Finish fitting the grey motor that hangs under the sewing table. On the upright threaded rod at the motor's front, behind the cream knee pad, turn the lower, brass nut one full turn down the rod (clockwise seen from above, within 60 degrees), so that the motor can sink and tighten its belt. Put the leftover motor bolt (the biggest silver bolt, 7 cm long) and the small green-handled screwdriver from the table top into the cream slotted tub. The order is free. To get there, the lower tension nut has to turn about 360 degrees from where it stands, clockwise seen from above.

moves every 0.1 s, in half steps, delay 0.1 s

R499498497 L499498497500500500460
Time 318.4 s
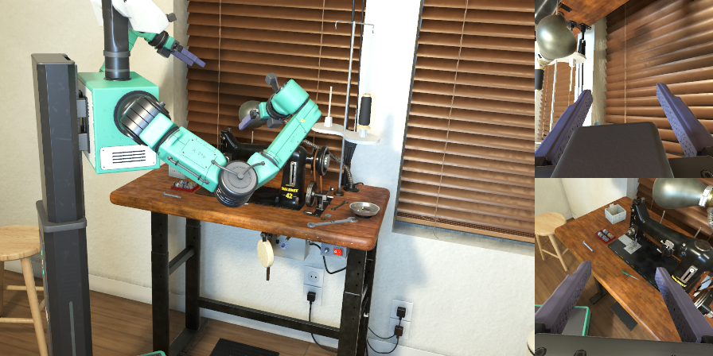C518 R498600656464553577591503541080e488611563 L447570750573554542446508584080e367599718

L504520484502506501460
L512556463501512503468
L517580452500516504500
L519584449501520507500
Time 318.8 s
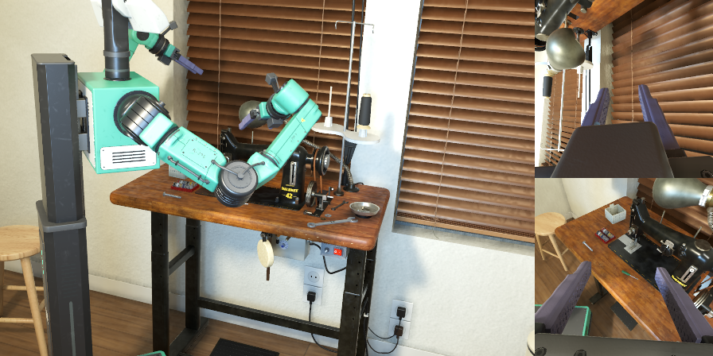C518 R498599656464553577591504541080e488611563 L449578745575555538451507587036e367604716

L518584448501520507500
L518584448501520507500
L518584448502520505500
L518584448502518505500
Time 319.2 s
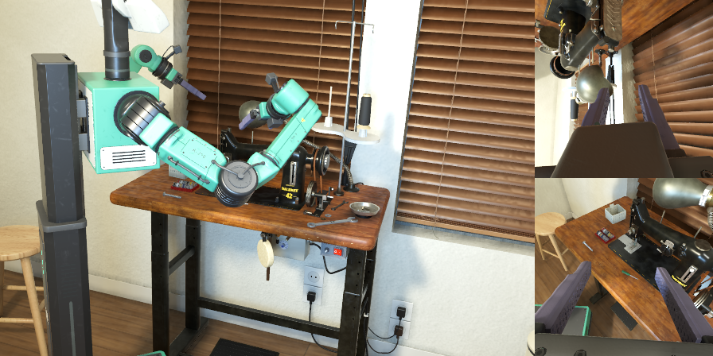C518 R498599656464553577591504541080e488611563 L453597734577558527464504593036e365617706

L515584449499518506500
L515584449499520506500
L517584450501520507500
L517584450501518507500
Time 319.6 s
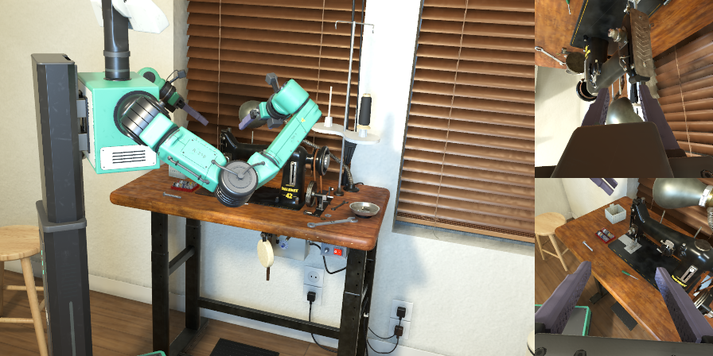C518 R498599656464553577591504541080e488611563 L457616723577561516478502597036e362626693

L517584450502518505500
L517582450502520505500
L515584449499520506500
L514584450499518506500
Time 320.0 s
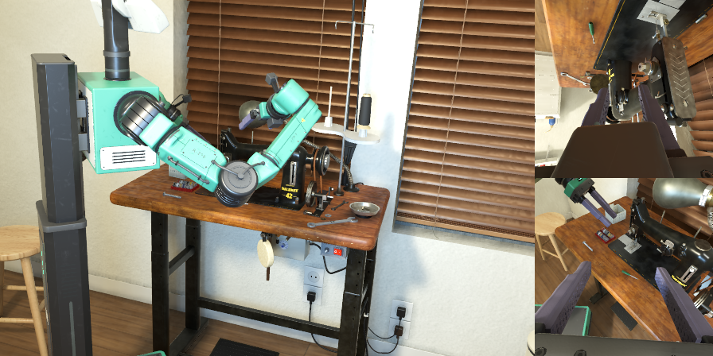C518 R498599656464553577591503541080e488611563 L462635712576565506492500600036e358628682

L516584451502518505500
L514584450502520505500
L510560462500514504500
L503524483
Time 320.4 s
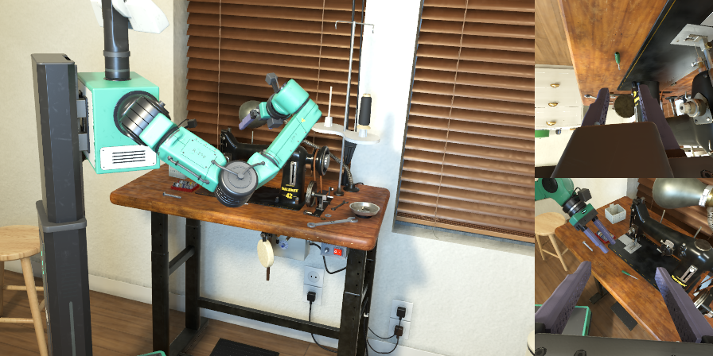C518 R498599656464553577591504541080e488611563 L465654702573568496506500600036e356628678

L499502497500502500500
L498498499
hold
L517514498
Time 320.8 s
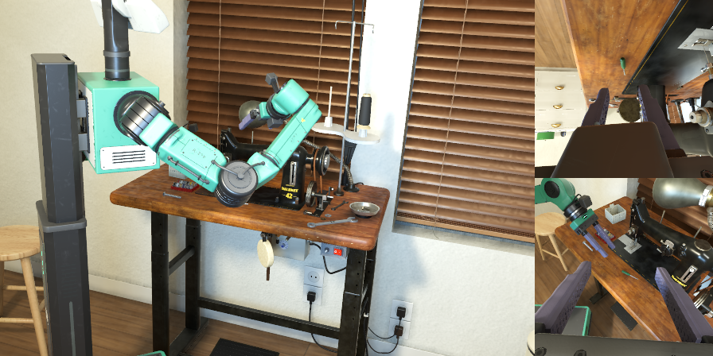C518 R498599656464553577591503541080e488611563 L465656701573568495507500600036e356629677

L543540497
L559554496
L562556496
L553550495
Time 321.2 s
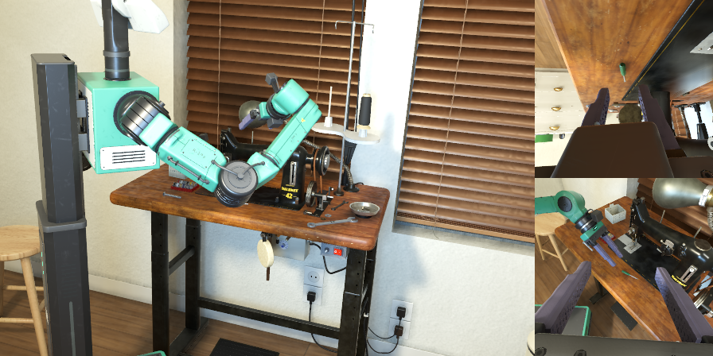C518 R499600656464553577591504541080e488611563 L475665700573568495507500600036e362632680

L541540496
L533532498
L527526497e531514494
L517516498
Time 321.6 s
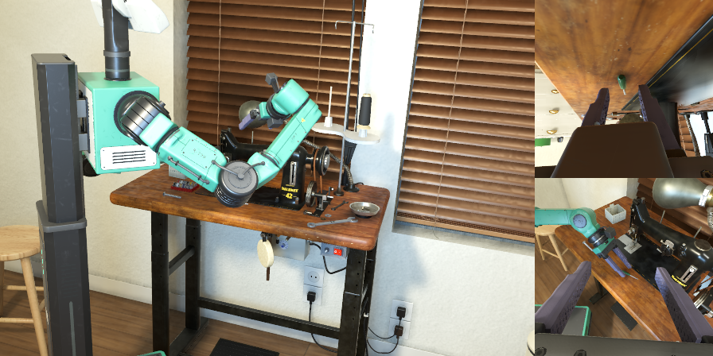C518 R498599656464553577591503541080e488611563 L485674700573568495507500600036e371636681

hold
hold
L498498499
hold
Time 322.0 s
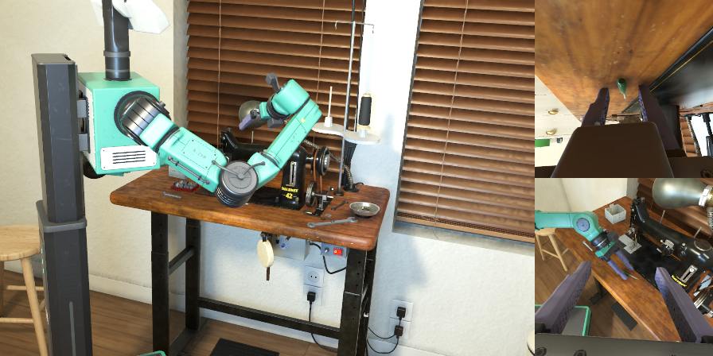C518 R498599656464553577591503541080e488611563 L486675699573568495507500600036e374637680

hold
L498496499
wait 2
L498498499500500500464
hold
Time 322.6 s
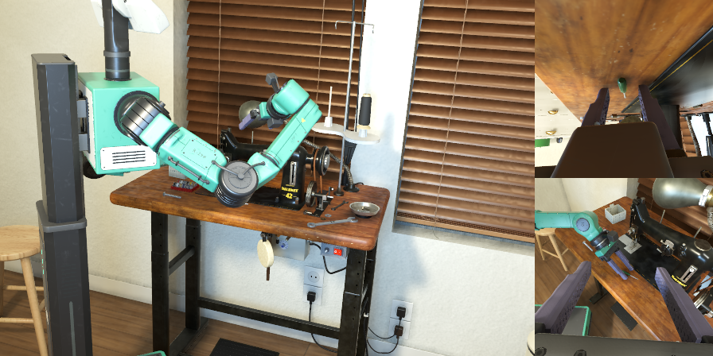C518 R498599656464553577591504541080e488611563 L486675699573568495507500600036e374637680

hold
hold
hold
L494472506499494502500
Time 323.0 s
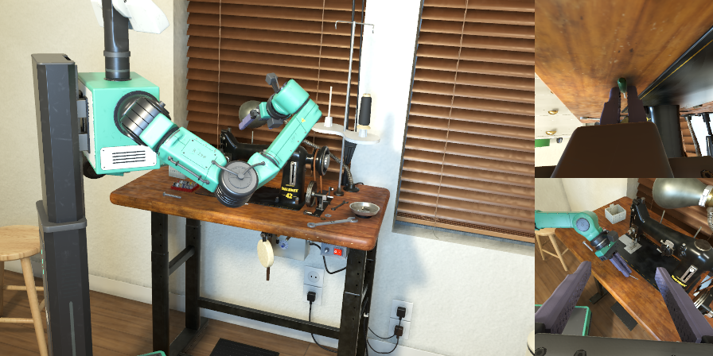C518 R498599656464553577591504541080e488611563 L486675699573568495507500600008e374637680

L487430516497486505500
L472412521497478510500
L458412522495472513500e504498509
L439436528493464517500e496498500
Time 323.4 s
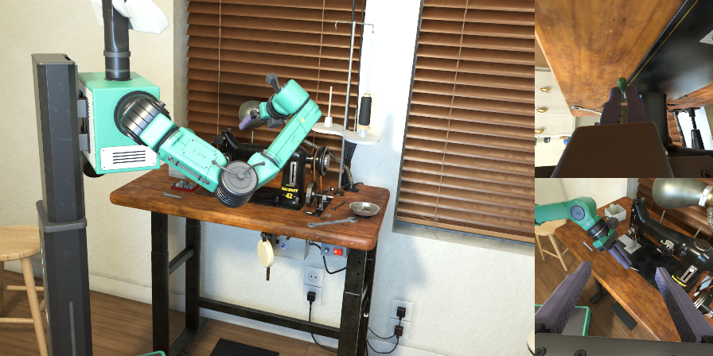C518 R498599656464553577591504541080e488611563 L483663702570571501497502600008e373637682

L416468536491458520500e480496491
L407488551491458520500e474494490
L412494568493462517500e482492499
L421496580496466516500e490492510
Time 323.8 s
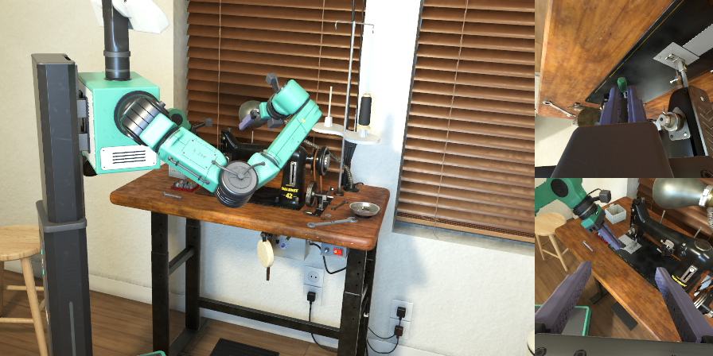C518 R498599656464553577591504541080e488611563 L467654711558580515469505595008e369636680

L430498585496470516500e497492521
L434496589495472513500e502492529
L439496592496474511500e505490532
L443496594496478511500e509488537
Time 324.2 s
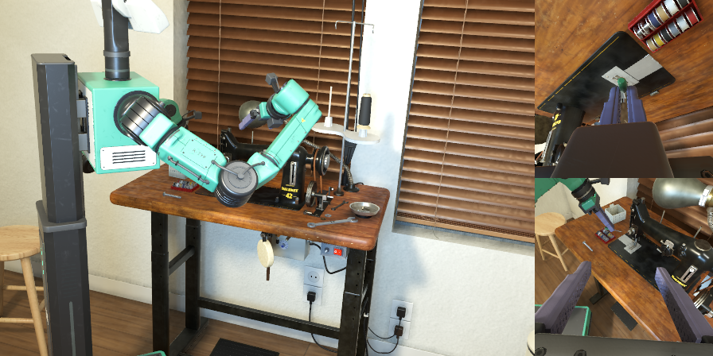C518 R498600656464553577591504541080e488611563 L452653729545586523447505585008e368634684

L445496595497480510500
L449496595500480509500
L451496596500480509500
L451494596498482508500
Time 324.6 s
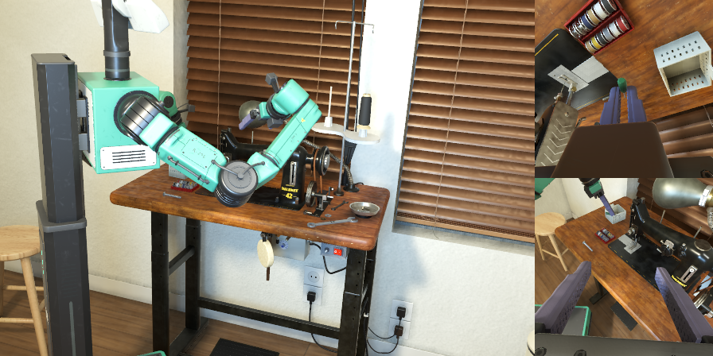C518 R498599656464553577591503541080e488611563 L440653750535590527434503575008e369631692

L454494595498482508500
L465496570499486506500e499468543
L483498530e493480521
L495498504
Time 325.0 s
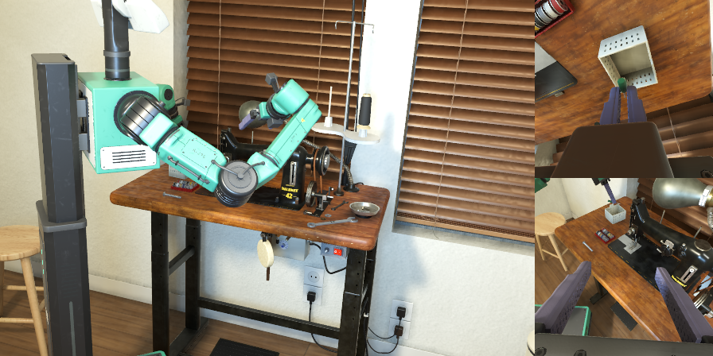C518 R498600657464553577591503541080e488611563 L431652769526592528425501567008e371624702

hold
hold
hold
L503536504499500502500
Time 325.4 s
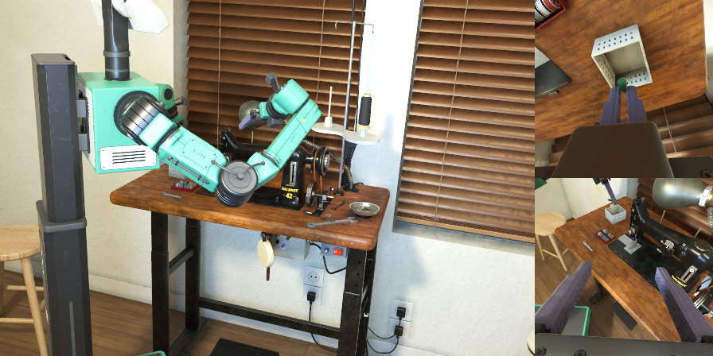C518 R498599656464553577591503541080e488611563 L431652770526592529425500566008e370624703

L503572506498502503500
L503574504
L501558498
L499542497
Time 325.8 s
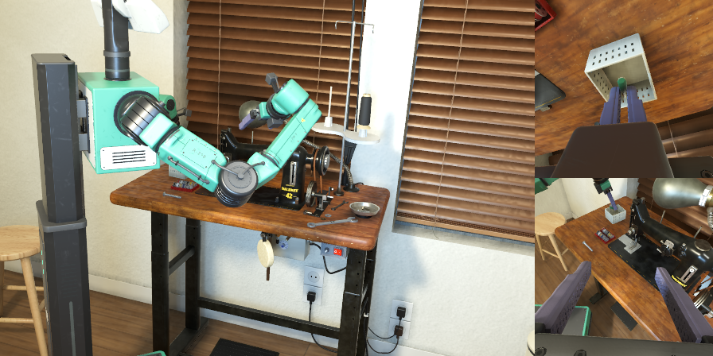C518 R498599657464553577591504541080e488611563 L432664771524593527426500567008e371625701

L497532496
L497518496
hold
hold
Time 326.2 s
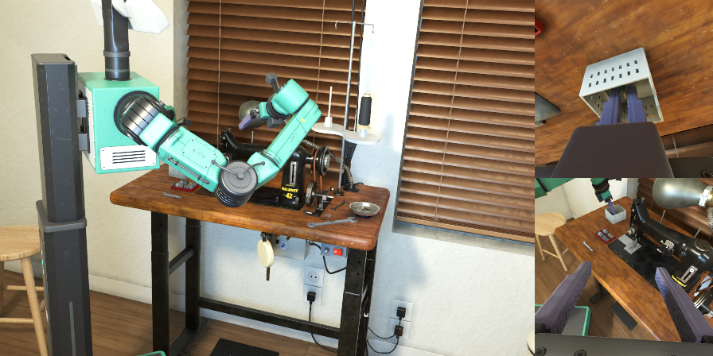C518 R498599656464553577591503541080e488611563 L432671771525593528426500567008e371627699

hold
L498500499499500502510
hold
hold
hold
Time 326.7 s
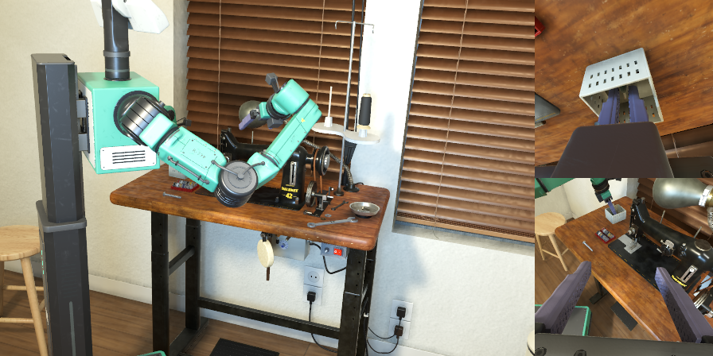C518 R498599656464553577591504541080e488611563 L431672771525593528426499567017e371627699

L499472497e505498503
L497428496e501490514
L494404485499504497500e491484516
L488406468501514494500e480488503
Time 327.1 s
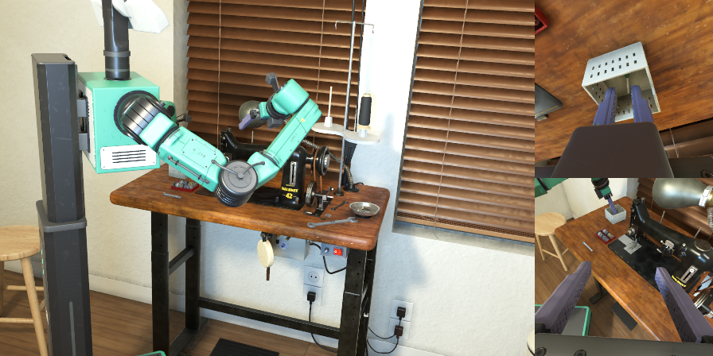C518 R498599657464553577591504541080e488611563 L431665771524593528426499567018e371626700

L482434446504528489500
L474474424504542484500
L469498412505550482500
L468506409506550481500
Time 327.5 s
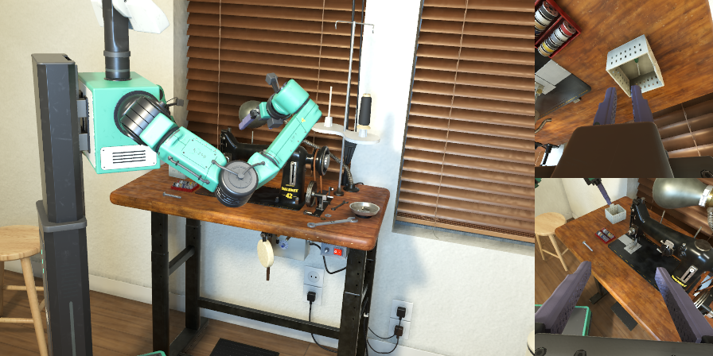C518 R498599656464553577591504541080e488611563 L428651760537590524440503580018e364626694

L468508406505550480500e472516411
L469508405504552481500e479510415
L467508404505552482500
L464508404505552480500
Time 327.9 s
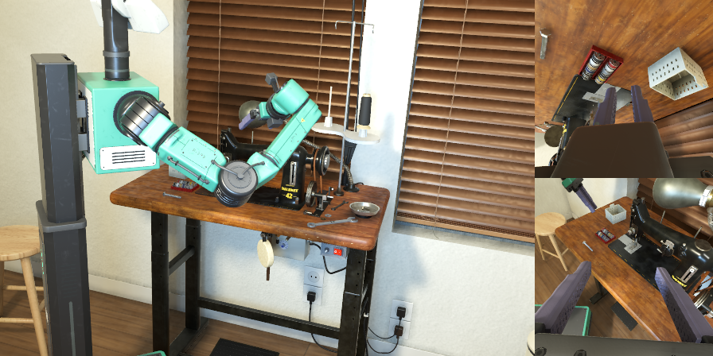C518 R498599656464553577591504541080e488611563 L421653740556582510475505597018e356630675

L464508404505552480500
L464508404505552480500
L471506424503540486500
L486502463502520492500
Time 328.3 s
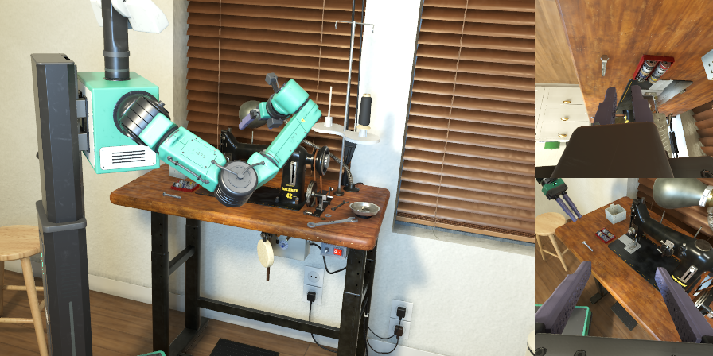C518 R498599656464553577591504541080e488611563 L413654720568573490514501599018e352627659

L497502489499506497500
hold
hold
L498498499
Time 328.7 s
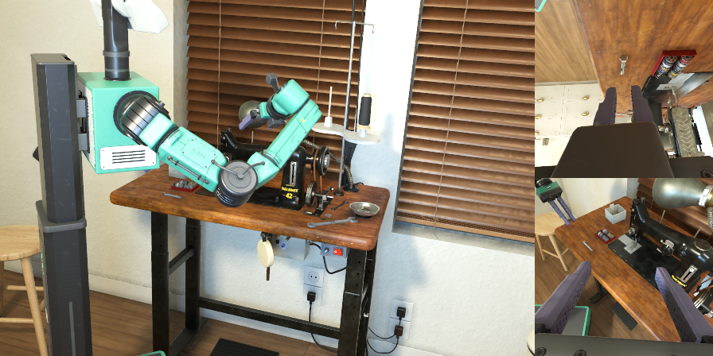C518 R499600656464553577591504541080e488611563 L411655715569571484522500597018e352627657

L502502497500502500518
L526526494500506500500
L551550490500510500500e525522509
L561558486500512500500
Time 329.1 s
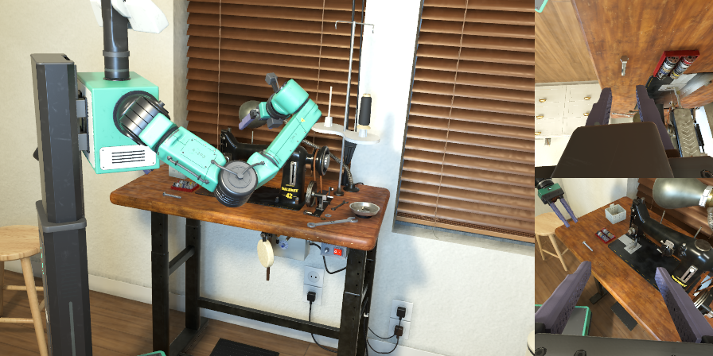C518 R498599656464553577591503541080e488611563 L414657715568571482525500597035e353627657

L559556485500510500500
L548548488502506501500
L536538488502504501500
L529530489
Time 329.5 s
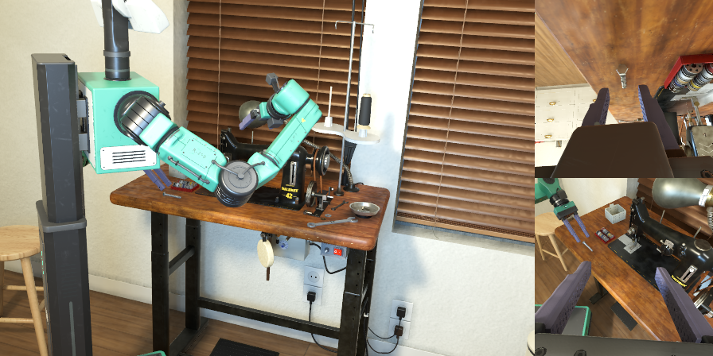C518 R499600656464553577591504541080e488611563 L427670712567571477532500595036e358632659

L521522491
L512512495
hold
hold
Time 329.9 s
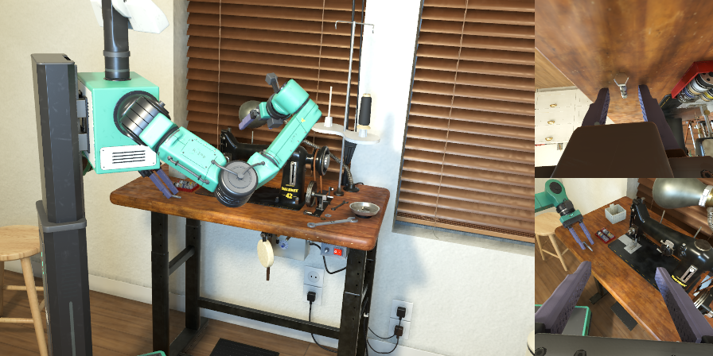C518 R498599656464553577591504541080e488611563 L432675710566571477533500594036e360633659

hold
hold
L498498499500500500464
hold
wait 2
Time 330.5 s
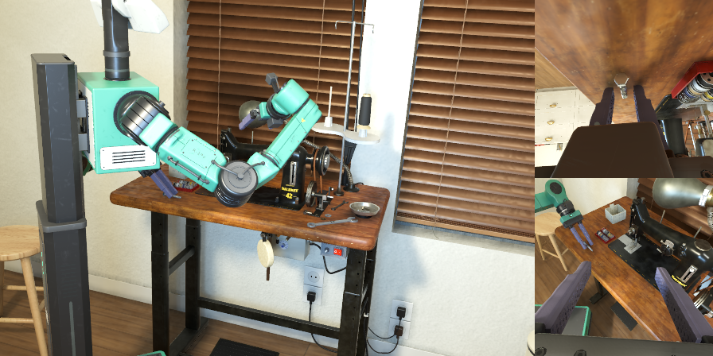C518 R498599656464553577591504541080e488611563 L432675710566571477533500595008e360633659

L499492502500498500500
L499458511499490502500
L498424524499480506500e499500511
L500416541499470511500e504504525
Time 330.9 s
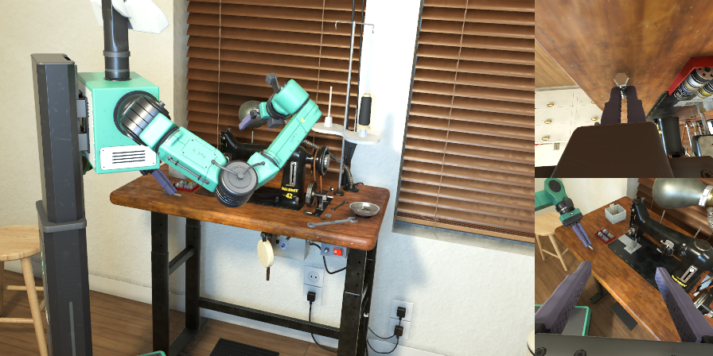C518 R498599656464553577591504541080e488611563 L432671711567572479529501596006e360633660

L502424558496462511500
L502448574495458513500
L500472587496454516500
L499486591498452515500
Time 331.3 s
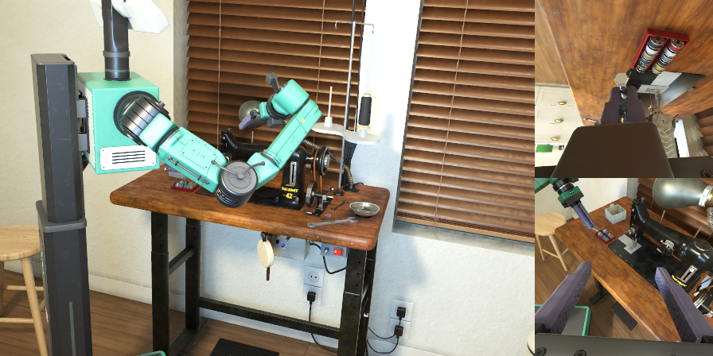C518 R498599656464553577591503541080e488611563 L432656724563578494503505600006e361634668

L498492593498452515500e525502558
L498492593497452517500e529498562
L497492592497450517500e527492566
L498494590497450517500e527486566
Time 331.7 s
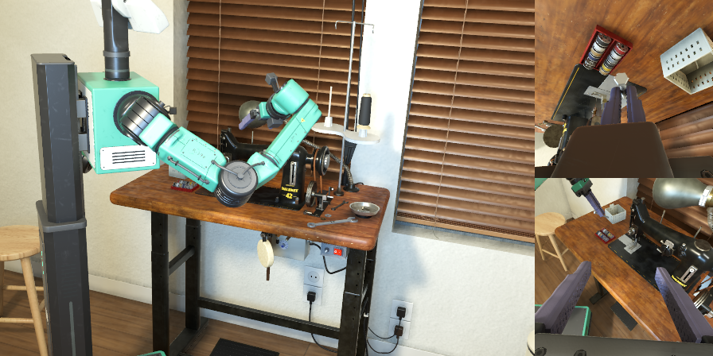C518 R498599656464553577591503541080e488611563 L432654744551585513467506594006e366633682

L496494589497452517500e532482566
L496492589497452517500e525468571
L495494582497456514500e516458571
L495496550500472509500
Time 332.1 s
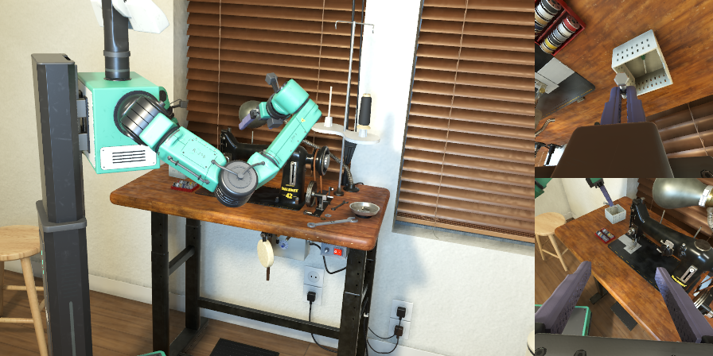C518 R498599656464553577591503541080e488611563 L432652765533591526434502575006e372628698

L497498514
hold
hold
hold
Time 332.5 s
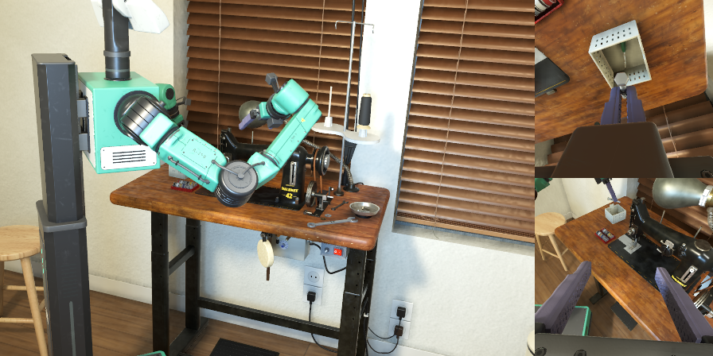C518 R498599656464553577591503541080e488611563 L432652771526592529425500567006e373625703

hold
hold
hold
L499498497
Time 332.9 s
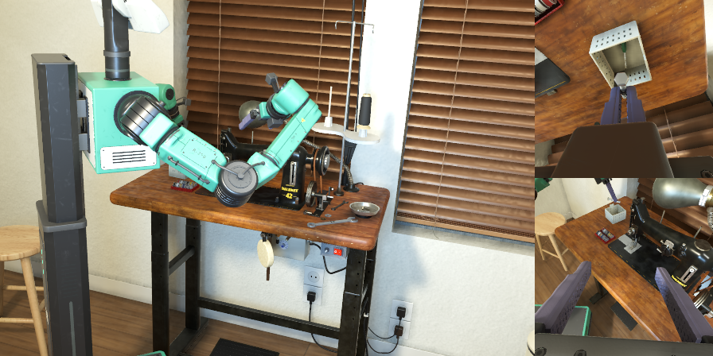C518 R498599656464553577591503541080e488611563 L432652771526592529426500567006e373625703

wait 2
L505536503499500502500
L508570507497500501500
L506568506
L500554500500500500500
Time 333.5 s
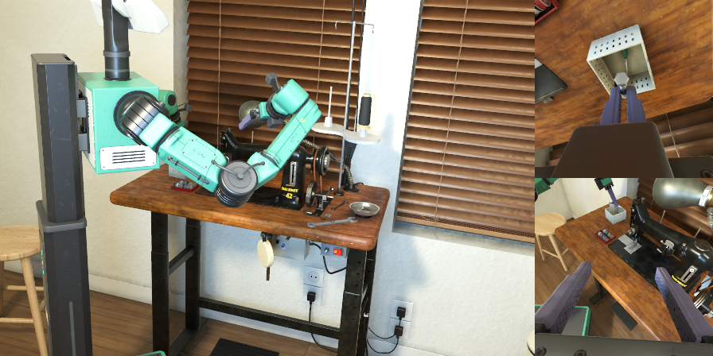C518 R498599656464553577591503541080e488611563 L433660772525593528425500567006e374626702

L497542496
L497532496
L499516497
hold
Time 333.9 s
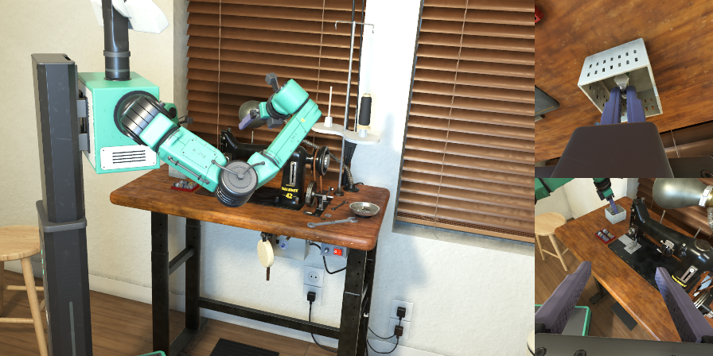C518 R498599656464553577591503541080e488611563 L433670772525593528425500567006e374628700

L499498497
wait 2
L498498499
R503482490506500501500 L498498499500500500512
R512454475516502504500
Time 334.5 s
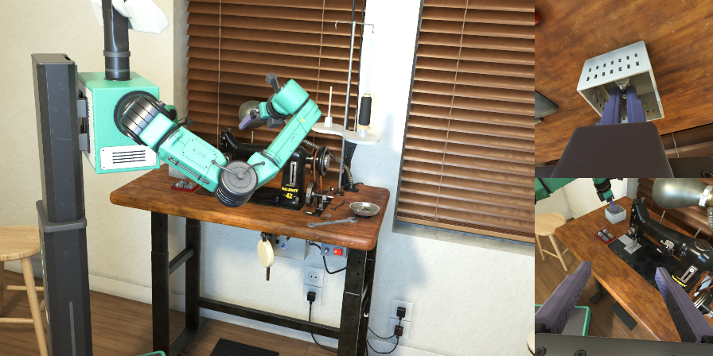C518 R498599656464553577591504541080e488611563 L433671772525593528425500567006e374628699

R519434462523504508500 L499472497e505498503
R522426460525504509500 L498430495e503490515
R523428463526504507500 L500400496503500499500e500482525
R523428463526504507500 L506394497504502497500e500476530
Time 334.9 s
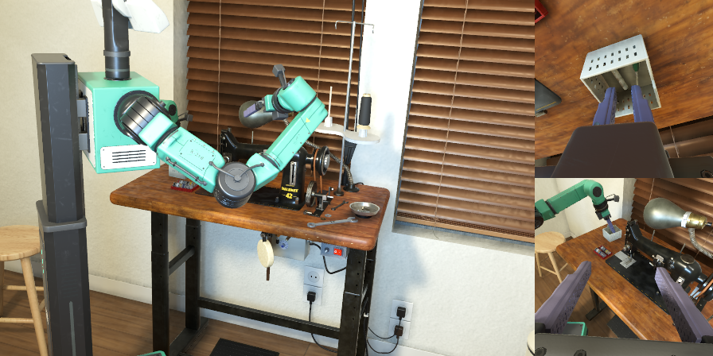C518 R502587650463539584592502539080e488611560 L433664772525593528425500567018e374627701

R525428464525504509500 L521396496509504489500e492470527
R523428463525504509500 L542400494514506478500e491482516
R522428460526506507500 L555404492520508472500
R523428458526506507500 L561404488522510469500
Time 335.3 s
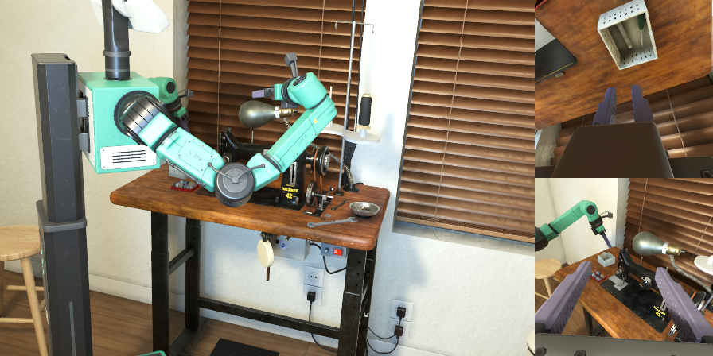C518 R508571642464520591593501536080e488611559 L438642772534588533427502569018e373622706

R523428458526504510500 L562404484523510467500
R522428460525504512500 L558404478525510468500
R523428458525504512500 L556406474524510470500e522512494
R523428455527502513500 L556404469525512468500
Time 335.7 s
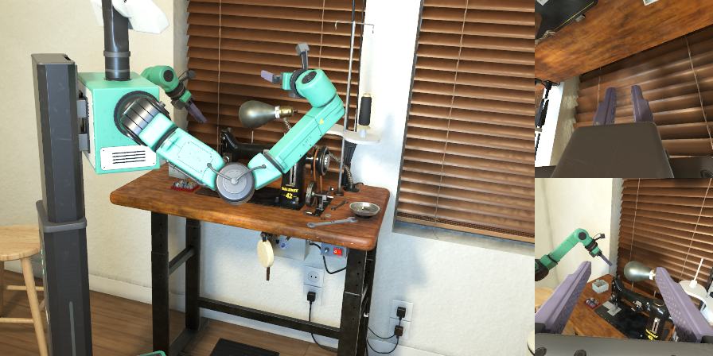C518 R513556633467500594594501533080e488610559 L451621768555571544434505574018e375624705

R517446466521502512500 L556406465525512468500
R507474483 L555406459525512468500
L552406456524512465500
L550408452525512464500
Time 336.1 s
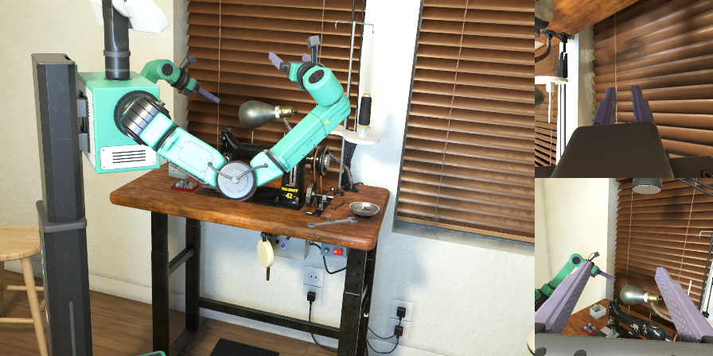C518 R517545626469484594595503532080e489608560 L464600761573547550442506581018e380626704

L549410445527514464500
L548412439526514462500
L546416434524514461500e533526473
L545422427524516461500
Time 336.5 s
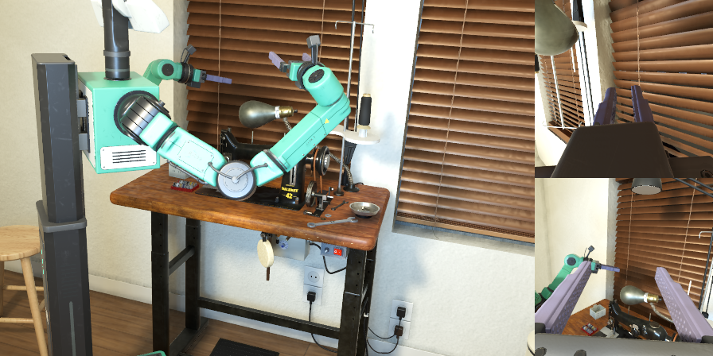C518 R517545626469484594595503531080e489608560 L475580749587515548451505587018e385629701

L545430420521518459500
L544442412516522459500
L541454406513524461500e523526455
L538468400507526463500
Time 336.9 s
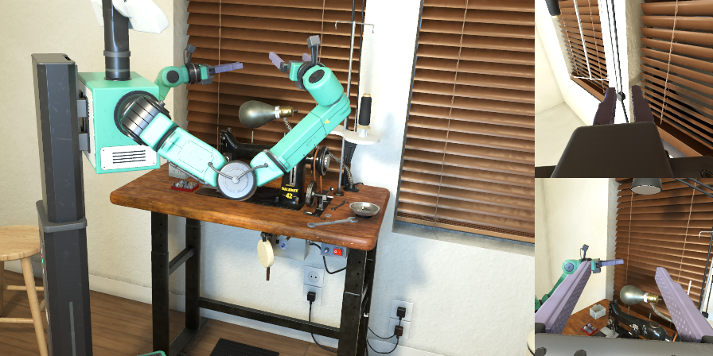C518 R517545626469484594595503531080e489608560 L485565732592481535465504593018e391635694

L535482396499530465500
L532494394492532470500
L527506394484534475500
L521514393478538478500
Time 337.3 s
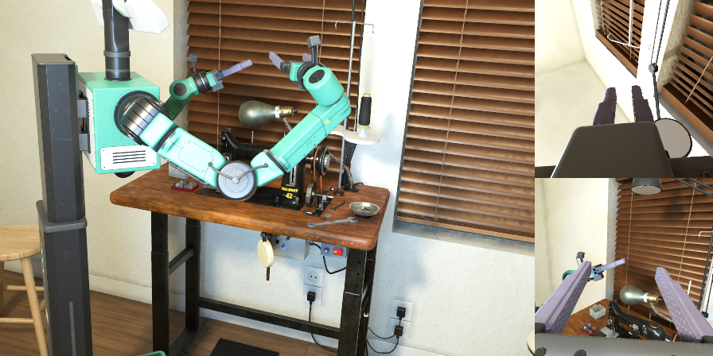C518 R517545626469484594595503531080e489608560 L494560709589458517487511598018e393639686

L517522400470538483500
L513528407466538488500
L508528413464538494500
L504530422463536497500
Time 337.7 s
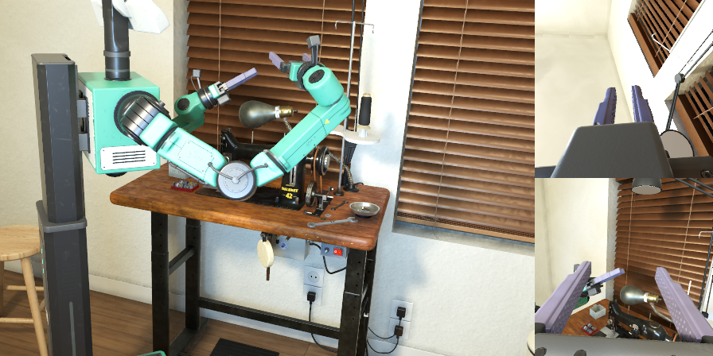C518 R517545626469484594595503531080e489608560 L498565687585448503516532593018e387637690

L502528426460534498500
L501528432460532503500
L498530437458532506500e501512478
L498530442457532508500
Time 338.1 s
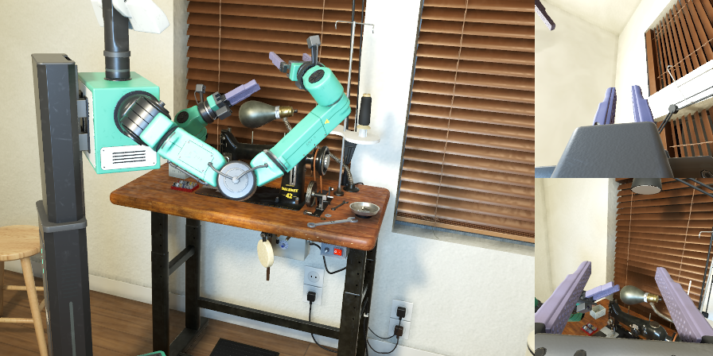C518 R517545626469484594595503531080e489608560 L499572671585448497538558572018e386635692

L498530446458530509500
L498532451457528511500
L495534451458526513500
L494534453458526513500
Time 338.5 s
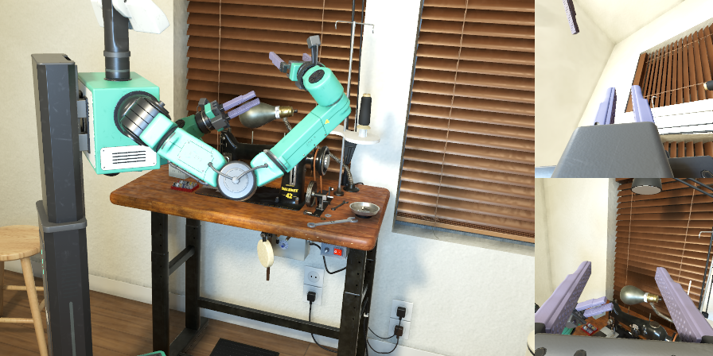C518 R517545626469484594595503532080e489608560 L499579658588452494546580539018e386638687

L494534453457526515500
L495536456456526517500
L495536456458526518500
L493536455458524518500
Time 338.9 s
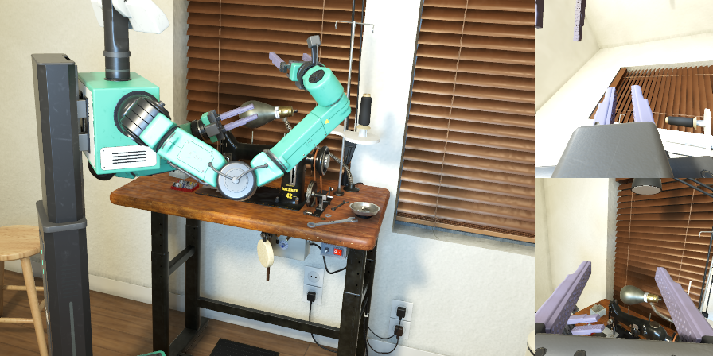C518 R517545626469484594595503532080e489608560 L498587648592461491540592501018e383639681

L493526467467518514500
L494512485
L497502498497502501500
hold
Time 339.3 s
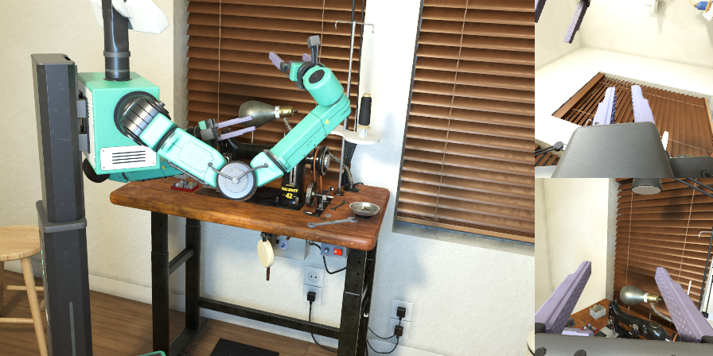C518 R517545626469484594595503532080e489608560 L497593641594467487529593476018e381640677

hold
hold
hold
R493496501 L496498503
L495498504
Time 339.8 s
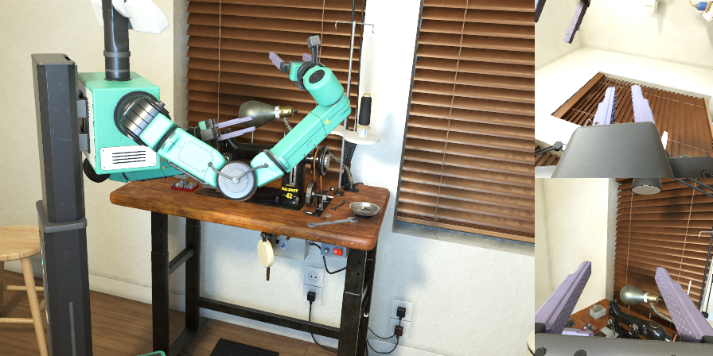C518 R517545626469484594595503531080e489608560 L497593641594467487529593476018e381640677

hold
R496498503
hold
hold
R496502500 L497500501e498502495
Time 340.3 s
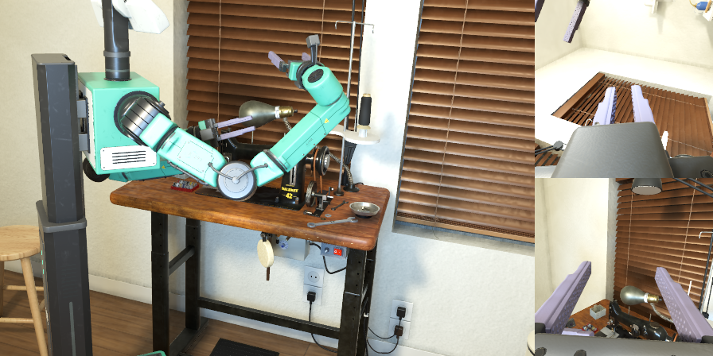C518 R517544626469484594595503531080e489608560 L497593641594467487529593476018e381640678

R496508500e500510504 L497506501e498508495
R497514501e502518505 L497514498e501516498
R499520502e501522503 L498522499e502524501
R497524501e502528501 L497526501e500530500
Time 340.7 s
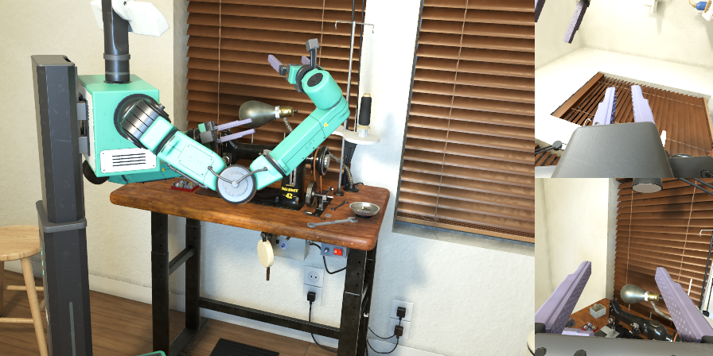C518 R517547626469484594595503531080e489611560 L497596641594467487529593476018e380642677

R496530500e502534501 L497532501e500534500
R496536500e500540500 L497538501e499538502
R497544501e498544499 L497544501e501538507
R497548501e496546500 L497548501e501538514
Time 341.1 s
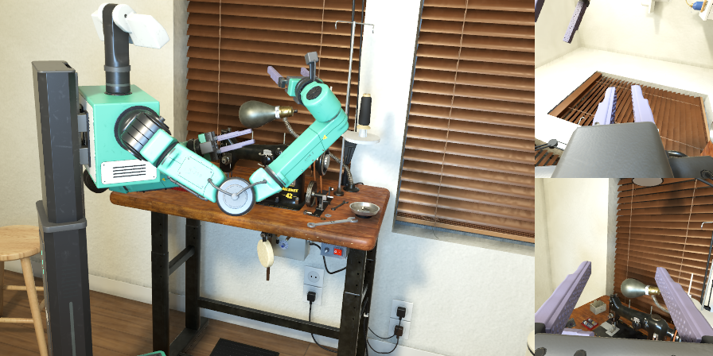C518 R517555626469484594595503531080e489618560 L497604641594467487529593476018e380649678

R497544501e497544501 L497546501e501538510
R497542501e500542500 L497542501e502540505
R497538501e500540500 L497538501e500542500
R497536501e502540501 L497538501e499542497
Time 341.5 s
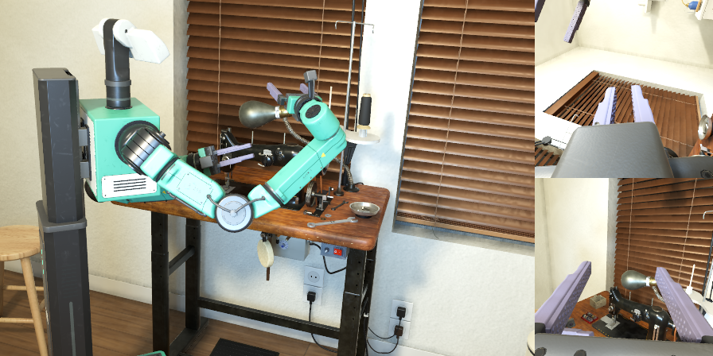C518 R517565626469484594595503531080e489628560 L497614641594467487529593476018e381657680

R497540501e500542500 L497542501e500540500
R497540501e500542500 L497540501e500540500
R497538501e500540500 L497538501e502540501
R496536500e502540501 L497536501e501542498
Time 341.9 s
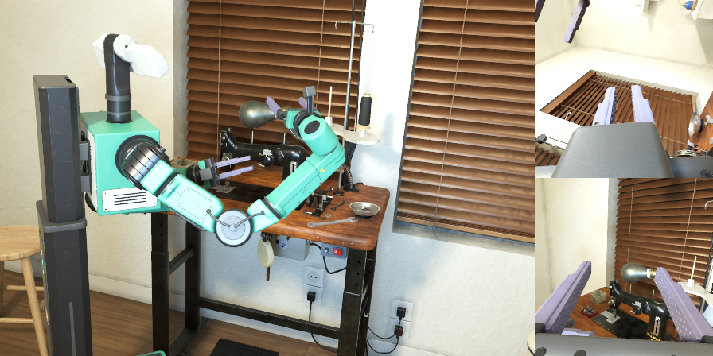C518 R517574626469484594595503531080e489637560 L497623641594467487529593476018e381666680

R496538500e500542500 L497538501e501542498
R497542501e500542500 L497542501e500540500
R497540501e500542500 L498540499e500540500
R497536501e502540501 L498538499e501540498
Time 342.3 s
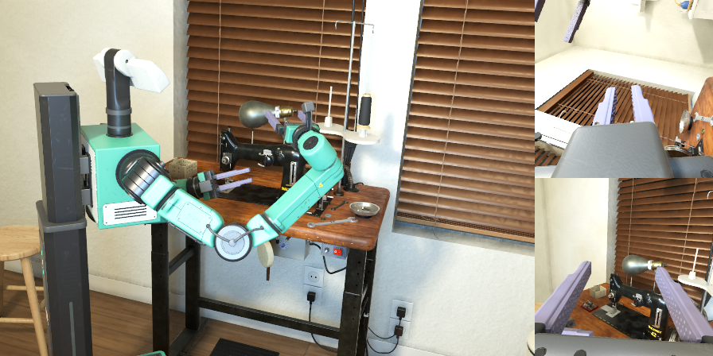C518 R517584626469484594595503531080e489646560 L497632641594467487529593476018e381675680

R497536501e502538501 L497538501e501540498
R497538501e502540501 L497538501e501540498
R497540501e500542500 L497540501e501540503
R497540501e500542500 L497540501e502540501
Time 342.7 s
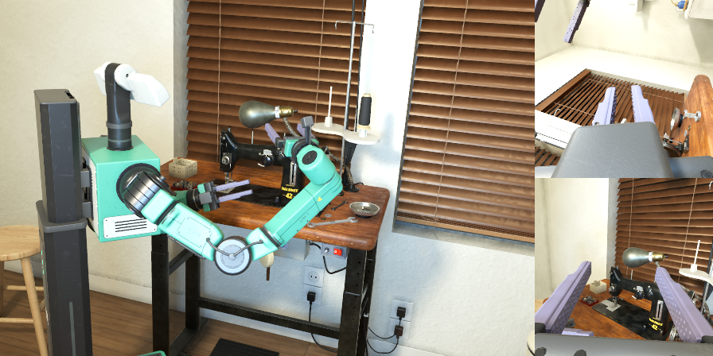C518 R517592626469484594595503531080e489655560 L497641641594467487529593476018e381684680

R497538501e500540500 L499538502e501542498
R497536501e502540501 L499536502e500542496
R497540501e500542500 L498540499e500540500
R497540501e500542500 L498540499e501540503
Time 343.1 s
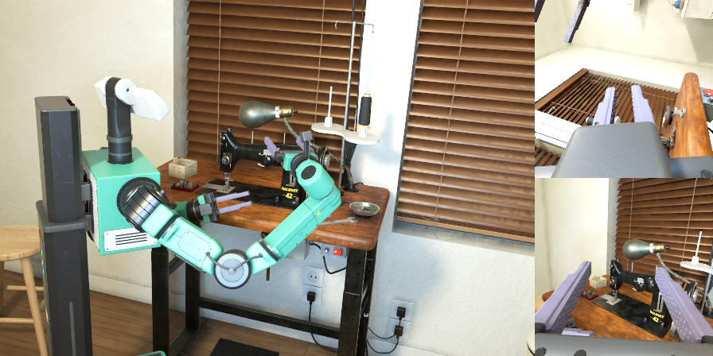C518 R517601626469484594595503531080e489664560 L497650641594467487529593476018e381693680

R497536501e500540500 L497538501e500540500
R497534501e502538501 L497536501e499540497
R498538499e500540500 L497538501e500540500
R498538499e500542500 L497538501e500540500
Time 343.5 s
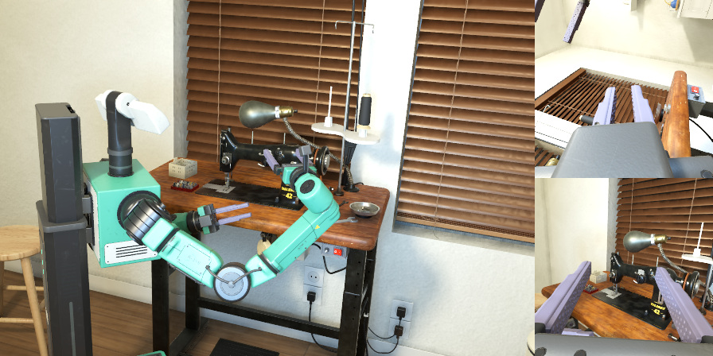C518 R517610626469484594595503531080e489673560 L497659641594467487529593476018e381702680

R497540501e500542500 L497540501e500540500
R497540501e500542500 L498540499e500540500
R497540501e500542500 L498540499e502540501
R497538501e500540500 L499538502e501542498
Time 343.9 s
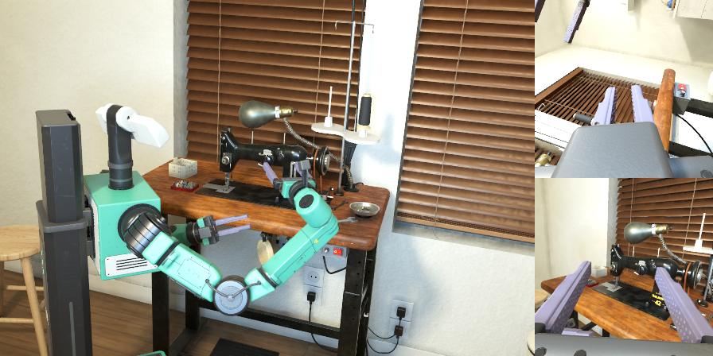C518 R517619626469484594595503531080e489682560 L497668641594467487529593476018e381711680

R497538501e500542500 L499540502e500542500
R497540501e499542502 L497540501e500540500
R497536501e499540502 L498536499e499540497
R497534501e500538500 L498536499e501540498
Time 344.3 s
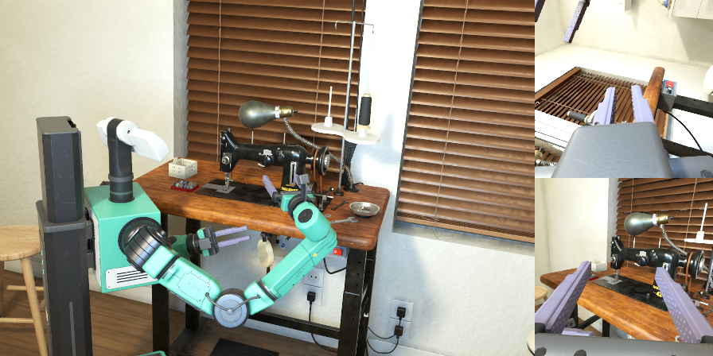C518 R517628626469484594595503531080e489691560 L497677641594467487529593476018e381720680

R497538501e500540500 L497540501e501540503
R498540499e500542500 L497540501e500542500
R498540499e500542500 L499538502e500542496
R497534501e502538501 L498534499e499542493
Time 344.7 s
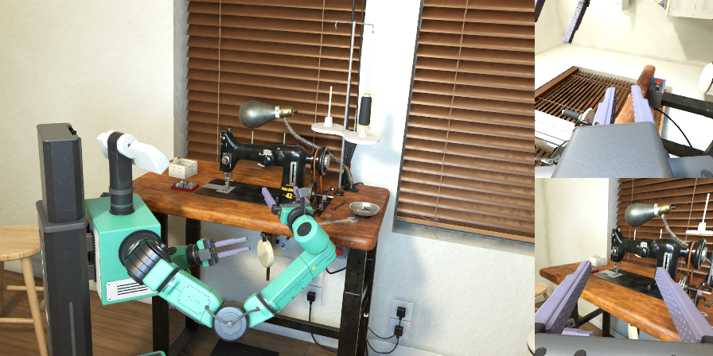C518 R517637626469484594595503531080e489700560 L497686641594467487529593476018e381729680

R497528501e503534502 L498530499e500542488
R497524501e503528502 L497524501e499538486
R497518501e502522501 L499516502e499526493
R497510501e500512500 L497510501e501512498
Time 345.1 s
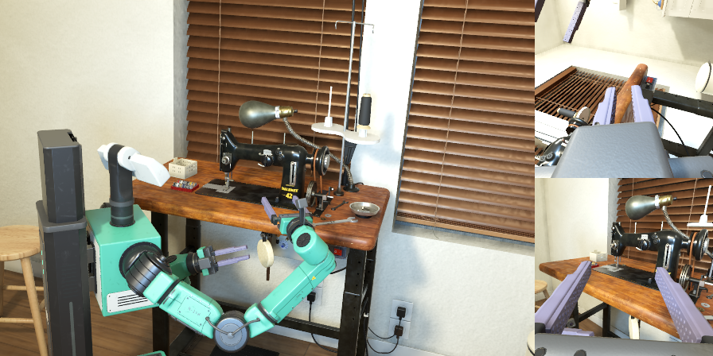C518 R517643626469484594595503532080e489707560 L497692641594467487529593476018e380738677

Le499504502
hold
hold
L510494490500506500508
L522488478497510501500
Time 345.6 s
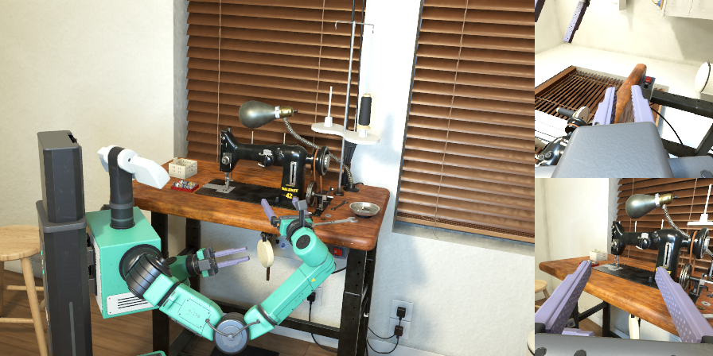C518 R517644626469484594595503531080e489708560 L497693641594467487529593476018e380740677

L529482473495512502500
L535476469497514501500
L550470468499512502500
L565466470502508505500
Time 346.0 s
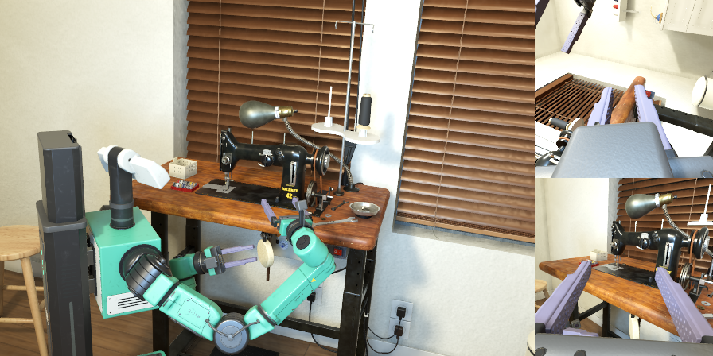C518 R517644626469484594595503531080e489708560 L503689635592467479526592471026e389742673

L579462473511502513500
L588464478521494521500
L579476485531486531500
L563488489540482539500
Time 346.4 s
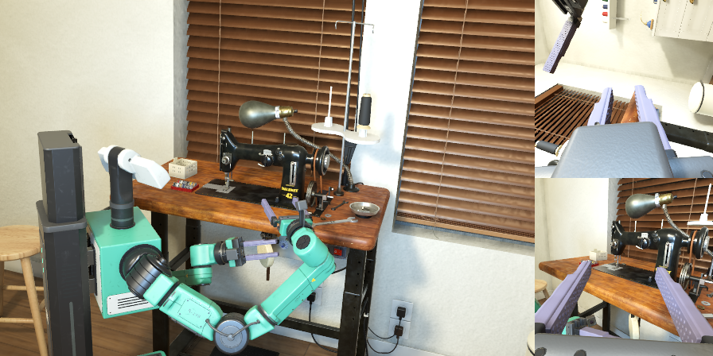C518 R517644626469484594595503531080e489709560 L521681629594477476518596478026e418734684

L540498495545484539500
L519502499541486534500
L505502503525492521500
hold
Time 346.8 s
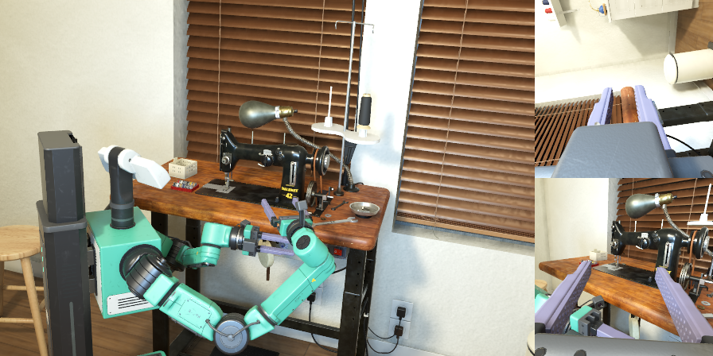C518 R517644626469484594595503531080e489709560 L531680627598508485493599509026e438717686

hold
L497498501499500502500
hold
hold
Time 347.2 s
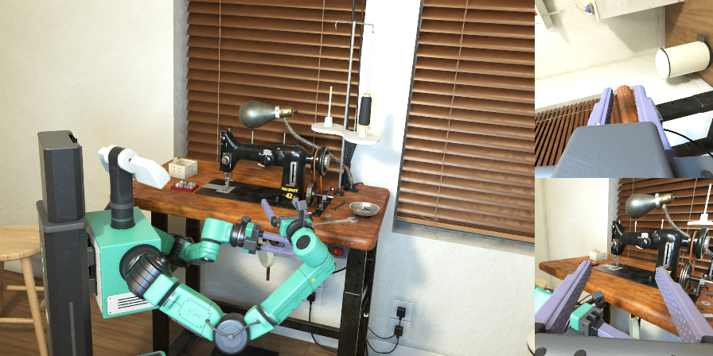C518 R517644626469484594595503531080e489709560 L531681628598513486489599512026e440715686

hold
R497502501 L499502502
R497510501e500512500 L499510502e500512500
R497518501e502522501 L497518501e501522498
R499526502e501528503 L497526501e501528498
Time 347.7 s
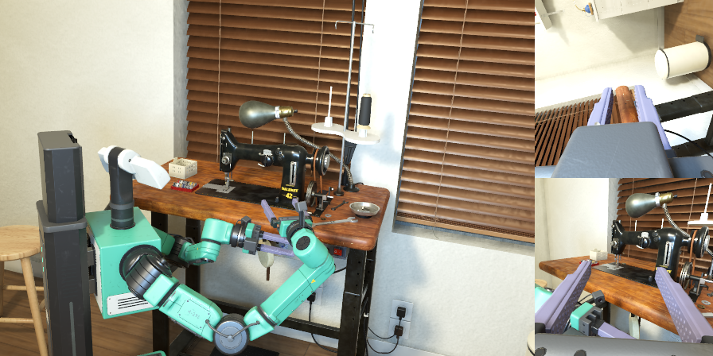C518 R517646626469484594595503531080e489710560 L531682628598513486489599512026e440716686

R497532501e499534502 L497532501e500534500
R497538501e498540499 L499540502e500540500
R497546501e498546499 L500546500e498544499
R497550501e496548500 L498548499e496546500
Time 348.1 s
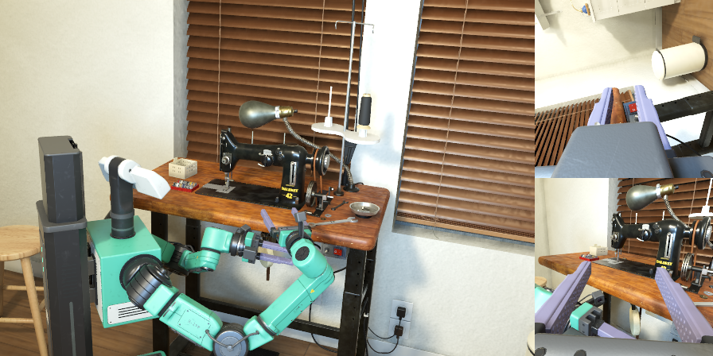C518 R517653626469484594595503531080e489717560 L531689628598513486489599512026e440724686

R497542501e497544501 L497542501e497542501
R497536501e500538500 L497536501e500538500
R497536501e500538500 L497536501e500538500
R500538500e500540500 L497538501e500540500
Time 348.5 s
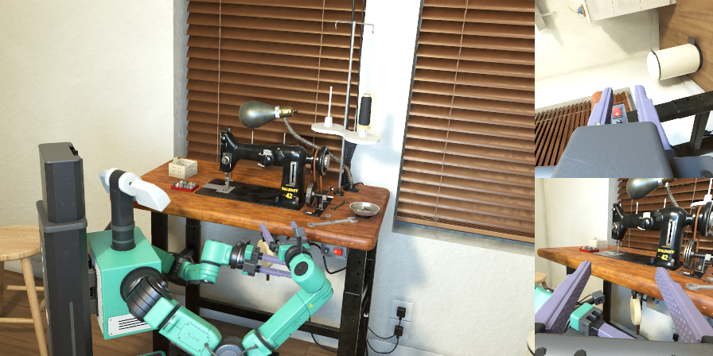C518 R517663626469484594595503531080e489727560 L531699628598513486489599512026e439734686

R498540499e500542500 L499540502e500542500
R497540501e500544500 L499540502e500542500
R497538501e502542501 L497538501e502540501
R497540501e502542501 L498538499e502542501
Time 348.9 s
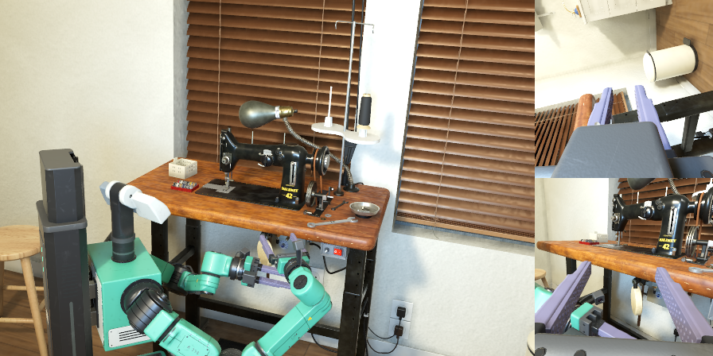C518 R517672626469484594595503531080e489736560 L531709628598513486489599512026e439743686

R497542501e499544502 L498542499e501544498
R499544502e499544502 L499544502e498544499
R499540502e500542500 L499540502e500542500
R497540501e500542500 L497540501e500542500
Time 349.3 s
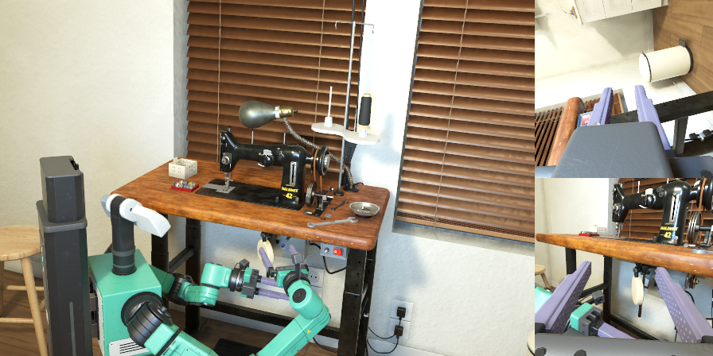C518 R517682626469484594595503531080e489746560 L531718628598513486489599512026e439752686

R498538499e500542500 L498538499e500540500
R497540501e500542500 L500540500e500540500
R497538501e500540500 L499538502e500540500
R499538502e500540500 L497538501e500540500
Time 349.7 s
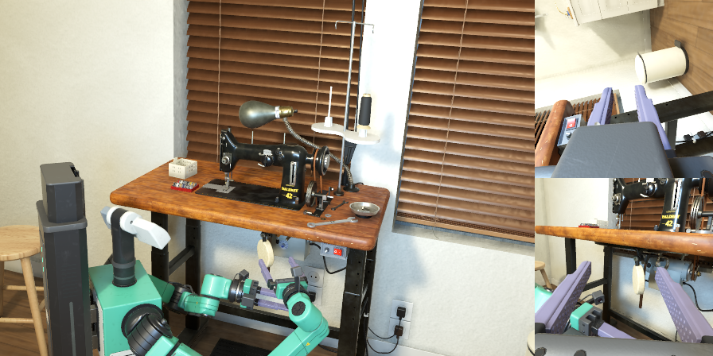C518 R517691626469484594595503531080e489755560 L531728628598513486489599512026e439761686

R497536501e502540501 L497536501e501540498
R498540499e499544502 L500540500e500542500
R498540499e500542500 L498540499e500542500
R499540502e500542500 L497538501e500542500
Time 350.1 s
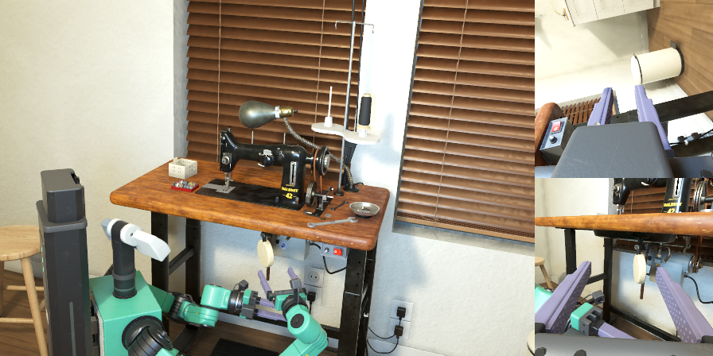C518 R517700626469484594595503531080e489764560 L531736628598513486489599512026e439771686

R499538502e500542500 L497538501e500542500
R497540501e500544500 L500542500e500542500
R497542501e500544500 L500542500e500542500
R499542502e499544502 L499540502e500542500
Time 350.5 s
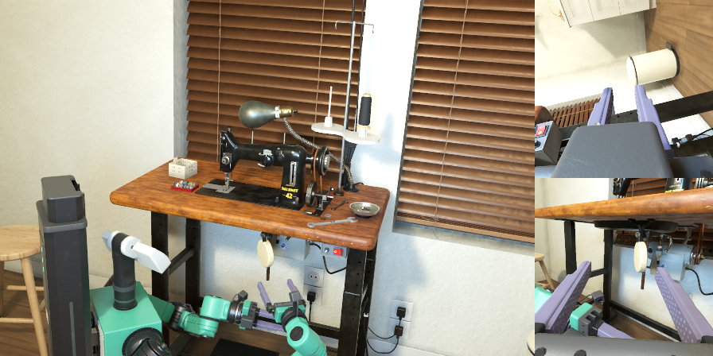C518 R517709626469484594595503531080e489773560 L531746628598513486489599512026e439780686

R500538500e500542500 L497538501e500542500
R498534499e502538501 L497536501e503540499
R497528501e503536502 L500528500e505536498
R497520501e503526502 L500520500e504526497
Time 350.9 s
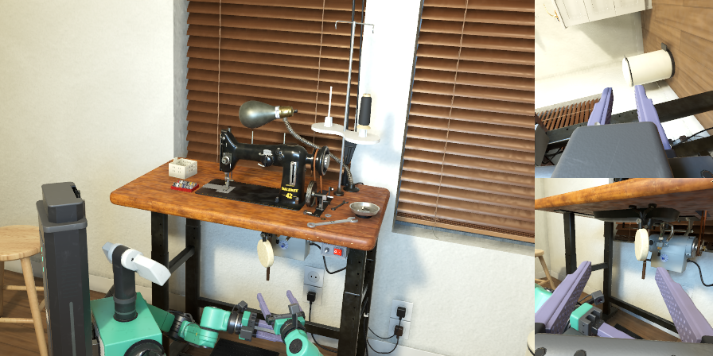C518 R517718626469484594595503531080e489782560 L531755628598513486489599512026e439789686

R497512501e500516500 L497512501e501516498
L497504501e500504500
hold
R500500500
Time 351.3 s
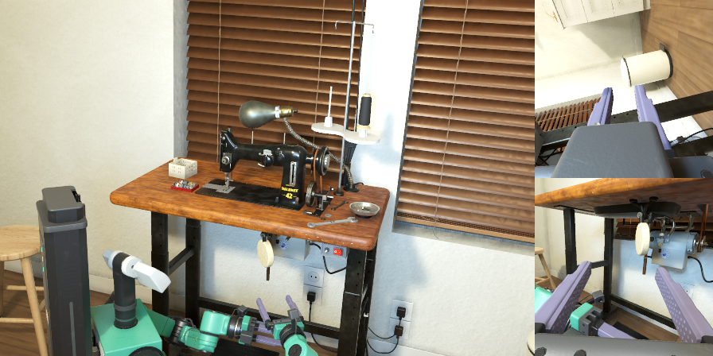C518 R517722626469484594595503531080e490786560 L531758628598513486489599512026e440793685

hold
hold
L489502549502482505500
L479506596504466514500
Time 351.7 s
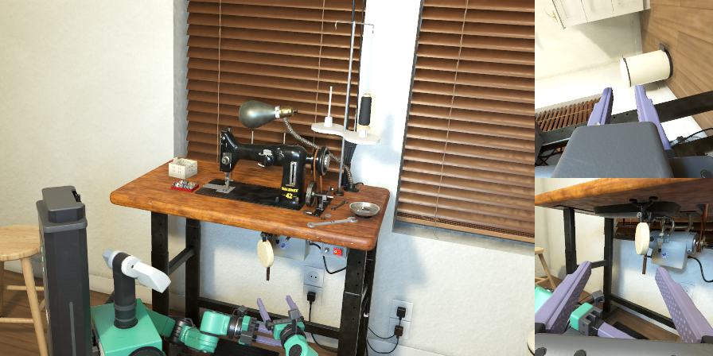C518 R517722626469484594595503531080e490786560 L531758628598513486489599512026e440793686

L474510612502462517500
L473512613497460517500
L472512612492462514500
L470510611489462512500
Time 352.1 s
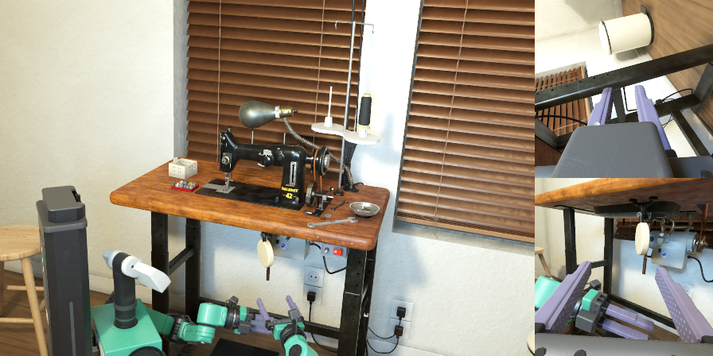C518 R517722626469484594595503531080e490786560 L526760650596524512475597508026e438793689

L467508612487462511500
L465506611482462508500
L466502610477462503500
L466494607473464499500
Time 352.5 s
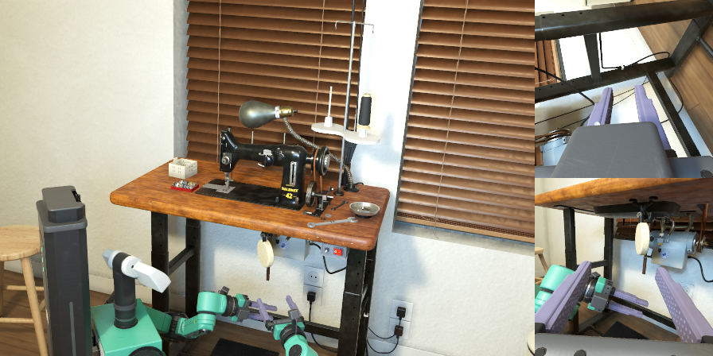C518 R517722626469484594595503531080e490786560 L520762674588534534468594490026e435794693

L468486603468464491500
L470478598466464483500
L477468586464468478500
L482460573465472472500
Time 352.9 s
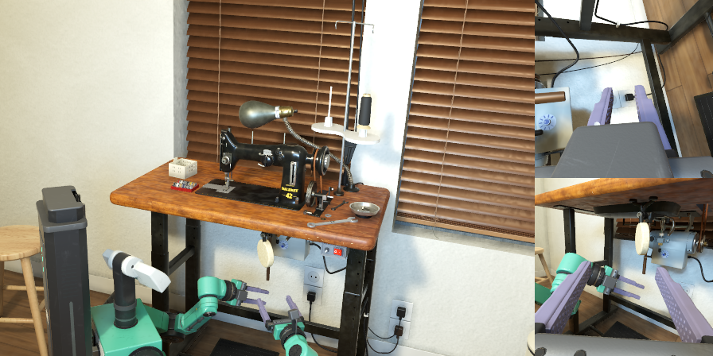C518 R517722626469484594595503531080e490786560 L513759697579538548480590461026e432795695

L488454562466476467500
L495450554468480464500
L496448548470482460500
L497446542471482458500
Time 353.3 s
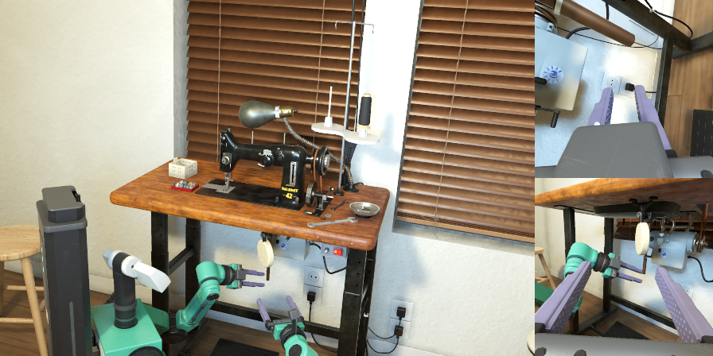C518 R517722626469484594595503531080e490786560 L511750711579533552509577437026e433794694

L499444538471484458500
L498444536473486458500
L497446535474488456500
L497448535474488456500
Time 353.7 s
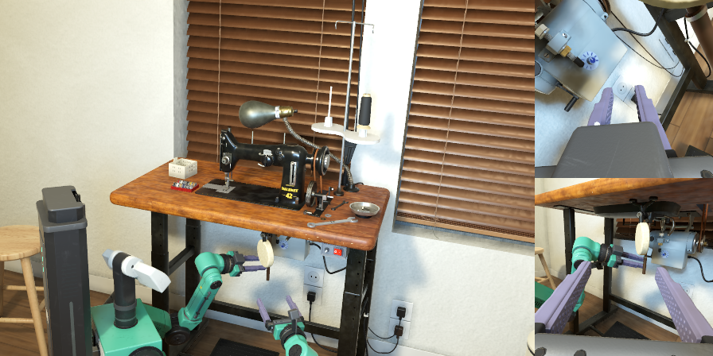C518 R517722626469484594595503531080e490786560 L511738720581520555538554425026e436793692

L496452532474486456500
L494454527474486456500
L494460524474486456500
L495466522475486459500
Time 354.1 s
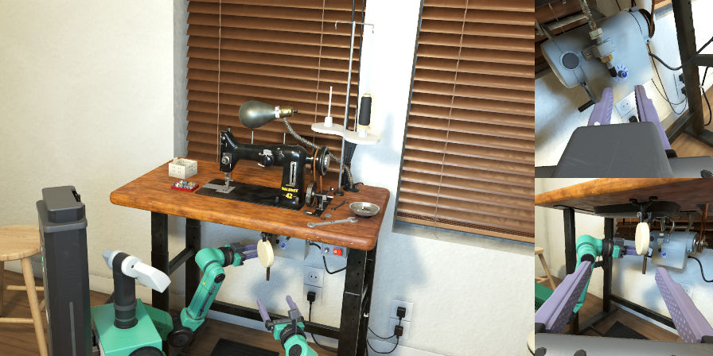C518 R517722626469484594595503531080e490786560 L510728727579506560558521422026e439793688

L498480512484490475500
hold
hold
hold
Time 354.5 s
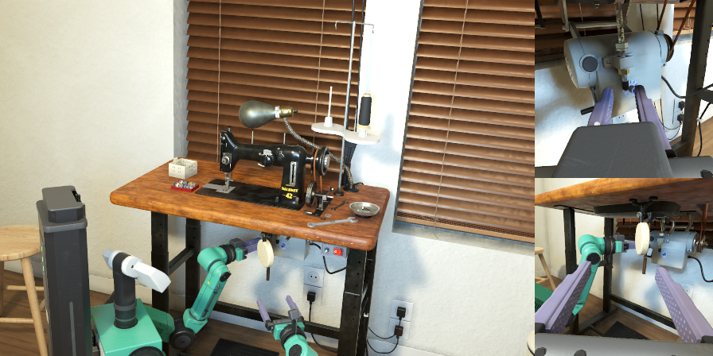C518 R517722626469484594595503531080e490786560 L510723729575498566566500425026e441792685

L497498501
L503498504500500500497
L526496524500496500500
L548496541500494500500
L550496542500494500500
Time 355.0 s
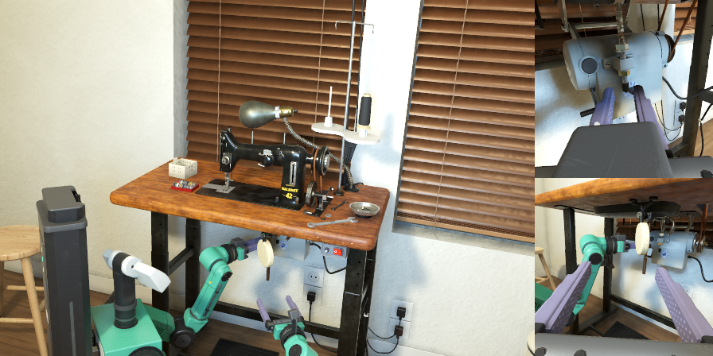C518 R517722626469484594595503531080e490786560 L512723732574498567567500426023e442791685

L541496534
L530496528503498499500
L522498522
L511498513500500500500
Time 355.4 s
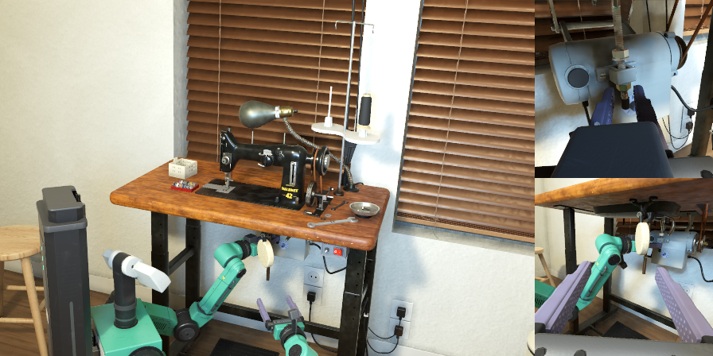C518 R517722626469484594595503531080e490786560 L522722740572498569569500428023e444786687

hold
hold
L498500499
hold
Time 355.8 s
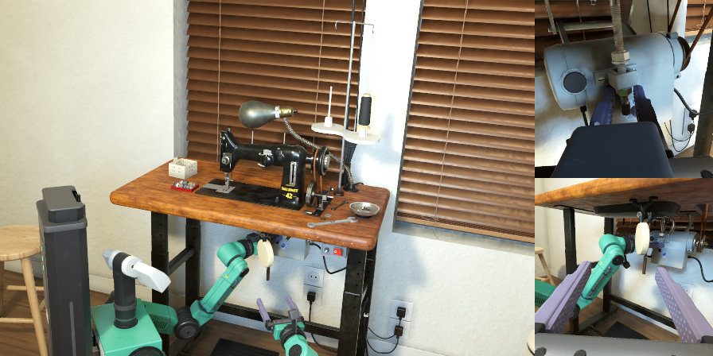C518 R517722626469484594595503531080e490786560 L523722741572498569569500428023e444785688

hold
hold
L501500498
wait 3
L497498501500500500477
hold
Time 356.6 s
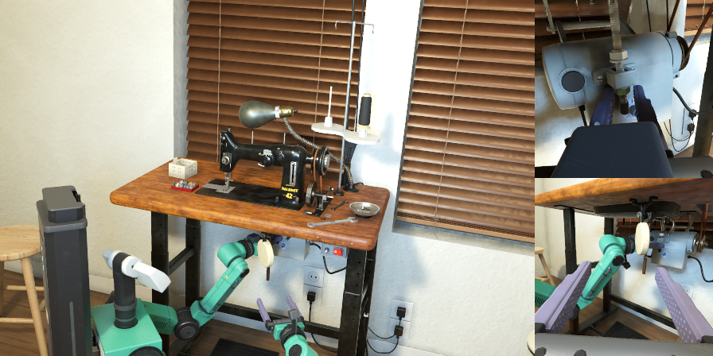C518 R517722626469484594595503531080e490786560 L524722741572498569569500428023e444785688

hold
hold
L500498500500510500500
L500498500500526500500
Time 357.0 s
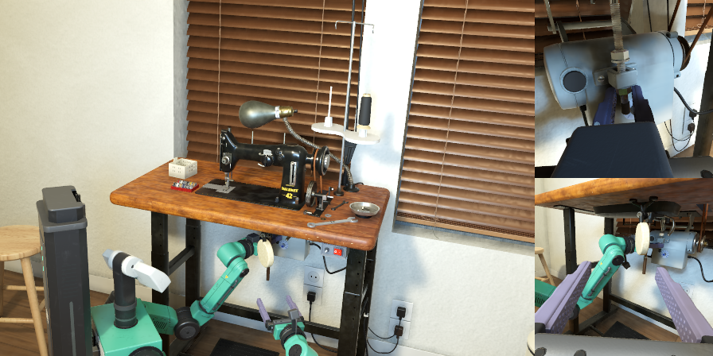C518 R517722626469484594595503532080e489786560 L523722741572498569569500428019e444785688

L500498500500536500500
L500498500498540499500
L500498500499530497500
L500498500499512497500
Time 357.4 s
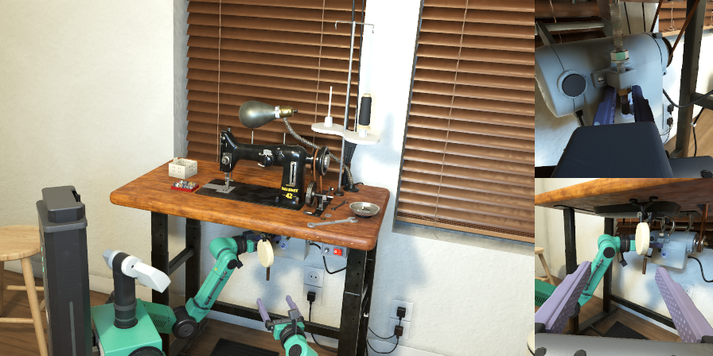C518 R517722626469484594595503531080e489786560 L523722741587499549549501413019e441786693

hold
hold
L499498497498504499510
L497498498498500499504
L497500498499486497500
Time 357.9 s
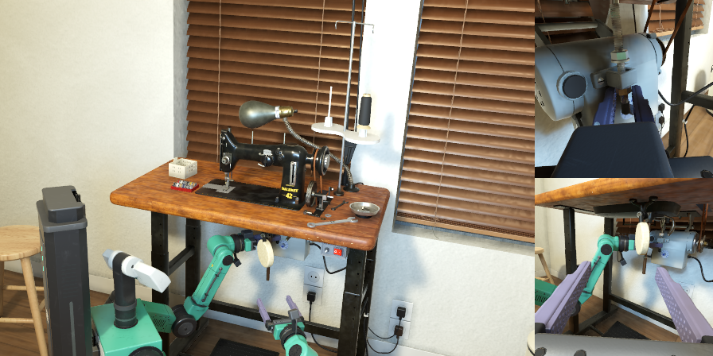C518 R517722626469484594595503531080e489786560 L523722741589499545545501411019e440786694

L493500505501470498500
L495500502500464500500
L497496498500462500500
L498496499500462500500
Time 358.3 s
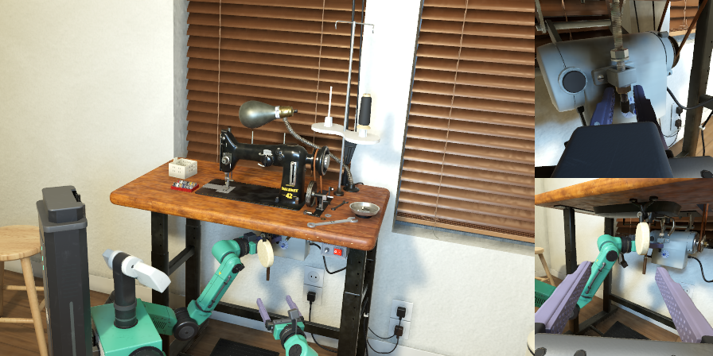C518 R517722626469484594595503532080e490786560 L523722741578499563563500422023e443786689

L500498500501464498500
L498498499501478498500
L498498499
R497498501
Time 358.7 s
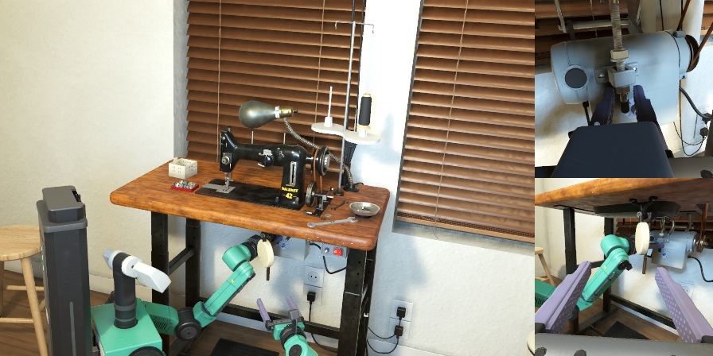C518 R517722626469484594595503531080e489786560 L523722740563498578578500437023e446783685

L500498500500500500500
hold
L498500499500500500477
L497500501
hold
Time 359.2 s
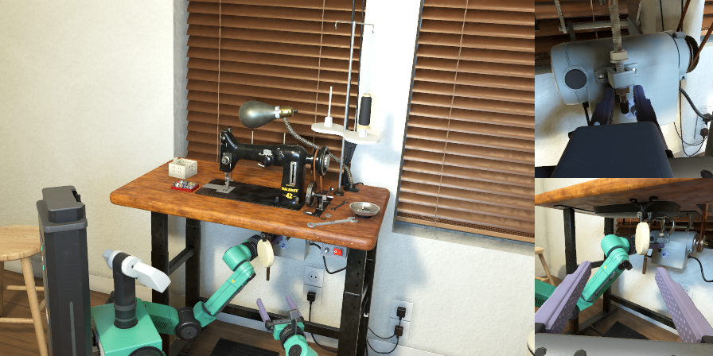C518 R517722626469484594595503531080e489786560 L523722740563498578578500437023e446783685

hold
L500498500500504500500
L500498500500518500500
L500498500500532500500e481516522
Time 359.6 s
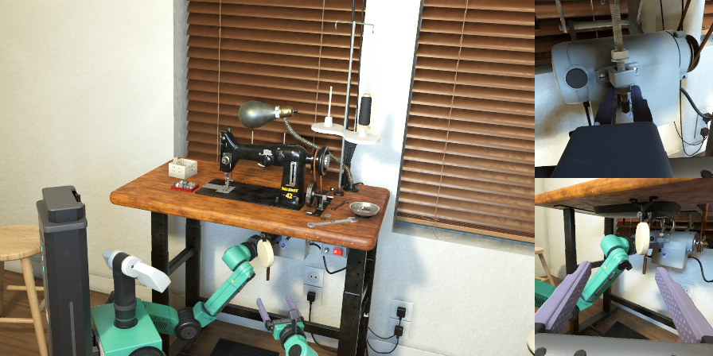C518 R517722626469484594595503532080e489786560 L523722740564498577577500436016e446784685

L500498500500540500500
L500498500498540499500
L500498500498538499500
L500498500498538499500
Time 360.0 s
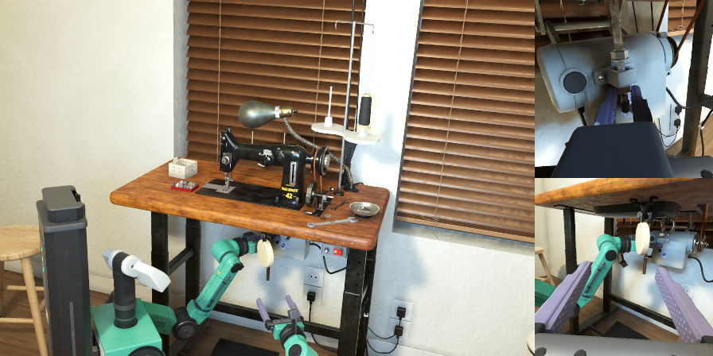C518 R517722626469484594595503532080e489786560 L523722740583499556556501417016e441787691

L502498501498540499500
L502498501498538499500
L500498500498522499500
hold
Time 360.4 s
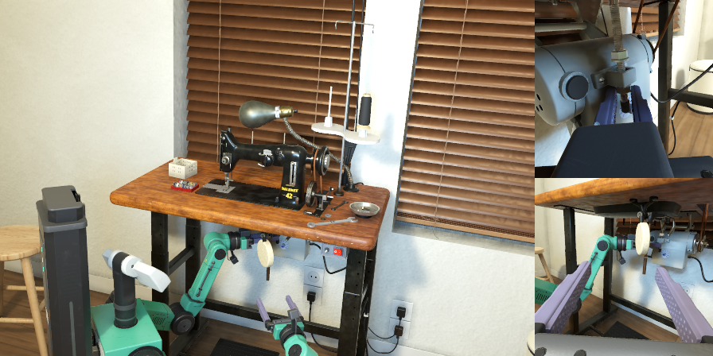C518 R517722626469484594595503531080e489786560 L523722741596499528528501404016e437786698

hold
hold
L497498498498500499510
L495498497498498499506
L498500499498482499500
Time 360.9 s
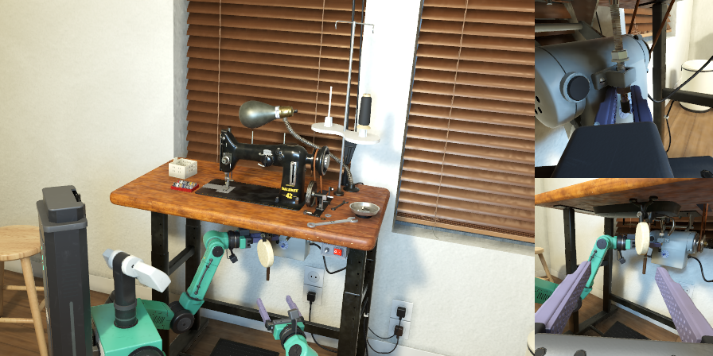C518 R517722626469484594595503531080e489786560 L523722741597498526526501403017e437786699

L502500505498464499500
L505498503500460500500
L505498503500458500500
L503498502501458498500
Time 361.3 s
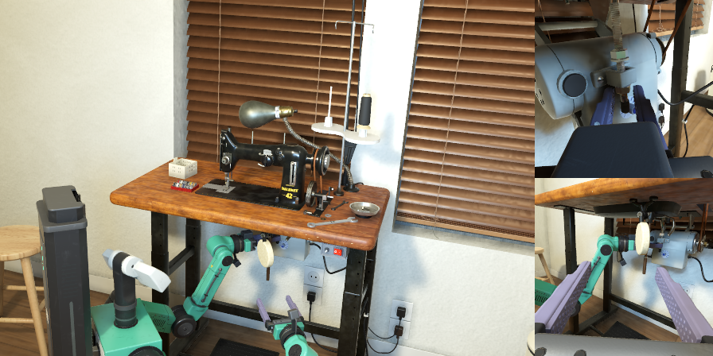C518 R517722626469484594595503532080e489786560 L523722741588499548548500412022e440787694

L500498500501458498500
L497498501500458500500
L497498501500462500500
L497498501501476498500
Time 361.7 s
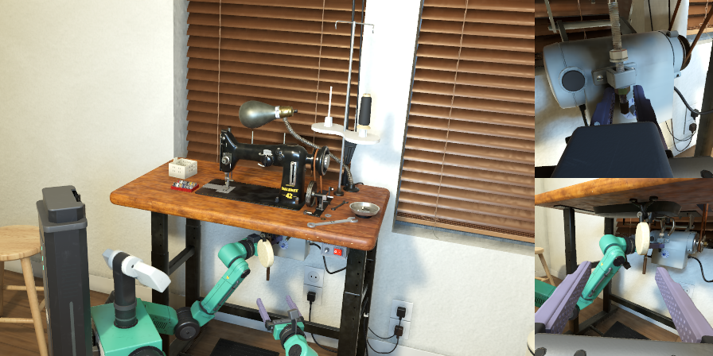C518 R517722626469484594595503531080e489786560 L524722741568499573573501432022e444785687

hold
hold
L498498499500500500477
hold
hold
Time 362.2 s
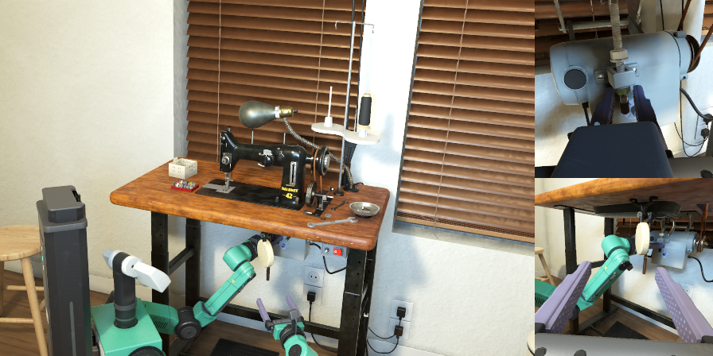C518 R517722626469484594595503531080e489786560 L523722741563498578578500437022e446783686

hold
L500498500498504499500
L500498500498518499500
L500498500500532500500
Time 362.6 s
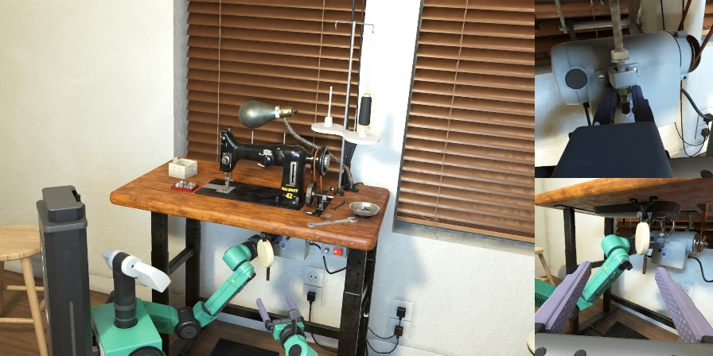C518 R517722626469484594595503531080e489786560 L523722741563498577577500437019e446783686

L500498500500536500500
L500500500500536500500
L500500500498536499500
L500498500498534499500
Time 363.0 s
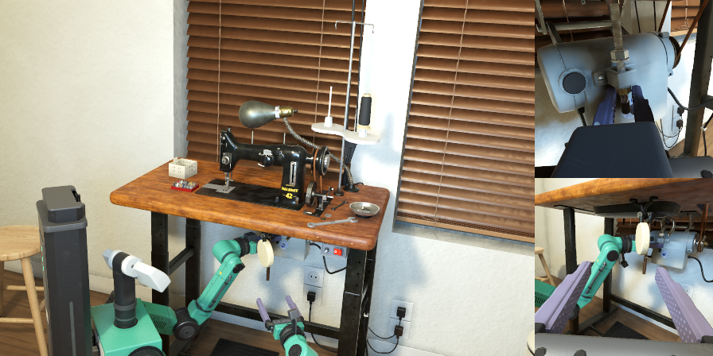C518 R517722626469484594595503531080e489786560 L523722741582499558558501418019e442786690

L500498500498520499500
hold
hold
L499498497498500499510
L499498497498498499504
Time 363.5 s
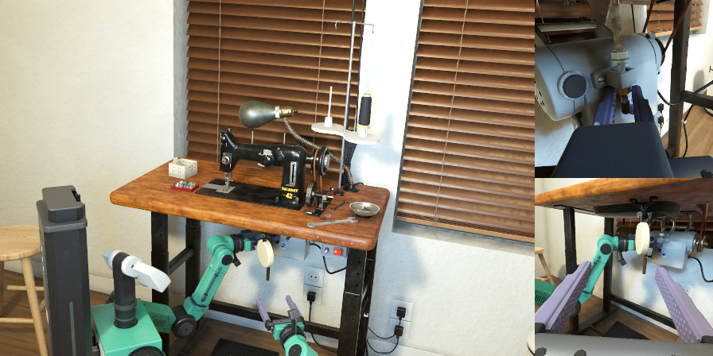C518 R517722626469484594595503531080e489786560 L523722741590499544544501410019e440787693

L497500498498484499500
L497500498498468499500
L498498499500462500500
L498496499501462498500
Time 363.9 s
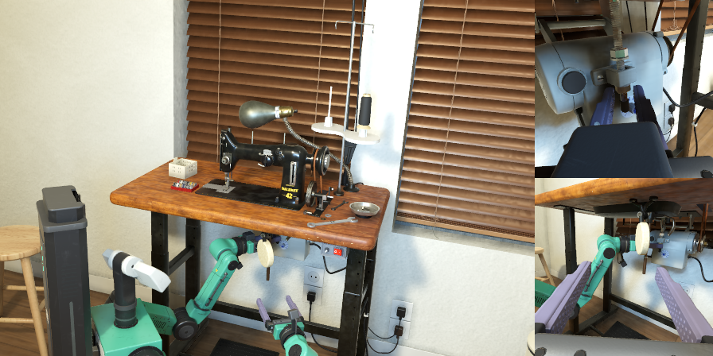C518 R517722626469484594595503531080e489786560 L523723740582499557557500418023e442787690

L498498499501462498500
L500498500500464500500
L498496499500478500500
L498498499501492498500
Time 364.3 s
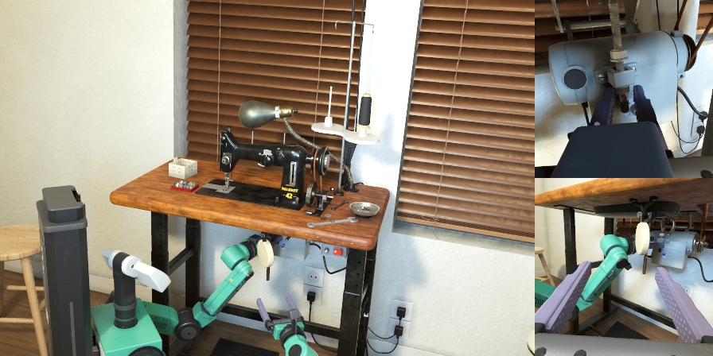C518 R517722626469484594595503532080e489786560 L523722740564499577577501436023e446784685

hold
hold
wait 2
L496498503
hold
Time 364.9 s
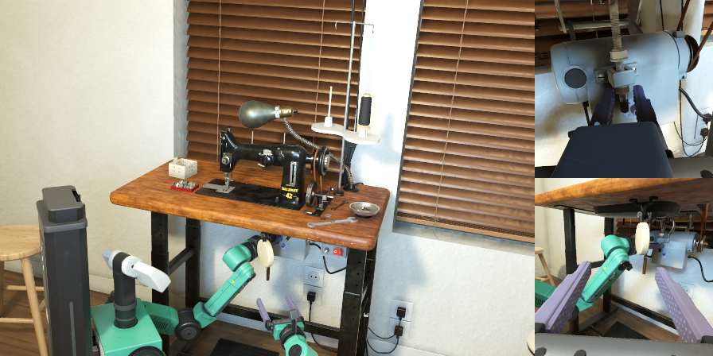C518 R517722626469484594595503531080e489786560 L523722740563498578578500437023e446783684

hold
hold
L500498500500500500477
hold
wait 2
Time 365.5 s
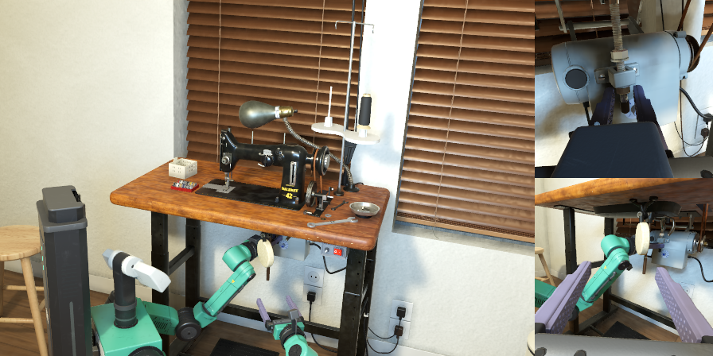C518 R517722626469484594595503531080e489786560 L523722741563498578578500437016e446783685

hold
hold
L498498499500510500500
L499498502500526500500
L499500502498538499500
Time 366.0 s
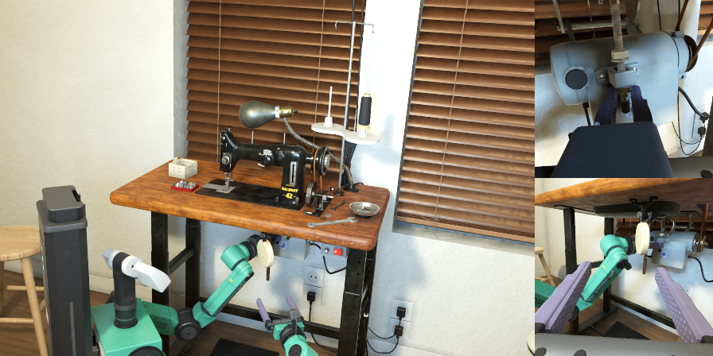C518 R517722626469484594595503532080e489786560 L523722741567498574574501433016e446784685

L499500502498540499500
L499500502498538499500
L499500502498538499500
L499500502498538499500
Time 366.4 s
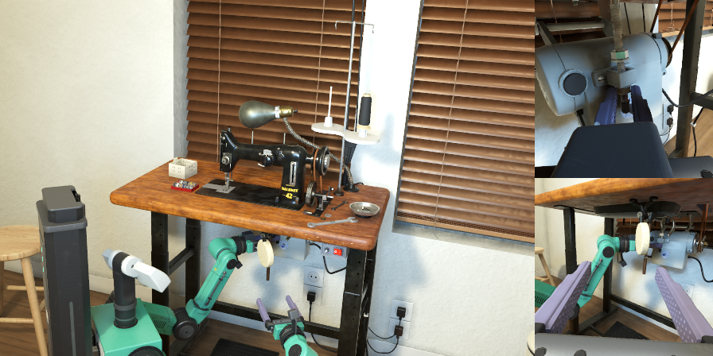C518 R517722626469484594595503531080e489786560 L523722741587498549549501413016e442787690

L499500502498538499500
L499498502498530499500
hold
hold
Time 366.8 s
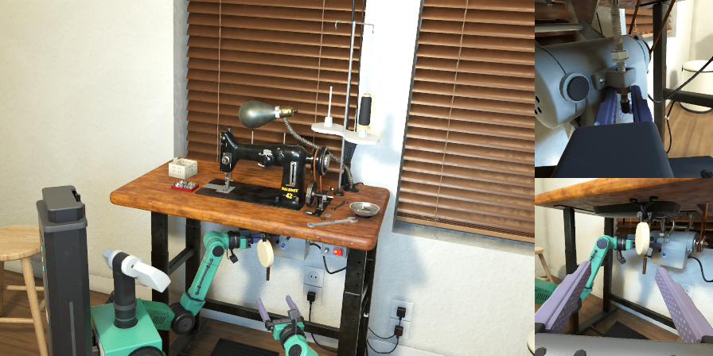C518 R517722626469484594595503531080e489786560 L523722741597498525525501403016e438786697

hold
L500498500
L500498500498500499510
L496498500498500499506
L494498499
L496500500498488499500
L500500500498470499500
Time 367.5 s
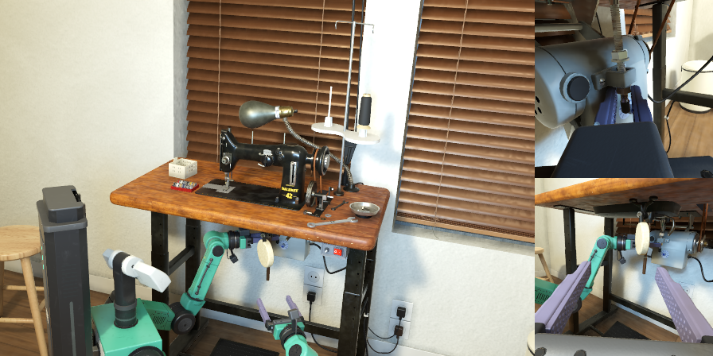C518 R517722626469484594595503531080e489786560 L523722741597498526526501403016e438786697

L502500501499460502500
L503500502500460500500
L503498504500460500500
L502498501500458500500
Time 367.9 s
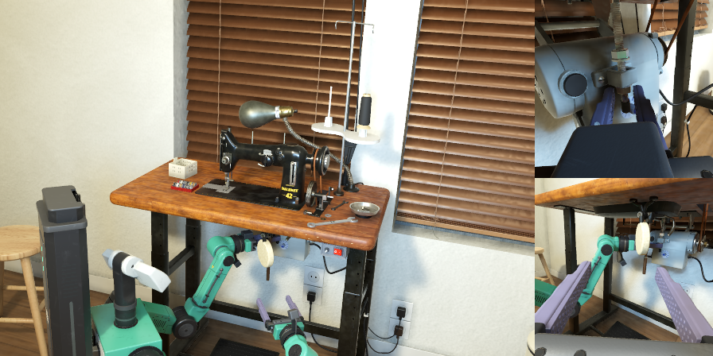C518 R517722626469484594595503532080e489786560 L523722741587498550550500413022e441787691

L500498500501458498500
L498498499501460498500
L498496499501472498500
L498496499500488500500
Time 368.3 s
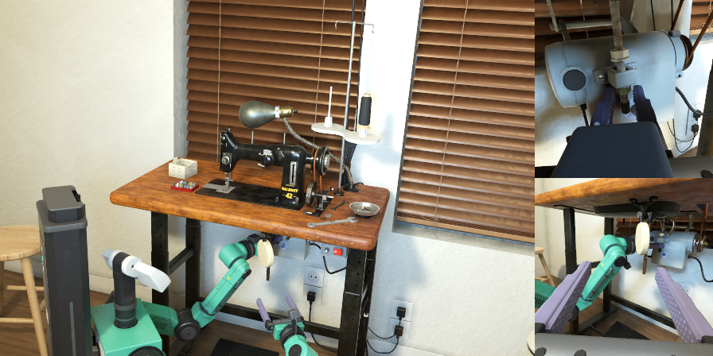C518 R517722626469484594595503531080e489786560 L523722741567498574574500433022e446784685

L497498501
hold
L497500501500500500477
hold
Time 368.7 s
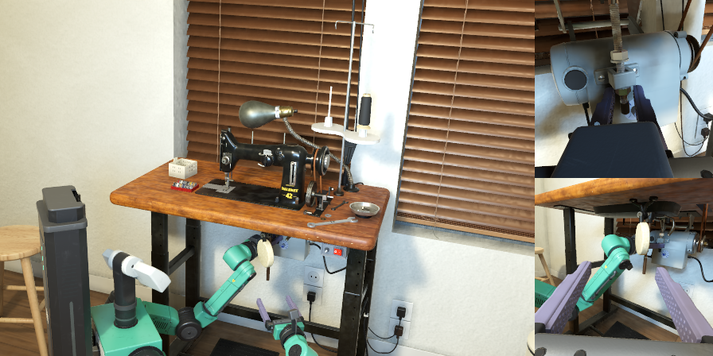C518 R517722626469484594595503531080e489786560 L523722741563498578578501437022e447783684

hold
hold
hold
L500498500500512500500
L500500500498528499500
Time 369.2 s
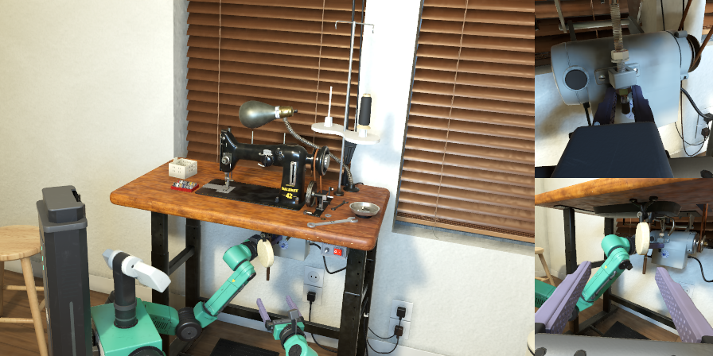C518 R517722626469484594595503531080e489786560 L523722741564498577577501436019e446783684

L499500502498536499500e482516524
L499500502499536497500
L499500502499536497500
L500500500498536499500
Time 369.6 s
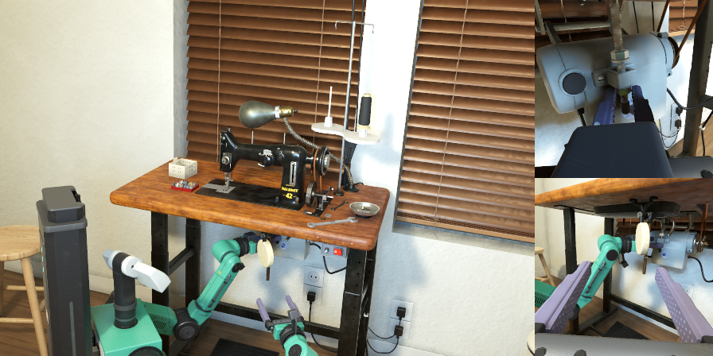C518 R517722626469484594595503531080e489786560 L523722741583498556556501417019e443786689

L500498500498524499500
hold
hold
L498498499498500499510
L497498498498498499504
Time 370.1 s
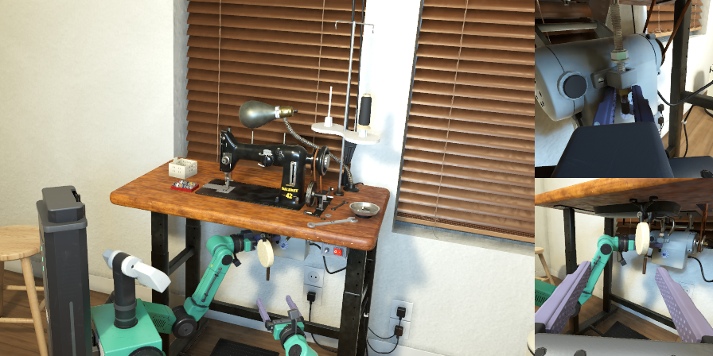C518 R517722626469484594595503531080e489786560 L523722741590498544544501410019e440787693

L497500498498484499500
L495500504498468499500
L497498501500462500500
L498496499500462500500
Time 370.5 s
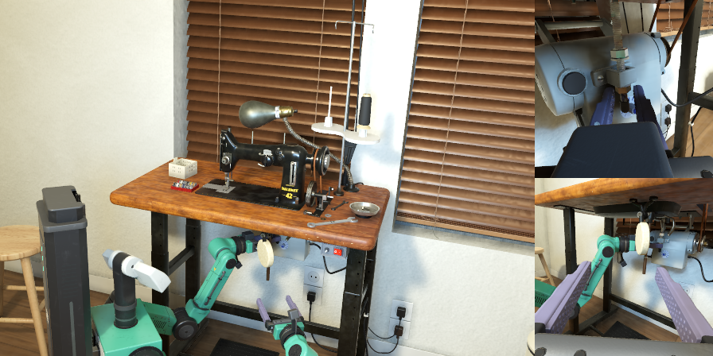C518 R517722626469484594595503531080e489786560 L523723741584499554554500416023e442787690

L500498500500462500500
L498498499501464498500
L498498499501478498500
L498498499500492500500
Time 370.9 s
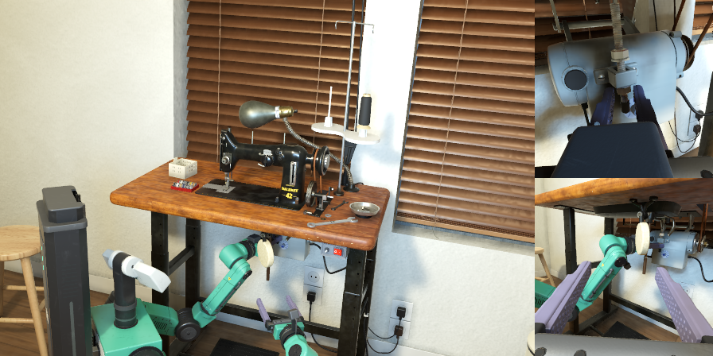C518 R517722626469484594595503532080e489786560 L523722741566498575575500434023e446784685

hold
hold
L499498502500500500477
hold
hold
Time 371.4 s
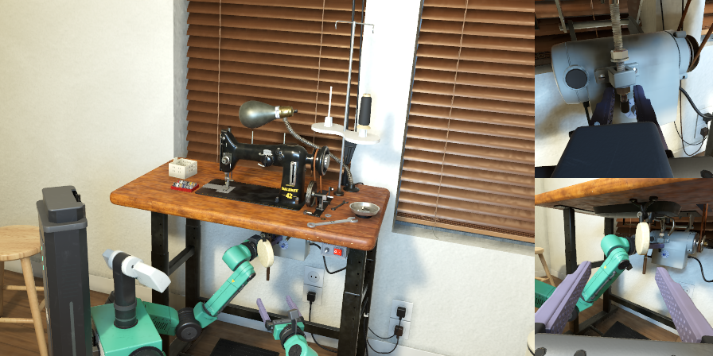C518 R517722626469484594595503531080e489786560 L523722740563498578578500437023e446783684

hold
L498500499500504500500
L499500502500518500500
L499500502500534500500
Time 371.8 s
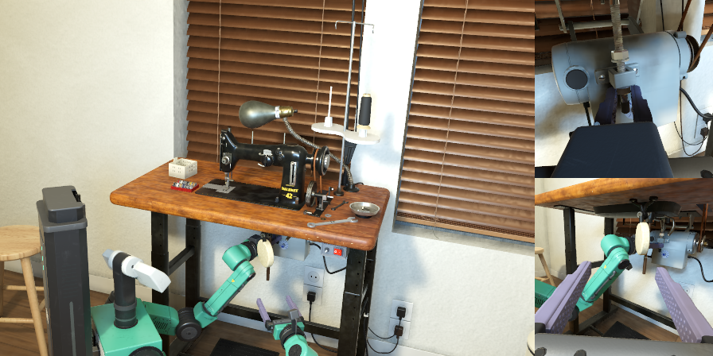C518 R517722626469484594595503531080e489786560 L523722741564498577577500436016e446783684

L499500502500540500500
L499500502498538499500
L499500502498538499500
L499500502498540499500
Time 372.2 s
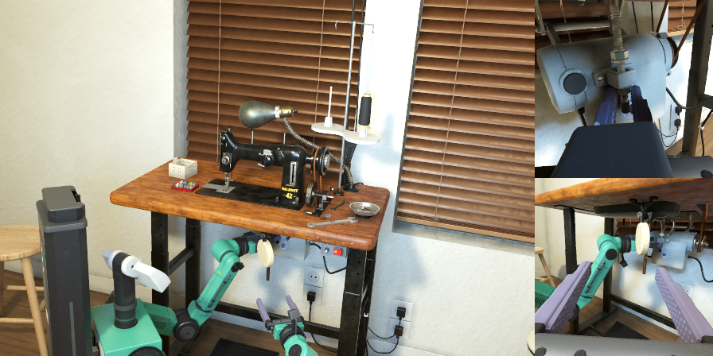C518 R517722626469484594595503532080e489786560 L523722741583498556556501417016e443786688

L499500502498538499500
L499500502498534499500
L499500502498522499500
hold
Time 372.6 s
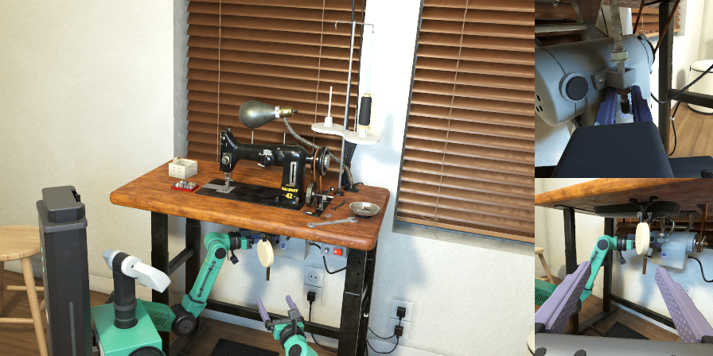C518 R517722626469484594595503531080e489786560 L523722741596498529529501404016e439786696

hold
L500500500
L500500500498500499510
L496500500498500499506
L494500499498496499500
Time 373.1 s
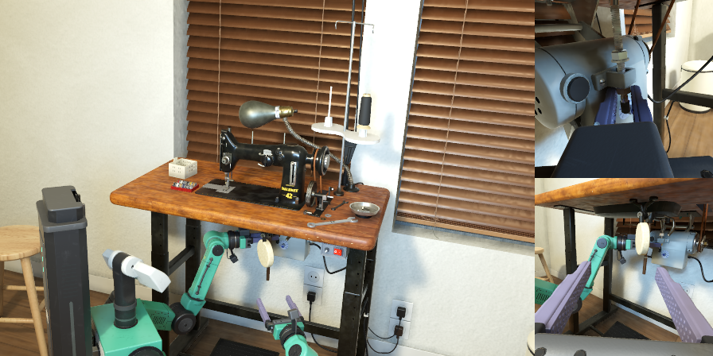C518 R517722626469484594595503531080e489786560 L523722741597498525525501403016e438786697

L496500500499482502500
L503500504499466502500
L507498504500460500500
L505498503501460498500
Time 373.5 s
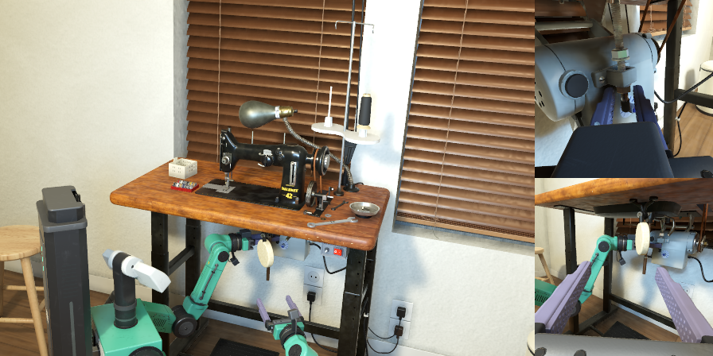C518 R517722626469484594595503532080e489786560 L523723741591499542542500409022e440787694

L503498502501458498500
L502496501501458498500
L498496499500460500500
L497498501500462500500
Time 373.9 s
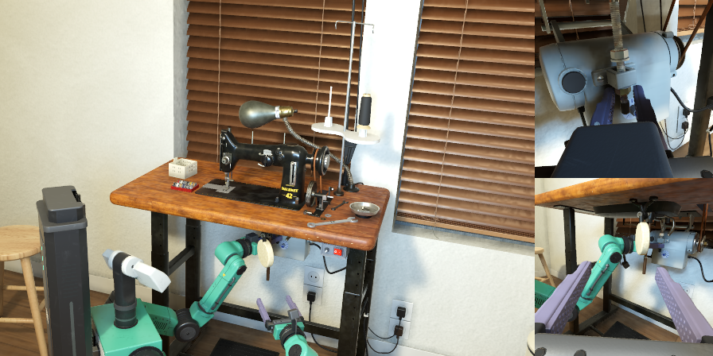C518 R517722626469484594595503531080e489786560 L524723741574498568568500426022e444786686

L497496501501476498500
hold
hold
hold
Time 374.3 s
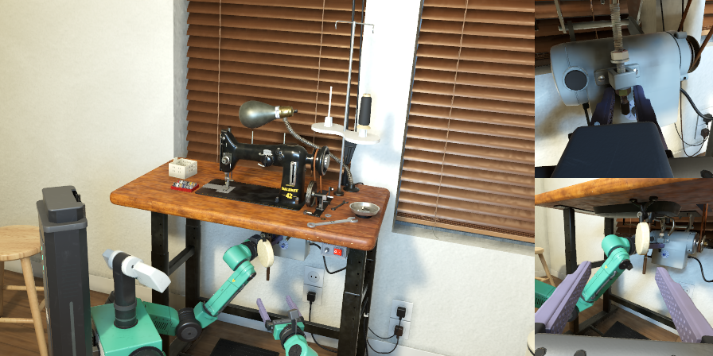C518 R517722626469484594595503531080e489786560 L523722741563498577577500437022e447783684

L497500501500500500477
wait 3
L500498500
hold
L500498500500508500500
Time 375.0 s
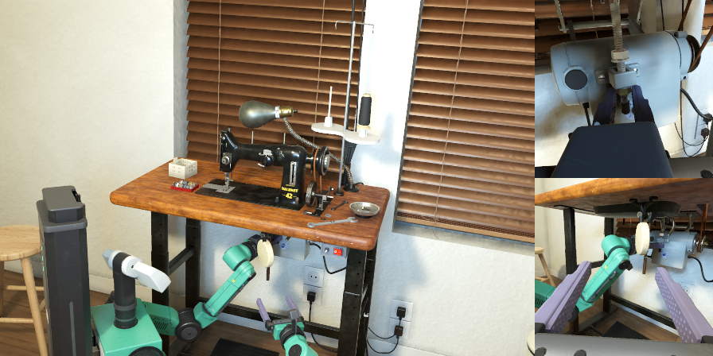C518 R517722626469484594595503531080e489786560 L523722741563498578578500437019e447783684

L500498500500522500500
L500498500500534500500
L499498502498536499500
L499500502498534499500
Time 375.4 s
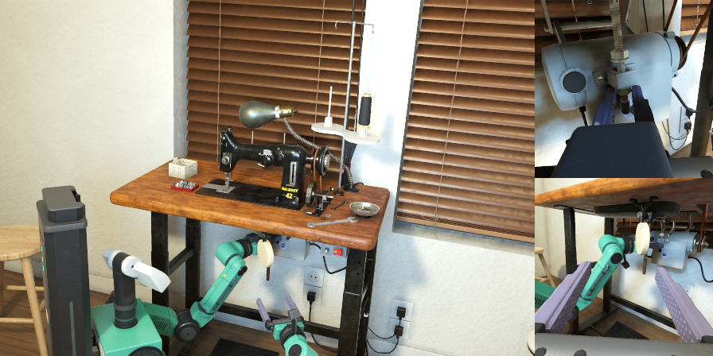C518 R517722626469484594595503532080e489786560 L523722741577498564564501423019e445785685

L499500502498534499500
L500498500498526499500
hold
hold
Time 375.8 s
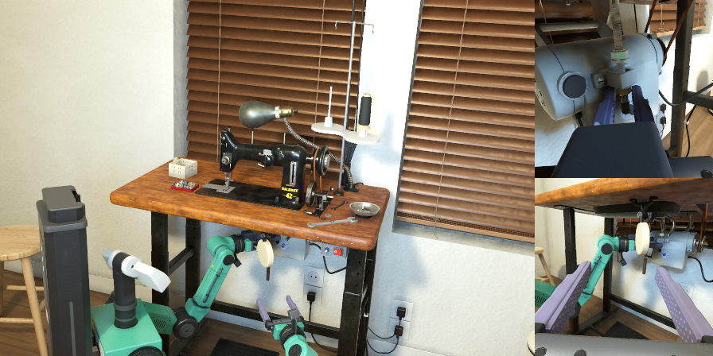C518 R517722626469484594595503531080e489786560 L523722741589498545545501411019e442786691

L500498500498500499500
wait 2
L498498499498500499510
L498498499498498499504
L497498501498488499500
L496498507498478499500
hold
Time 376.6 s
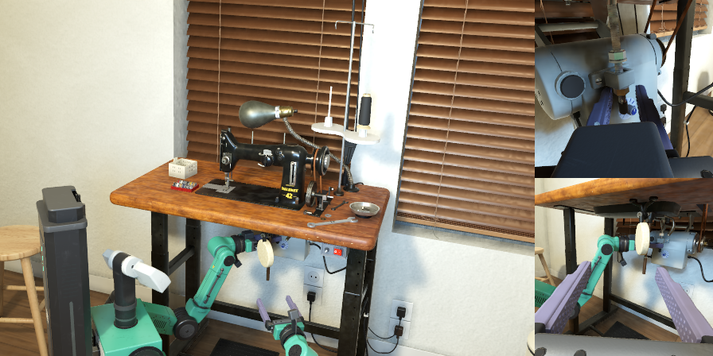C518 R517722626469484594595503531080e489786560 L524722740587498549549500413024e442786690

L500498500501496498500
hold
hold
hold
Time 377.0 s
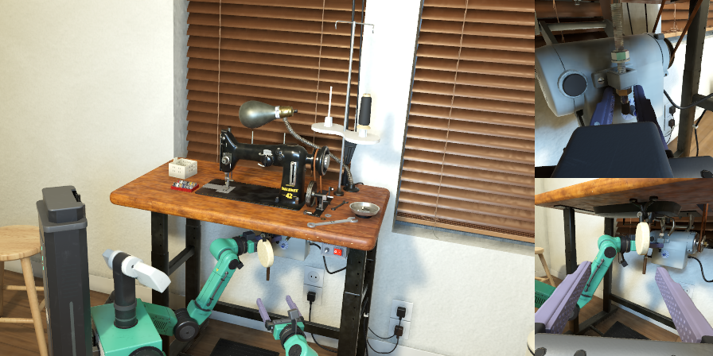C518 R517722626469484594595503532080e489786560 L524722741584498554554500416023e443786688

hold
L498500499500500500477
hold
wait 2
L500498500500506500500
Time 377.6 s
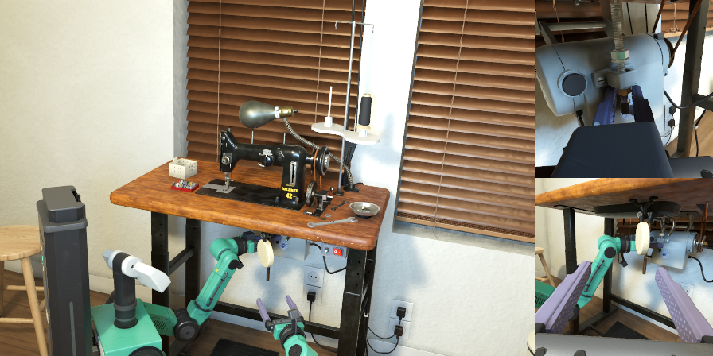C518 R517722626469484594595503531080e489786560 L524722741584498554554500416019e443787688

L500500500499520502500
L498498499500522500500
L498498499500510500500
hold
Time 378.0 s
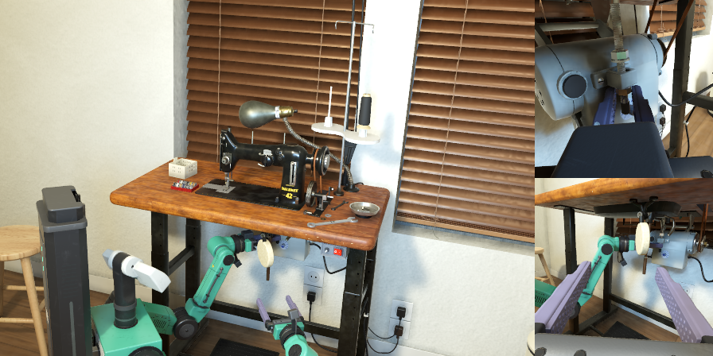C518 R517722626469484594595503531080e489786560 L524722741590498544544500410019e442787691

hold
L498498499500500500510
L497498498500498500504
L493500505500484500500
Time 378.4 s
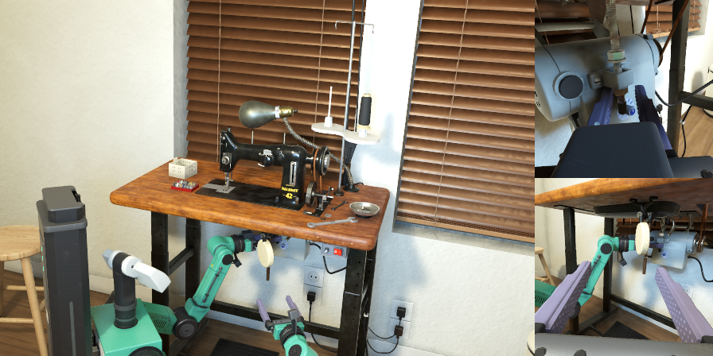C518 R517722626469484594595503531080e489786560 L524722740590498544544500410028e442787691

L493500505500470500500
L495500502500464500500
L498496499500462500500
L498496499500462500500
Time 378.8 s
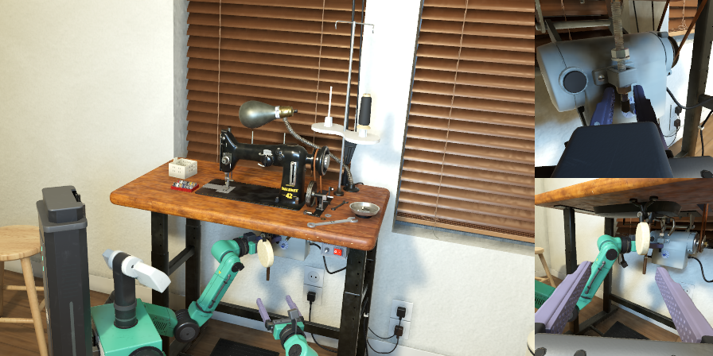C518 R517722627469484594595503532080e490786560 L523723741578499562562500421023e444786687

L498498499500466500500
L498498499501478498500
hold
hold
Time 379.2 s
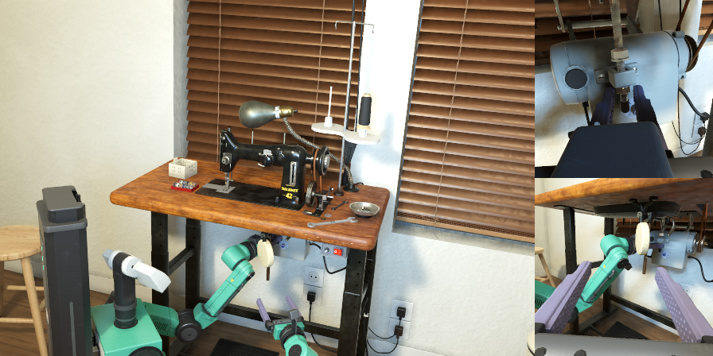C518 R517722626469484594595503531080e489786560 L523722740564498577577500436023e447784683

hold
L499498502500500500477
hold
L497498501
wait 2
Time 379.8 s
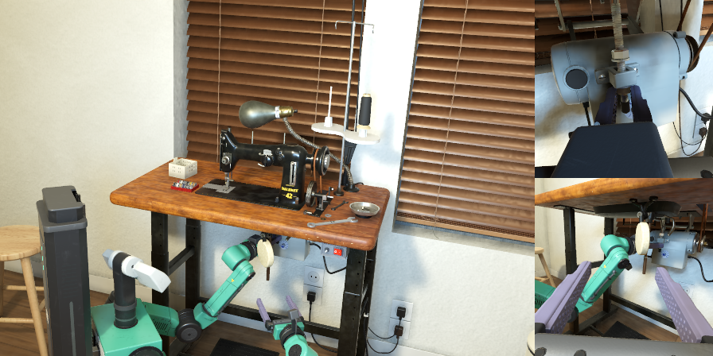C518 R517722626469484594595503531080e489786560 L523722741564498577577500436016e447784683

hold
L498498499500510500500
L498498499500526500500
L497500501500536500500
L497500501500538500500
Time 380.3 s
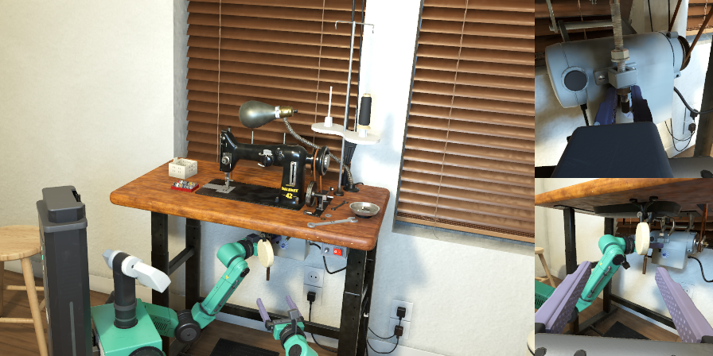C518 R517722626469484594595503532080e489786560 L523722741574498567567500426016e446785684

L499500502500538500500
L499500502498538499500
L499500502498536499500
L499500502498536499500
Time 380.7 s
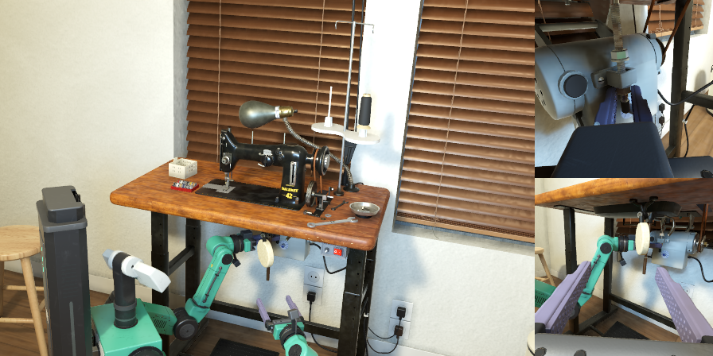C518 R517722626469484594595503531080e489786560 L523722741591498541541501409016e442787690

L497498501498528499500
L498498499498512499500
hold
hold
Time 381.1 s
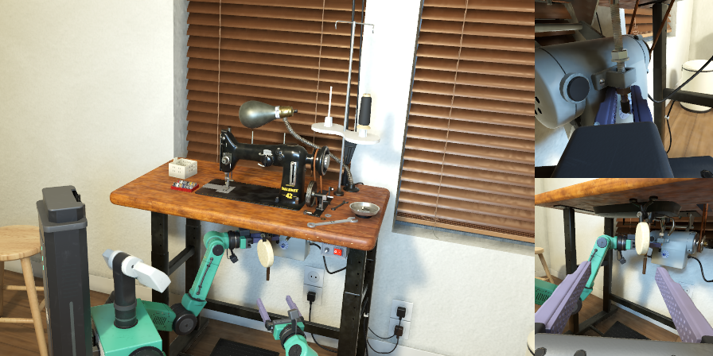C518 R517722626469484594595503531080e489786560 L523722741597498526526501403016e439785695

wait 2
L496498500498500499510
L492500498498498499506
L496500500498484499500
L500500500498468499500
L504500505498462499500
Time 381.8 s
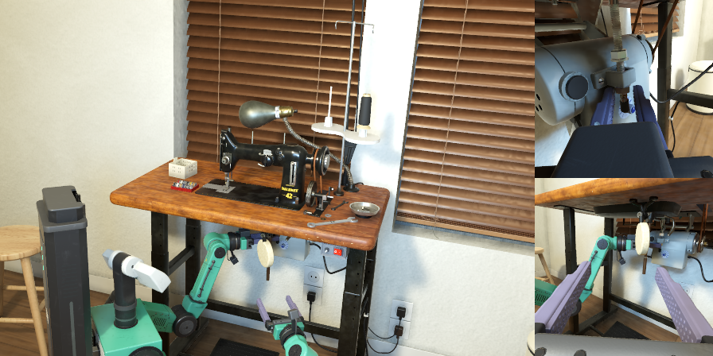C518 R517722626469484594595503531080e489786560 L523722741594498534534500406022e440786694

L505498503500460500500
L503498504500460500500
L502498501500460500500
L500498500500460500500
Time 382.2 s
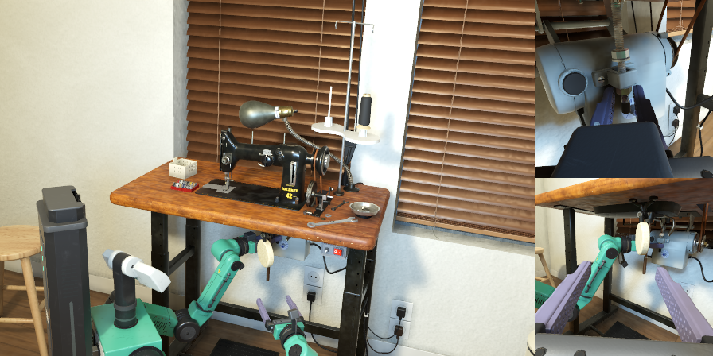C518 R517722626469484594595503532080e489786560 L523723741580499561561500420022e444786687

L497498501501462498500
L496498500501476498500
hold
hold
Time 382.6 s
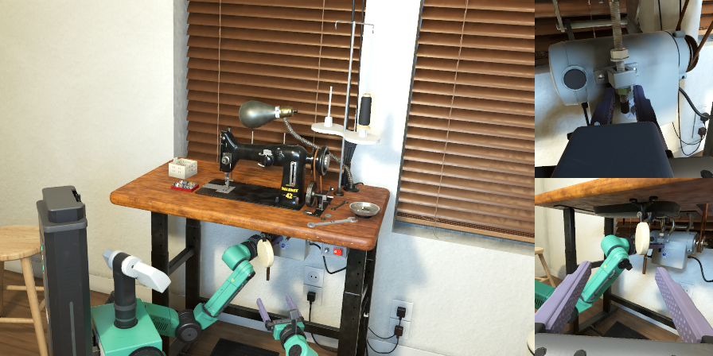C518 R517722626469484594595503531080e489786560 L523723741564498577577500436022e447784682

L499498502
L499498502500500500477
hold
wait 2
L498498499500502500500
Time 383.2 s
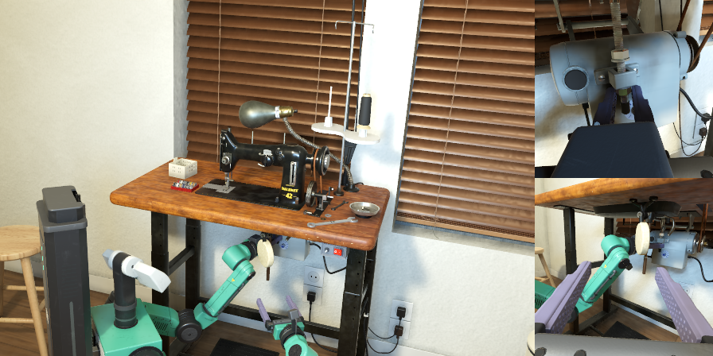C518 R517722626469484594595503531080e489786560 L523722741564498577577500436019e447784682

L500498500500516500500
L500500500500530500500
L500500500500536500500
L499500502500534500500
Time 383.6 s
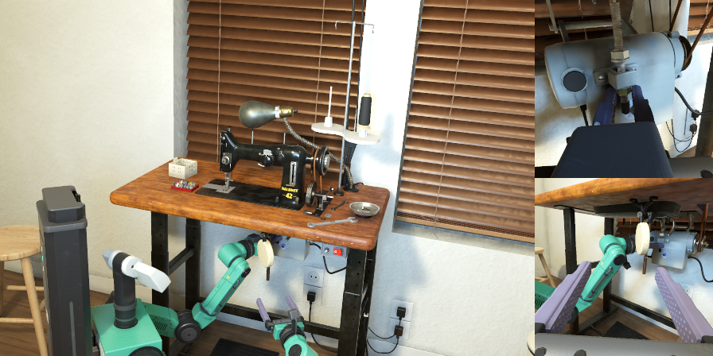C518 R517722626469484594595503532080e489786560 L523722741573498568568500427019e446785684

L499500502498534499500
L500498500498532499500
L498498499498518499500
hold
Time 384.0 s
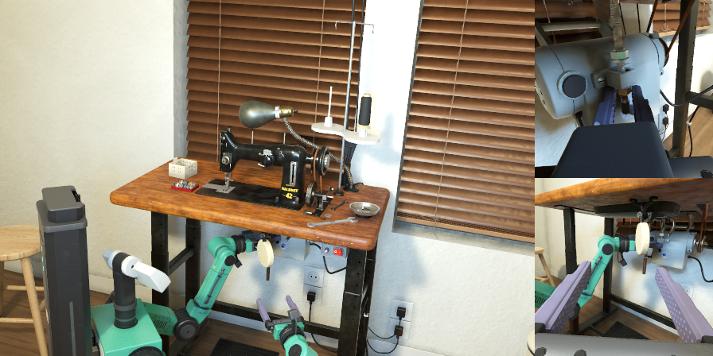C518 R517722626469484594595503531080e489786560 L524722741589498546546501411019e443786689

hold
L498498499498500499510
L497498498498498499504
L497500498498486499500
L495500497498470499500
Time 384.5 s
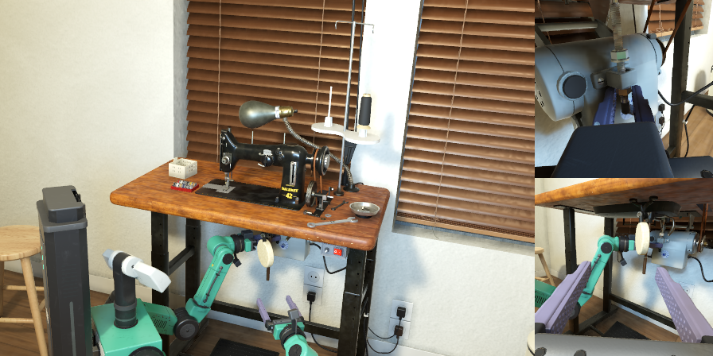C518 R517722626469484594595503531080e489786560 L524722740589498545545501411025e442786690

L496498500500464500500
L497498501500464500500
L500498500500462500500
L500498500501464498500
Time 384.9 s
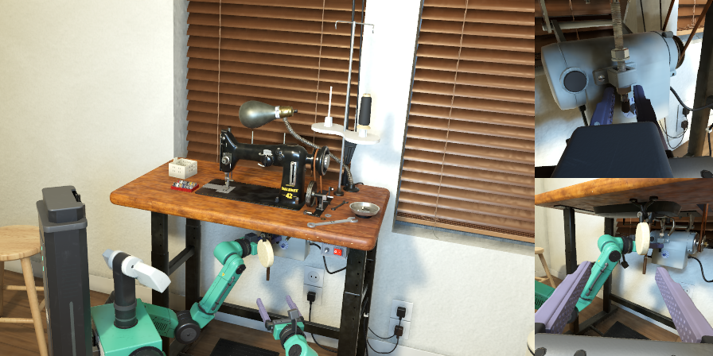C518 R517722626469484594595503532080e489786560 L523723741574499567567500426023e445786684

L498496499501480498500
hold
hold
hold
L497498501500498500477
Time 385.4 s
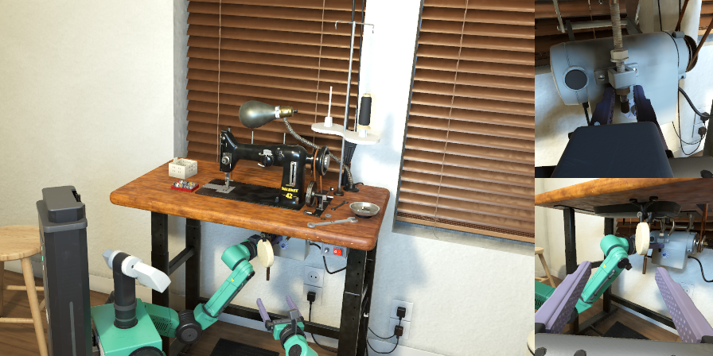C518 R517722626469484594595503531080e489786560 L523722741565498576576500435023e447784681

hold
hold
hold
L500500500500510500500
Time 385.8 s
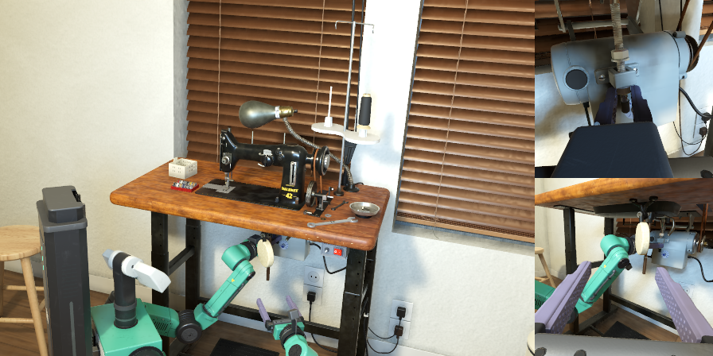C518 R517722626469484594595503531080e489786560 L523722741564498577577500436016e447784681

L499500502500526500500
L499500502500536500500
L499500502498538499500
L499500502498538499500
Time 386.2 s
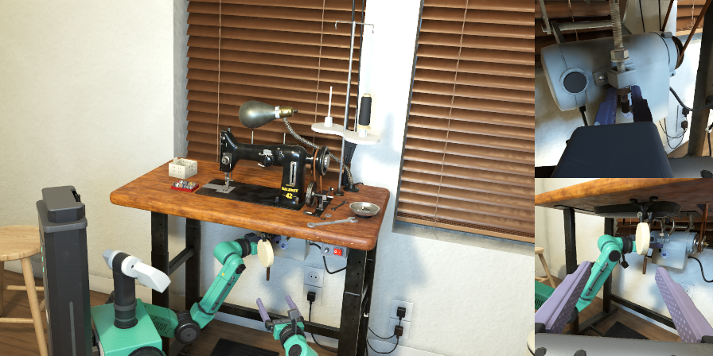C518 R517722626469484594595503532080e489786560 L523722741579498561561501421016e445786683

L499500502498538499500
L499500502498536499500
L499500502498536499500
L499500502498528499500
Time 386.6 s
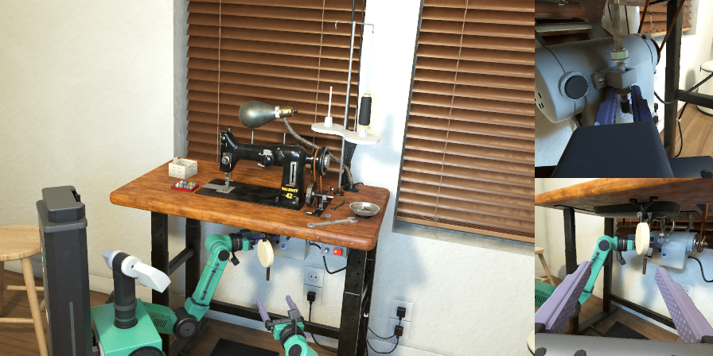C518 R517722626469484594595503531080e489786560 L523722741594498535535501406016e442786690

L499500502498512499500
hold
L500500500
hold
L498500499498500499510
L494500499498500499506
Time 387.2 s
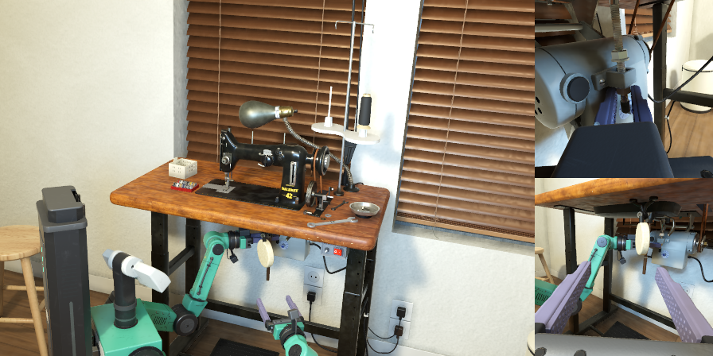C518 R517722626469484594595503531080e489786560 L523722741597498526526501403016e441785694

L494500499497492501500
L498500508498472499500
L504498505500462500500
L507498504500458500500
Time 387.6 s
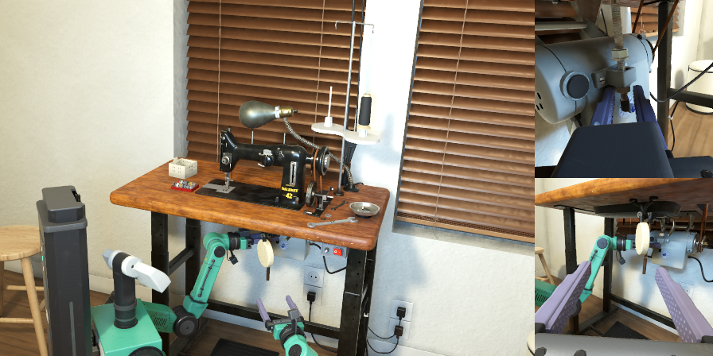C518 R517722626469484594595503532080e489786560 L522723741594498534534500406022e441786692

L505498503500458500500
L502498501500460500500
L499498502501460498500
L497498501501458498500
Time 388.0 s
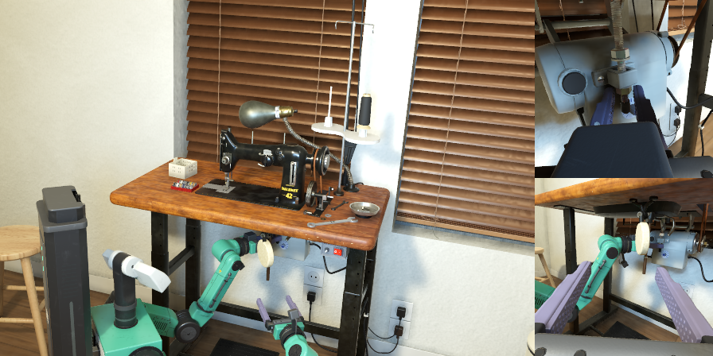C518 R517722626469484594595503532080e489786560 L524723741579499561561500421022e445786684

L498496499501468498500
L498496499501484498500
hold
hold
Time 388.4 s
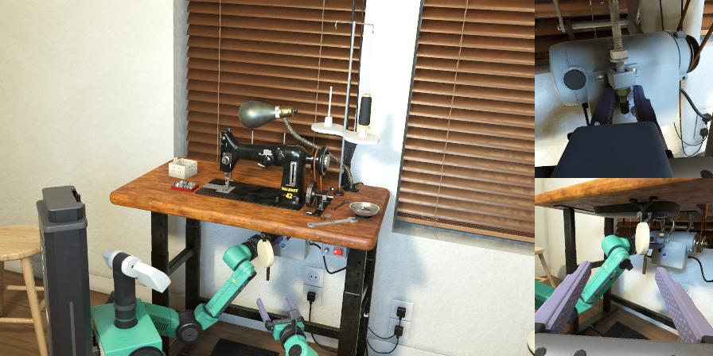C518 R517722626469484594595503531080e489786560 L524722741563498578578500437022e448783681

L497498501500500500477
hold
hold
hold
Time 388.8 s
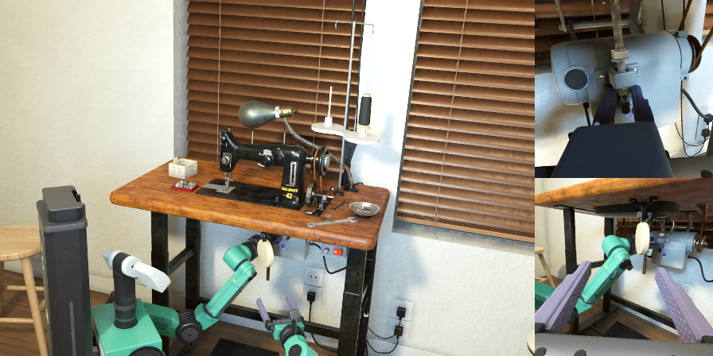C518 R517722626469484594595503531080e489786560 L523722741563498578578500437019e448783681

L498498499500504500500
L500498500500516500500
L500498500500530500500
L500498500500536500500
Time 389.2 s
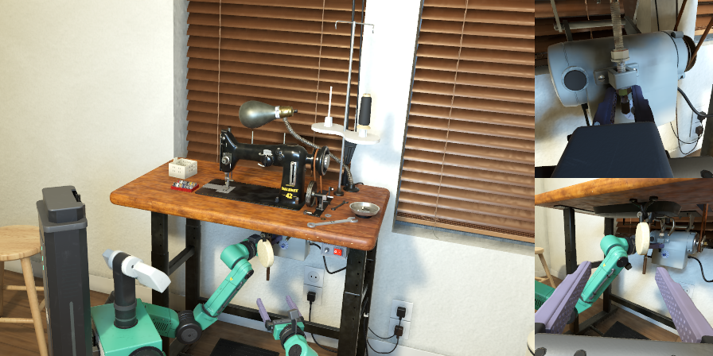C518 R517722626469484594595503532080e489786560 L523722741569498572572500431019e447784681

L499498502498538499500
L499498502498536499500
L497498501498532499500
L498498499498520499500
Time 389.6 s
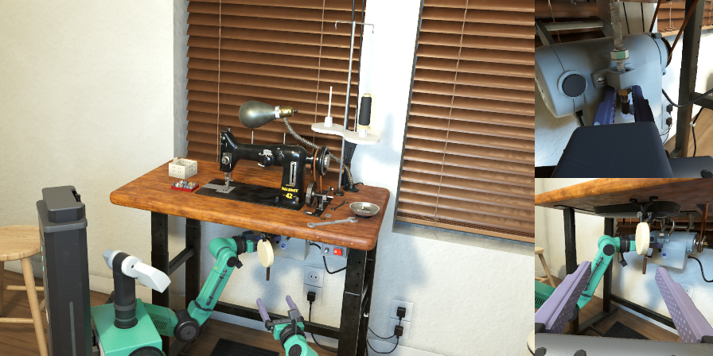C518 R517722626469484594595503531080e489786560 L524722741587498549549501413019e444786686

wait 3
L498498499498500499510
L497498498498498499504
L496500500498484499500
L494500503498468499500
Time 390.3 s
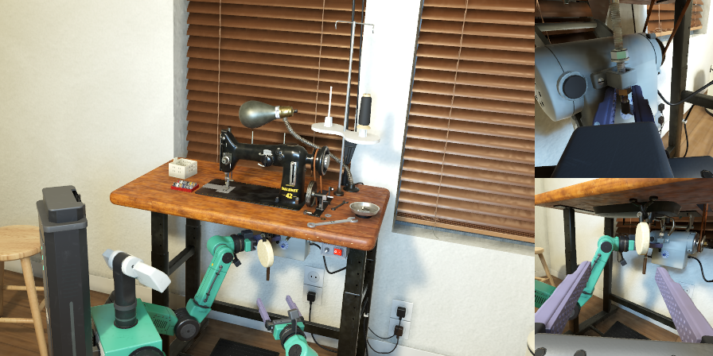C518 R517722626469484594595503531080e489786560 L524722741590499544544501410023e443786688

L497500498500462500500
L499498497500462500500
L500498500501462498500
L497498501501464498500
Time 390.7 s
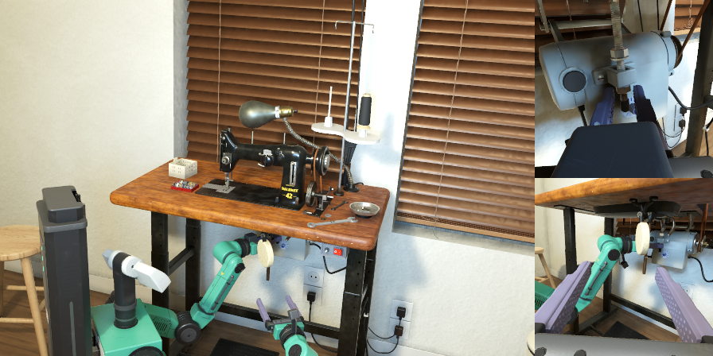C518 R517722626469484594595503532080e489786560 L523723741575499566566500425023e446785682

L497496501501478498500
L498496499500492500500
hold
hold
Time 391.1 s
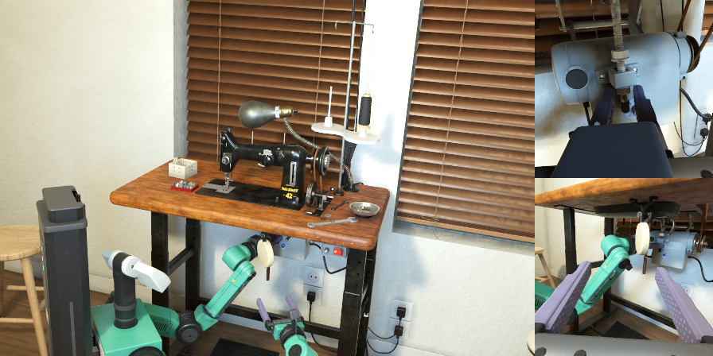C518 R517722626469484594595503531080e489786560 L523722741563498578578500437023e448783680

L499500502500500500477
hold
hold
hold
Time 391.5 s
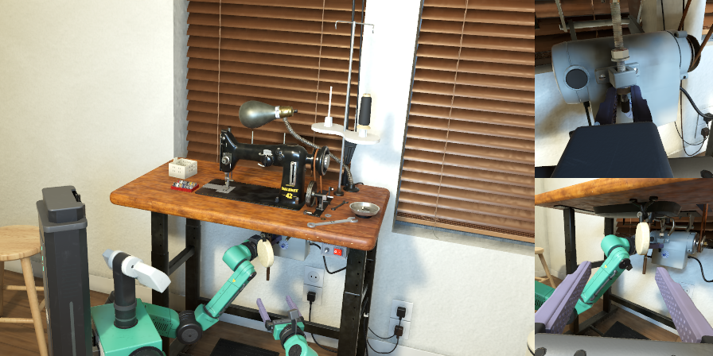C518 R517722626469484594595503531080e489786560 L523722741563498578578500437016e448783680

L498498499500504500500
L499498502500518500500
L499500502500532500500e485516519
L499500502500538500500
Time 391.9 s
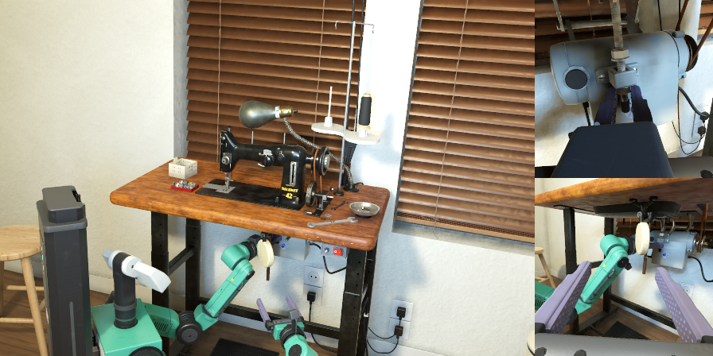C518 R517722626469484594595503531080e489786560 L523722741568498574574500432016e447784680

L499500502498540499500
L499500502498540499500
L499500502498538499500
L499500502498538499500
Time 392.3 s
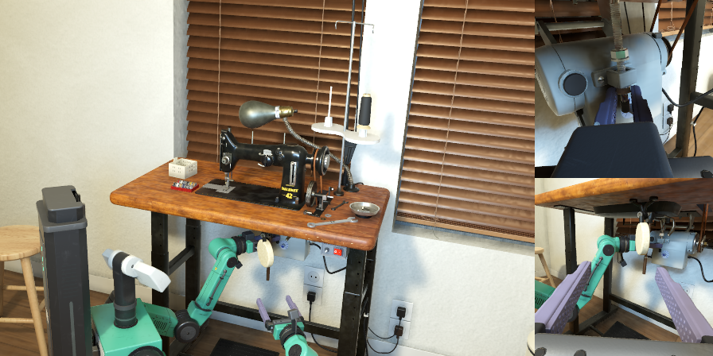C518 R517722626469484594595503531080e489786560 L523722741587499549549501413016e444786687

L499500502498536499500
L499498502498522499500
hold
hold
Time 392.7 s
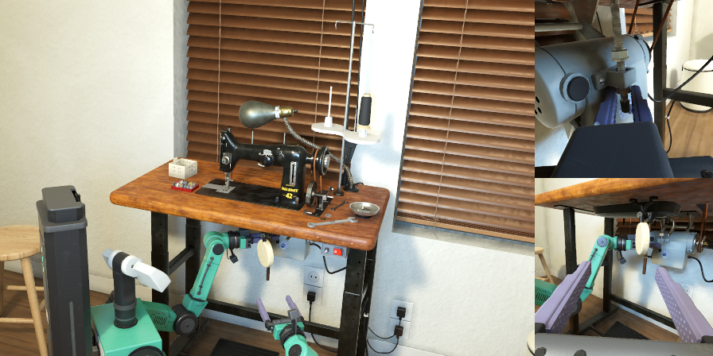C518 R517722626469484594595503531080e489786560 L523722741597498525525501403016e441785694

hold
L500498500
hold
hold
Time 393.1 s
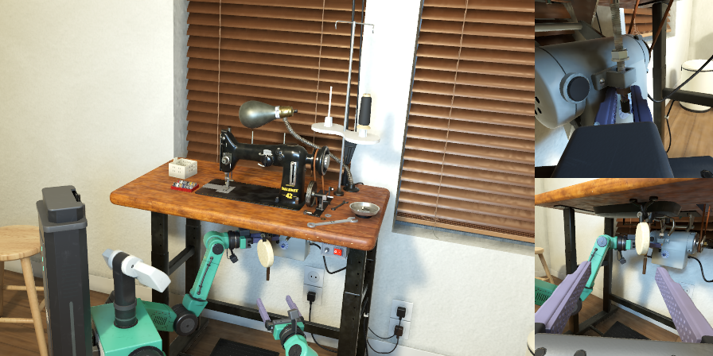C518 R517722626469484594595503531080e489786560 L523722741597498526526501403016e441785694

hold
hold
hold
hold
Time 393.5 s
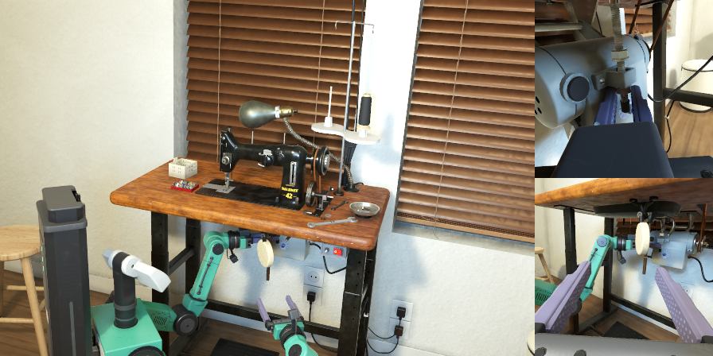C518 R517722626469484594595503532080e489786560 L523722741597498526526501403016e441785694

hold
hold
hold
hold
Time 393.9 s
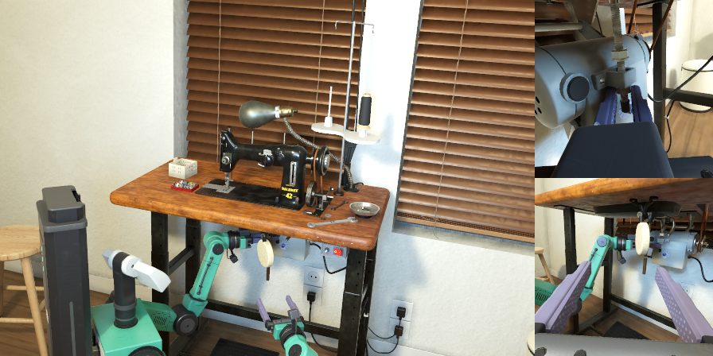C518 R517722626469484594595503532080e489786560 L523722741597498526526501403016e441785694

hold
hold
hold
hold
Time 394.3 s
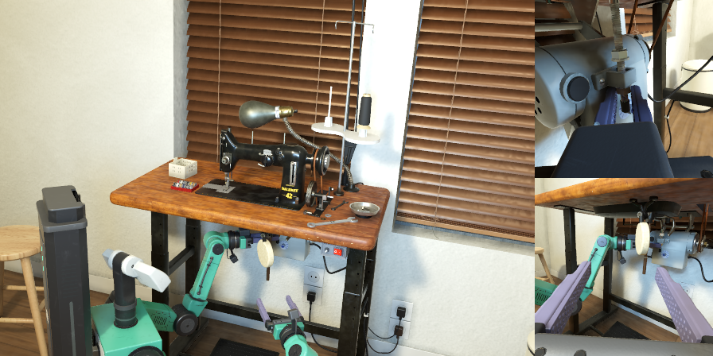C518 R517722626469484594595503532080e489786560 L523722741597498526526501403016e441785694

hold
hold
hold
hold
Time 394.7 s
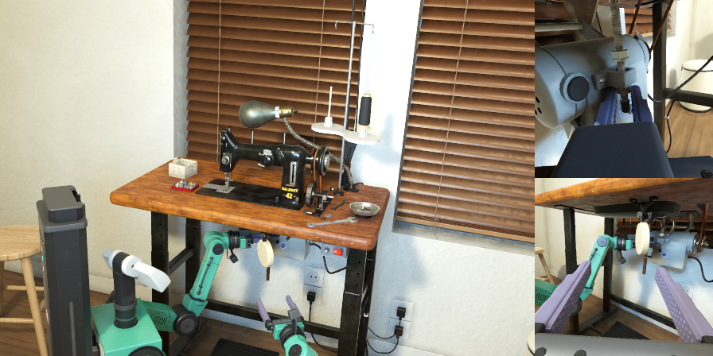C518 R517722626469484594595503532080e489786560 L523722741597498526526501403016e441785694

hold
hold
hold
hold
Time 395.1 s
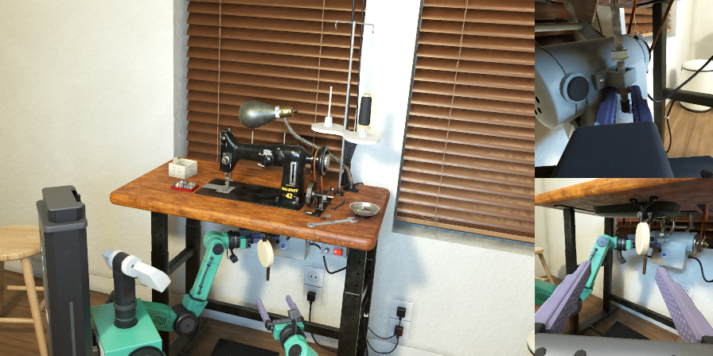C518 R517722626469484594595503532080e489786560 L523722741597498526526501403016e441785694

hold
hold
hold
hold
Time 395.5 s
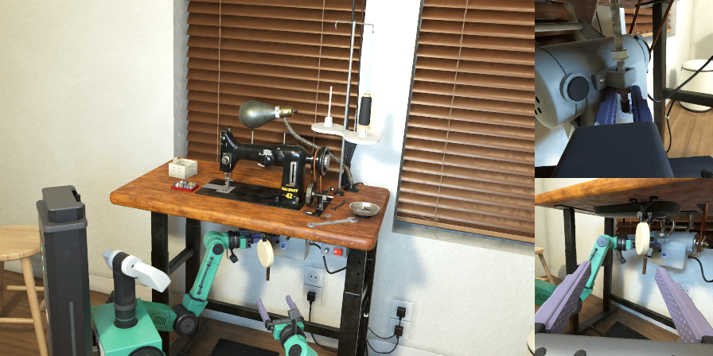C518 R517722626469484594595503532080e489786560 L523722741597498526526501403016e441785694

hold
L496498500498500499510
L486500497498500499506
L448500487
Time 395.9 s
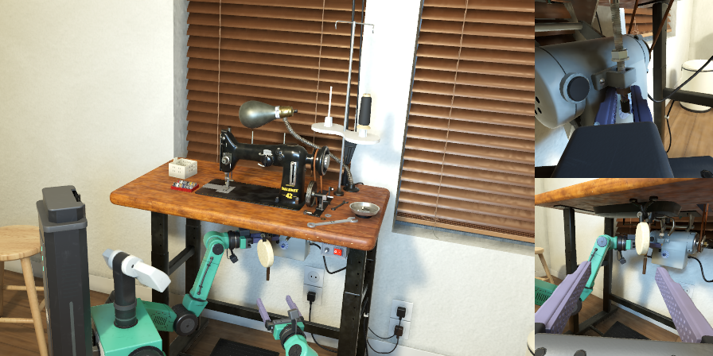C518 R517722626469484594595503531080e489786560 L523722741597498526526501403016e441785694

L410502480
L397500472
L403502473
L441502483
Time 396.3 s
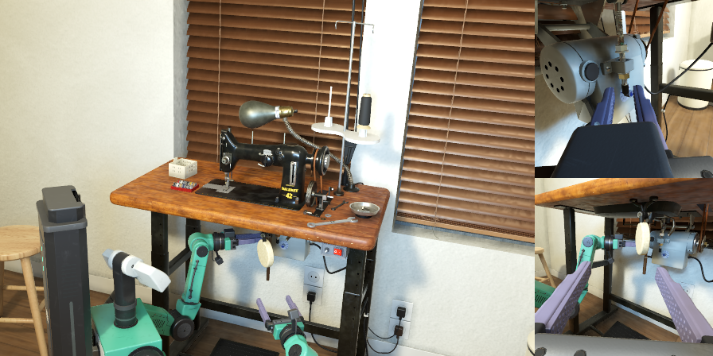C518 R517722626469484594595503532080e489786560 L507723737596498526526500403022e437791693

L480500495
hold
hold
L498498499
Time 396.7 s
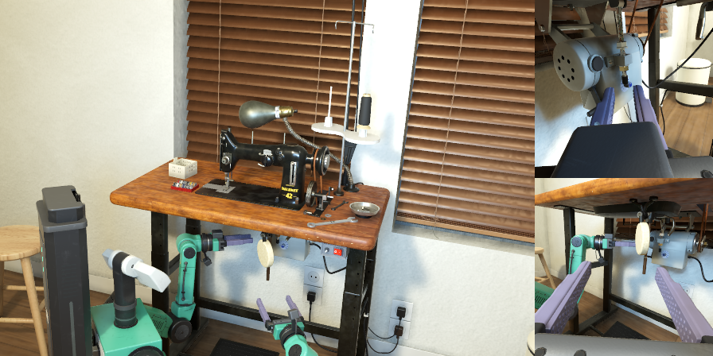C518 R517722626469484594595503531080e489786560 L499723735597498526526500403022e435793694

hold
hold
hold
hold
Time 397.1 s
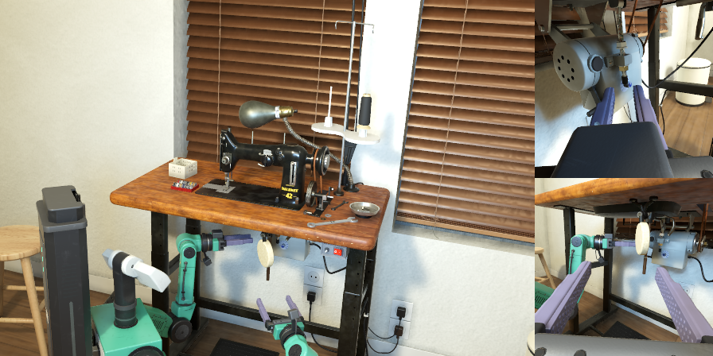C518 R517722626469484594595503531080e489786560 L499723734597498526526500403022e435793694

hold
hold
hold
hold
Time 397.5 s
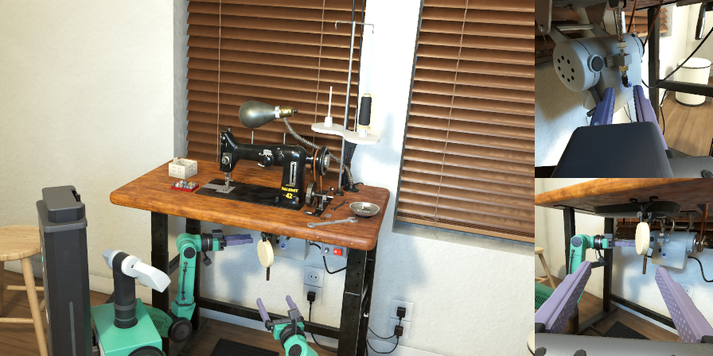C518 R517722626469484594595503531080e489786560 L499723734597498526526500403022e435793694

done
